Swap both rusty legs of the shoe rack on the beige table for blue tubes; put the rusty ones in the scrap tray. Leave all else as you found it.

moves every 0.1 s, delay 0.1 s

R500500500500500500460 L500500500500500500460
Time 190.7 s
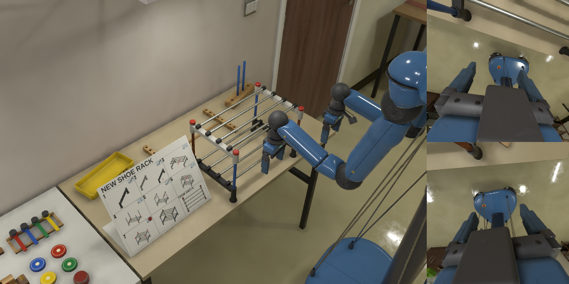C542 R629814608500600500565500576094e701781584 L561814563500600500565500576094e620779514

R496501499502500503460 L499497498502500503460
R491503499505499509460 L496492495505501508460
R486502499508498513500 L494488492507501513500
R483498499510499515460 L493485491508501515460
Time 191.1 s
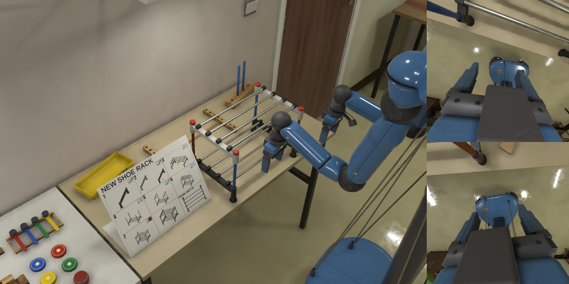C542 R626815608491599505565502576080e703781584 L560812561492600505566502575076e622780512

R479488501510499516465 L490482492509502516469
R476479505509499516500 L485478493509501516500
R474468509509500515500 L477472497509500515500
R474459512508501513500 L470466503508499512500
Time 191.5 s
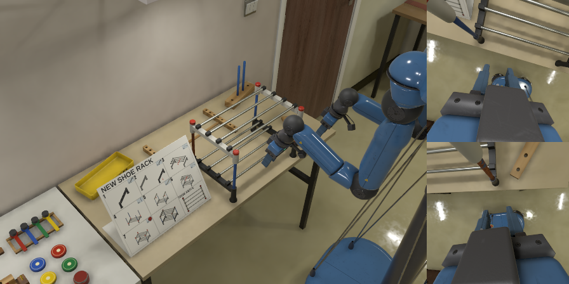C542 R616809609468593520563505578038e708781582 L554803558469593519566507575037e631781505

R475453514506502510500 L465464508506498508500
R478450515504502508500 L463464511504497504500
R480450517503502506500 L462465514503496501500
R479452518502502504500 L463466516502496498500
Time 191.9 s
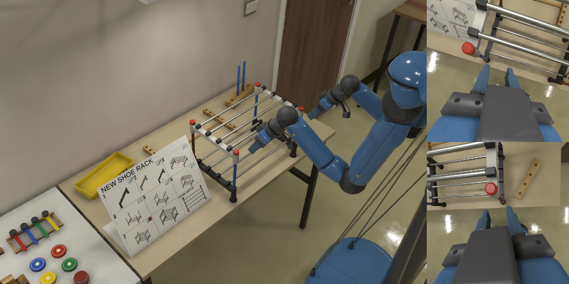C542 R606787615456585528564508577038e700781584 L539787562459587525563507578037e622780510

R476457521501503502500 L463468518500496496500
R471465526501504500500 L463469519499496495500
R467481530500504497500 L462473520500497494500
R465499534499504495500 L459478521500499494500
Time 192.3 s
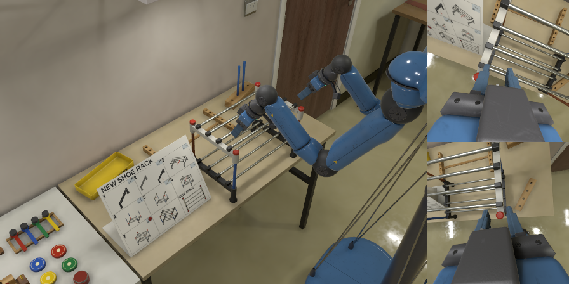C542 R594770626456584532567508573038e679777590 L522773570463590523558503581037e600771523

R466514533499504493500 L458489522499502495500
R470525529498504492500 L457502523498506496500
R477528522498504493500 L461516522498509497500
R485524515498502495500 L467526519499511498500
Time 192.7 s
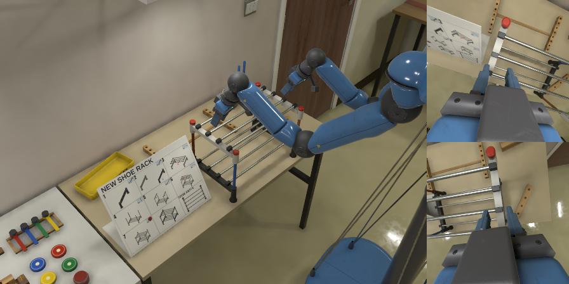C542 R580777640468589532572502569038e664769598 L503771580472593523563500578037e582757532

R492516509499501497500 L475528515499510499500
L483524510500508500500
L492516505500506501500
L498507501
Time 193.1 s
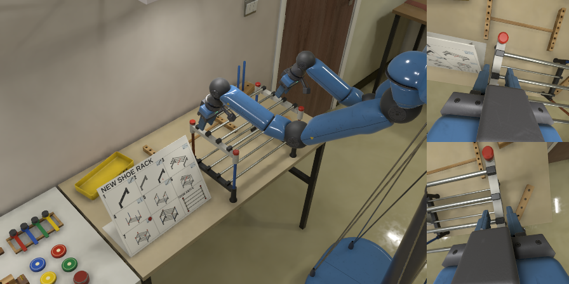C542 R577783643472591531574500568038e660767600 L493782587477594525573499569037e574748535

hold
hold
hold
R499501500 L500501500
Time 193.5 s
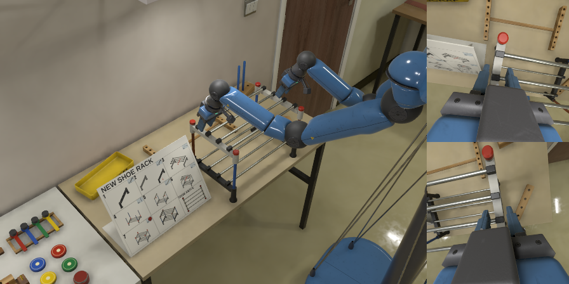C542 R577783643471591531574500568038e660767600 L493783587477594525573500568037e574748535

R498506502 L499506501
R496512504 L497512503
R495516505 L496516505
R495517506 L496518505
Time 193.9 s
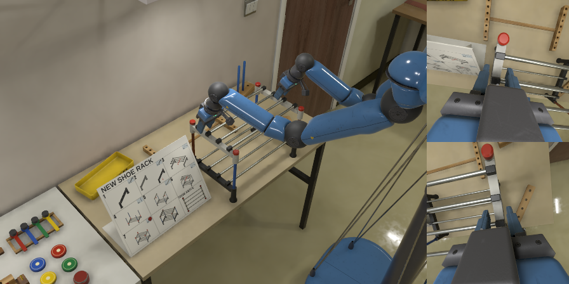C542 R576787644472591531574500568038e660767600 L492786588477594525573500568037e574748535

R495516505 L496518504
R496514504 L497514504
R498507502 L499507502
L500502500
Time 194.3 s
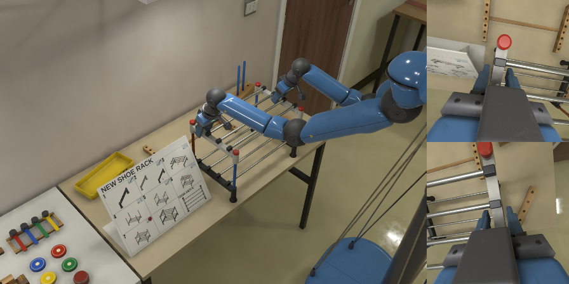C542 R574793647472591531574500568038e661767601 L490794590477594525574500568037e574747536

R500499500
R500500500500500500462 L501499500500500500462
hold
hold
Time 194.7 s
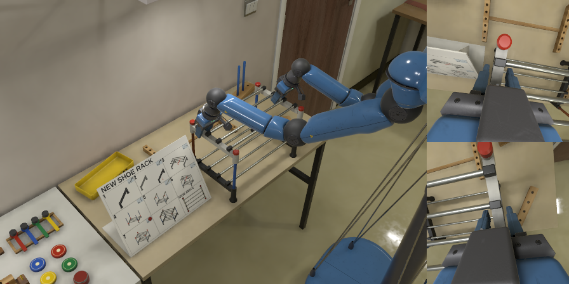C542 R574794647472591531574500568038e661767601 L491794589477594525573500568037e574747536

L500500500
hold
hold
hold
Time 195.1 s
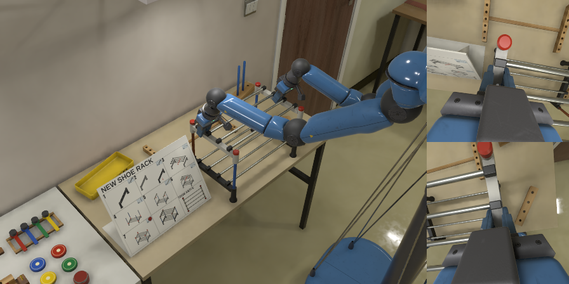C542 R574794647472591531574500568021e661767601 L490794590477594525573500568021e574747536

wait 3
R501496499 L500496500
R501493499 L500493500
R500488500 L500488499
R500484500 L501484499
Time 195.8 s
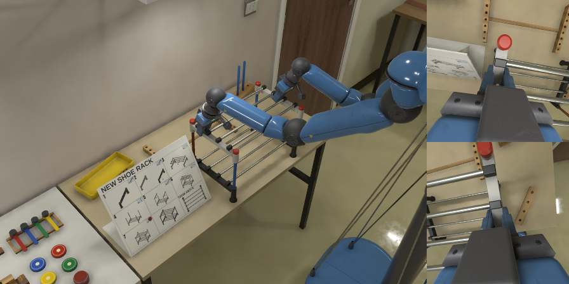C542 R574792647472591531574500568021e660767601 L490792590477594525574500568021e573747536

R501482500 L501482500
R501482499 L501482500
R500486500 L500485500
R500490500 L500490500
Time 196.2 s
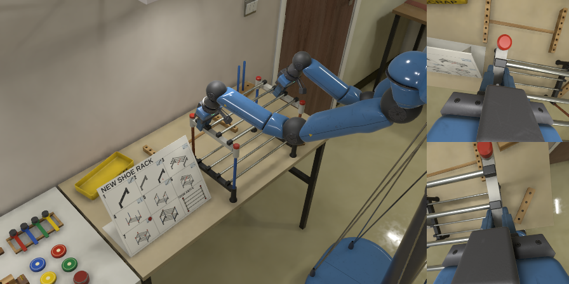C542 R574785647471591531574500568021e658765602 L490785590477594525574500568021e573746536

hold
L501498499
R501499499 L501499499
hold
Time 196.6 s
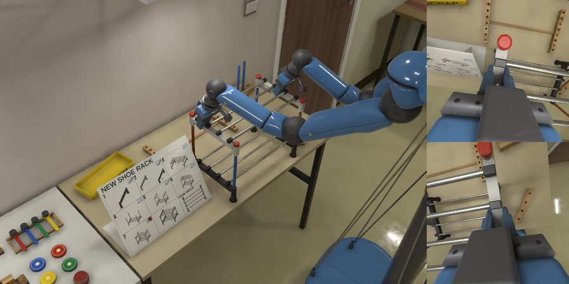C542 R574783647472591531574500568021e657765602 L490783590477594525573500568021e572745537

hold
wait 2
R497499503500497500500 L502499496500497500500
R493499506500494500500 L505499491500494500500
R489500510500491500500 L509500485500491500500
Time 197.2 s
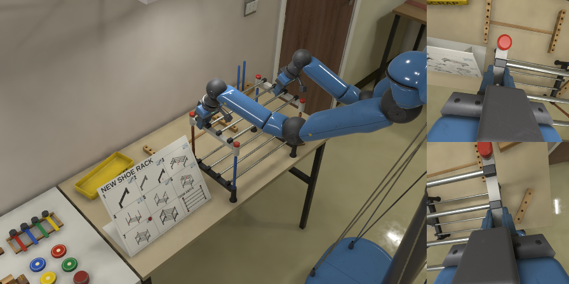C542 R573783647471591531572500569021e657764602 L491783589476594525572500569021e573746536

R485502513500489501500 L512502481500488500500
R482506513500487501500 L514507480500487500500
R481510512500487500500 L514511480500487500500
R483517510500489500500 L513518483500489499500
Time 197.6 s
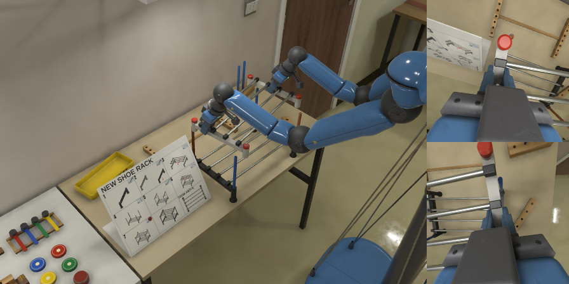C542 R567785652466591525560500580021e654761607 L495785581472594521560500580021e578754533

R488524507500492500500 L510525488500492500500
R494533504500495500500 L506533494500496500500
R498540501 L503539498
R500545500 L501544499
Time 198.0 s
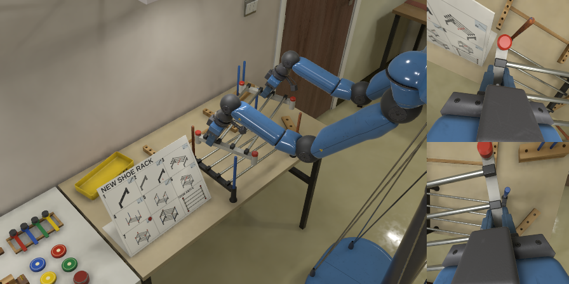C542 R561796656463591520549500587021e653759609 L499796576470594517549500587021e585761529

R501546499 L501547500500500500500
R501546499 L501547500
R501544499 L501544500
R501538499 L500537500
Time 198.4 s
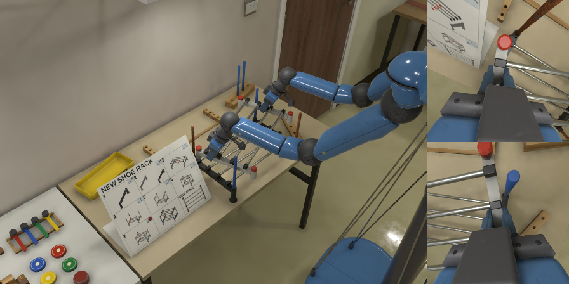C542 R561817656463591520549500587021e654760609 L499817576470594517548500587021e587763528

R501531499 L500531500
R501523500 L501523500
R501516500 L501516499
R501510499 L501510499
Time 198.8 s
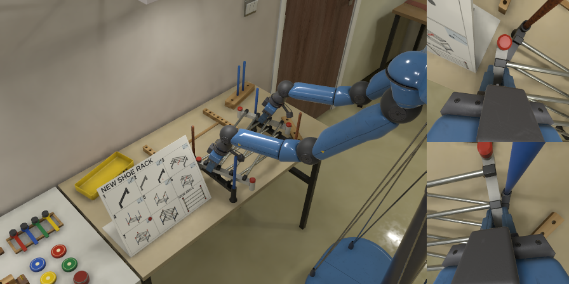C542 R561831656463591521549500587021e652758610 L499832576470594517549500587021e586762528

R501506499 L501506499
R500502500 L501502500
R500500500
hold
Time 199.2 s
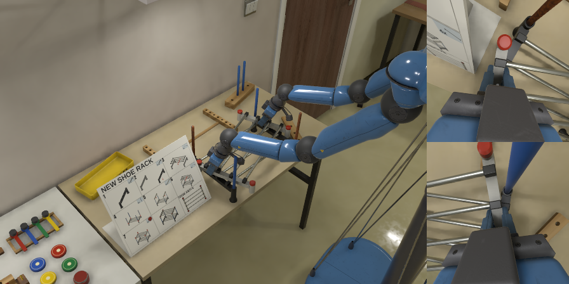C542 R561835656463591520549500587021e650757610 L499835576470594516549500587021e585761529

hold
R500501500500500500515 L500501500500500500515
hold
hold
hold
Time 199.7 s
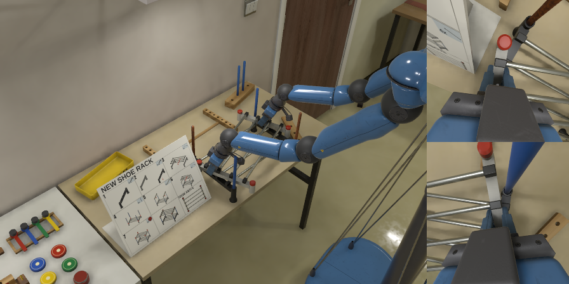C542 R561835656463591520549500587021e650756610 L500835576470594516549500587021e585761529

hold
hold
hold
hold
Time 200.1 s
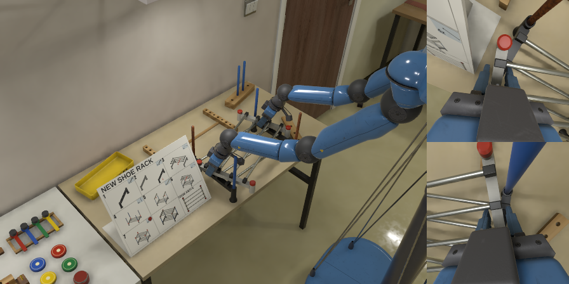C542 R561835656463591520549500587036e650757610 L499836576470594516549500587036e585761529

hold
R504489498 L503489498
R508478495 L506477496
R509468495 L508467496
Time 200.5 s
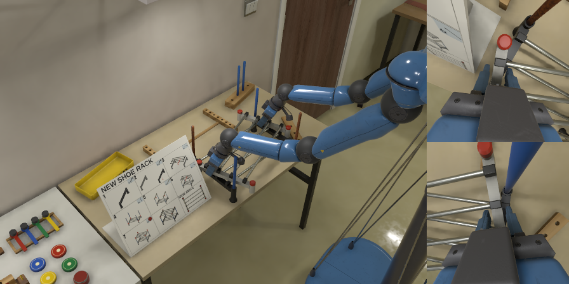C542 R561833656464591520549500587036e652758610 L500834576470594516549500587036e586762528

R508461496500501501497 L508462498501501500464
R504459496498504501500 L510468508501506501500
R500463495495508500500 L512480518501511503500
R498469493492513500500 L517492525502515503500
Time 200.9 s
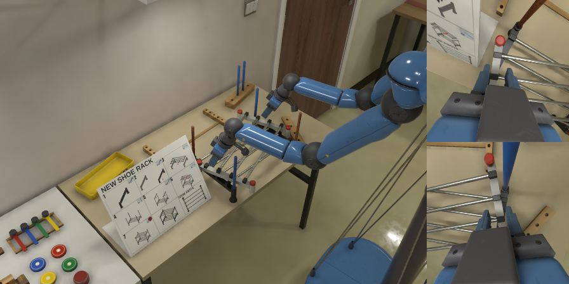C542 R564817653463591520551502586036e658764606 L504819576470593519552500585036e591766526

R499473491491515500500 L523500528504518503500
R506470486494514500500 L531501525506518501500
R515465480497512501500 L537498521507518499500
R525465475501508501500 L540496517507518498500
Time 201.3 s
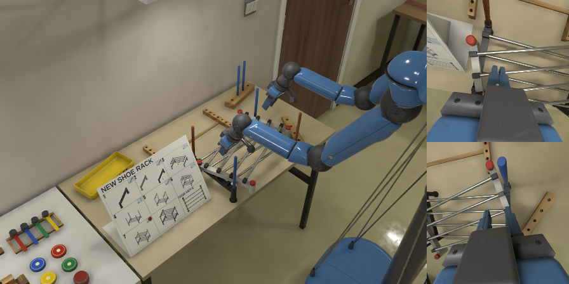C542 R565804649466593518567510573033e656763606 L514817587473591531572498570000e597769526

R531466472506503501500 L542495516507518497500
R533468472508500501500 L542496516507518497500
R534470473509499501500 L541496517507517497500
R536476471510499501500 L541496517508517497500
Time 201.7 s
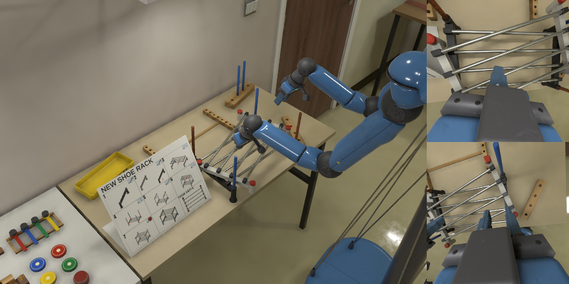C542 R577789637466590526572508569033e665770598 L532815594487588546588489547000e605773522

R538485469510500501500 L542497518508518497500
R536503471508501502500 L544501518508517499500
R531519474506501503500 L547504521510516502500
R522524481504501503500 L548511523511514504500
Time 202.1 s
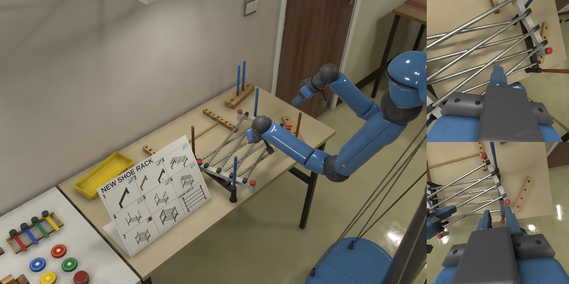C542 R593783624463585538572500569033e680777588 L551815602503582558596482521000e612776520

R513522489502501503500 L546516524511512507500
R505514496501501501500 L542521524511509509500
R501505499 L537523523511506509500
L528520518510503508500
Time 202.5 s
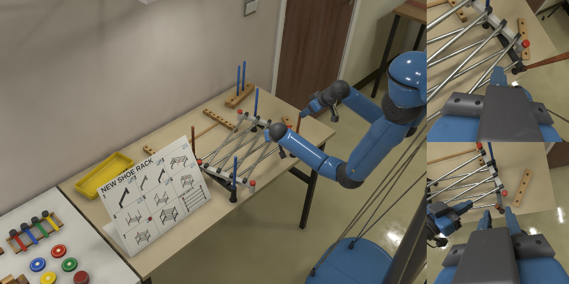C542 R600791619461582542574500568033e693780585 L571821613507572569600490500000e623779515

L519515513507501507500
L510508506504501504500
L503502502
hold
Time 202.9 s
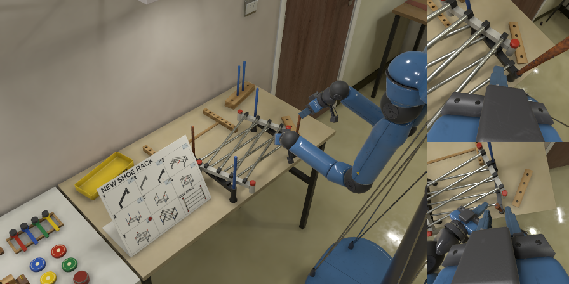C542 R600791619461582542574500568033e693780585 L581828618503564577600500496000e628780511

hold
R496508504 L500505504
R492516508 L500511507
R492518510 L500512506
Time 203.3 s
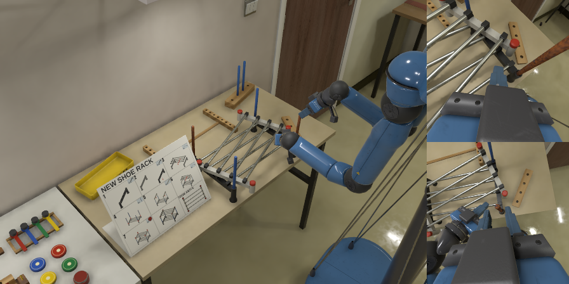C542 R599793619461582542574500568033e693780585 L581829619503564577600500496000e628780512

R493517509 L500511504500499499500
R495510505
L500501500
hold
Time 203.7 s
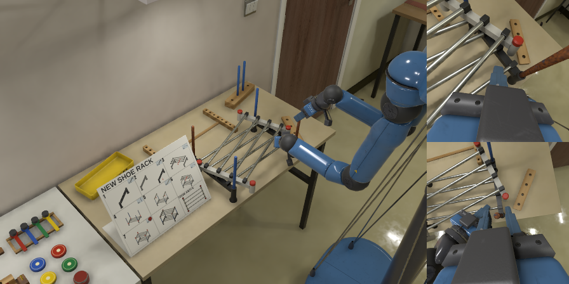C542 R596800623461582542574500568033e692780585 L581834621503564577600499496000e626780514

R501500499500500501467
hold
R500500500500500500500
hold
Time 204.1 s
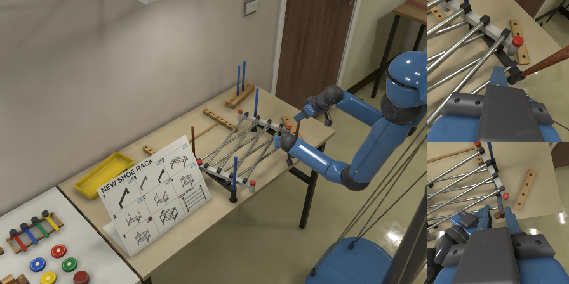C542 R596800623461582542574500568033e693780585 L581833621503564577600499496000e626780514

hold
hold
hold
hold
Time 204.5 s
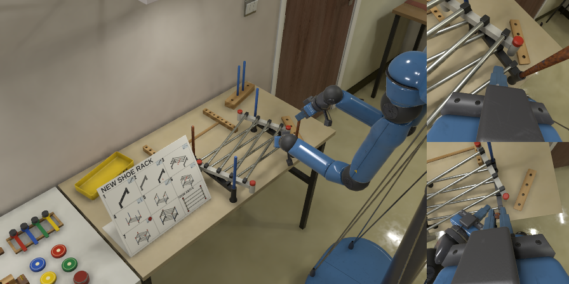C542 R596800623461582542574500568012e692780585 L581833621503564577600499496000e626780514

hold
hold
R500499500 L501505499499500500500
R499498501 L502509498498501500500
R498496501500500501500 L503512497497501499500
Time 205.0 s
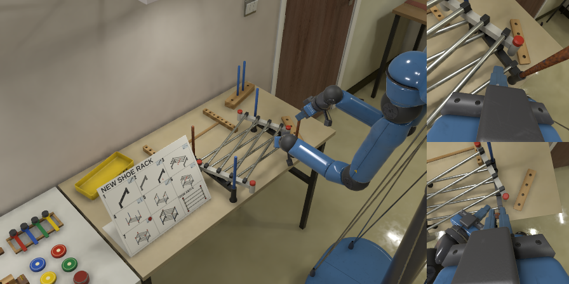C542 R596800623461582542574500568011e692780585 L581834621503564577600500496000e626780514

R497494501 L504515496496500499500
R496490501501500502500 L504518495496500499500
R496485501 L504519495
R496480501 L504520495
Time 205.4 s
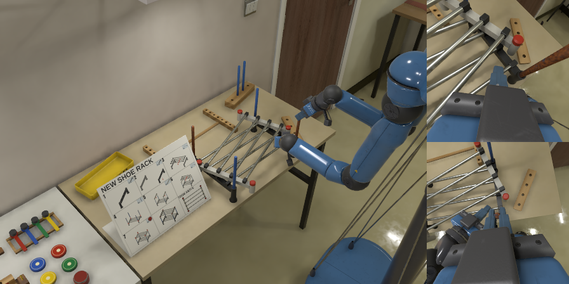C542 R595799623461582542574500568011e692780585 L581834621503565576600500496000e626780514

R497478500
R499471499
R500472499
R500477500500500501500 L504520496
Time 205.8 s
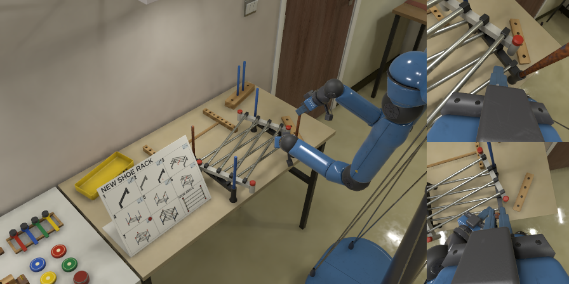C542 R595790623460581543574501568011e688779586 L581834621503564577600500496000e626780514

R502490501499500497500 L503520497
R498503504
R497508504
R498505502499500499500
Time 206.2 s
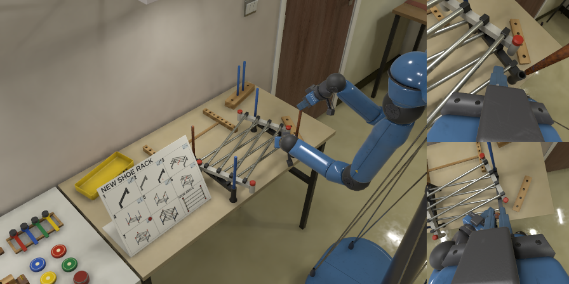C542 R595786623461581543574500568011e686779586 L581834621503564577600500496000e626780514

hold
hold
R497501502
R497499502 L502518497
R498490502 L501508499497500499500
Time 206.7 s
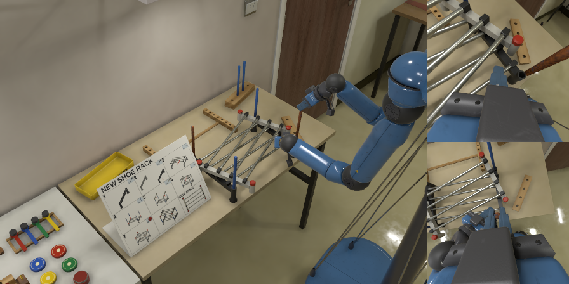C542 R596786623461582542574500568011e686779586 L581834621503564577600500496000e626780514

R499480504499501500500 L500495499499500500500
R499472513496504502500 L499476495
R499468523493507505500 L497456491499501501500
R499473532490510507500 L497448492497502502500
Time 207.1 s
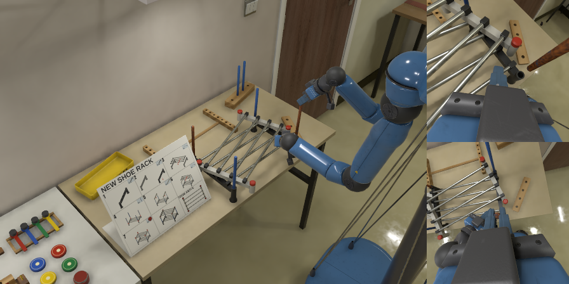C542 R595779626461583541575503566011e681778588 L581829620503564576600500496000e627780512

R499481538489512507500 L495447499495503503500
R497484542489513508500 L495446503496504502500
R495483542489513508500 L496445504499503499500
R495482540489513508500 L498445503502502495500
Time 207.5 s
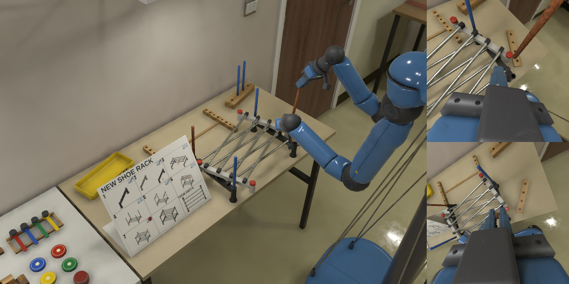C542 R595768642458584534584522550011e672773598 L579806618504568573600503492000e625780514

R495480539489514508500 L501444502505502492500
R495477537490514508500 L505447506506500494500
R495476536491513509500 L509454513504497498500
R495475536491513509500 L511468518501495502500
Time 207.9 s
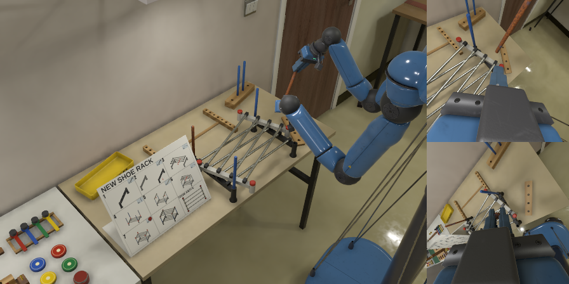C542 R592760659454584529588539527011e666767610 L579782620510564577599495491000e620778520

R495475537490514508500 L509482519500495505500
R494475538490514508500 L505492512
R493475538490514509500 L501498504500499501500
R493474538490513509500
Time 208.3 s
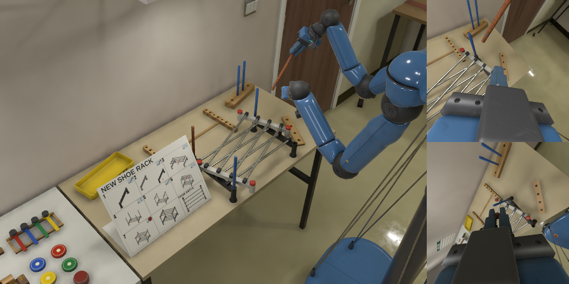C542 R590749676450582527585552501011e661758623 L583772627503563577600500497000e620777525

R493473539490513509500 L500500498
R494473541490513510500
R495473543490512510500
R495473546490512510500
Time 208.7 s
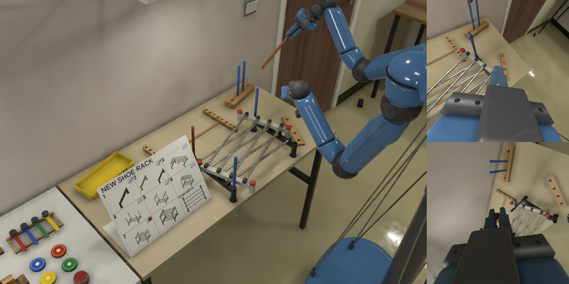C542 R587737694443579524575562476011e658746636 L583772627502563577600500497000e620777525

R494473547490511511500
R494474546490511511500
R495475542490510510500
R496479534492507508500
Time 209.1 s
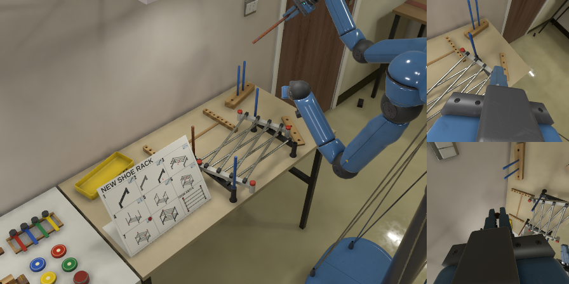C542 R584726714435573522559566453011e659731649 L583772627502563577600500497000e620777525

R497485524495505506500
R498492513498503503500
hold
hold
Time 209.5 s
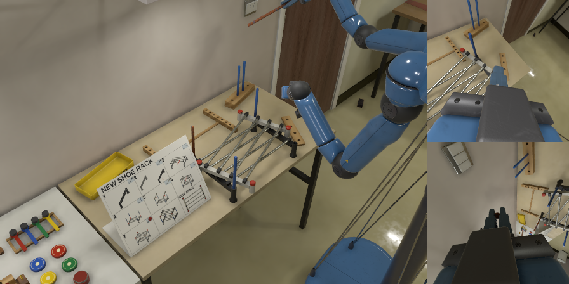C542 R583719726431569521548566443011e660720655 L583772627502563577600500497000e620777525

hold
hold
hold
B501500502
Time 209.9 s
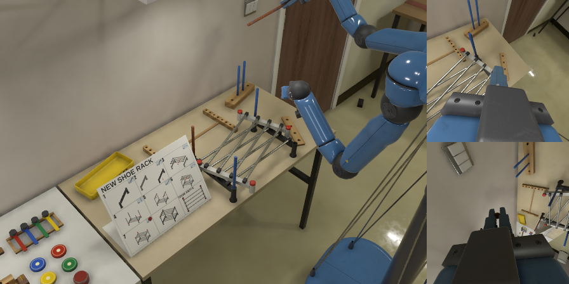C542 R583719726431569522548566443011e660720655 L583772627503563577600500497000e620777525

B504500506
B507500510
B509501513
B512501517
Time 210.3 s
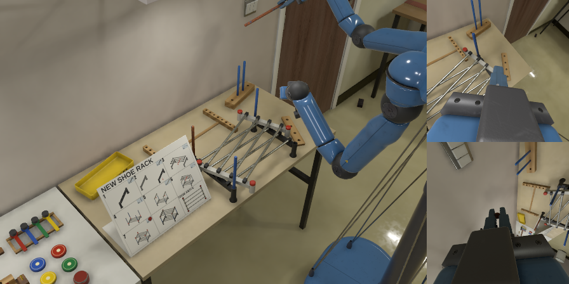C542 R578719724430569520549566444011e657720656 L580772626501563577600500499000e619777525

B514501521
B517501524
B519502527
B521502531
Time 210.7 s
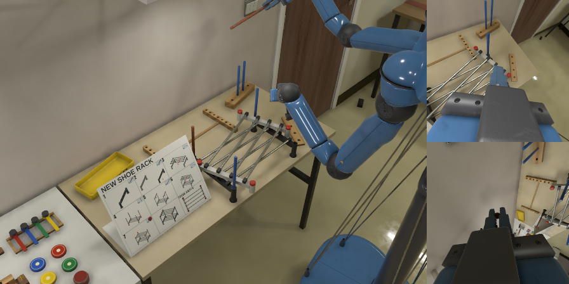C542 R559719721429569515553566447011e644720657 L567772622496563577600500506000e614777524

B522502534
B524502537
B526503539
B528503541
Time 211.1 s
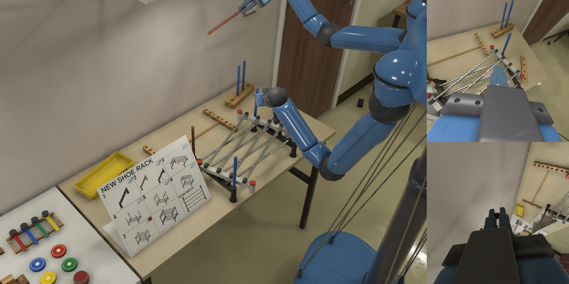C542 R530719712428569508559566454011e623720658 L549772615487563576599500517000e607777522

B529503543
B531503545
B532503547
B532503548
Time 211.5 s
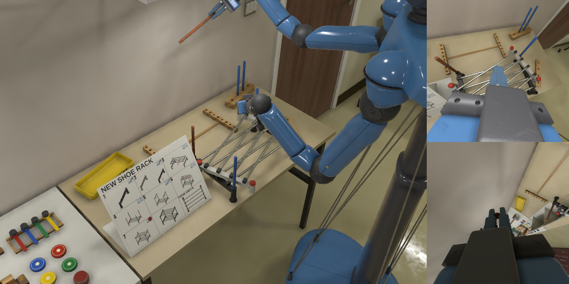C542 R496719696428569498564566462011e595720655 L528772603477563574595500530000e597777519

B532503548
B532504548
B533504549
B533503549
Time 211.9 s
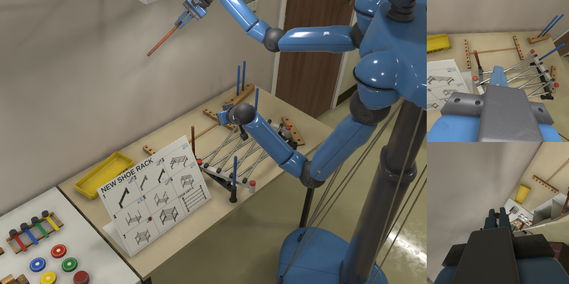C542 R460719674429569487569566472011e565720649 L506772586466563570590500544000e588777514

B532503548
B532503548
B531503546
B530503545
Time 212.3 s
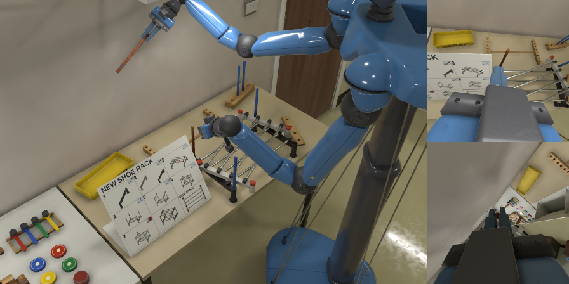C542 R429719646432569477573566483011e536720637 L487773567456563564582500557000e579777507

B529503543
B528503541
B526503539
B524502537
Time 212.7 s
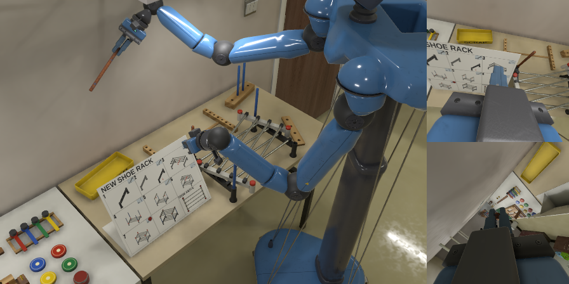C542 R405719618435569468575566493011e512720623 L474773547448563558574500567000e572777500

B522502534
B521502530
B519502527
B516501524
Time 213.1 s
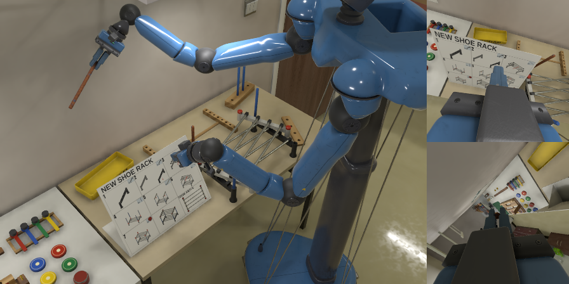C542 R390719595439569461575566500011e495720610 L465772531443563552567500574000e567777494

B514501521
B512500517
B509500513
B506500509
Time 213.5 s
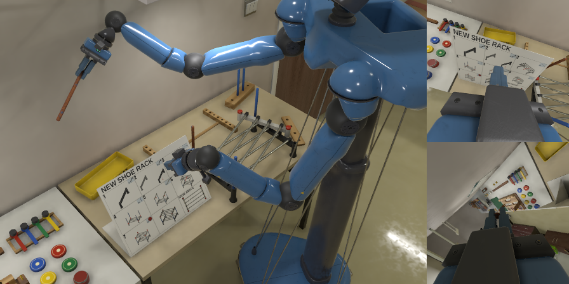C542 R381719580441569458575566505011e485720601 L460773521440563548562499578000e564777490

B503501506
hold
hold
hold
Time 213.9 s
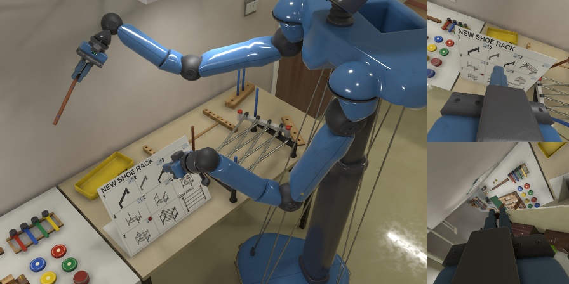C542 R379719577442569457575566506011e482720598 L459773519439563547561500579000e564777489

hold
hold
hold
hold
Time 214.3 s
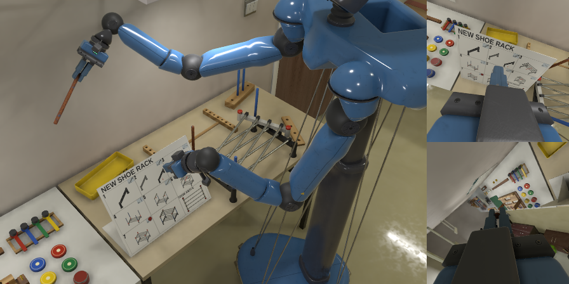C542 R380719577442569457575566506011e482720598 L460772519439563547561500579000e564777489

R501499500
hold
hold
R500500500
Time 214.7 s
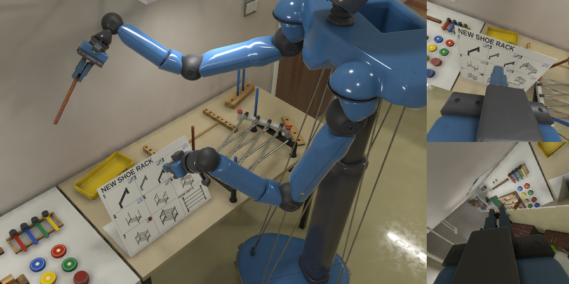C542 R380719577442569457575566506011e482720598 L460772519439563547561500579000e564777489

R500503500e500504500 L500503500e500504500
R500508500e500509500 L500509500e500509500
R500514500e500514500 L500514500e500514500
R500518500e500518500 L500518500e500518500
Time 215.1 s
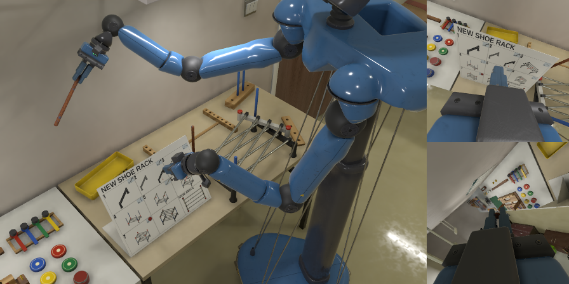C542 R380722577442569457575566506011e482722598 L460775519439563547561500579000e564779489

R501522500e501522500 L500522500e501521500
R501526500e501524500 L500526500e503522500
R500523500e501522500 L501523500e502521500
R500519500e500520500 L501519500e500520500
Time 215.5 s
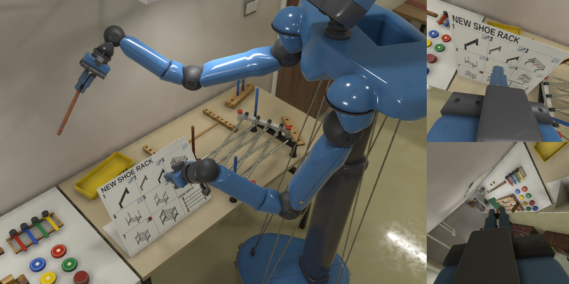C542 R380733577442569457575566506011e483732598 L460786519439563547561499579000e565787489

R501518500e500519500 L500518500e499520500
R501520500e500520500 L500520500e500520500
R500519500e500519500 L500519500e500520500
R500519500e500519500 L500519500e500520500
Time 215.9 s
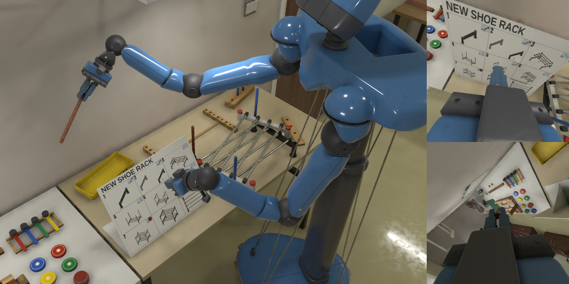C542 R380741577442569457575566506011e483741598 L460795519439563547561500579000e565796489

R500518500e500519500 L500519500e500520500
R501519500e500520500 L501520500e500520500
R501520500e500520500 L501520500e500520500
R501519500e500519500 L500518500e499520500
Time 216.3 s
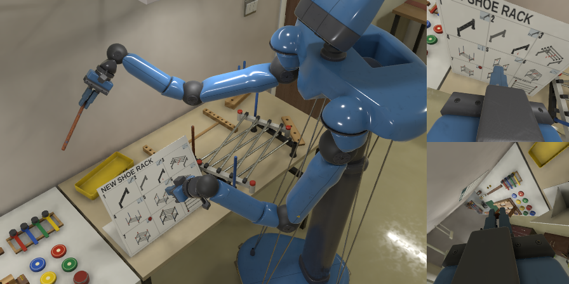C542 R380750577442569457575566506011e483749598 L460804519439563547561500579000e565805489

R500518500e500519500 L500518500e499520500
R500519500e500520500 L500520500e500520500
R500519500e500520500 L500520500e500520500
R500519500e500520500 L501519500e500520500
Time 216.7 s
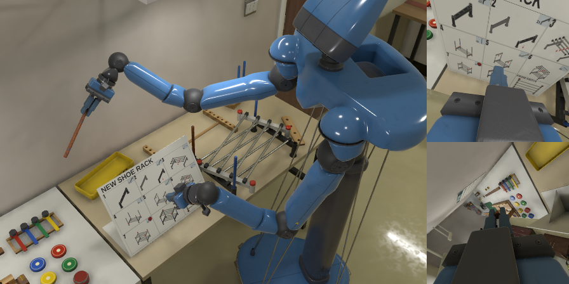C542 R380759577442569457575566506011e483758598 L460813519439563547561500579000e565814489

R501519500e500520500 L501519500e500520500
R501519500e500520500 L500519500e500520500
R500518500e500519500 L500518500e499520500
R500515500e499517500 L500515500e497520500
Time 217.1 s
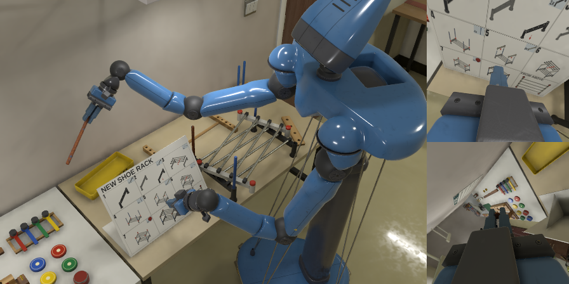C542 R380768577442569457575566506011e483767598 L460821519439563547561500579000e565823489

R500510500e499512500 L500510500e497515500
R501504500 L501504500e499507500
L501501500
hold
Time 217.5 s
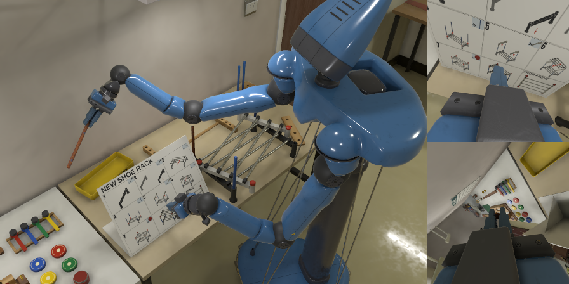C542 R380771577442569457575566506011e482773598 L460825519439563547561500579000e564829489

hold
hold
R502495502504502496500
R504490504508503492500
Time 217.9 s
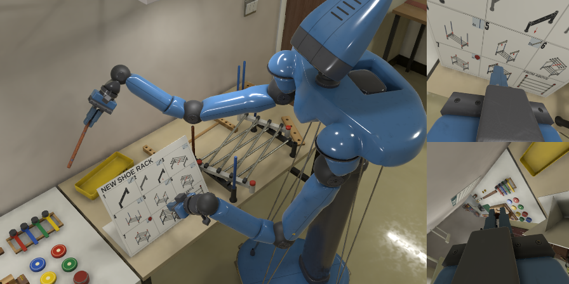C542 R380771577442569457575566506011e482773598 L460825519439563547561500579000e564829489

R505485505511504490500
R506484506512505489500
R508483508512506488500
R510484510511506488500
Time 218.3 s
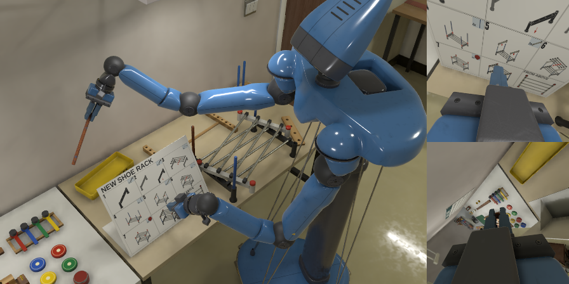C542 R382765580452584474585551510011e479760595 L460825519439563547561500579000e564829489

R514485516509507489500
R519489522505507491500
R522500526496506496500
R522510528488505502500
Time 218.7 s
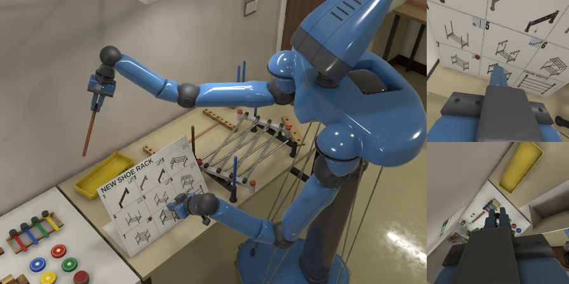C542 R389760587464592487593537505011e477749593 L460825519439563548561500579000e564829489

R519515525484504506500
R515517521484502508500
R513520518484501508500
R512524516484502508500
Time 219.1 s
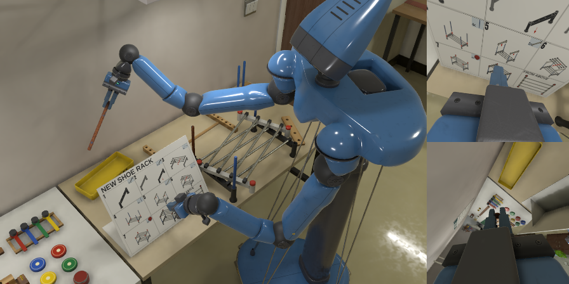C542 R396765597455585471589545493011e482769605 L460825519439563547561500579000e564829489

R510530516484503508500
R506537515485503508500
R499502500500500499500
hold
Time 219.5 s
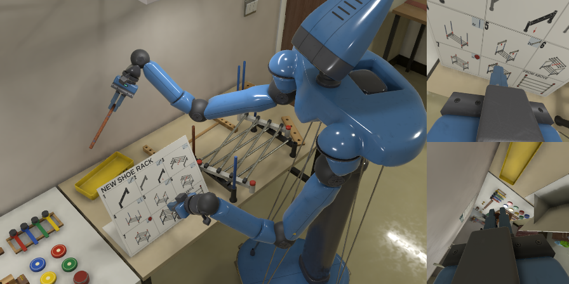C542 R400772601448576460585550484011e488781611 L460825519439563547561500579000e564829489

hold
hold
hold
R500495506500501500500
R500489514500502500500
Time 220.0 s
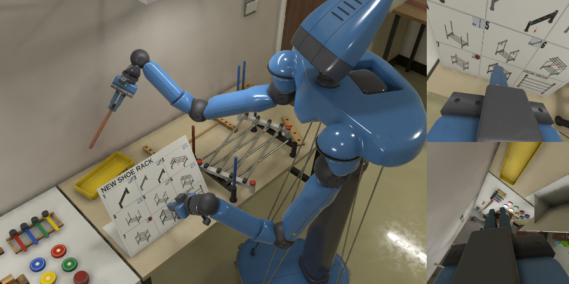C542 R400772601448576460585550484011e488781611 L460825519439563548561500579000e564829489

R501489523500504500500
R503497528500505500500
R502511531499505501500 L501499500
R499526528497505502500
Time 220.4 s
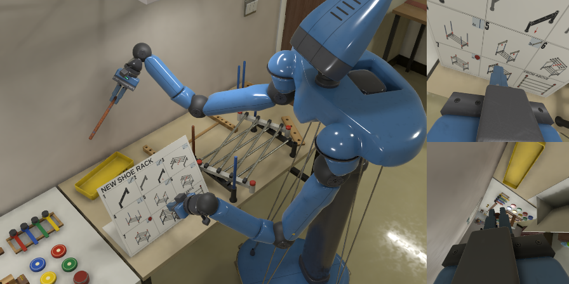C542 R401770612446576463584550478011e488779616 L460825519439563547561500579000e564829489

R494539513495504503500
R490545498495502503500
R489547491494500503500
R489546489494500504500
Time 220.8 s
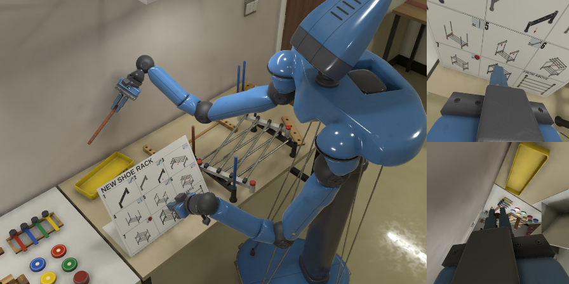C542 R397787616441571461581551471011e494789618 L460825519439563547561500579000e564829489

R489547490494500504500
R489547490493500504500
R490547491494500503500
R491546491495500503500
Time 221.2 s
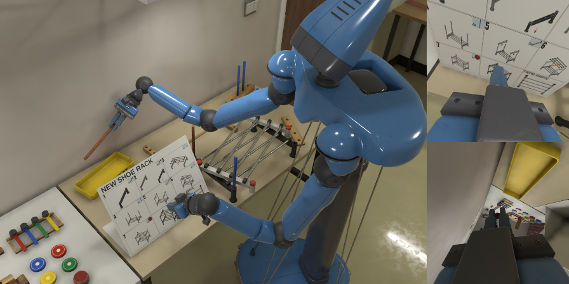C542 R392808612438563454578552466011e499798616 L460825519439563547561500579000e564829489

R492542491496500503500
R495538492497500502500
R497535494498500501500
R498534494499499501500
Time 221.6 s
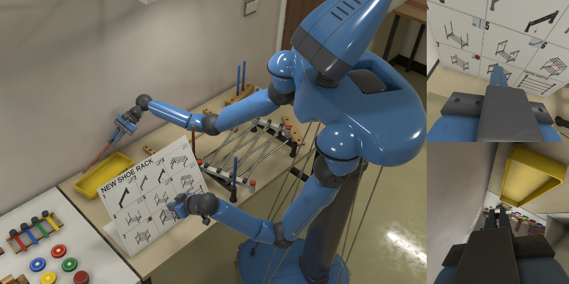C542 R389827608436558450577553463011e502802614 L460825519439563547561500579000e564829489

R499529495
R500522497
R501512498
hold
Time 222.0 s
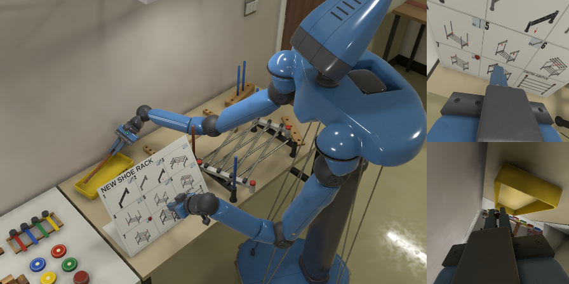C542 R389839606436557449576553464011e503803613 L460825519439563547561500579000e564829489

hold
R500499500499500500500
hold
hold
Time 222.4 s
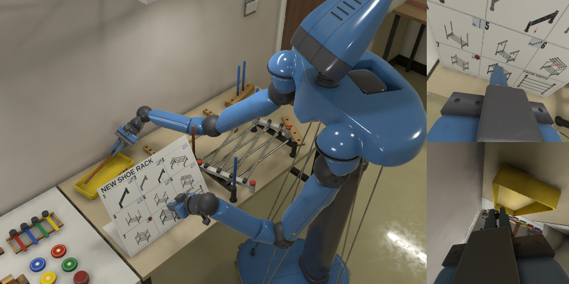C542 R389839606436557449576553463011e503803613 L460825519439563547561500579000e564829489

hold
hold
R500498500
hold
hold
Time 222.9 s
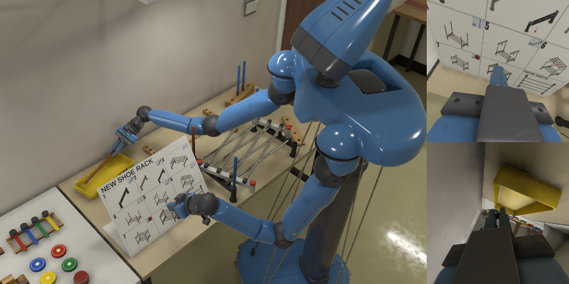C542 R388839606436557449576553463011e503803613 L460825519439563547561500579000e564829489

hold
R501506500
R501513500
R501518500
R500518500
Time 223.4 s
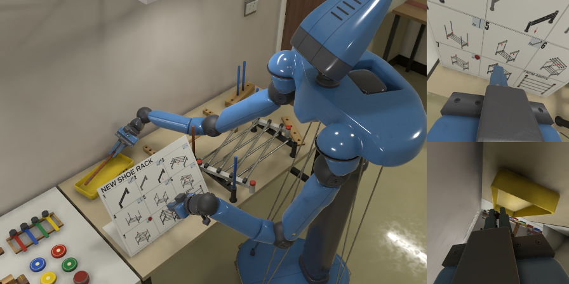C542 R389842606436557449577553463011e503803613 L460825519439563547561500579000e564829489

R500517501
R500515500501500499513
R500508500
hold
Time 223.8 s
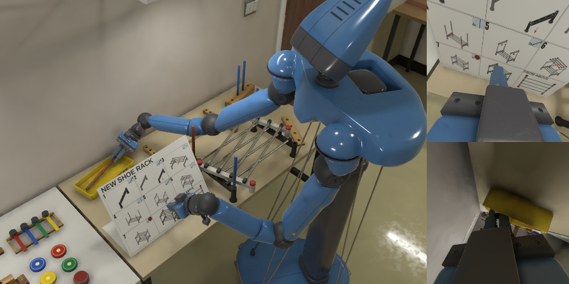C542 R389849606436558449577553463011e501802613 L460825519439563547561500579000e564829489

R501499500
R501500500
hold
hold
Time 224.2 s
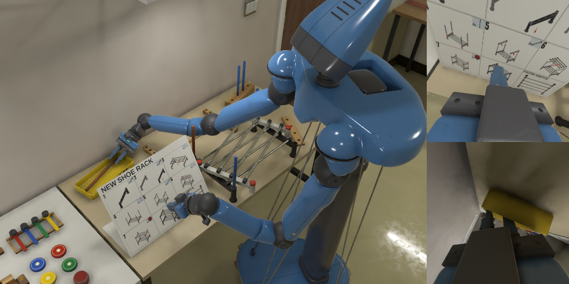C542 R389850606436558449577553464023e501801613 L460825519439563547561500579000e564829489

hold
hold
hold
R500489500
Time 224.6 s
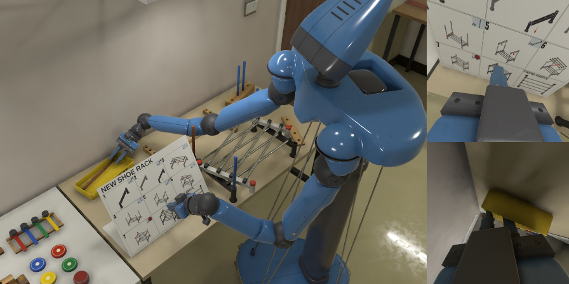C542 R389850606436558449577552464024e501801613 L460825519439563547561500579000e564829489

R500476500499500501476
R501462500498499503500
R504453500497499506500
R505445501496498509500
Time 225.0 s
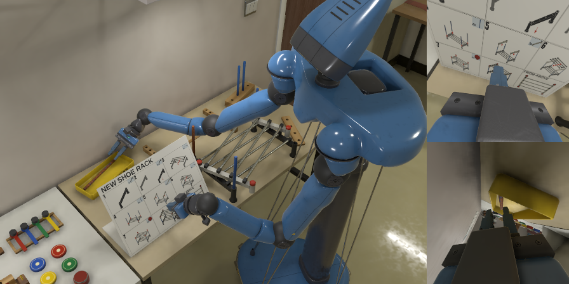C542 R389840606436556448576553463024e503803613 L460825519439563547561500579000e564829489

R507443501495497512500
R507443501494497514500
R507443501493498514500
R507443500494498513500
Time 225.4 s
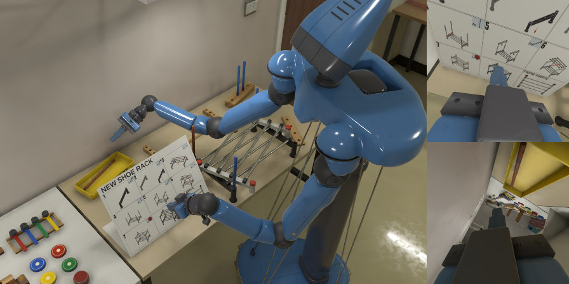C542 R392816607429541443567563462000e507807614 L460825519439563547561500579000e564829489

R507442499495497512500
R507443498497497511500
R506444497499498510500
R505445495500498508500
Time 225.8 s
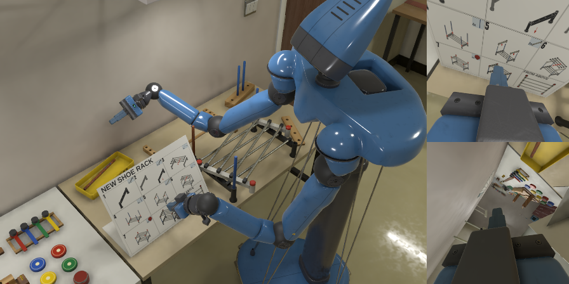C542 R395790607425524438556572459000e508807616 L460825519439563547561500579000e564829489

R505445493502498506500
R504446491505498505500
R503447490507498504500
R502448488509499502500
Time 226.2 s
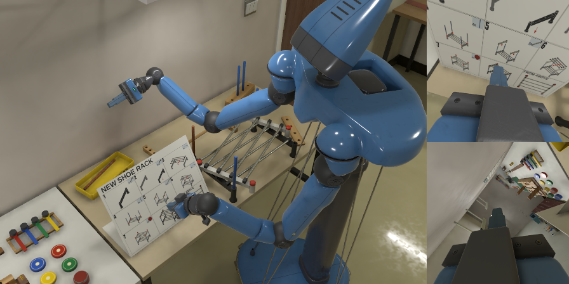C542 R397766604425519437550579464000e502801618 L460825519439563547561500579000e564829489

R502449487510499500500
R501450485512499499500
R500450484513500498500
R500451484514500497500
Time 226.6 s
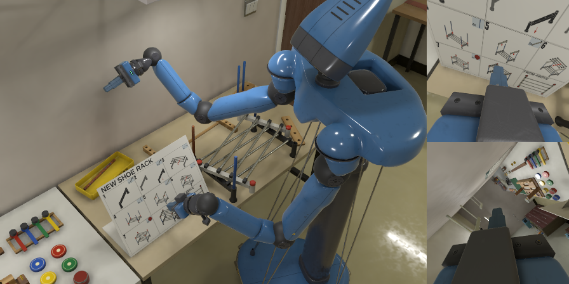C542 R397744598426528439550584478000e492787617 L460825519439563547561500579000e564829489

R501451484514500497500
R500451483515500497500
R499452483516500497500
R498457484517499497500
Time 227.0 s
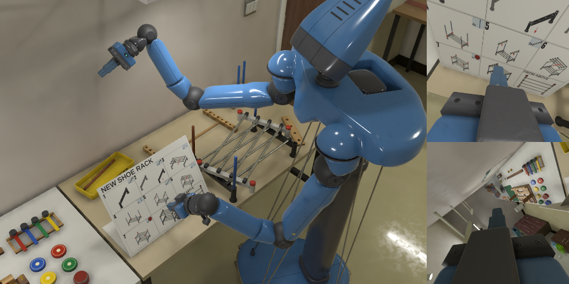C542 R397722591427544447554584496000e482764612 L460825519439563547561500579000e564829489

R496465484518498497500
R493480486518496497500
R490498489517495498500
R486519494515494498500
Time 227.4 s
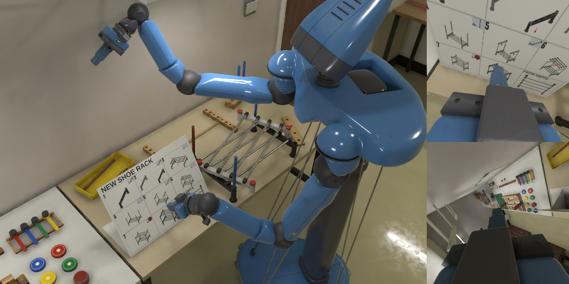C542 R395707584432560458558579520000e478739603 L460825519439563547561500579000e564829489

R485536498513493498500
R485547501510493498500
R486552503507494499500
R487553504505495499500
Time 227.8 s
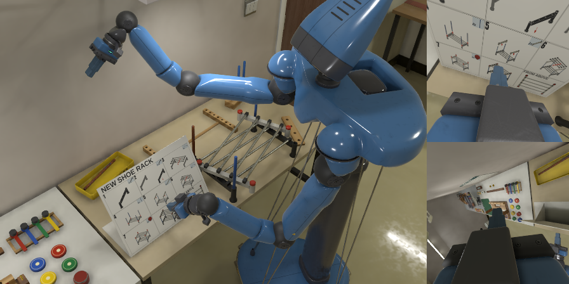C542 R389721582438570465557571542000e477740599 L460825519439563547561500579000e564829489

R488552504504495499500
R489552505503494499500
R489552505503494499500
R489551505504495499500
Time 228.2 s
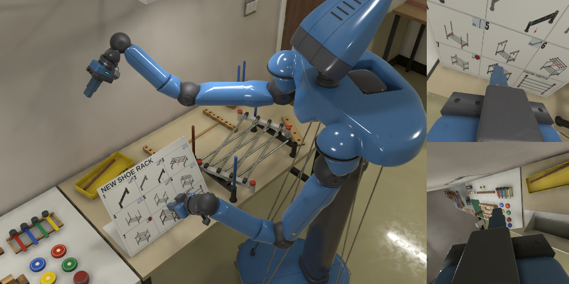C542 R383745584442574464554567551000e478753600 L460825519439563547561500579000e564829489

R490548504504495499500
R492538503503496499500
R494526502502497499500
R498513501
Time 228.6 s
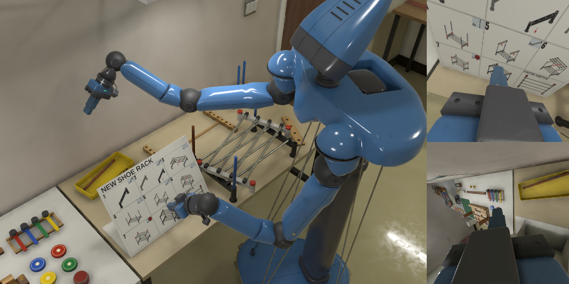C542 R379764586446576464551563558000e479761601 L460825519439563547561500579000e564829489

hold
hold
R500499500
hold
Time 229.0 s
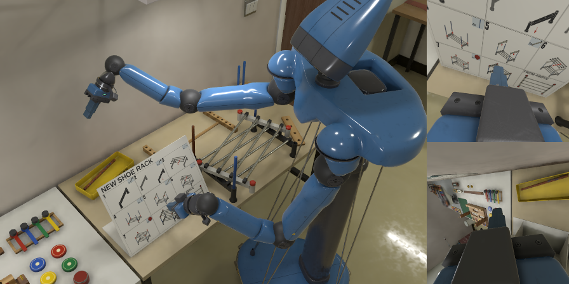C542 R378769586447577464551562560000e479761601 L460825519439563547561500579000e564829489

hold
B494502497
B483507491
B470512484
B459516478
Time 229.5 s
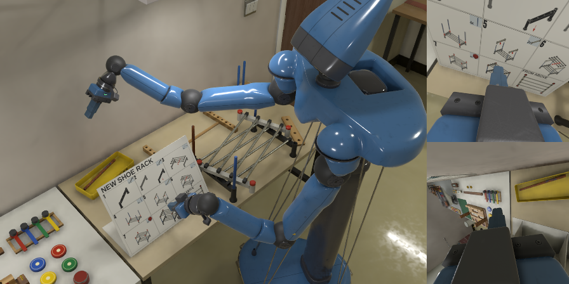C542 R380771589447577465552562559000e483761602 L461826520440564548562499578000e566829489

B451519474
R505495500500500501500 B446521472
B443522470
B443523469
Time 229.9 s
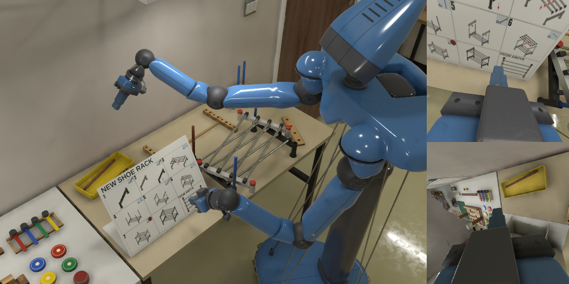C542 R408769602444577469556562555000e510761607 L483825527443563553568500573000e584829488

B446522470
B451520473
B458517478
B468513483
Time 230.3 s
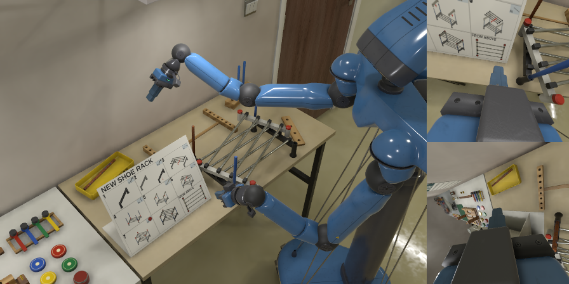C542 R440768615441577474560563550000e542761611 L508825533448563558574500567000e605829485

B479508488
B491503494
hold
hold
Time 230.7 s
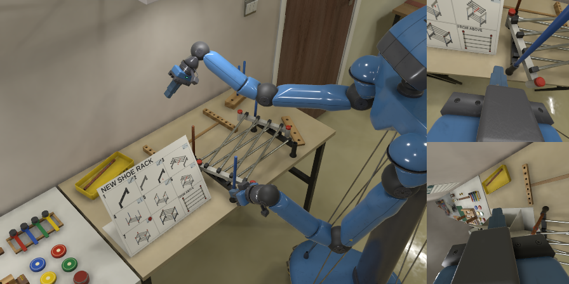C542 R454768619440577477562563547000e555761611 L519824535450563560577500564000e614829483

hold
hold
hold
R510505499504498500500 L496491504500501501534 B500500500
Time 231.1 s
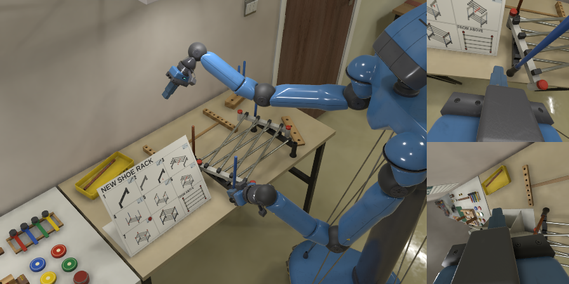C542 R452769619441577476562562547000e555761611 L517825536451563560577500564000e613829484

R518515499509495500500 L488484509500502501500
R523526498513492501500 L480477515500503502500
R528531496515491501500 L476470520500503502500
R533534494516490501500 L477465525500504502500
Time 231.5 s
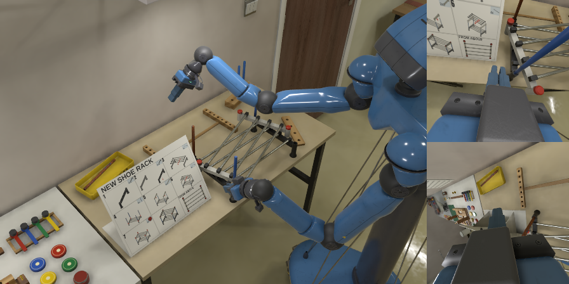C542 R458773619441579481559558556000e557773610 L514820538451563561578501563006e606826486

R534536492516489501500 L478464528501504502500
R533540489515488500500 L479465530501504502500
R532543488514487500500 L479466532500504502500
R531544488513487500500 L481467534500504502500
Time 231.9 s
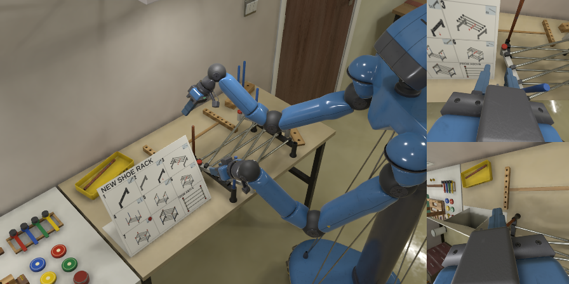C542 R473791615442581491546541579000e567794604 L503803552453560564582503557034e590816494

R530544487513487501500 L483468536501504501500
R528542487514487501500 L484470538501504501500
R525539488514487501500 L484474540501504501500
R521536488513487502500 L483483543501503500500
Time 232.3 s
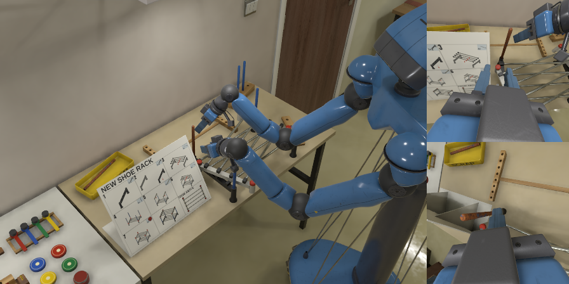C542 R486810609442582497528523593000e582812597 L495790568456559568586504552034e578803503

R517533489513487503500 L482494544502503499500
R513528492512488503500 L481507541502503499500
R509522493510491502500 L482517536502502499500
R504512496505495501500 L487520527
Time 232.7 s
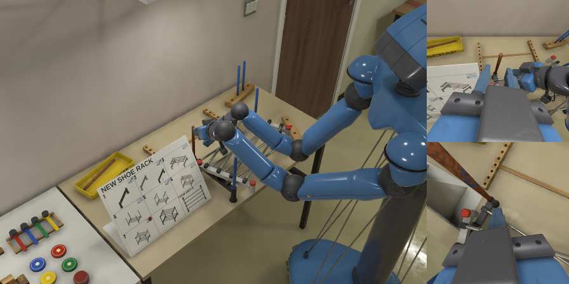C542 R494825605439579502509505599000e596822592 L487786587461559571588502547034e572790513

R501503499 L492517516502500500500
R501500500500500500500 L496510507
hold
L500500500
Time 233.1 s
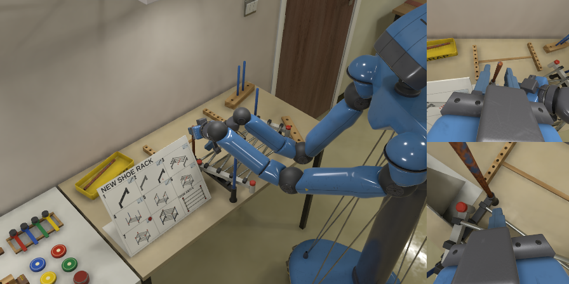C542 R495828604438579503504500600000e599824591 L483793595462557573589500546034e571786516

hold
hold
R498506499 L498505506
R497513498 L495511513
R497514499 L494513516499500500500
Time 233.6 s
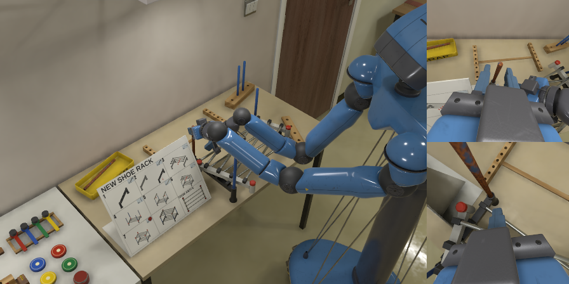C542 R495829603438579503504500600000e599824591 L482794596462557573589500546034e571785516

R498511500 L495511514
R500506500 L497507508
hold
hold
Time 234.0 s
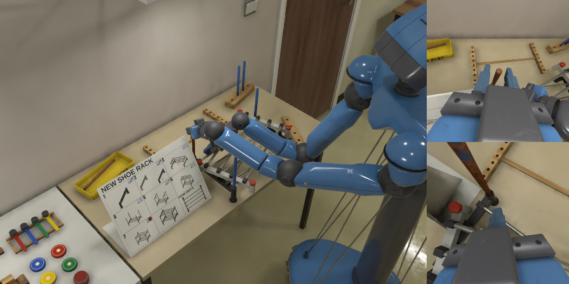C542 R494834603439579503505500600000e600825591 L480799602462558572589500546034e570780519

R500500499 L501499499500500500466
hold
hold
hold
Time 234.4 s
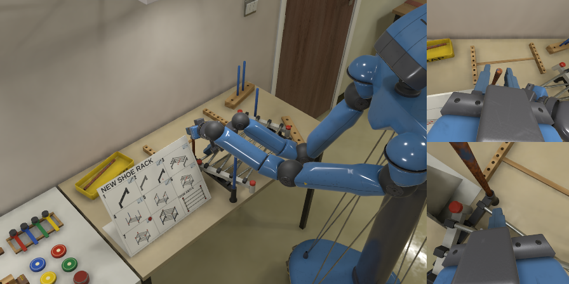C542 R494834603438579503504500600000e600825591 L480799602462558572589500546034e570780519

L500500500
hold
hold
hold
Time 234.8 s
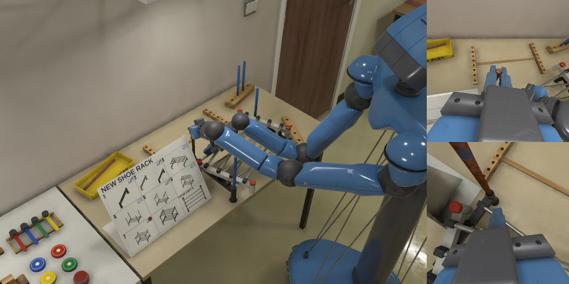C542 R494834603438579503504500600000e600825591 L480799602462558572589500546011e570780519

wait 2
R501505500500500499500 L499499501
R501510500500500498500 L498498501
R502514500500500497500 L497495502501500501500
R503518500499500496500 L496491502502500501500
R503521500499500495500 L496485502502500502500
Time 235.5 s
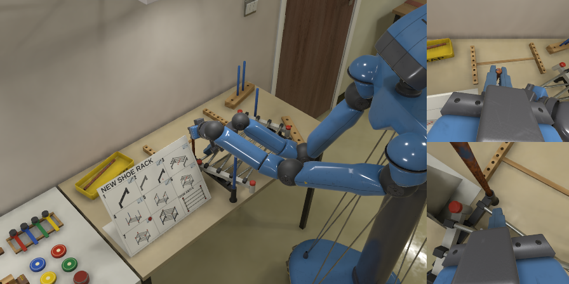C542 R494834603438579503505500600000e600825590 L480799602462558572589500546011e569779520

R504523500 L496480502503500503500
L497474502
L497472502
L498467500
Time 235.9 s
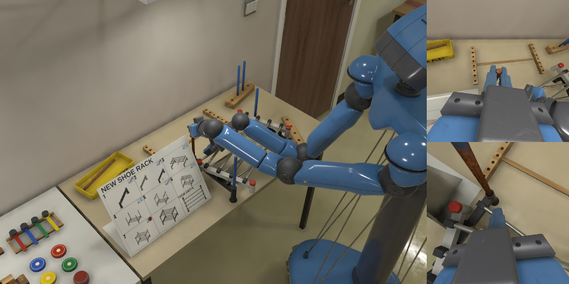C542 R494834603438579503505500600000e600825591 L480796602463558572589500546011e569777520

L498468500
R502524500 L497476500502500501500
R501524501 L498509501497500496500
L496512503
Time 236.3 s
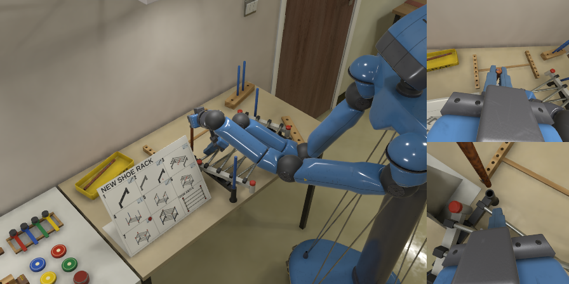C542 R494834603438578503505500600000e600825591 L480784602461555574589501546011e567775520

hold
R501524501
L497504501
hold
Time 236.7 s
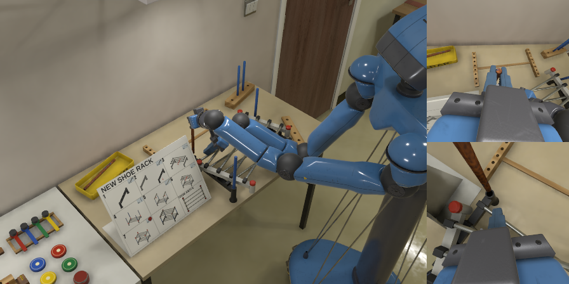C542 R494834603438579503505500600000e600825591 L480786602462557573589500546011e567773521

hold
hold
hold
R501512501500500497500 L497493501
R501499500500500499500 L499480500499501500500
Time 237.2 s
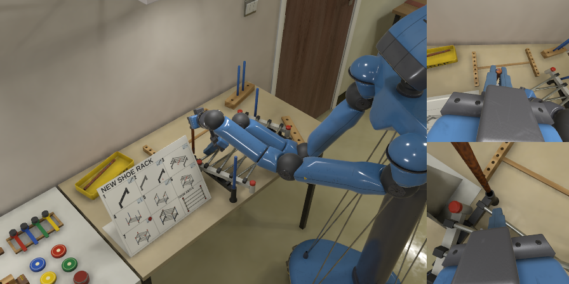C542 R494834603438579503505500600000e600825591 L480786602462557573589500546011e567773521

R504479501 L505468494497502502500
R504459504499501499534 L513460487496504504500
R492457514496504498500 L518460480494505505500
R477466525493507497500 L518468478494504504500
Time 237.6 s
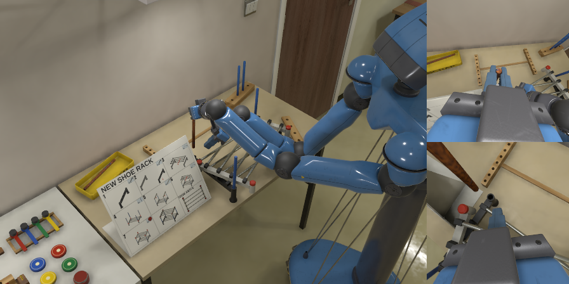C542 R494823605439579502506501600000e597823591 L483771599463559571590506542011e566772521

R471470533494508495500 L511488489498498497500
R474469536496509494500 L503506503503492489500
R482464536500509493500 L500514511506490487500
R491459535503509492500 L502513512506490488500
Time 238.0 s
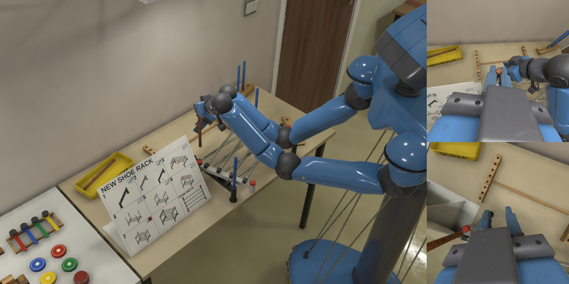C542 R483809619446584504519508598034e579809600 L487767595464563569588499548011e567772520

R493456533504508492500 L511509513505495495500
R492456531503507492500 L519505514503501503500
R489458530501505491500 L519502511500505508500
R486462528499503491500 L515499507499507509500
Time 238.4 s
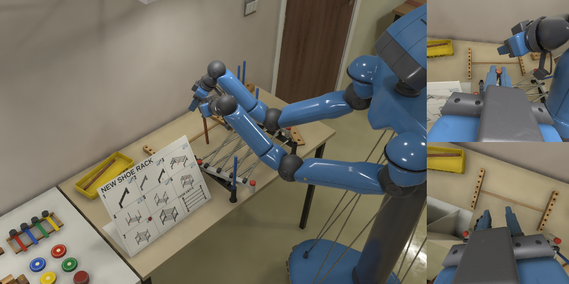C542 R479790634458590513531501595034e565790607 L492771601463560571586493551011e570777522

R486469521498502493500 L509499503499505506500
R489478513498501495500
R494488506
L500499499
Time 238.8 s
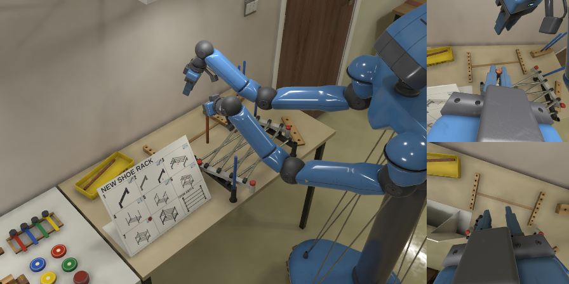C542 R474778642468594511533500594034e557767613 L495770603462558572589500546011e572781523

hold
hold
hold
hold
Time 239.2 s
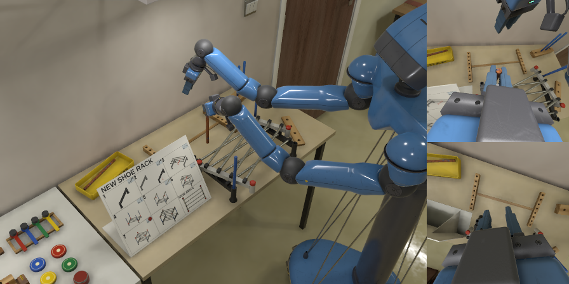C542 R474778642468594511533500594034e556766614 L495770602462558572589500546011e572781523

R501500499
R501501499
hold
hold
R500499500
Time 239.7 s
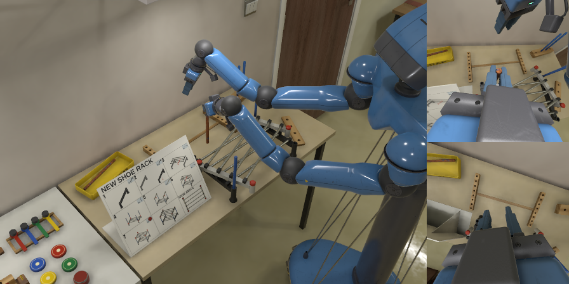C542 R474778642468594511533500594034e556766613 L495770602462558572589500546011e572781523

hold
B501500498
B502499493
B505499485
B508498477
B511497468
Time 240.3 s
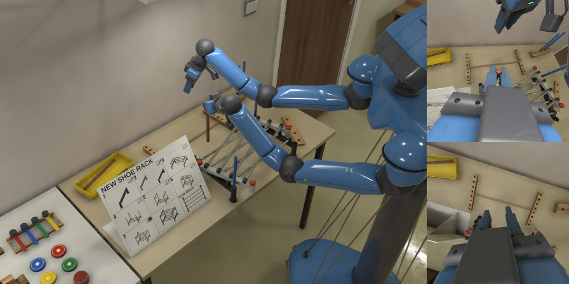C542 R476778646468594512535500594034e557766616 L496770606464558573590500544011e571781525

B513497461
B515496455
B517495449
B520495442
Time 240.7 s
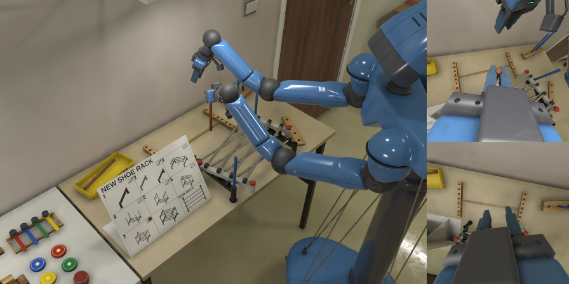C542 R485778669470594515546500589034e562766629 L500770626473558577594500534011e565781537

B521495436
B523494432
B524493428
B525492424
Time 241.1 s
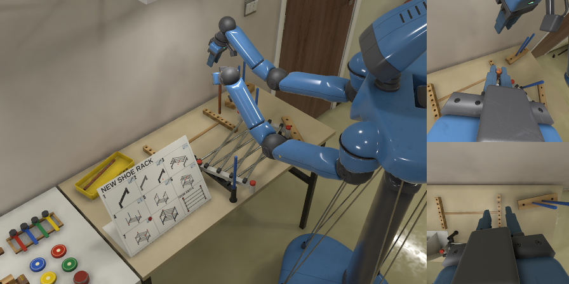C542 R505778703473594521562500579034e574766649 L512770658488558581599500515011e559781558

B526492422
B526492420
B526492419
B527492419
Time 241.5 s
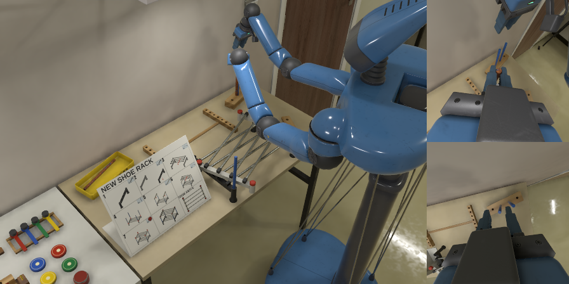C542 R540778739479594527579500561034e593766670 L535770694508558581600500491011e557781585

B527493419
B526493421
B525492423
B525493426
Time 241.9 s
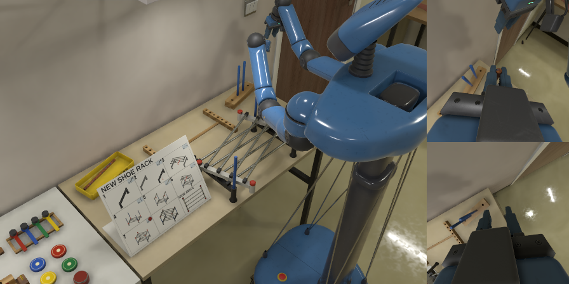C542 R578778763485594531590500543034e618766686 L564770721525558577595500469011e562781613

B523493429
B522494434
B520494439
B518495445
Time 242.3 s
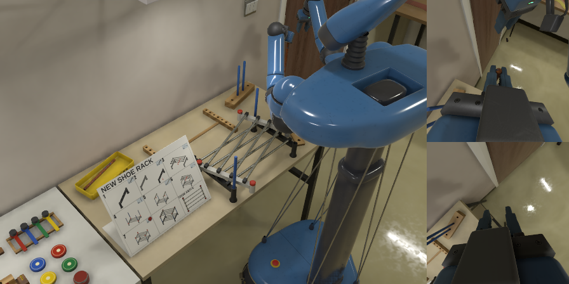C542 R627778781493594533598500519034e643766695 L603771743544558569584500446011e572781636

B516496451
B514497458
B512497465
B510498472
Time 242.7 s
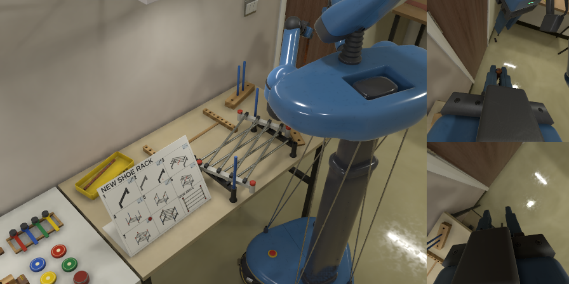C542 R658778785498594534600500503034e661766697 L629770751554558561575500434011e582781650

B507499480
B504499488
hold
hold
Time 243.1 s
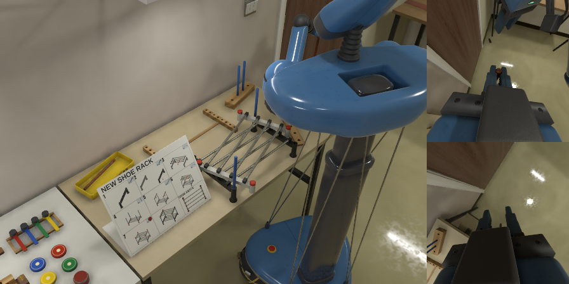C542 R672778786501594534600500497034e669766698 L640771754558558557571500429011e587781656

R498499498 L498498498
R490501496503499501500 L491495493502499501500
R479505493506497502500 L482492487504498501500
R467508488508496502500 L472488481506496502500
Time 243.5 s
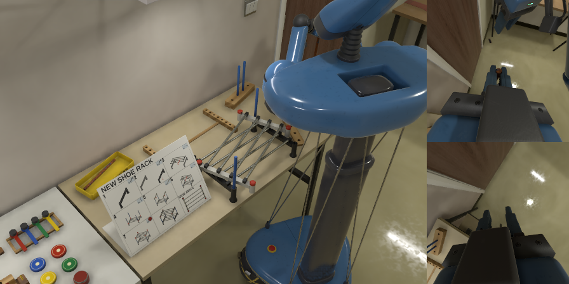C542 R670778784500593536600501497034e668768697 L638769752557558558571501430011e586782655

R457508484510495503500 L464484475507495503500
R452508481511494503500 L459481471508495503500
R451509479511493503500 L457480470509495503500
R451510478509492503500 L458481470509495503500
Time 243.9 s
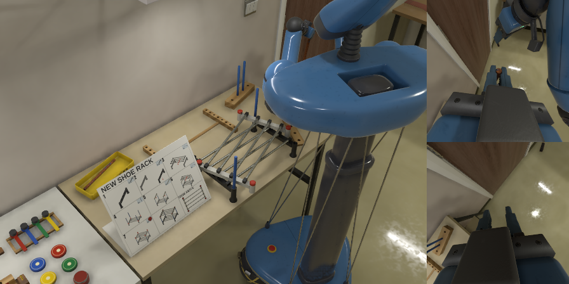C542 R652782778493587549600505506034e660785691 L623763742551553568576511435011e581792651

R452510477508492503500 L458481470509495503500
R453509476508491502500 L458481471508495503500
R453509474507490502500 L457482471508495503500
R453509473506490501500 L455484472508495504500
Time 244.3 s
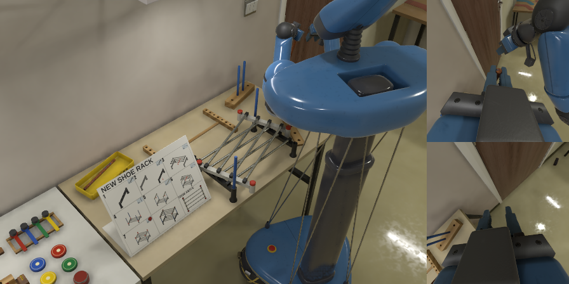C542 R631786768483579559598506519034e651799680 L604755729543545578580522444011e574800647

R454509472505489501500 L453488473506494505500
R454508471505489501500 L450493476504494505500
R455509471504489500500 L448500480502494505500
R454509471503488500500 L447507485500494506500
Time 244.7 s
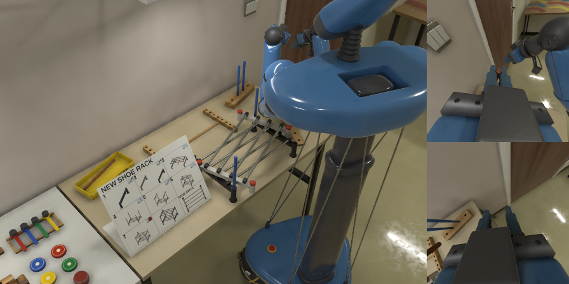C542 R610790756472573562594506535034e644807670 L584750717533539586582533453011e564803645

R453509471503489500500 L446513489497495506500
R453508473504490501500 L448520494494495506500
R453508475504490501500 L450526499492495507500
R452508476504491501500 L454532504490495507500
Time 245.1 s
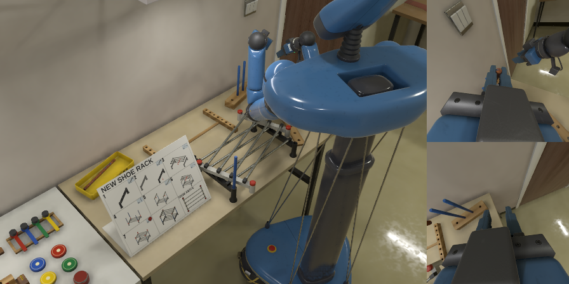C542 R589794744462570561586503550034e637812661 L560755713523545586583538458011e551806641

R451509478505492502500 L457536508488495507500
R450509480505493503500 L460538511487496506500
R450509481504494503500 L462540512486496506500
R451508483505495503500 L463541512486496506500
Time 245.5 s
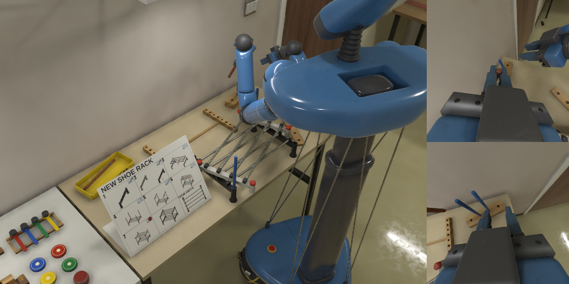C542 R567798734453565560580501561034e631815653 L541771716512561578581539457011e544807638

R453508485505495503500 L462540510486496506500
R462506489504496503500 L460538506486496506500
R473503493 L459537502486496506500
R486502496501499501500 L457535497487497506500
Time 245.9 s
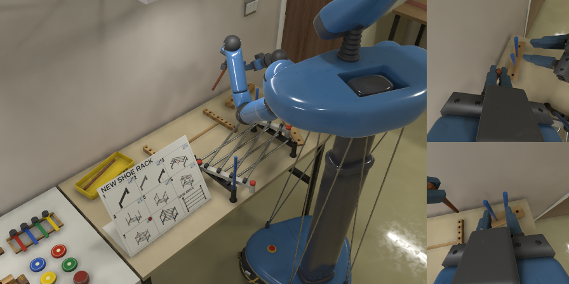C542 R547802728446558561575500566034e625815648 L523789720502577563580537453011e540806637

L455532493488497506500
L454528487489497506500
R501499500 L454524482489497505500
L454520476490497505500
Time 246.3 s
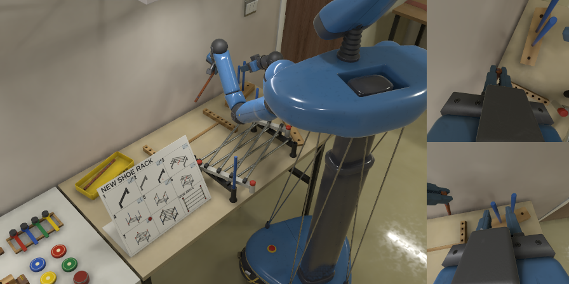C542 R543802727445557561575500567034e624814647 L503804718492588547579534450011e534805636

L455516472492498505500
L456513468493498504500
L457509466494498504500
L459506464496499504500
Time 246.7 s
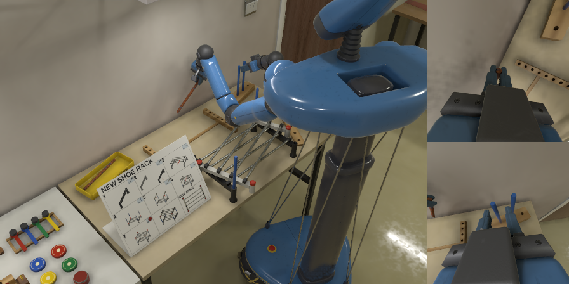C542 R543802727445558561575500567034e624814647 L483812706485592535579533448011e527805632

L460504462496499503500
L461502461496499503500
L461502460496500503500
L461502460497500503500
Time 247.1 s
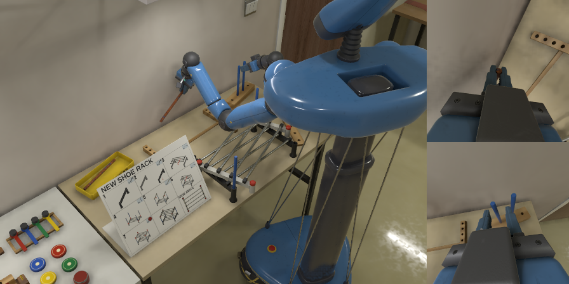C542 R543802727445557561575500567034e624814647 L465814689480594529578533447011e520807625

L461502461497499503500
L461503460496498503500
L462504460495498503500
L463506459495499504500
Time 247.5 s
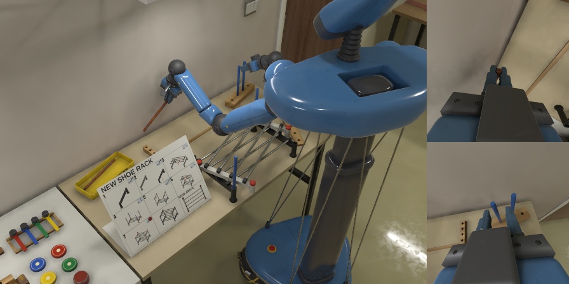C542 R543802727445557561575500567034e624814647 L447815672476594524577534446011e512806617

L463508459494499504500
L464509458493498504500
L465510458493497504500
L467512457492497505500
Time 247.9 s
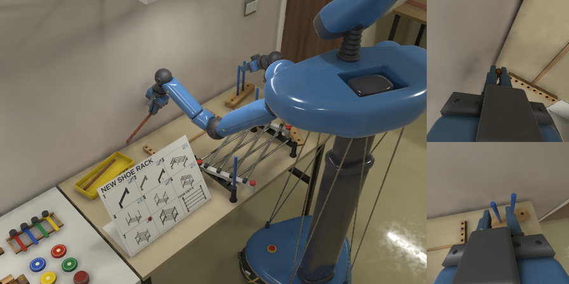C542 R543802727445557561575500567034e624814647 L430819654470594515577533445011e506805610

L468514456491497505500
L468516456491496505500
L469517456490496505500
L471519456489496506500
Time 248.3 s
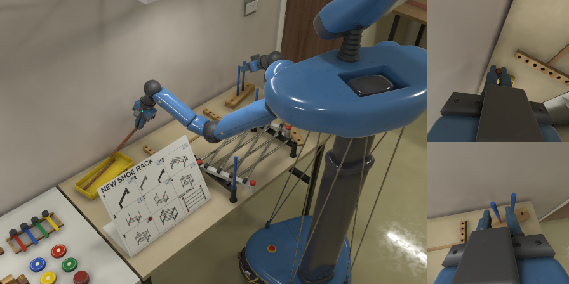C542 R543802727445557561575500567034e624814647 L415826634464593502577531444011e503805604

L472521456488496506500
L474522456488495506500
L477520460489495506500
L482517467490496505500
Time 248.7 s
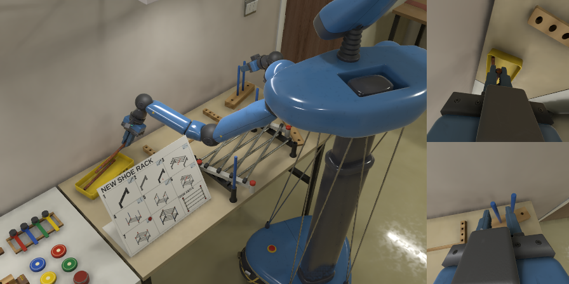C542 R543802727445558561575500567034e624814647 L404834617458590486578528444011e500805599

L488513477493497504500
L494507488496498502500
hold
hold
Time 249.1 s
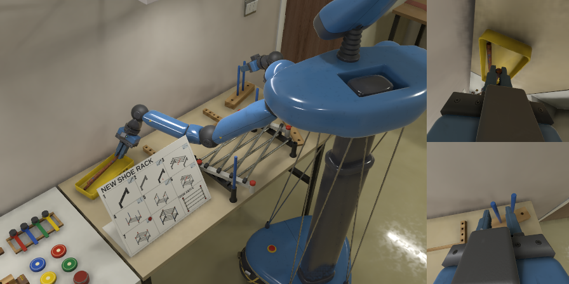C542 R543802727445558561575500567034e624814647 L397841604454584472580526445011e499804597

hold
hold
hold
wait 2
R502499501 L501499501
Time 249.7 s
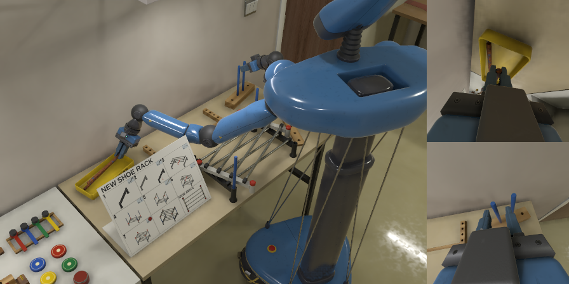C542 R543802727445558561575500567034e624814647 L397841604454584471580525445011e499804597

hold
L500499501
hold
hold
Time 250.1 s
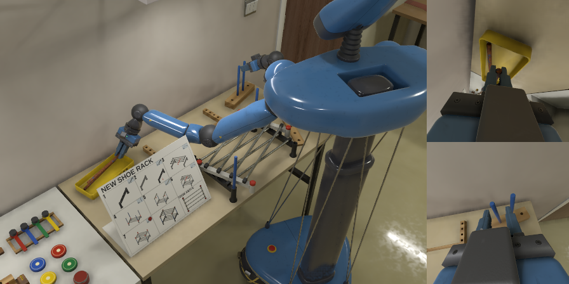C542 R544802727445557561575500567034e624814648 L397841605454584471580525445011e499804597

L501504494
L502510489500500501500
L501516491
L500519496
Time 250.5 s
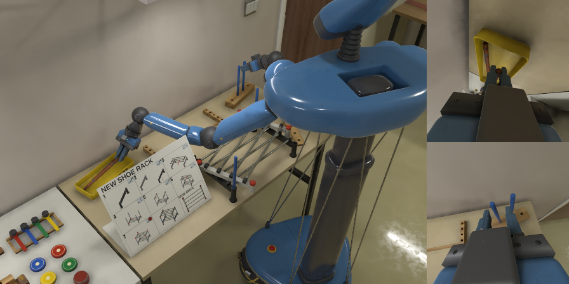C542 R544802727445558561575500567034e624814648 L397844602453584472579526445011e500805596

L500519499
L501517500500500500513
L501510500
hold
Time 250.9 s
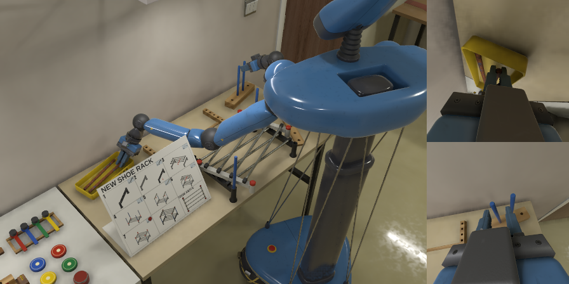C542 R544802727445558561575500567034e624814648 L397852601453584471580526445011e501807595

hold
hold
hold
hold
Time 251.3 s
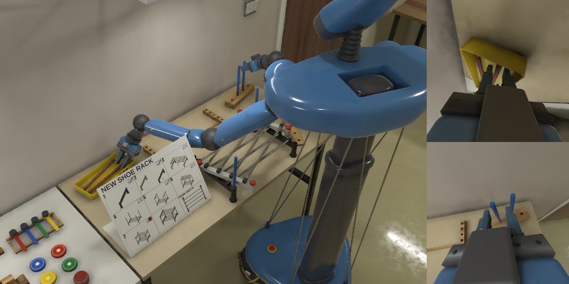C542 R544802727445557561575500567034e624814648 L397852601453584472579526445024e501807595

hold
R494500498500499500500 L500488500
R490500497500498500500 L500475501500500500514
R493500497 L500463506499500499500
L502455513498500498500
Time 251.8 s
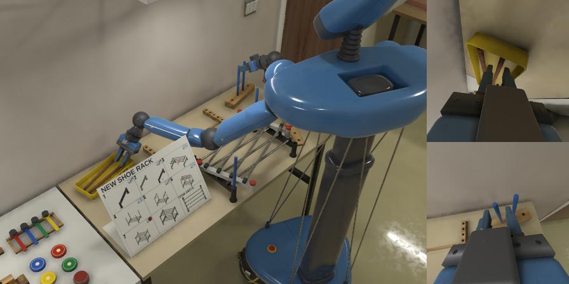C542 R541802727445558560574500568034e623814648 L397847602453583472579526445024e501806595

R500499500 L504451519498501496500
L508451520499501495500
L515452511501501494500
L523455503502501493500
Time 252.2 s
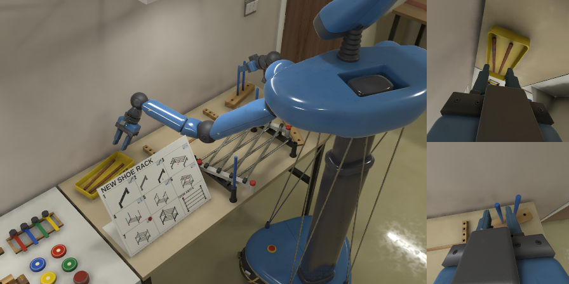C542 R541802726444558560573500568034e623814648 L399826609457585470580521444038e496800600

L525459506503500498500
L522465514502499503500
L514479520500498506500
L505490523499498508500
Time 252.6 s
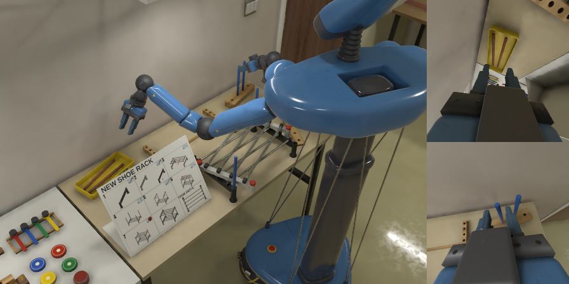C542 R541802726444557560573500568034e623814648 L409808612459587473580521444038e496798603

L500497515
L499499504499499502500
L500500499
hold
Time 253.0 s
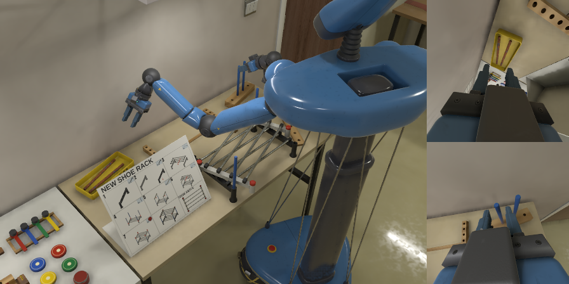C542 R541802727444558560573500568034e623814648 L410805619453583471580526446038e499799607

hold
hold
R494506506
R489511511
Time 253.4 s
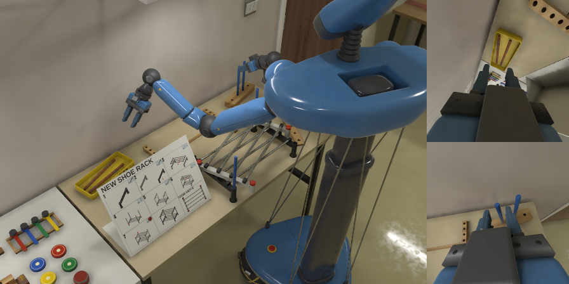C542 R541802726444558560573500568034e623814648 L410805619453583471580526446038e499799607

R487512512
R488512511
R493507507501500501500
hold
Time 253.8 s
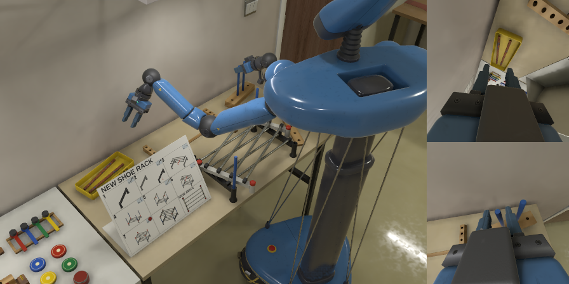C542 R536808731445558560573500568034e621811650 L410805619453583471580526446038e499799607

R501499499500500500500
R501499499500500500466
hold
R500500500
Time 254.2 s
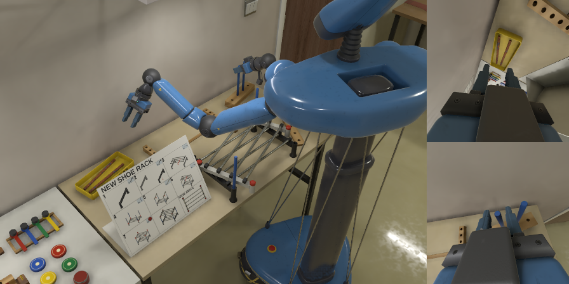C542 R535808732444557560573500568034e621811650 L410805619453583471580526446038e499799607

hold
hold
hold
hold
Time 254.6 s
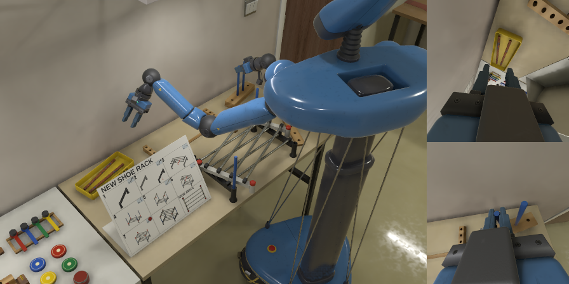C542 R535808732444557560573500568011e621811650 L410805619453583471580526446038e499799607

hold
R500488500
R500475500
R498464499
R495459497499499501500
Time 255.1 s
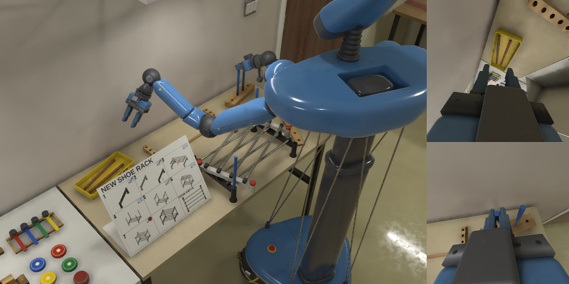C542 R535804732444557560573500568011e620810651 L410805619453583471580526446038e499799607

R494462490498499499500
R495472485498499497500
R496486493500499499500
R496497504502499502500
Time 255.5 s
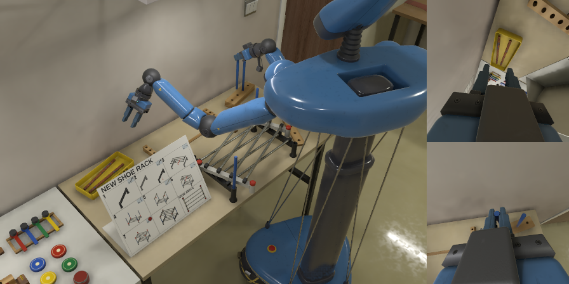C542 R533789729444559559573501569011e613803654 L410805619453583471580526446038e499799607

R498502506
hold
R501500501501500500500
hold
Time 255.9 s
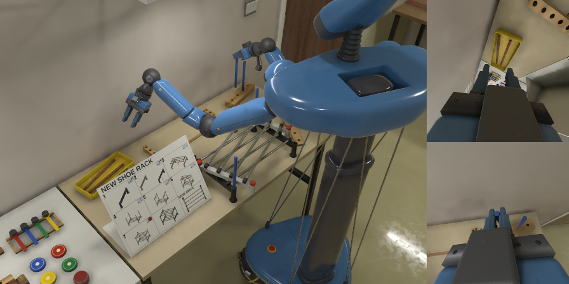C542 R532787730443557559572500569011e613802654 L410805619453583471580526446038e499799607

hold
hold
R500498500 L500497500
R500493500e500493500 L500493500e500493500
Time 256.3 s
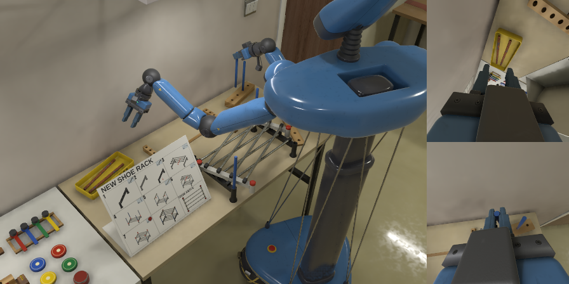C542 R532787730443557559572500569011e613803654 L410805619453583471580526446038e499799607

R500488499e500487500 L500488500e500487499
R501483499e500483500 L501483499e500483499
R501480499e500481500 L501480499e500481500
R500476500e499478501 L500476500e499478500
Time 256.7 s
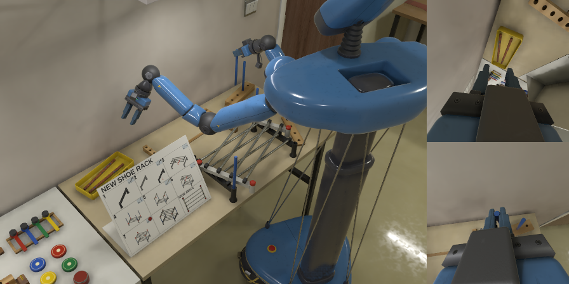C542 R532782730443557559572500569011e613798654 L410800619453583471580526446038e499794607

R500474500e498476502 L500474500e498477501
R500477500e499478501 L500476500e499478500
R500479500e500480500 L500480500e500480500
R501480500e500480500 L501481500e500481500
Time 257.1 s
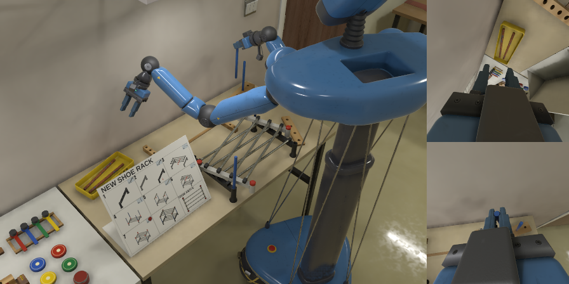C542 R532771730443557559572500569011e613788655 L410789619453583471580526446038e498784607

R501479499e500480500 L501479500e500480500
R500479499e500479500 L500478500e499479500
R500480500e500480500 L500480499e500480499
R500479500e500479500 L500480499e500480499
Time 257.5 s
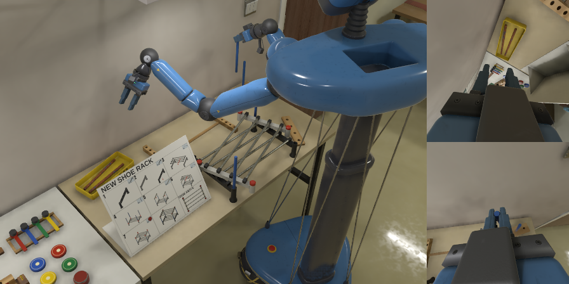C542 R532762730443557559572500569011e613779655 L410780619453583471580526446038e498775607

R501478500e500479500 L500479500e500479500
R501479500e500479500 L500479500e500479500
R500480500e500480500 L501479500e500480500
R500481499e500480500 L501480500e500481499
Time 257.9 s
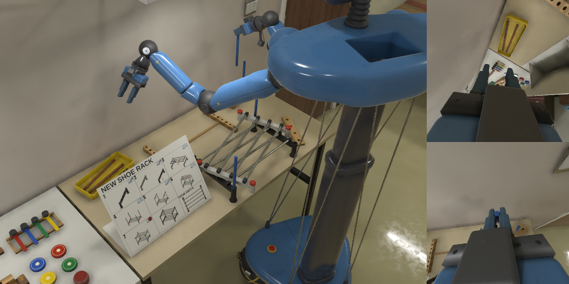C542 R532753730443557559572500569011e613770655 L410771619453583471580526446038e498766607

R500480499e500480500 L500480500e500480500
R500480500e500480500 L500480500e500480499
R500480500e500480500 L500480499e500480499
R501479500e500479500 L500479499e500480499
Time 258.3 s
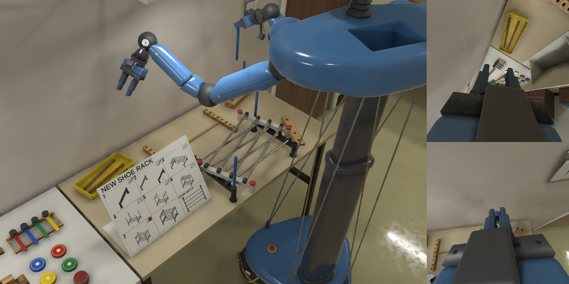C542 R532744730443557559572500569011e613761655 L410762619453583471580526446038e498757607

R501479500e500479500 L500479500e500479500
R501479500e500479500 L501479500e500479500
R500479499e500479500 L501479500e500479500
R500479499e500479500 L500479500e500479500
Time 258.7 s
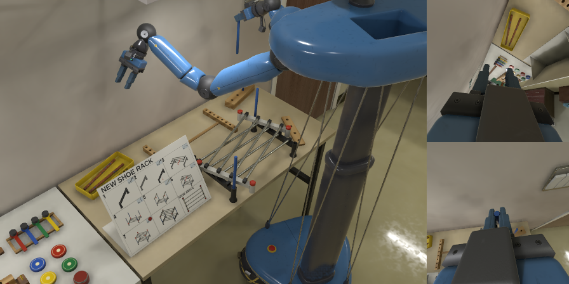C542 R532735730443557559572500569011e613751655 L410753619453583471580526446038e498748607

R500482500e501481499 L500482500e501481499
R500487500e502484499 L500487499e502484499
R501491500e501490499 L501492500e501490499
L501496500
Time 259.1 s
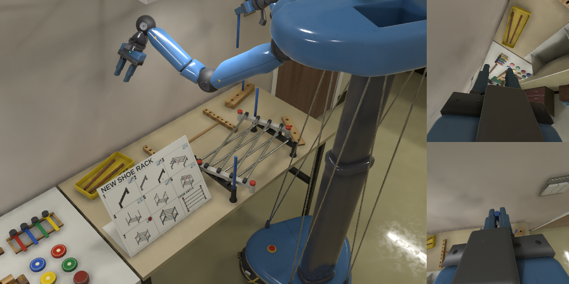C542 R532727730443557559572500569011e613743654 L410746619453583471580526446038e499740607

L500498500
hold
hold
hold
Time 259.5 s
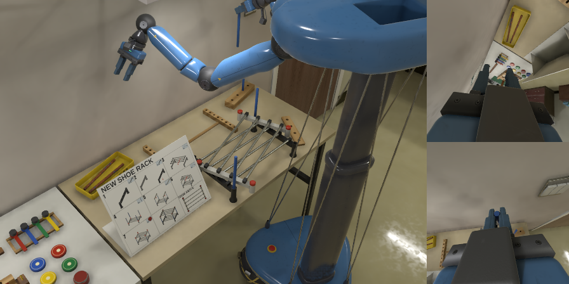C542 R532727730443557559572500569011e614742654 L410745619453583471580526446038e499739607

hold
B498499505
B494497516
B488495530
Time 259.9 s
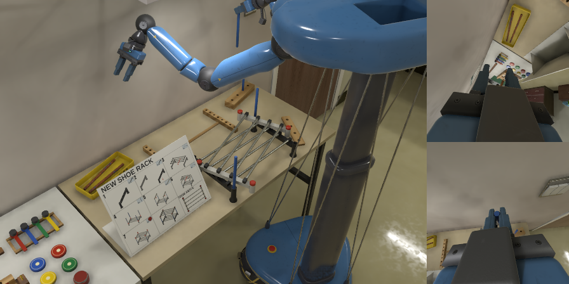C542 R530727729442557558571500570011e613742654 L410745616453583470580526446038e499739606

B484493542
B480491552
B476489561
B474488568
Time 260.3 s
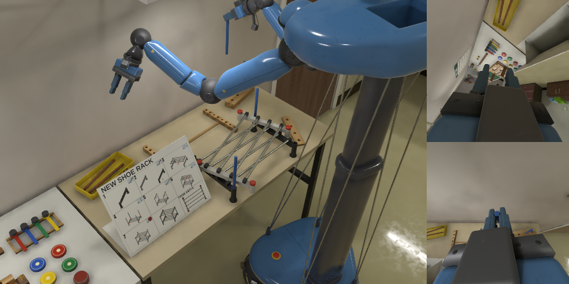C542 R515727709435557550561500580011e609742647 L412745581458583464587526458038e501739586

B473487572
B473486573
B473486573
B474487570
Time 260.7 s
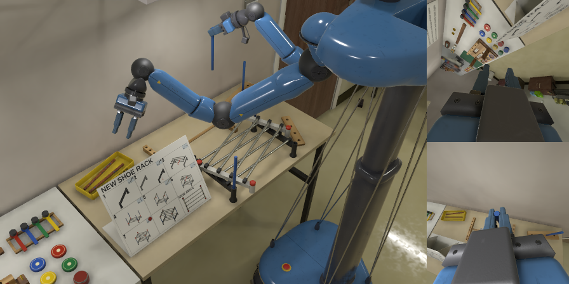C542 R498727672425557534542500591011e603742634 L426745524467583456594526479038e511739550

B475488566
B478489559
B482491550
B486494539
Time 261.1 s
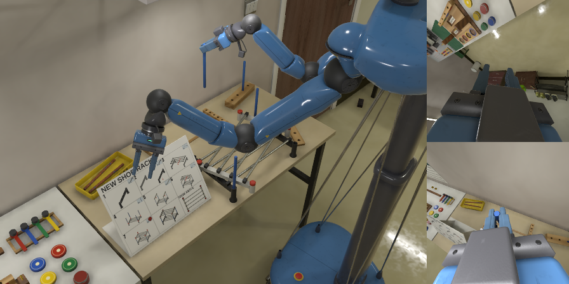C542 R490726638420557519523499597011e600742620 L448745479476583451596526497038e527739520

B490496527
B494498514
hold
hold
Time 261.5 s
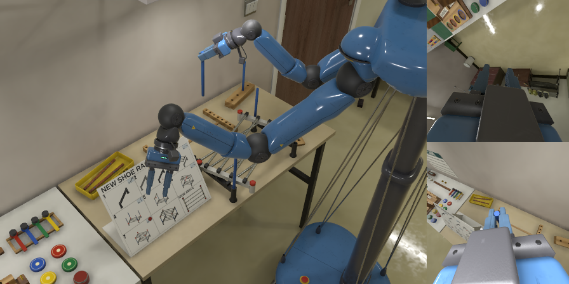C542 R489726626419557514516500599011e599742614 L458745464479583449596526504038e536739508

hold
hold
hold
hold
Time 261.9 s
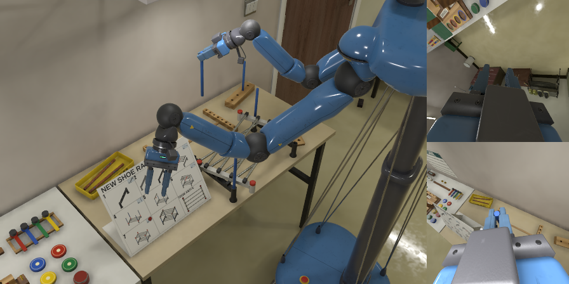C542 R488727627419557513516500599011e599742614 L457745465480583449596526504038e535739508

R497507493501501500500
R492518488503501500500
R486528482504501500500
R482533480503499500500
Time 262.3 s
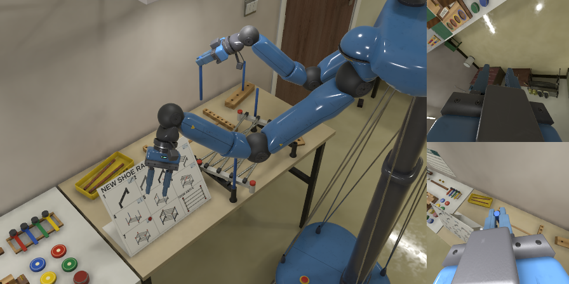C542 R486732623419556516517497598011e600743612 L458745464479583449596526504038e535739508

R483532485501492501500
R487528491499486502500
R492531490498487502500
R496537485497491501500
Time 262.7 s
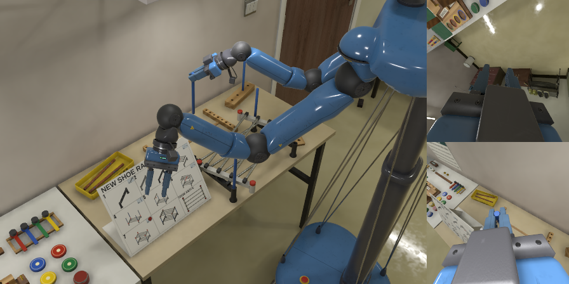C542 R479746616417555506504496600011e601744611 L457745464480583449596526504038e535739508

R499541477
R501543471498501499500
R501545472499504498500
R501543476499503498500
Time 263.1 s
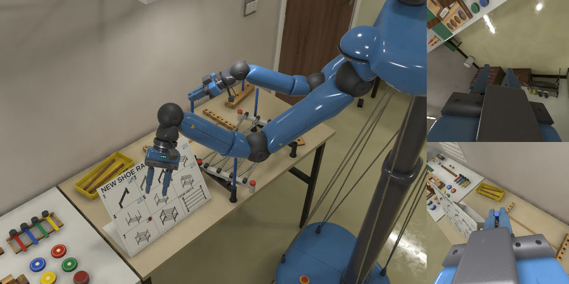C542 R478765606417556501501499600011e605748609 L457745465479583449596526504038e535739508

R502541485499502499500
R501537494
R501532498
R501525500
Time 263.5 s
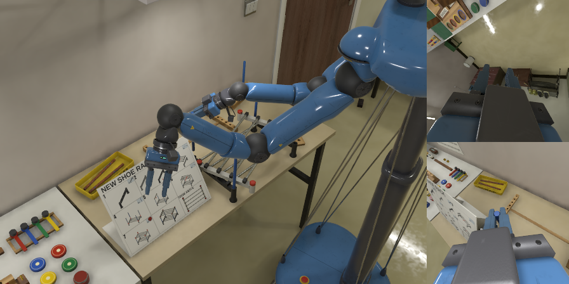C542 R478783600418557503504500600011e606749605 L457745464480583449596526504038e535739508

R501514500
hold
R500499500
hold
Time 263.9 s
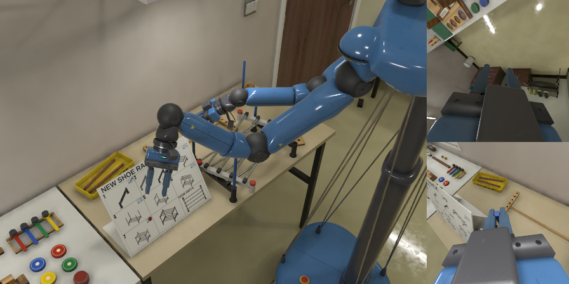C542 R479788600418557503504500600011e607749605 L457745465479583449596526504038e535739508

hold
hold
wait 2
R500499499
hold
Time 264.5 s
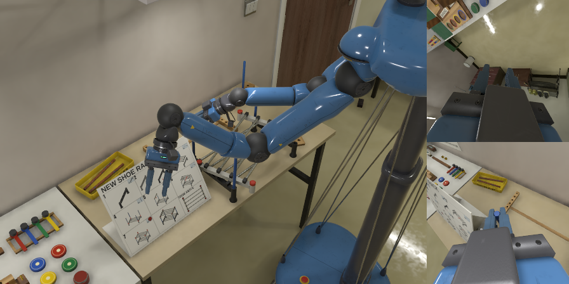C542 R478788600418557503504500600011e606749605 L457745465479583449596526504038e535739508

hold
hold
R501502501
R501505501
R501506501
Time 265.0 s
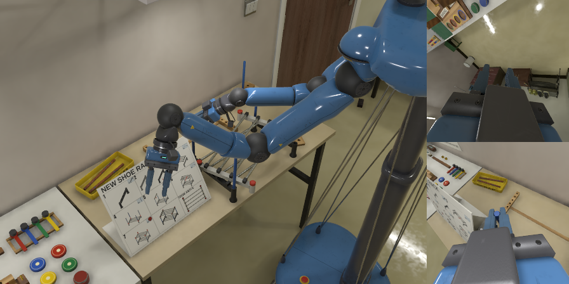C542 R478788600418557503504500600011e606749605 L457745464479583449596526504038e535739508

R500506501
R500506500
R500504500
R501502500
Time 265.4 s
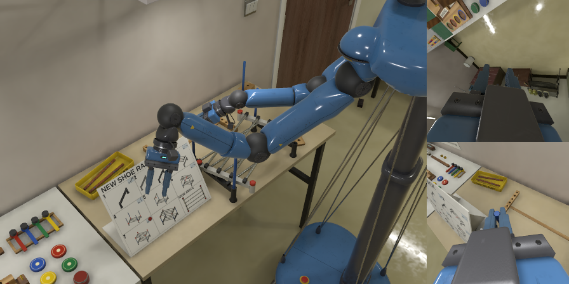C542 R478791600418557503504500600011e606749605 L457745464479583449596526504038e535739508

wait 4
R501501500
hold
hold
R501507500500500499500
R502513501500500497500
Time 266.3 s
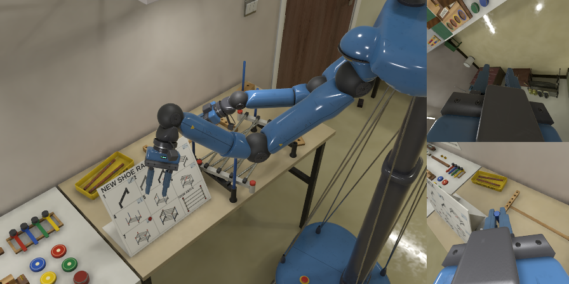C542 R479792600417556503504500600011e606749605 L457745464479583449596526504038e535739508

R503521502501500496500
R503526502501501495500
R503529502
R503528502500500495500
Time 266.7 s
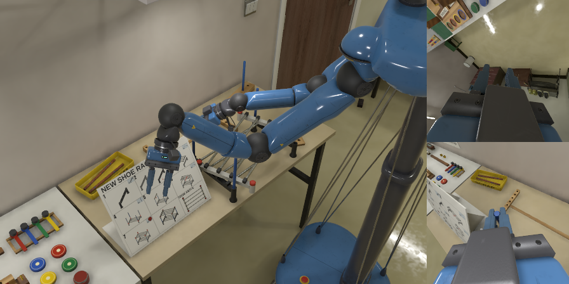C542 R479795600417556503504500600011e605748605 L458744464479583449596526504038e536739508

R504525502
R504522502
R505523502501500495500
R505525502501500494500
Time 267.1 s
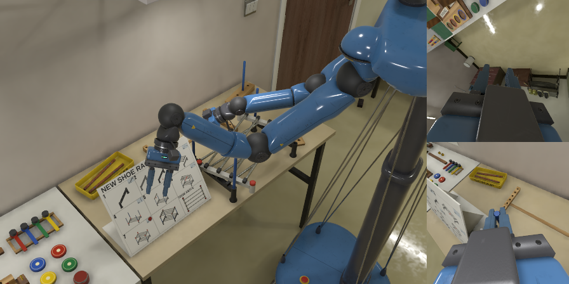C542 R478799600417556503504500600011e603746605 L458744464479583449596526504038e535739508

hold
hold
hold
hold
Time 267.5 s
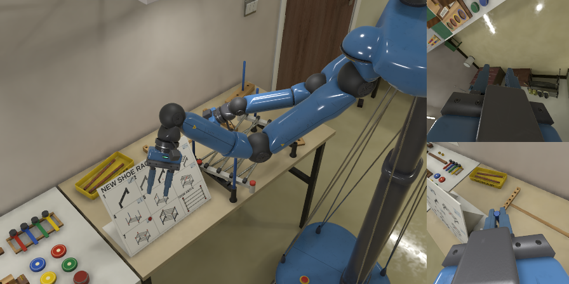C542 R479799600417556503504500600011e603746605 L459744464479583449596527504038e536739508

hold
R504518502500500496500
R503511502500500497500
R501505501500500498500
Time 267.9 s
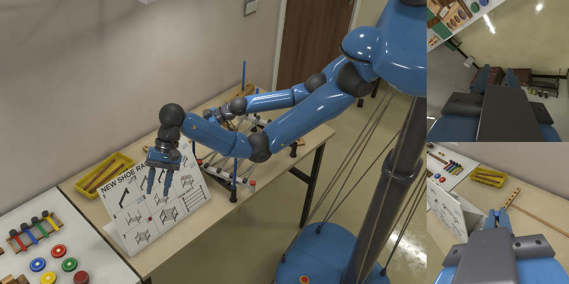C542 R479799600417556503503500600011e604747605 L458744464479583449596526504038e536739508

R500500500500500499523
R501499500
hold
hold
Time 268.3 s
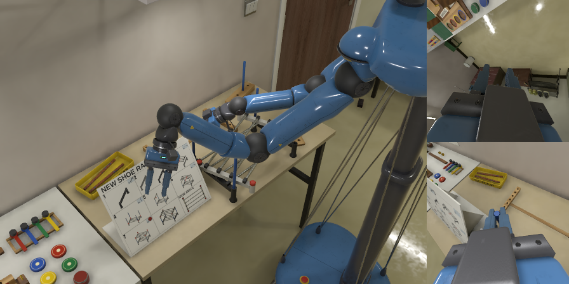C542 R479799600418556503503500600011e605748605 L457745465480583449596526504038e535739508

hold
hold
hold
hold
hold
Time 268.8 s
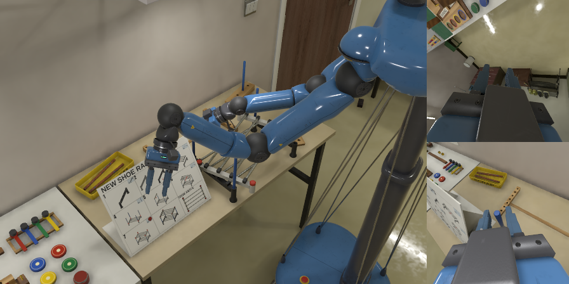C542 R479799600418557503503500600034e605748605 L457745464479583449596526504038e535739508

R509494500
R520488500500501500500
R533486505501503501500
R542486511501506501500
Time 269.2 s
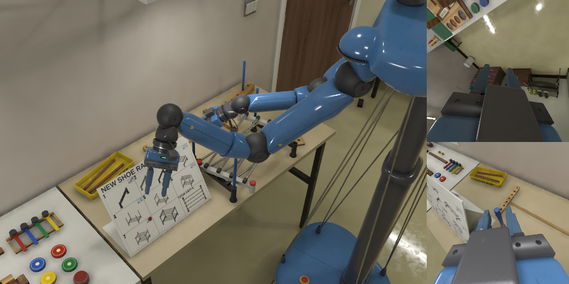C542 R483797600418557503504500600034e610753605 L457745464480583449596526504038e535739508

R548491518501509501500
R548494524501511501500
R543496532501512501500
R536495540501511501500
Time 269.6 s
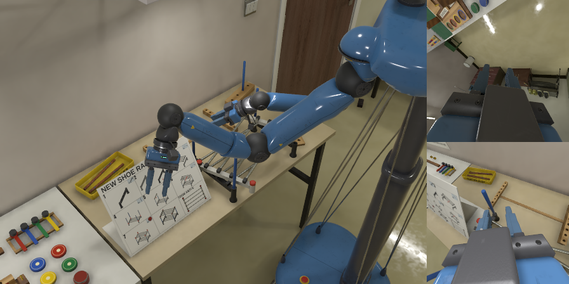C542 R503792607418556514516499599034e630765606 L458745464480583449596526504038e535739508

R527495548501509500500
R519496552501508500500
R515496554501507500500
R515496554501507499500
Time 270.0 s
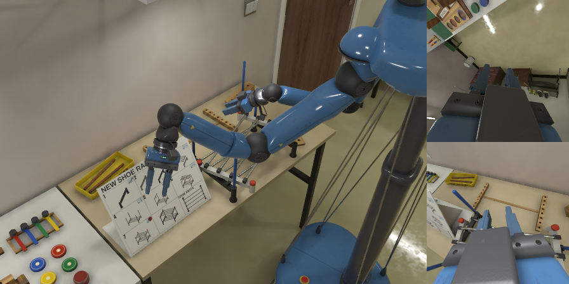C542 R516790627421555526530498595034e641769610 L457745464479583449596526504038e535739508

R515496553501507499500
R514495553501507499500
R514495553501507499500
R514495553500507500500
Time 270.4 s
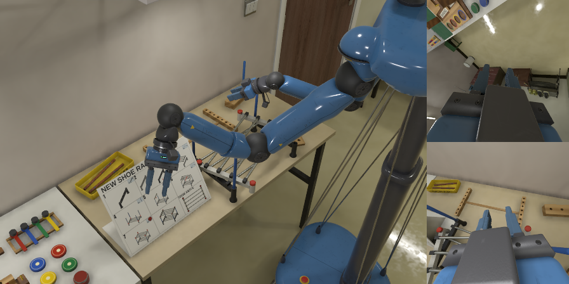C542 R523788651425556534539496592034e644770615 L457745465479583449596526504038e535739508

R515498554500507500500
R515500553501507500500
R515502553501507499500
R515503553500507499500
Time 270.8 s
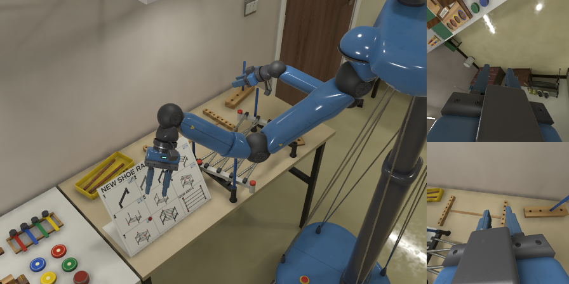C542 R529787674429556542548496587034e644770620 L457745464479583449596526504038e535739508

R516505552500508500500
R516508552499508500500
R516510552499507500500
R515510551500507501500
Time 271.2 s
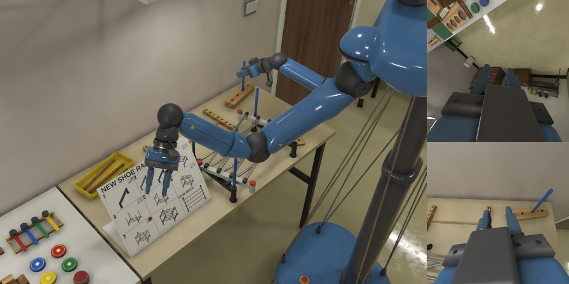C542 R536790698434557549558496581034e642768626 L457745464479583449596526504038e535739508

R515513551499508501500
R515515550499508500500
R515516548499508500500
R514516544499507501500
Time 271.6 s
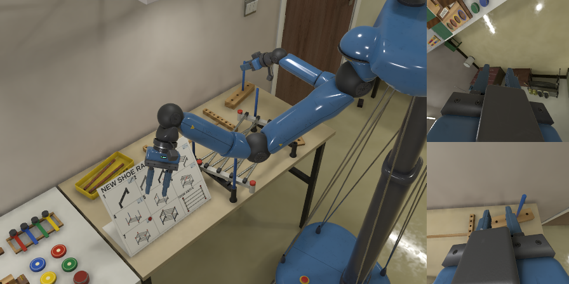C542 R543795721440557556567498575034e639765635 L457745465479583449596526504038e535739508

R512514535499506501500
R509510525499504500500
R505505512500502500500
R501501503500501500500
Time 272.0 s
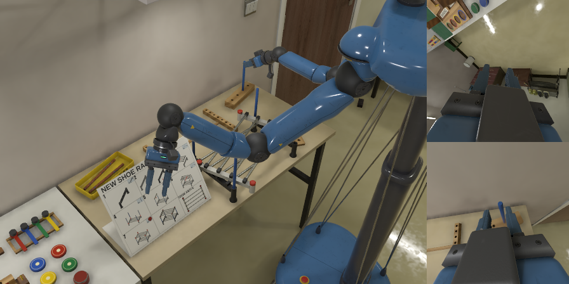C542 R548802737444557560573500569034e636761644 L457745465479583449596526504038e535739508

hold
R500499499
hold
hold
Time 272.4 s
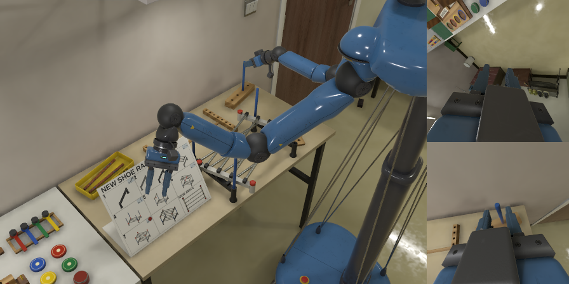C542 R548802737445557560573500568034e636760644 L457745464479583449596526504038e535739508

R495506506
R489511512
R486512514
R487512513
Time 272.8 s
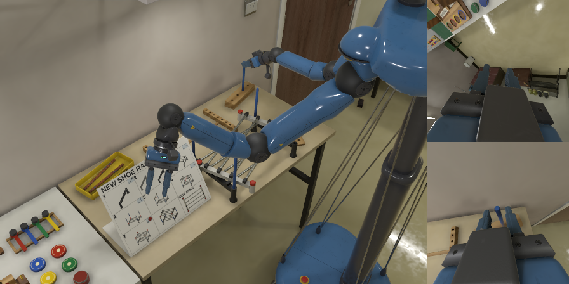C542 R545805741445557560573500568034e633758647 L458745464479583449596526504038e535739508

R493507507
hold
R501499499
R501499500500500501466
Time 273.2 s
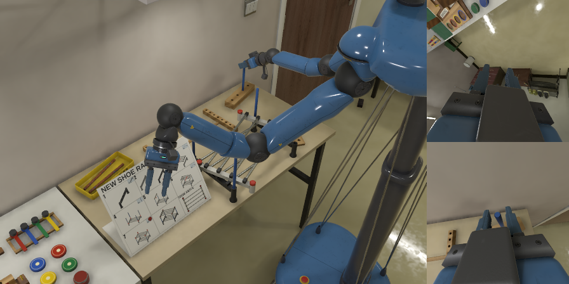C542 R543808744445558560573500568034e628753652 L457745465480583449596526504038e535739508

R500499500
hold
hold
hold
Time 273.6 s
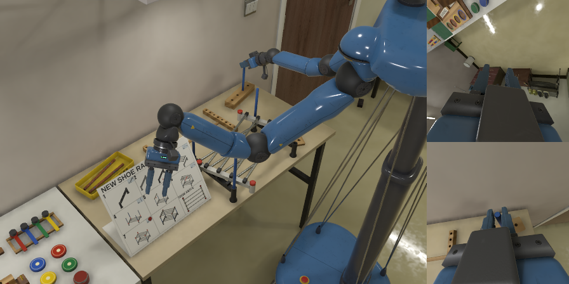C542 R543808744444557560573500568012e628753652 L457745464479583449596526504038e535739508

hold
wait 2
R500489500
R500476499
R501465498
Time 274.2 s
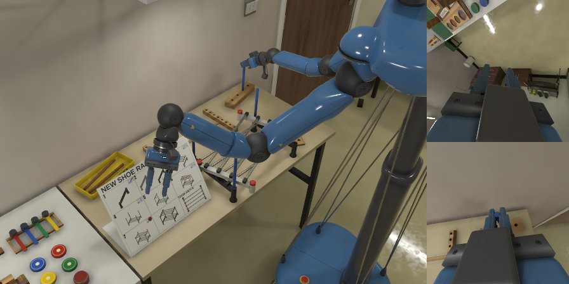C542 R543806744444557560573500568011e629753652 L457745465479583449596526504038e535739508

R504460493500499500500
R513467477500496500500
R521479460499494500500
R525485453499493501500
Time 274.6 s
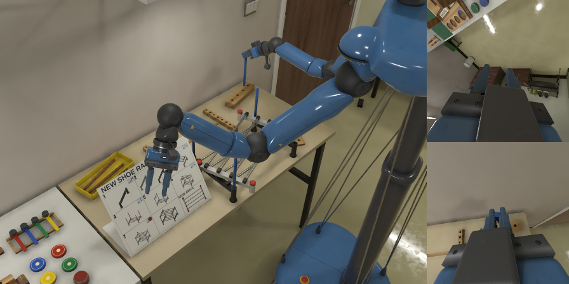C542 R545791739443558558572500570011e634759646 L457745465480583449596526504038e535739508

R526486452499492501500
R525488451499492501500
R524489451498492501500
R523489451498490500500
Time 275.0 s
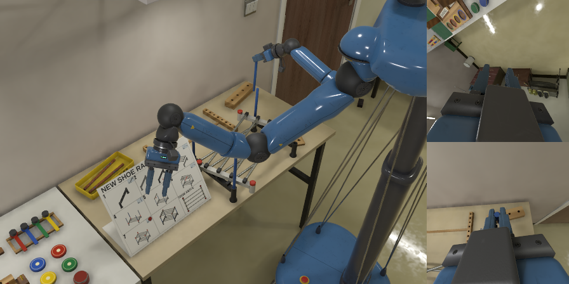C542 R556785718436558551564502577011e647768631 L457745464479583449596526504038e535739508

R521488450499488500500
R520487448498487500500
R519487447498485499500
R518488447498483498500
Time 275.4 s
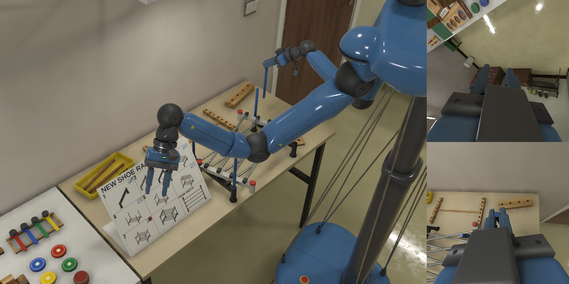C542 R566779695429559538550504586011e659773619 L457745465480583449596526504038e535739508

R516488447498482498500
R514488448498481498500
R512489449498480498500
R511491452498480499500
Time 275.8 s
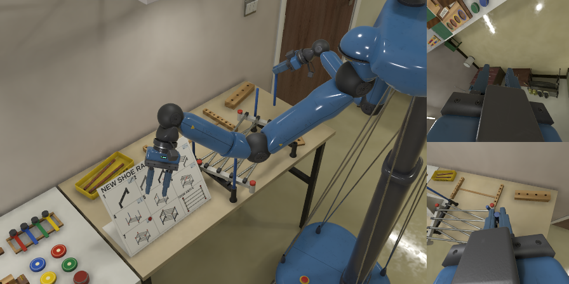C542 R573773672423562517526505596011e667773611 L457745464479583449596526504038e535739508

R512492454498481499500
R513494457498480499500
R514496460499480500500
R514498463500480501500
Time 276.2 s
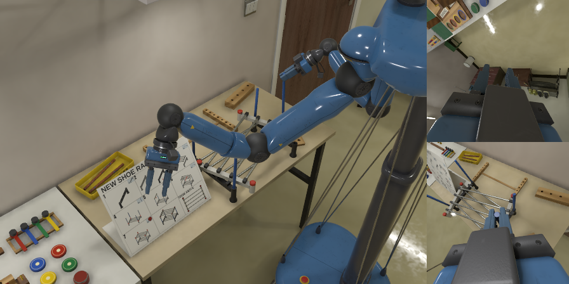C542 R578769651423563493497507600011e671773606 L457745464479583449596526504038e535739508

R514500466500481502500
R515502470500481502500
R516504473501481503500
R516505475501481504500
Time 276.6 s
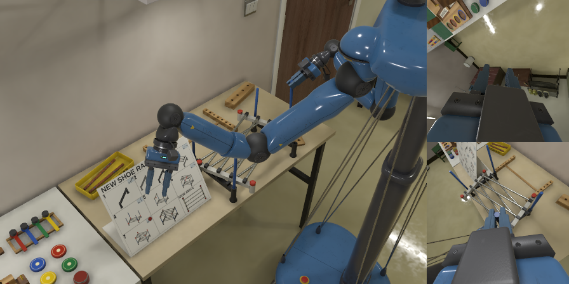C542 R585769636427562471468506595011e675773602 L457745464479583449596526504038e535739508

R516506477500481504500
R516509477501481503500
R515514479501483503500
R511523485501488503500
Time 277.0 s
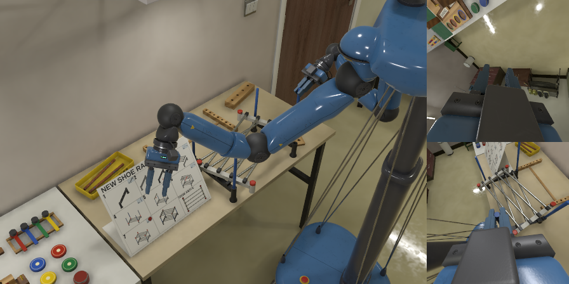C542 R592772625434558452442502582011e677772599 L457745464479583449596526504038e535739508

R506531491500493501500
R503532496500497500500
R501527500
R501515501
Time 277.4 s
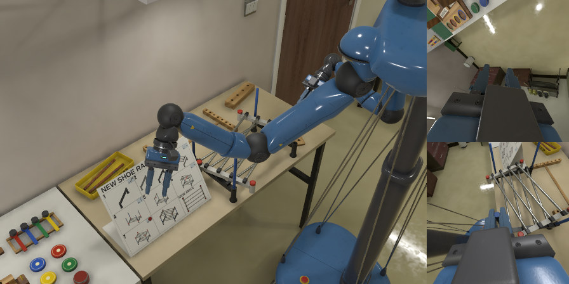C542 R595784621440557444432500573011e681771595 L457745464479583449596526504038e535739508

hold
R500500500
hold
hold
hold
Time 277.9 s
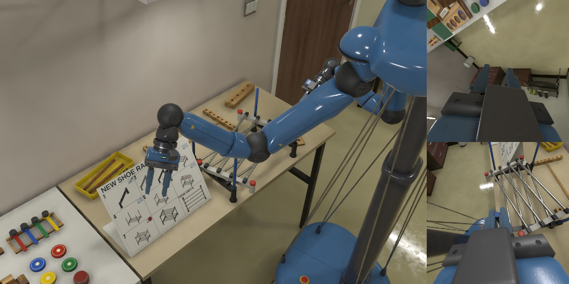C542 R595788621440557445432500574011e682771594 L457745464479583449596526504038e535739508

R500501500
R500504499500499500500
R500505499
R500505500
R500505500
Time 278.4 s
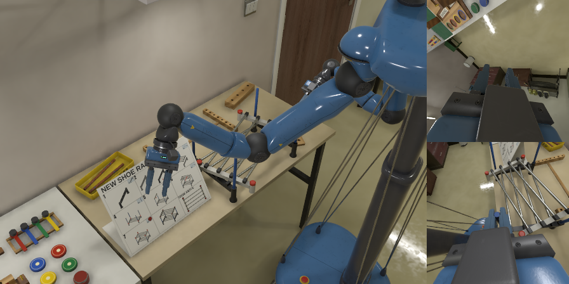C542 R595790620440557444432500573011e682771594 L457745464479583449596526504038e535739508

R501505500
hold
hold
hold
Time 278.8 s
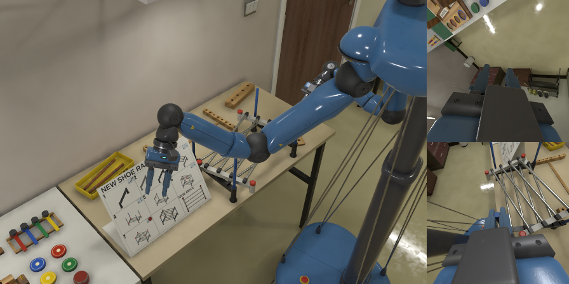C542 R595792620440556444432500573011e682771594 L457745464479583449596526504038e535739508

R500503501501500499500
R500507501
R500512500501500498500
R500515500
R501518500
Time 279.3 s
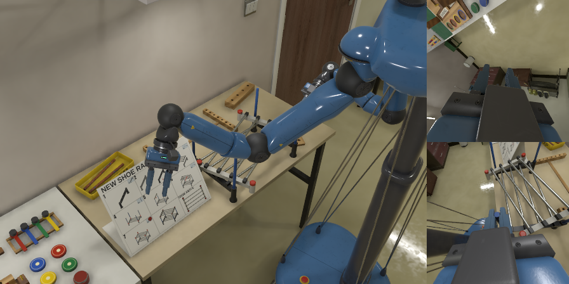C542 R595793620440557443432500573011e682771594 L458745464479583449596526504038e535739508

R501519501501501498500
R501518501
R501515500502500497500
R501512500
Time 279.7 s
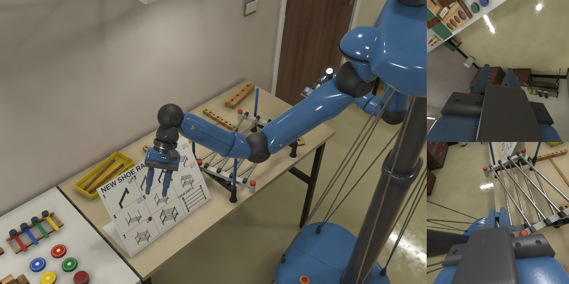C542 R595799620440556444432500573011e682771593 L457745464479583449596526504038e535739508

R501511500
hold
hold
hold
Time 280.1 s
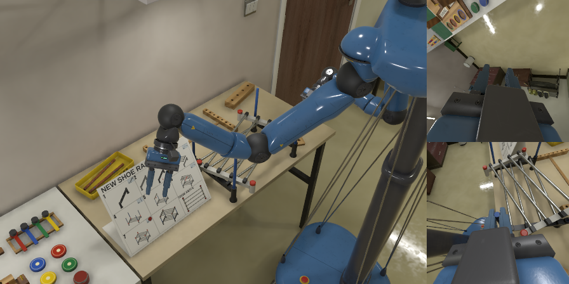C542 R595799620440557444432500573011e682771593 L458745464479583449596526504038e536739508

R500508501
R500504501501500498500
R500501501501500499500
R500499501500500500523
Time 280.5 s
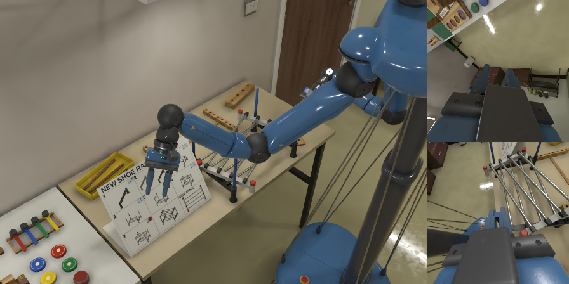C542 R595799620440557444432500573011e682771593 L458745464479583449596526504038e535739508

hold
R500499500501500500500
hold
hold
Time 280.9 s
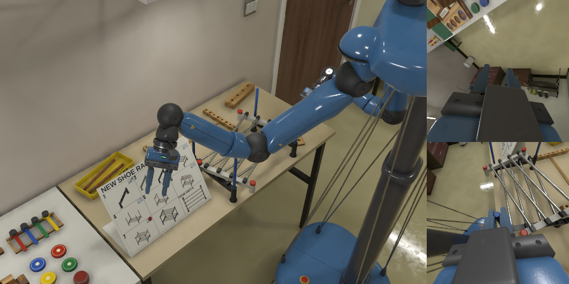C542 R595799621440557444432500573021e682771593 L457745465479583449596526504038e535739508

hold
hold
hold
R507493506 L503507509501499502500
R514486513500501500504 L507515519503497504500
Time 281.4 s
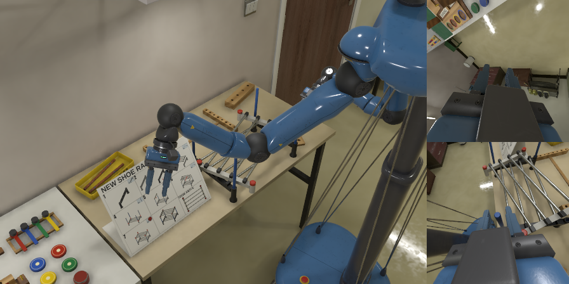C542 R595799621440557444432500573034e682771593 L457745464479583449596526504038e535739508

R517482518500504497500 L511522529505495505500
R516481520501507493500 L514527537506494506500
R511483519501511490500 L516530542507493507500
R503488517502514489500 L516531543508492507500
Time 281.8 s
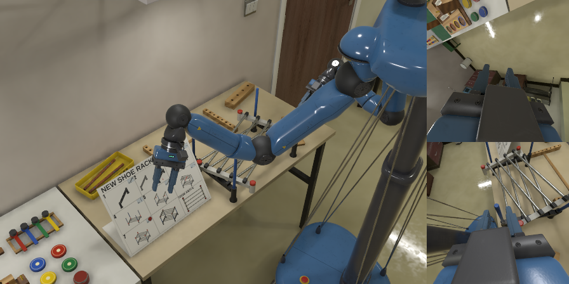C542 R601791628440561448437503577038e679771592 L462754476476585453594533512038e542747513

R494496513503515489500 L516531544509492506500
R487503510504515489500 L517531544510492505500
R483508508505514489500 L517530544511491504500
R480511507505514490500 L518529545511491503500
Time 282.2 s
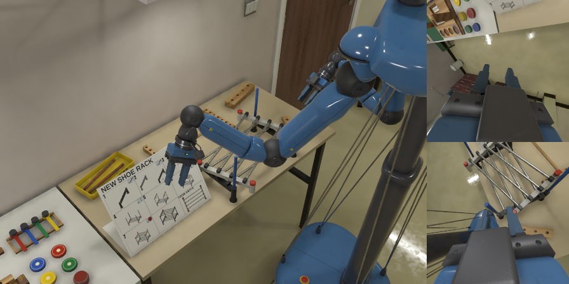C542 R600789634441573464456509590038e680771594 L469767496473588461588539528038e553757521

R479512507505515490500 L518528546512491503500
R479512507505515489500 L518528547513491503500
R480511507505515489500 L518528547513491503500
R480511507505515490500 L518527547514490502500
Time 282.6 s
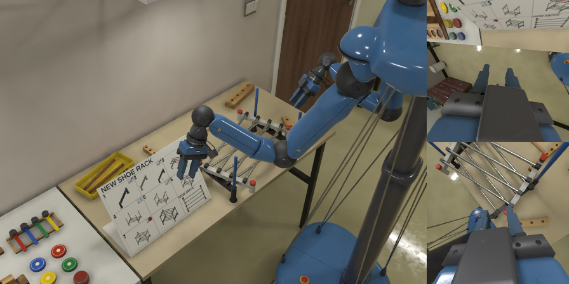C542 R592794637447583481476507597038e680772601 L476779514473592472581537545038e564763526

R480511507506515490500 L518527547514490502500
R480511507506515490500 L518526546514491502500
R480511508504516491500 L519524547513490501500
R479510511503517493500 L520522548513490500500
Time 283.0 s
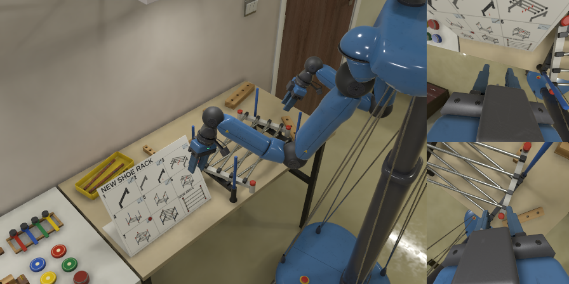C542 R582799640461592501502500600038e672773608 L486792537473596489571528565038e574767529

R478509514502518497500 L521519549513490499500
R478508517501518502500 L521517549513489498500
R479511519501517505500 L521519548512489497500
R481517520500516507500 L521525544511490497500
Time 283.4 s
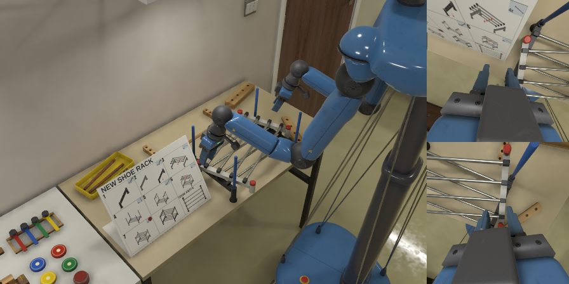C542 R572804646467594513529497596038e662773612 L495801559475597503559513580038e581770531

R486530515500513506500 L515535532508493498500
R491540510500508504500 L509542520505496499500
R496537504500504502500 L504538509503498499500
R499528501 L501528502
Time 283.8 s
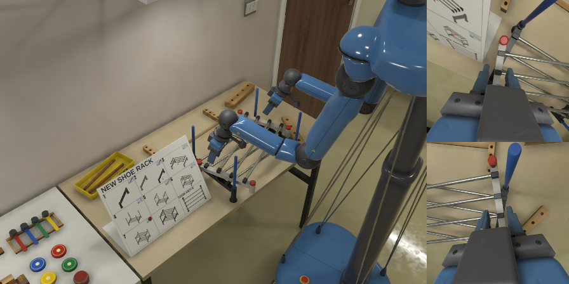C542 R565816653464591520547499588038e660773613 L502816574477597512550501587038e586771531

R500515499 L500515499
R501505499
hold
hold
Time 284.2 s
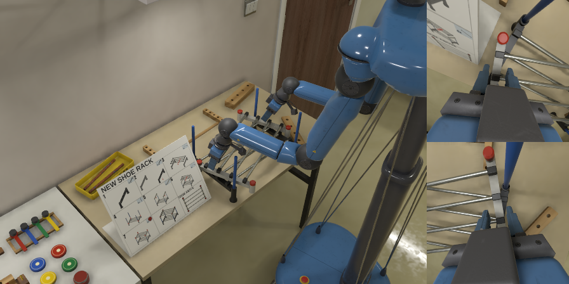C542 R565824654463591521549500587038e661773613 L502824574478597513549500587038e587771531

hold
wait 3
L500500499
hold
hold
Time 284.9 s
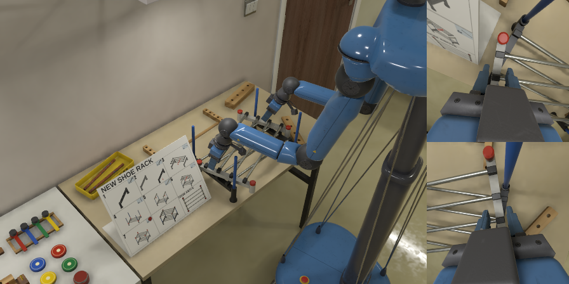C542 R565824654463591521548500587038e661773613 L502824574478597513549500587038e587771531

hold
R498506502 L499506501
R495512503 L497513502
R493516504 L496517502500499500500
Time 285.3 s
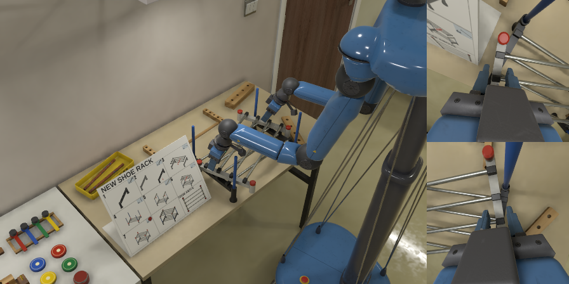C542 R564826654463591521548500587038e661773613 L502826574478597513549500587038e587771531

R493517504500500501500 L496518502
R494516504 L496517503
R495513503 L497514502
R498507502 L499507501
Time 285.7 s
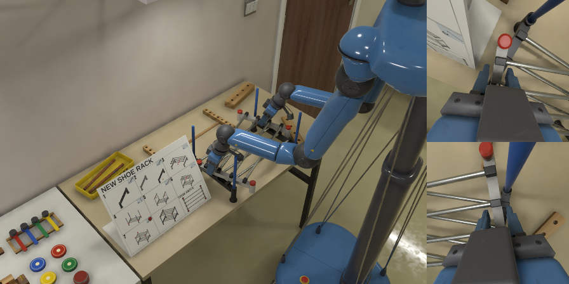C542 R561833656463590521548500587038e658773614 L500834575478597513548500587038e585770532

R500502500 L500502500
hold
R500500500500500500462 L500500499500500501462
hold
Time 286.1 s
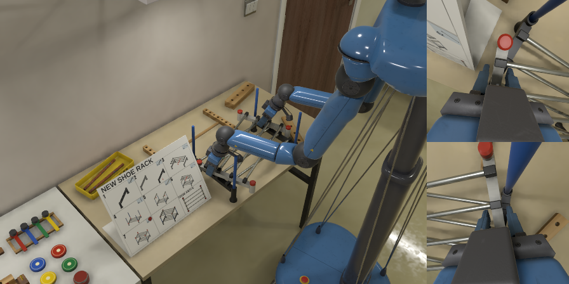C542 R561835656463590521548500587038e657773614 L500835575477597513548500587038e584770533

L500499500500500500500
hold
hold
hold
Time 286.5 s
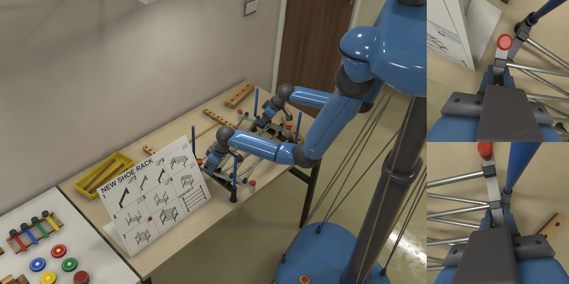C542 R561835656463590521548500587021e656773615 L500835575477596513548500587021e585770532

hold
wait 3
R501496500 L501497500
R501492500 L501493500
R500486499 L500486500
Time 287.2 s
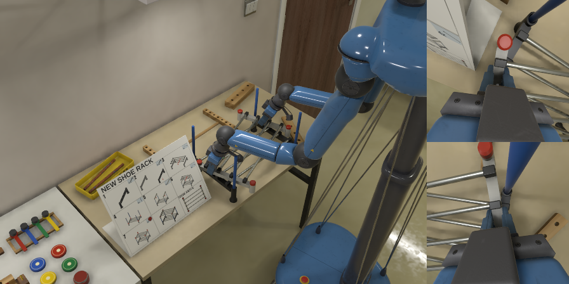C542 R561834656463590521548500587021e657773614 L500834575477596513548500587021e585770532

R500479499 L500478500
R500469500 L500469500
R501461500 L501461500
R501455500 L500455500
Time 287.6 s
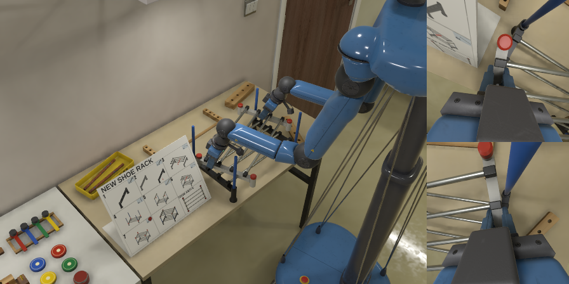C542 R561823656463590521548500587021e657773614 L500823575477596513549500587021e585771532

R500452500 L500452500
R500450500 L500450499
R501451500500501500500 L500451500
R503455499500502500500 L498455502500501500500
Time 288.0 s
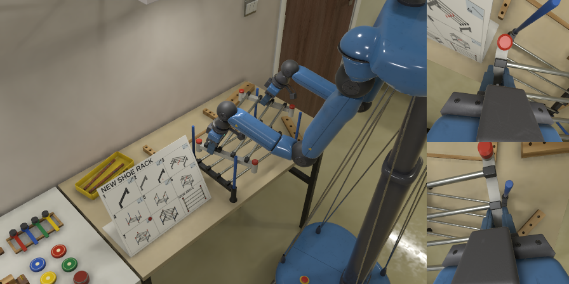C542 R561802656462590521549500587021e655772615 L500802575477596513549500587021e583770533

R506460497500504500500 L495461505499504500500
R511470493500508500500 L491470511499507500500
R516480490499511500500 L488479515499511500500
R519489488499513500500 L486488518500513500500
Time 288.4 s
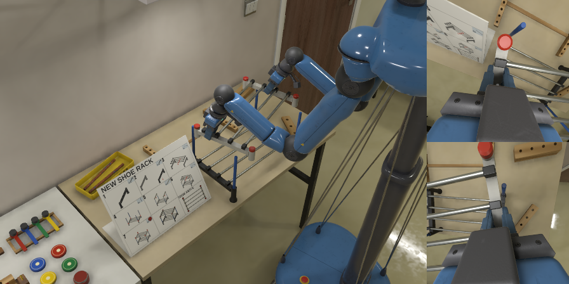C542 R565786654465590524556500583021e651772616 L497787579478596515556500583021e575767537

R519494487500513500500 L487494520500513500500
R516498488500511500500 L490498518500511500500
R513500490500509500500 L492499514500509500500
R508501493500506500500 L495500509500505500500
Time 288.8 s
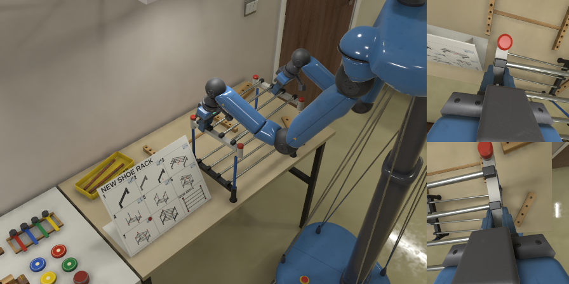C542 R572784648469591530570501571021e656773613 L492785587482597518570500571021e567762542

R505501496500503500500 L498500505500503500500
hold
hold
hold
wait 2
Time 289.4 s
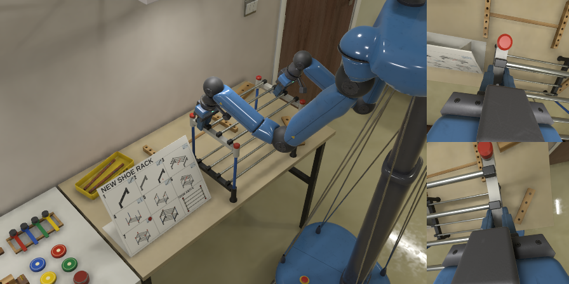C542 R574785647471590531573501568021e658773612 L491785589482596519573500568021e566761543

L501499499
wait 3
R501501499 L500501500
R500503499 L500503501
R500505500 L500504500
R501505500 L500505500
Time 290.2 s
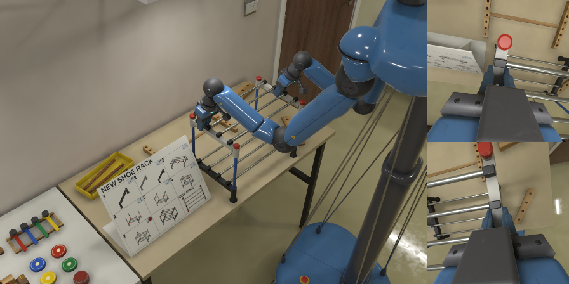C542 R574785647471590531573500568021e658773612 L491786589482596519573500568021e566761543

R501505500 L501505500
R501504500 L501504499
R501502499
hold
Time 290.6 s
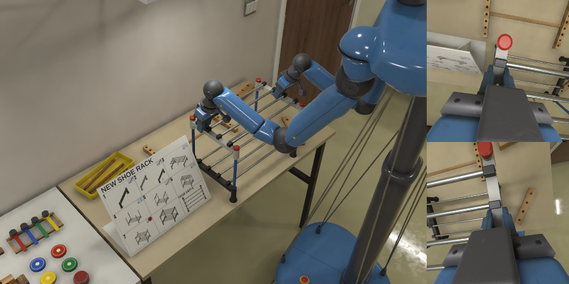C542 R574788647471590531573500568021e659773612 L491788589482596519573500568021e567762543

L500499500
hold
R500500500
R500503500 L501502500
R500506500 L501506500
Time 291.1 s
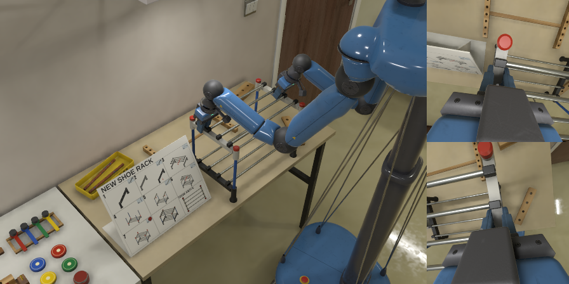C542 R574788647471590531573500568021e660773612 L491788589482596519573500568021e567762543

R501508499 L501508499
R501508499 L500508499
R500507500 L500507500
R500505500 L501505500
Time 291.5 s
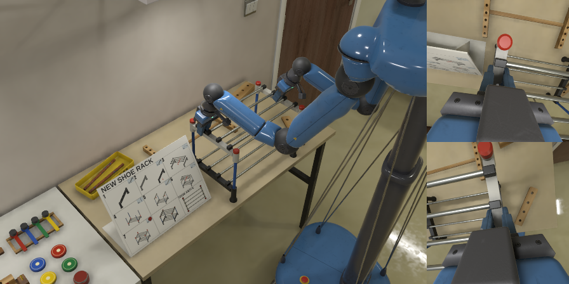C542 R574792647471590531573500568021e661773612 L491792589482596519573500568021e568763542

R501504500 L501504500
hold
hold
R500501500
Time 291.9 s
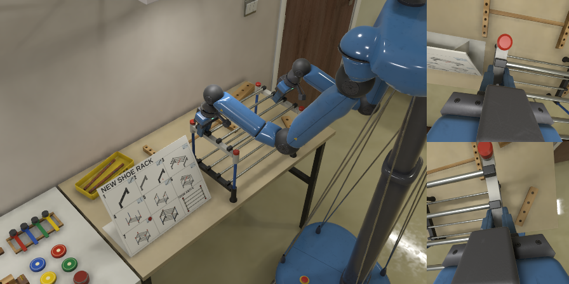C542 R574793647471590531573501568021e662773611 L491794589482596519573500568021e568763542

hold
hold
R500502500500501499519 L500502500500500500519
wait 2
R500502500499500500500
hold
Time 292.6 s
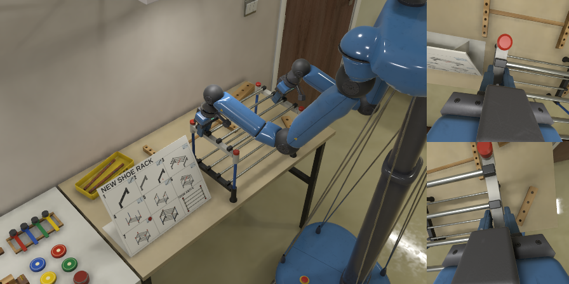C542 R574794647471591531574500567036e662773611 L491794589482596519573500568021e568763542

hold
hold
hold
R502494498500500500520 L502493498500500500520
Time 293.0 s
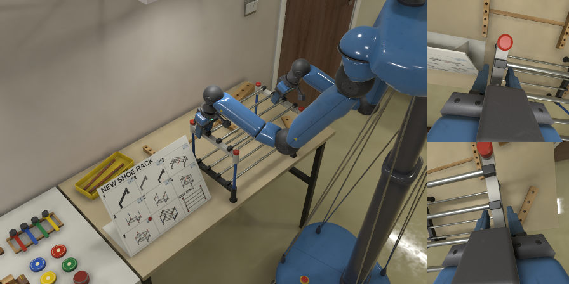C542 R574794647471591531574501567040e662773611 L491794589482597519573500568040e568763542

R505485495 L503484497
R506474493502500502500 L503472496501500502500
R506462493504500504500 L503461496503500504500
R505456495505500508500 L502455497506500508500
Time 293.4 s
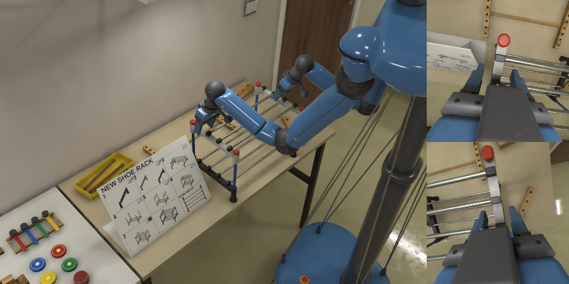C542 R575788645470590532574501567049e662773611 L492787588481596520573501568060e568763542

R501454499508500512500 L500453500508500512500
R499458501509500512500 L499458502508500512500
R498466502507500510500 L498467502507500510500
R498479502505500507500 L498480501505500507500
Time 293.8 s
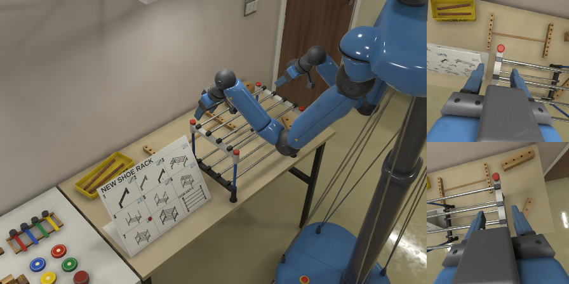C542 R576766644455579542573505568060e661773611 L492766588465588531573505568060e568763541

R498492501 L499492501
hold
R500500500
hold
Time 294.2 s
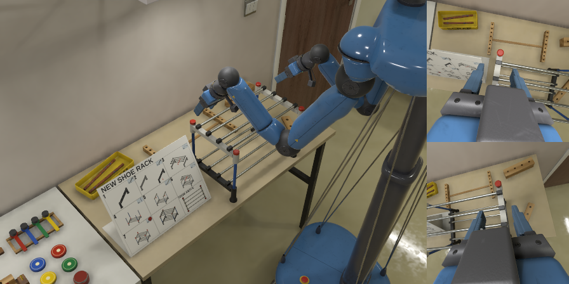C542 R576763644452576545573506568060e661773611 L492762588461586534573506568060e569763541

hold
hold
hold
hold
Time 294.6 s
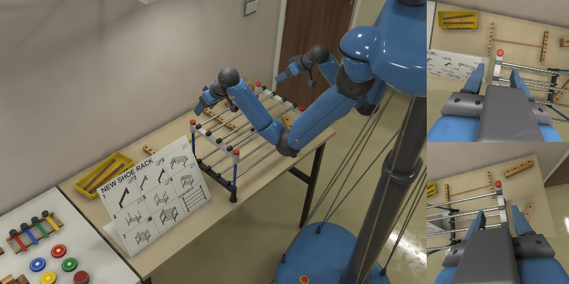C542 R576763644452576545573506568060e661773611 L492762588461586534573506568060e569763541

hold
hold
hold
hold
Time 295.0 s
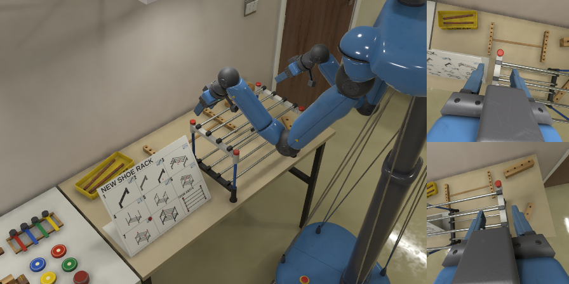C542 R576763644452576545573506568060e661773611 L492762588461586534573506568060e569763541

done
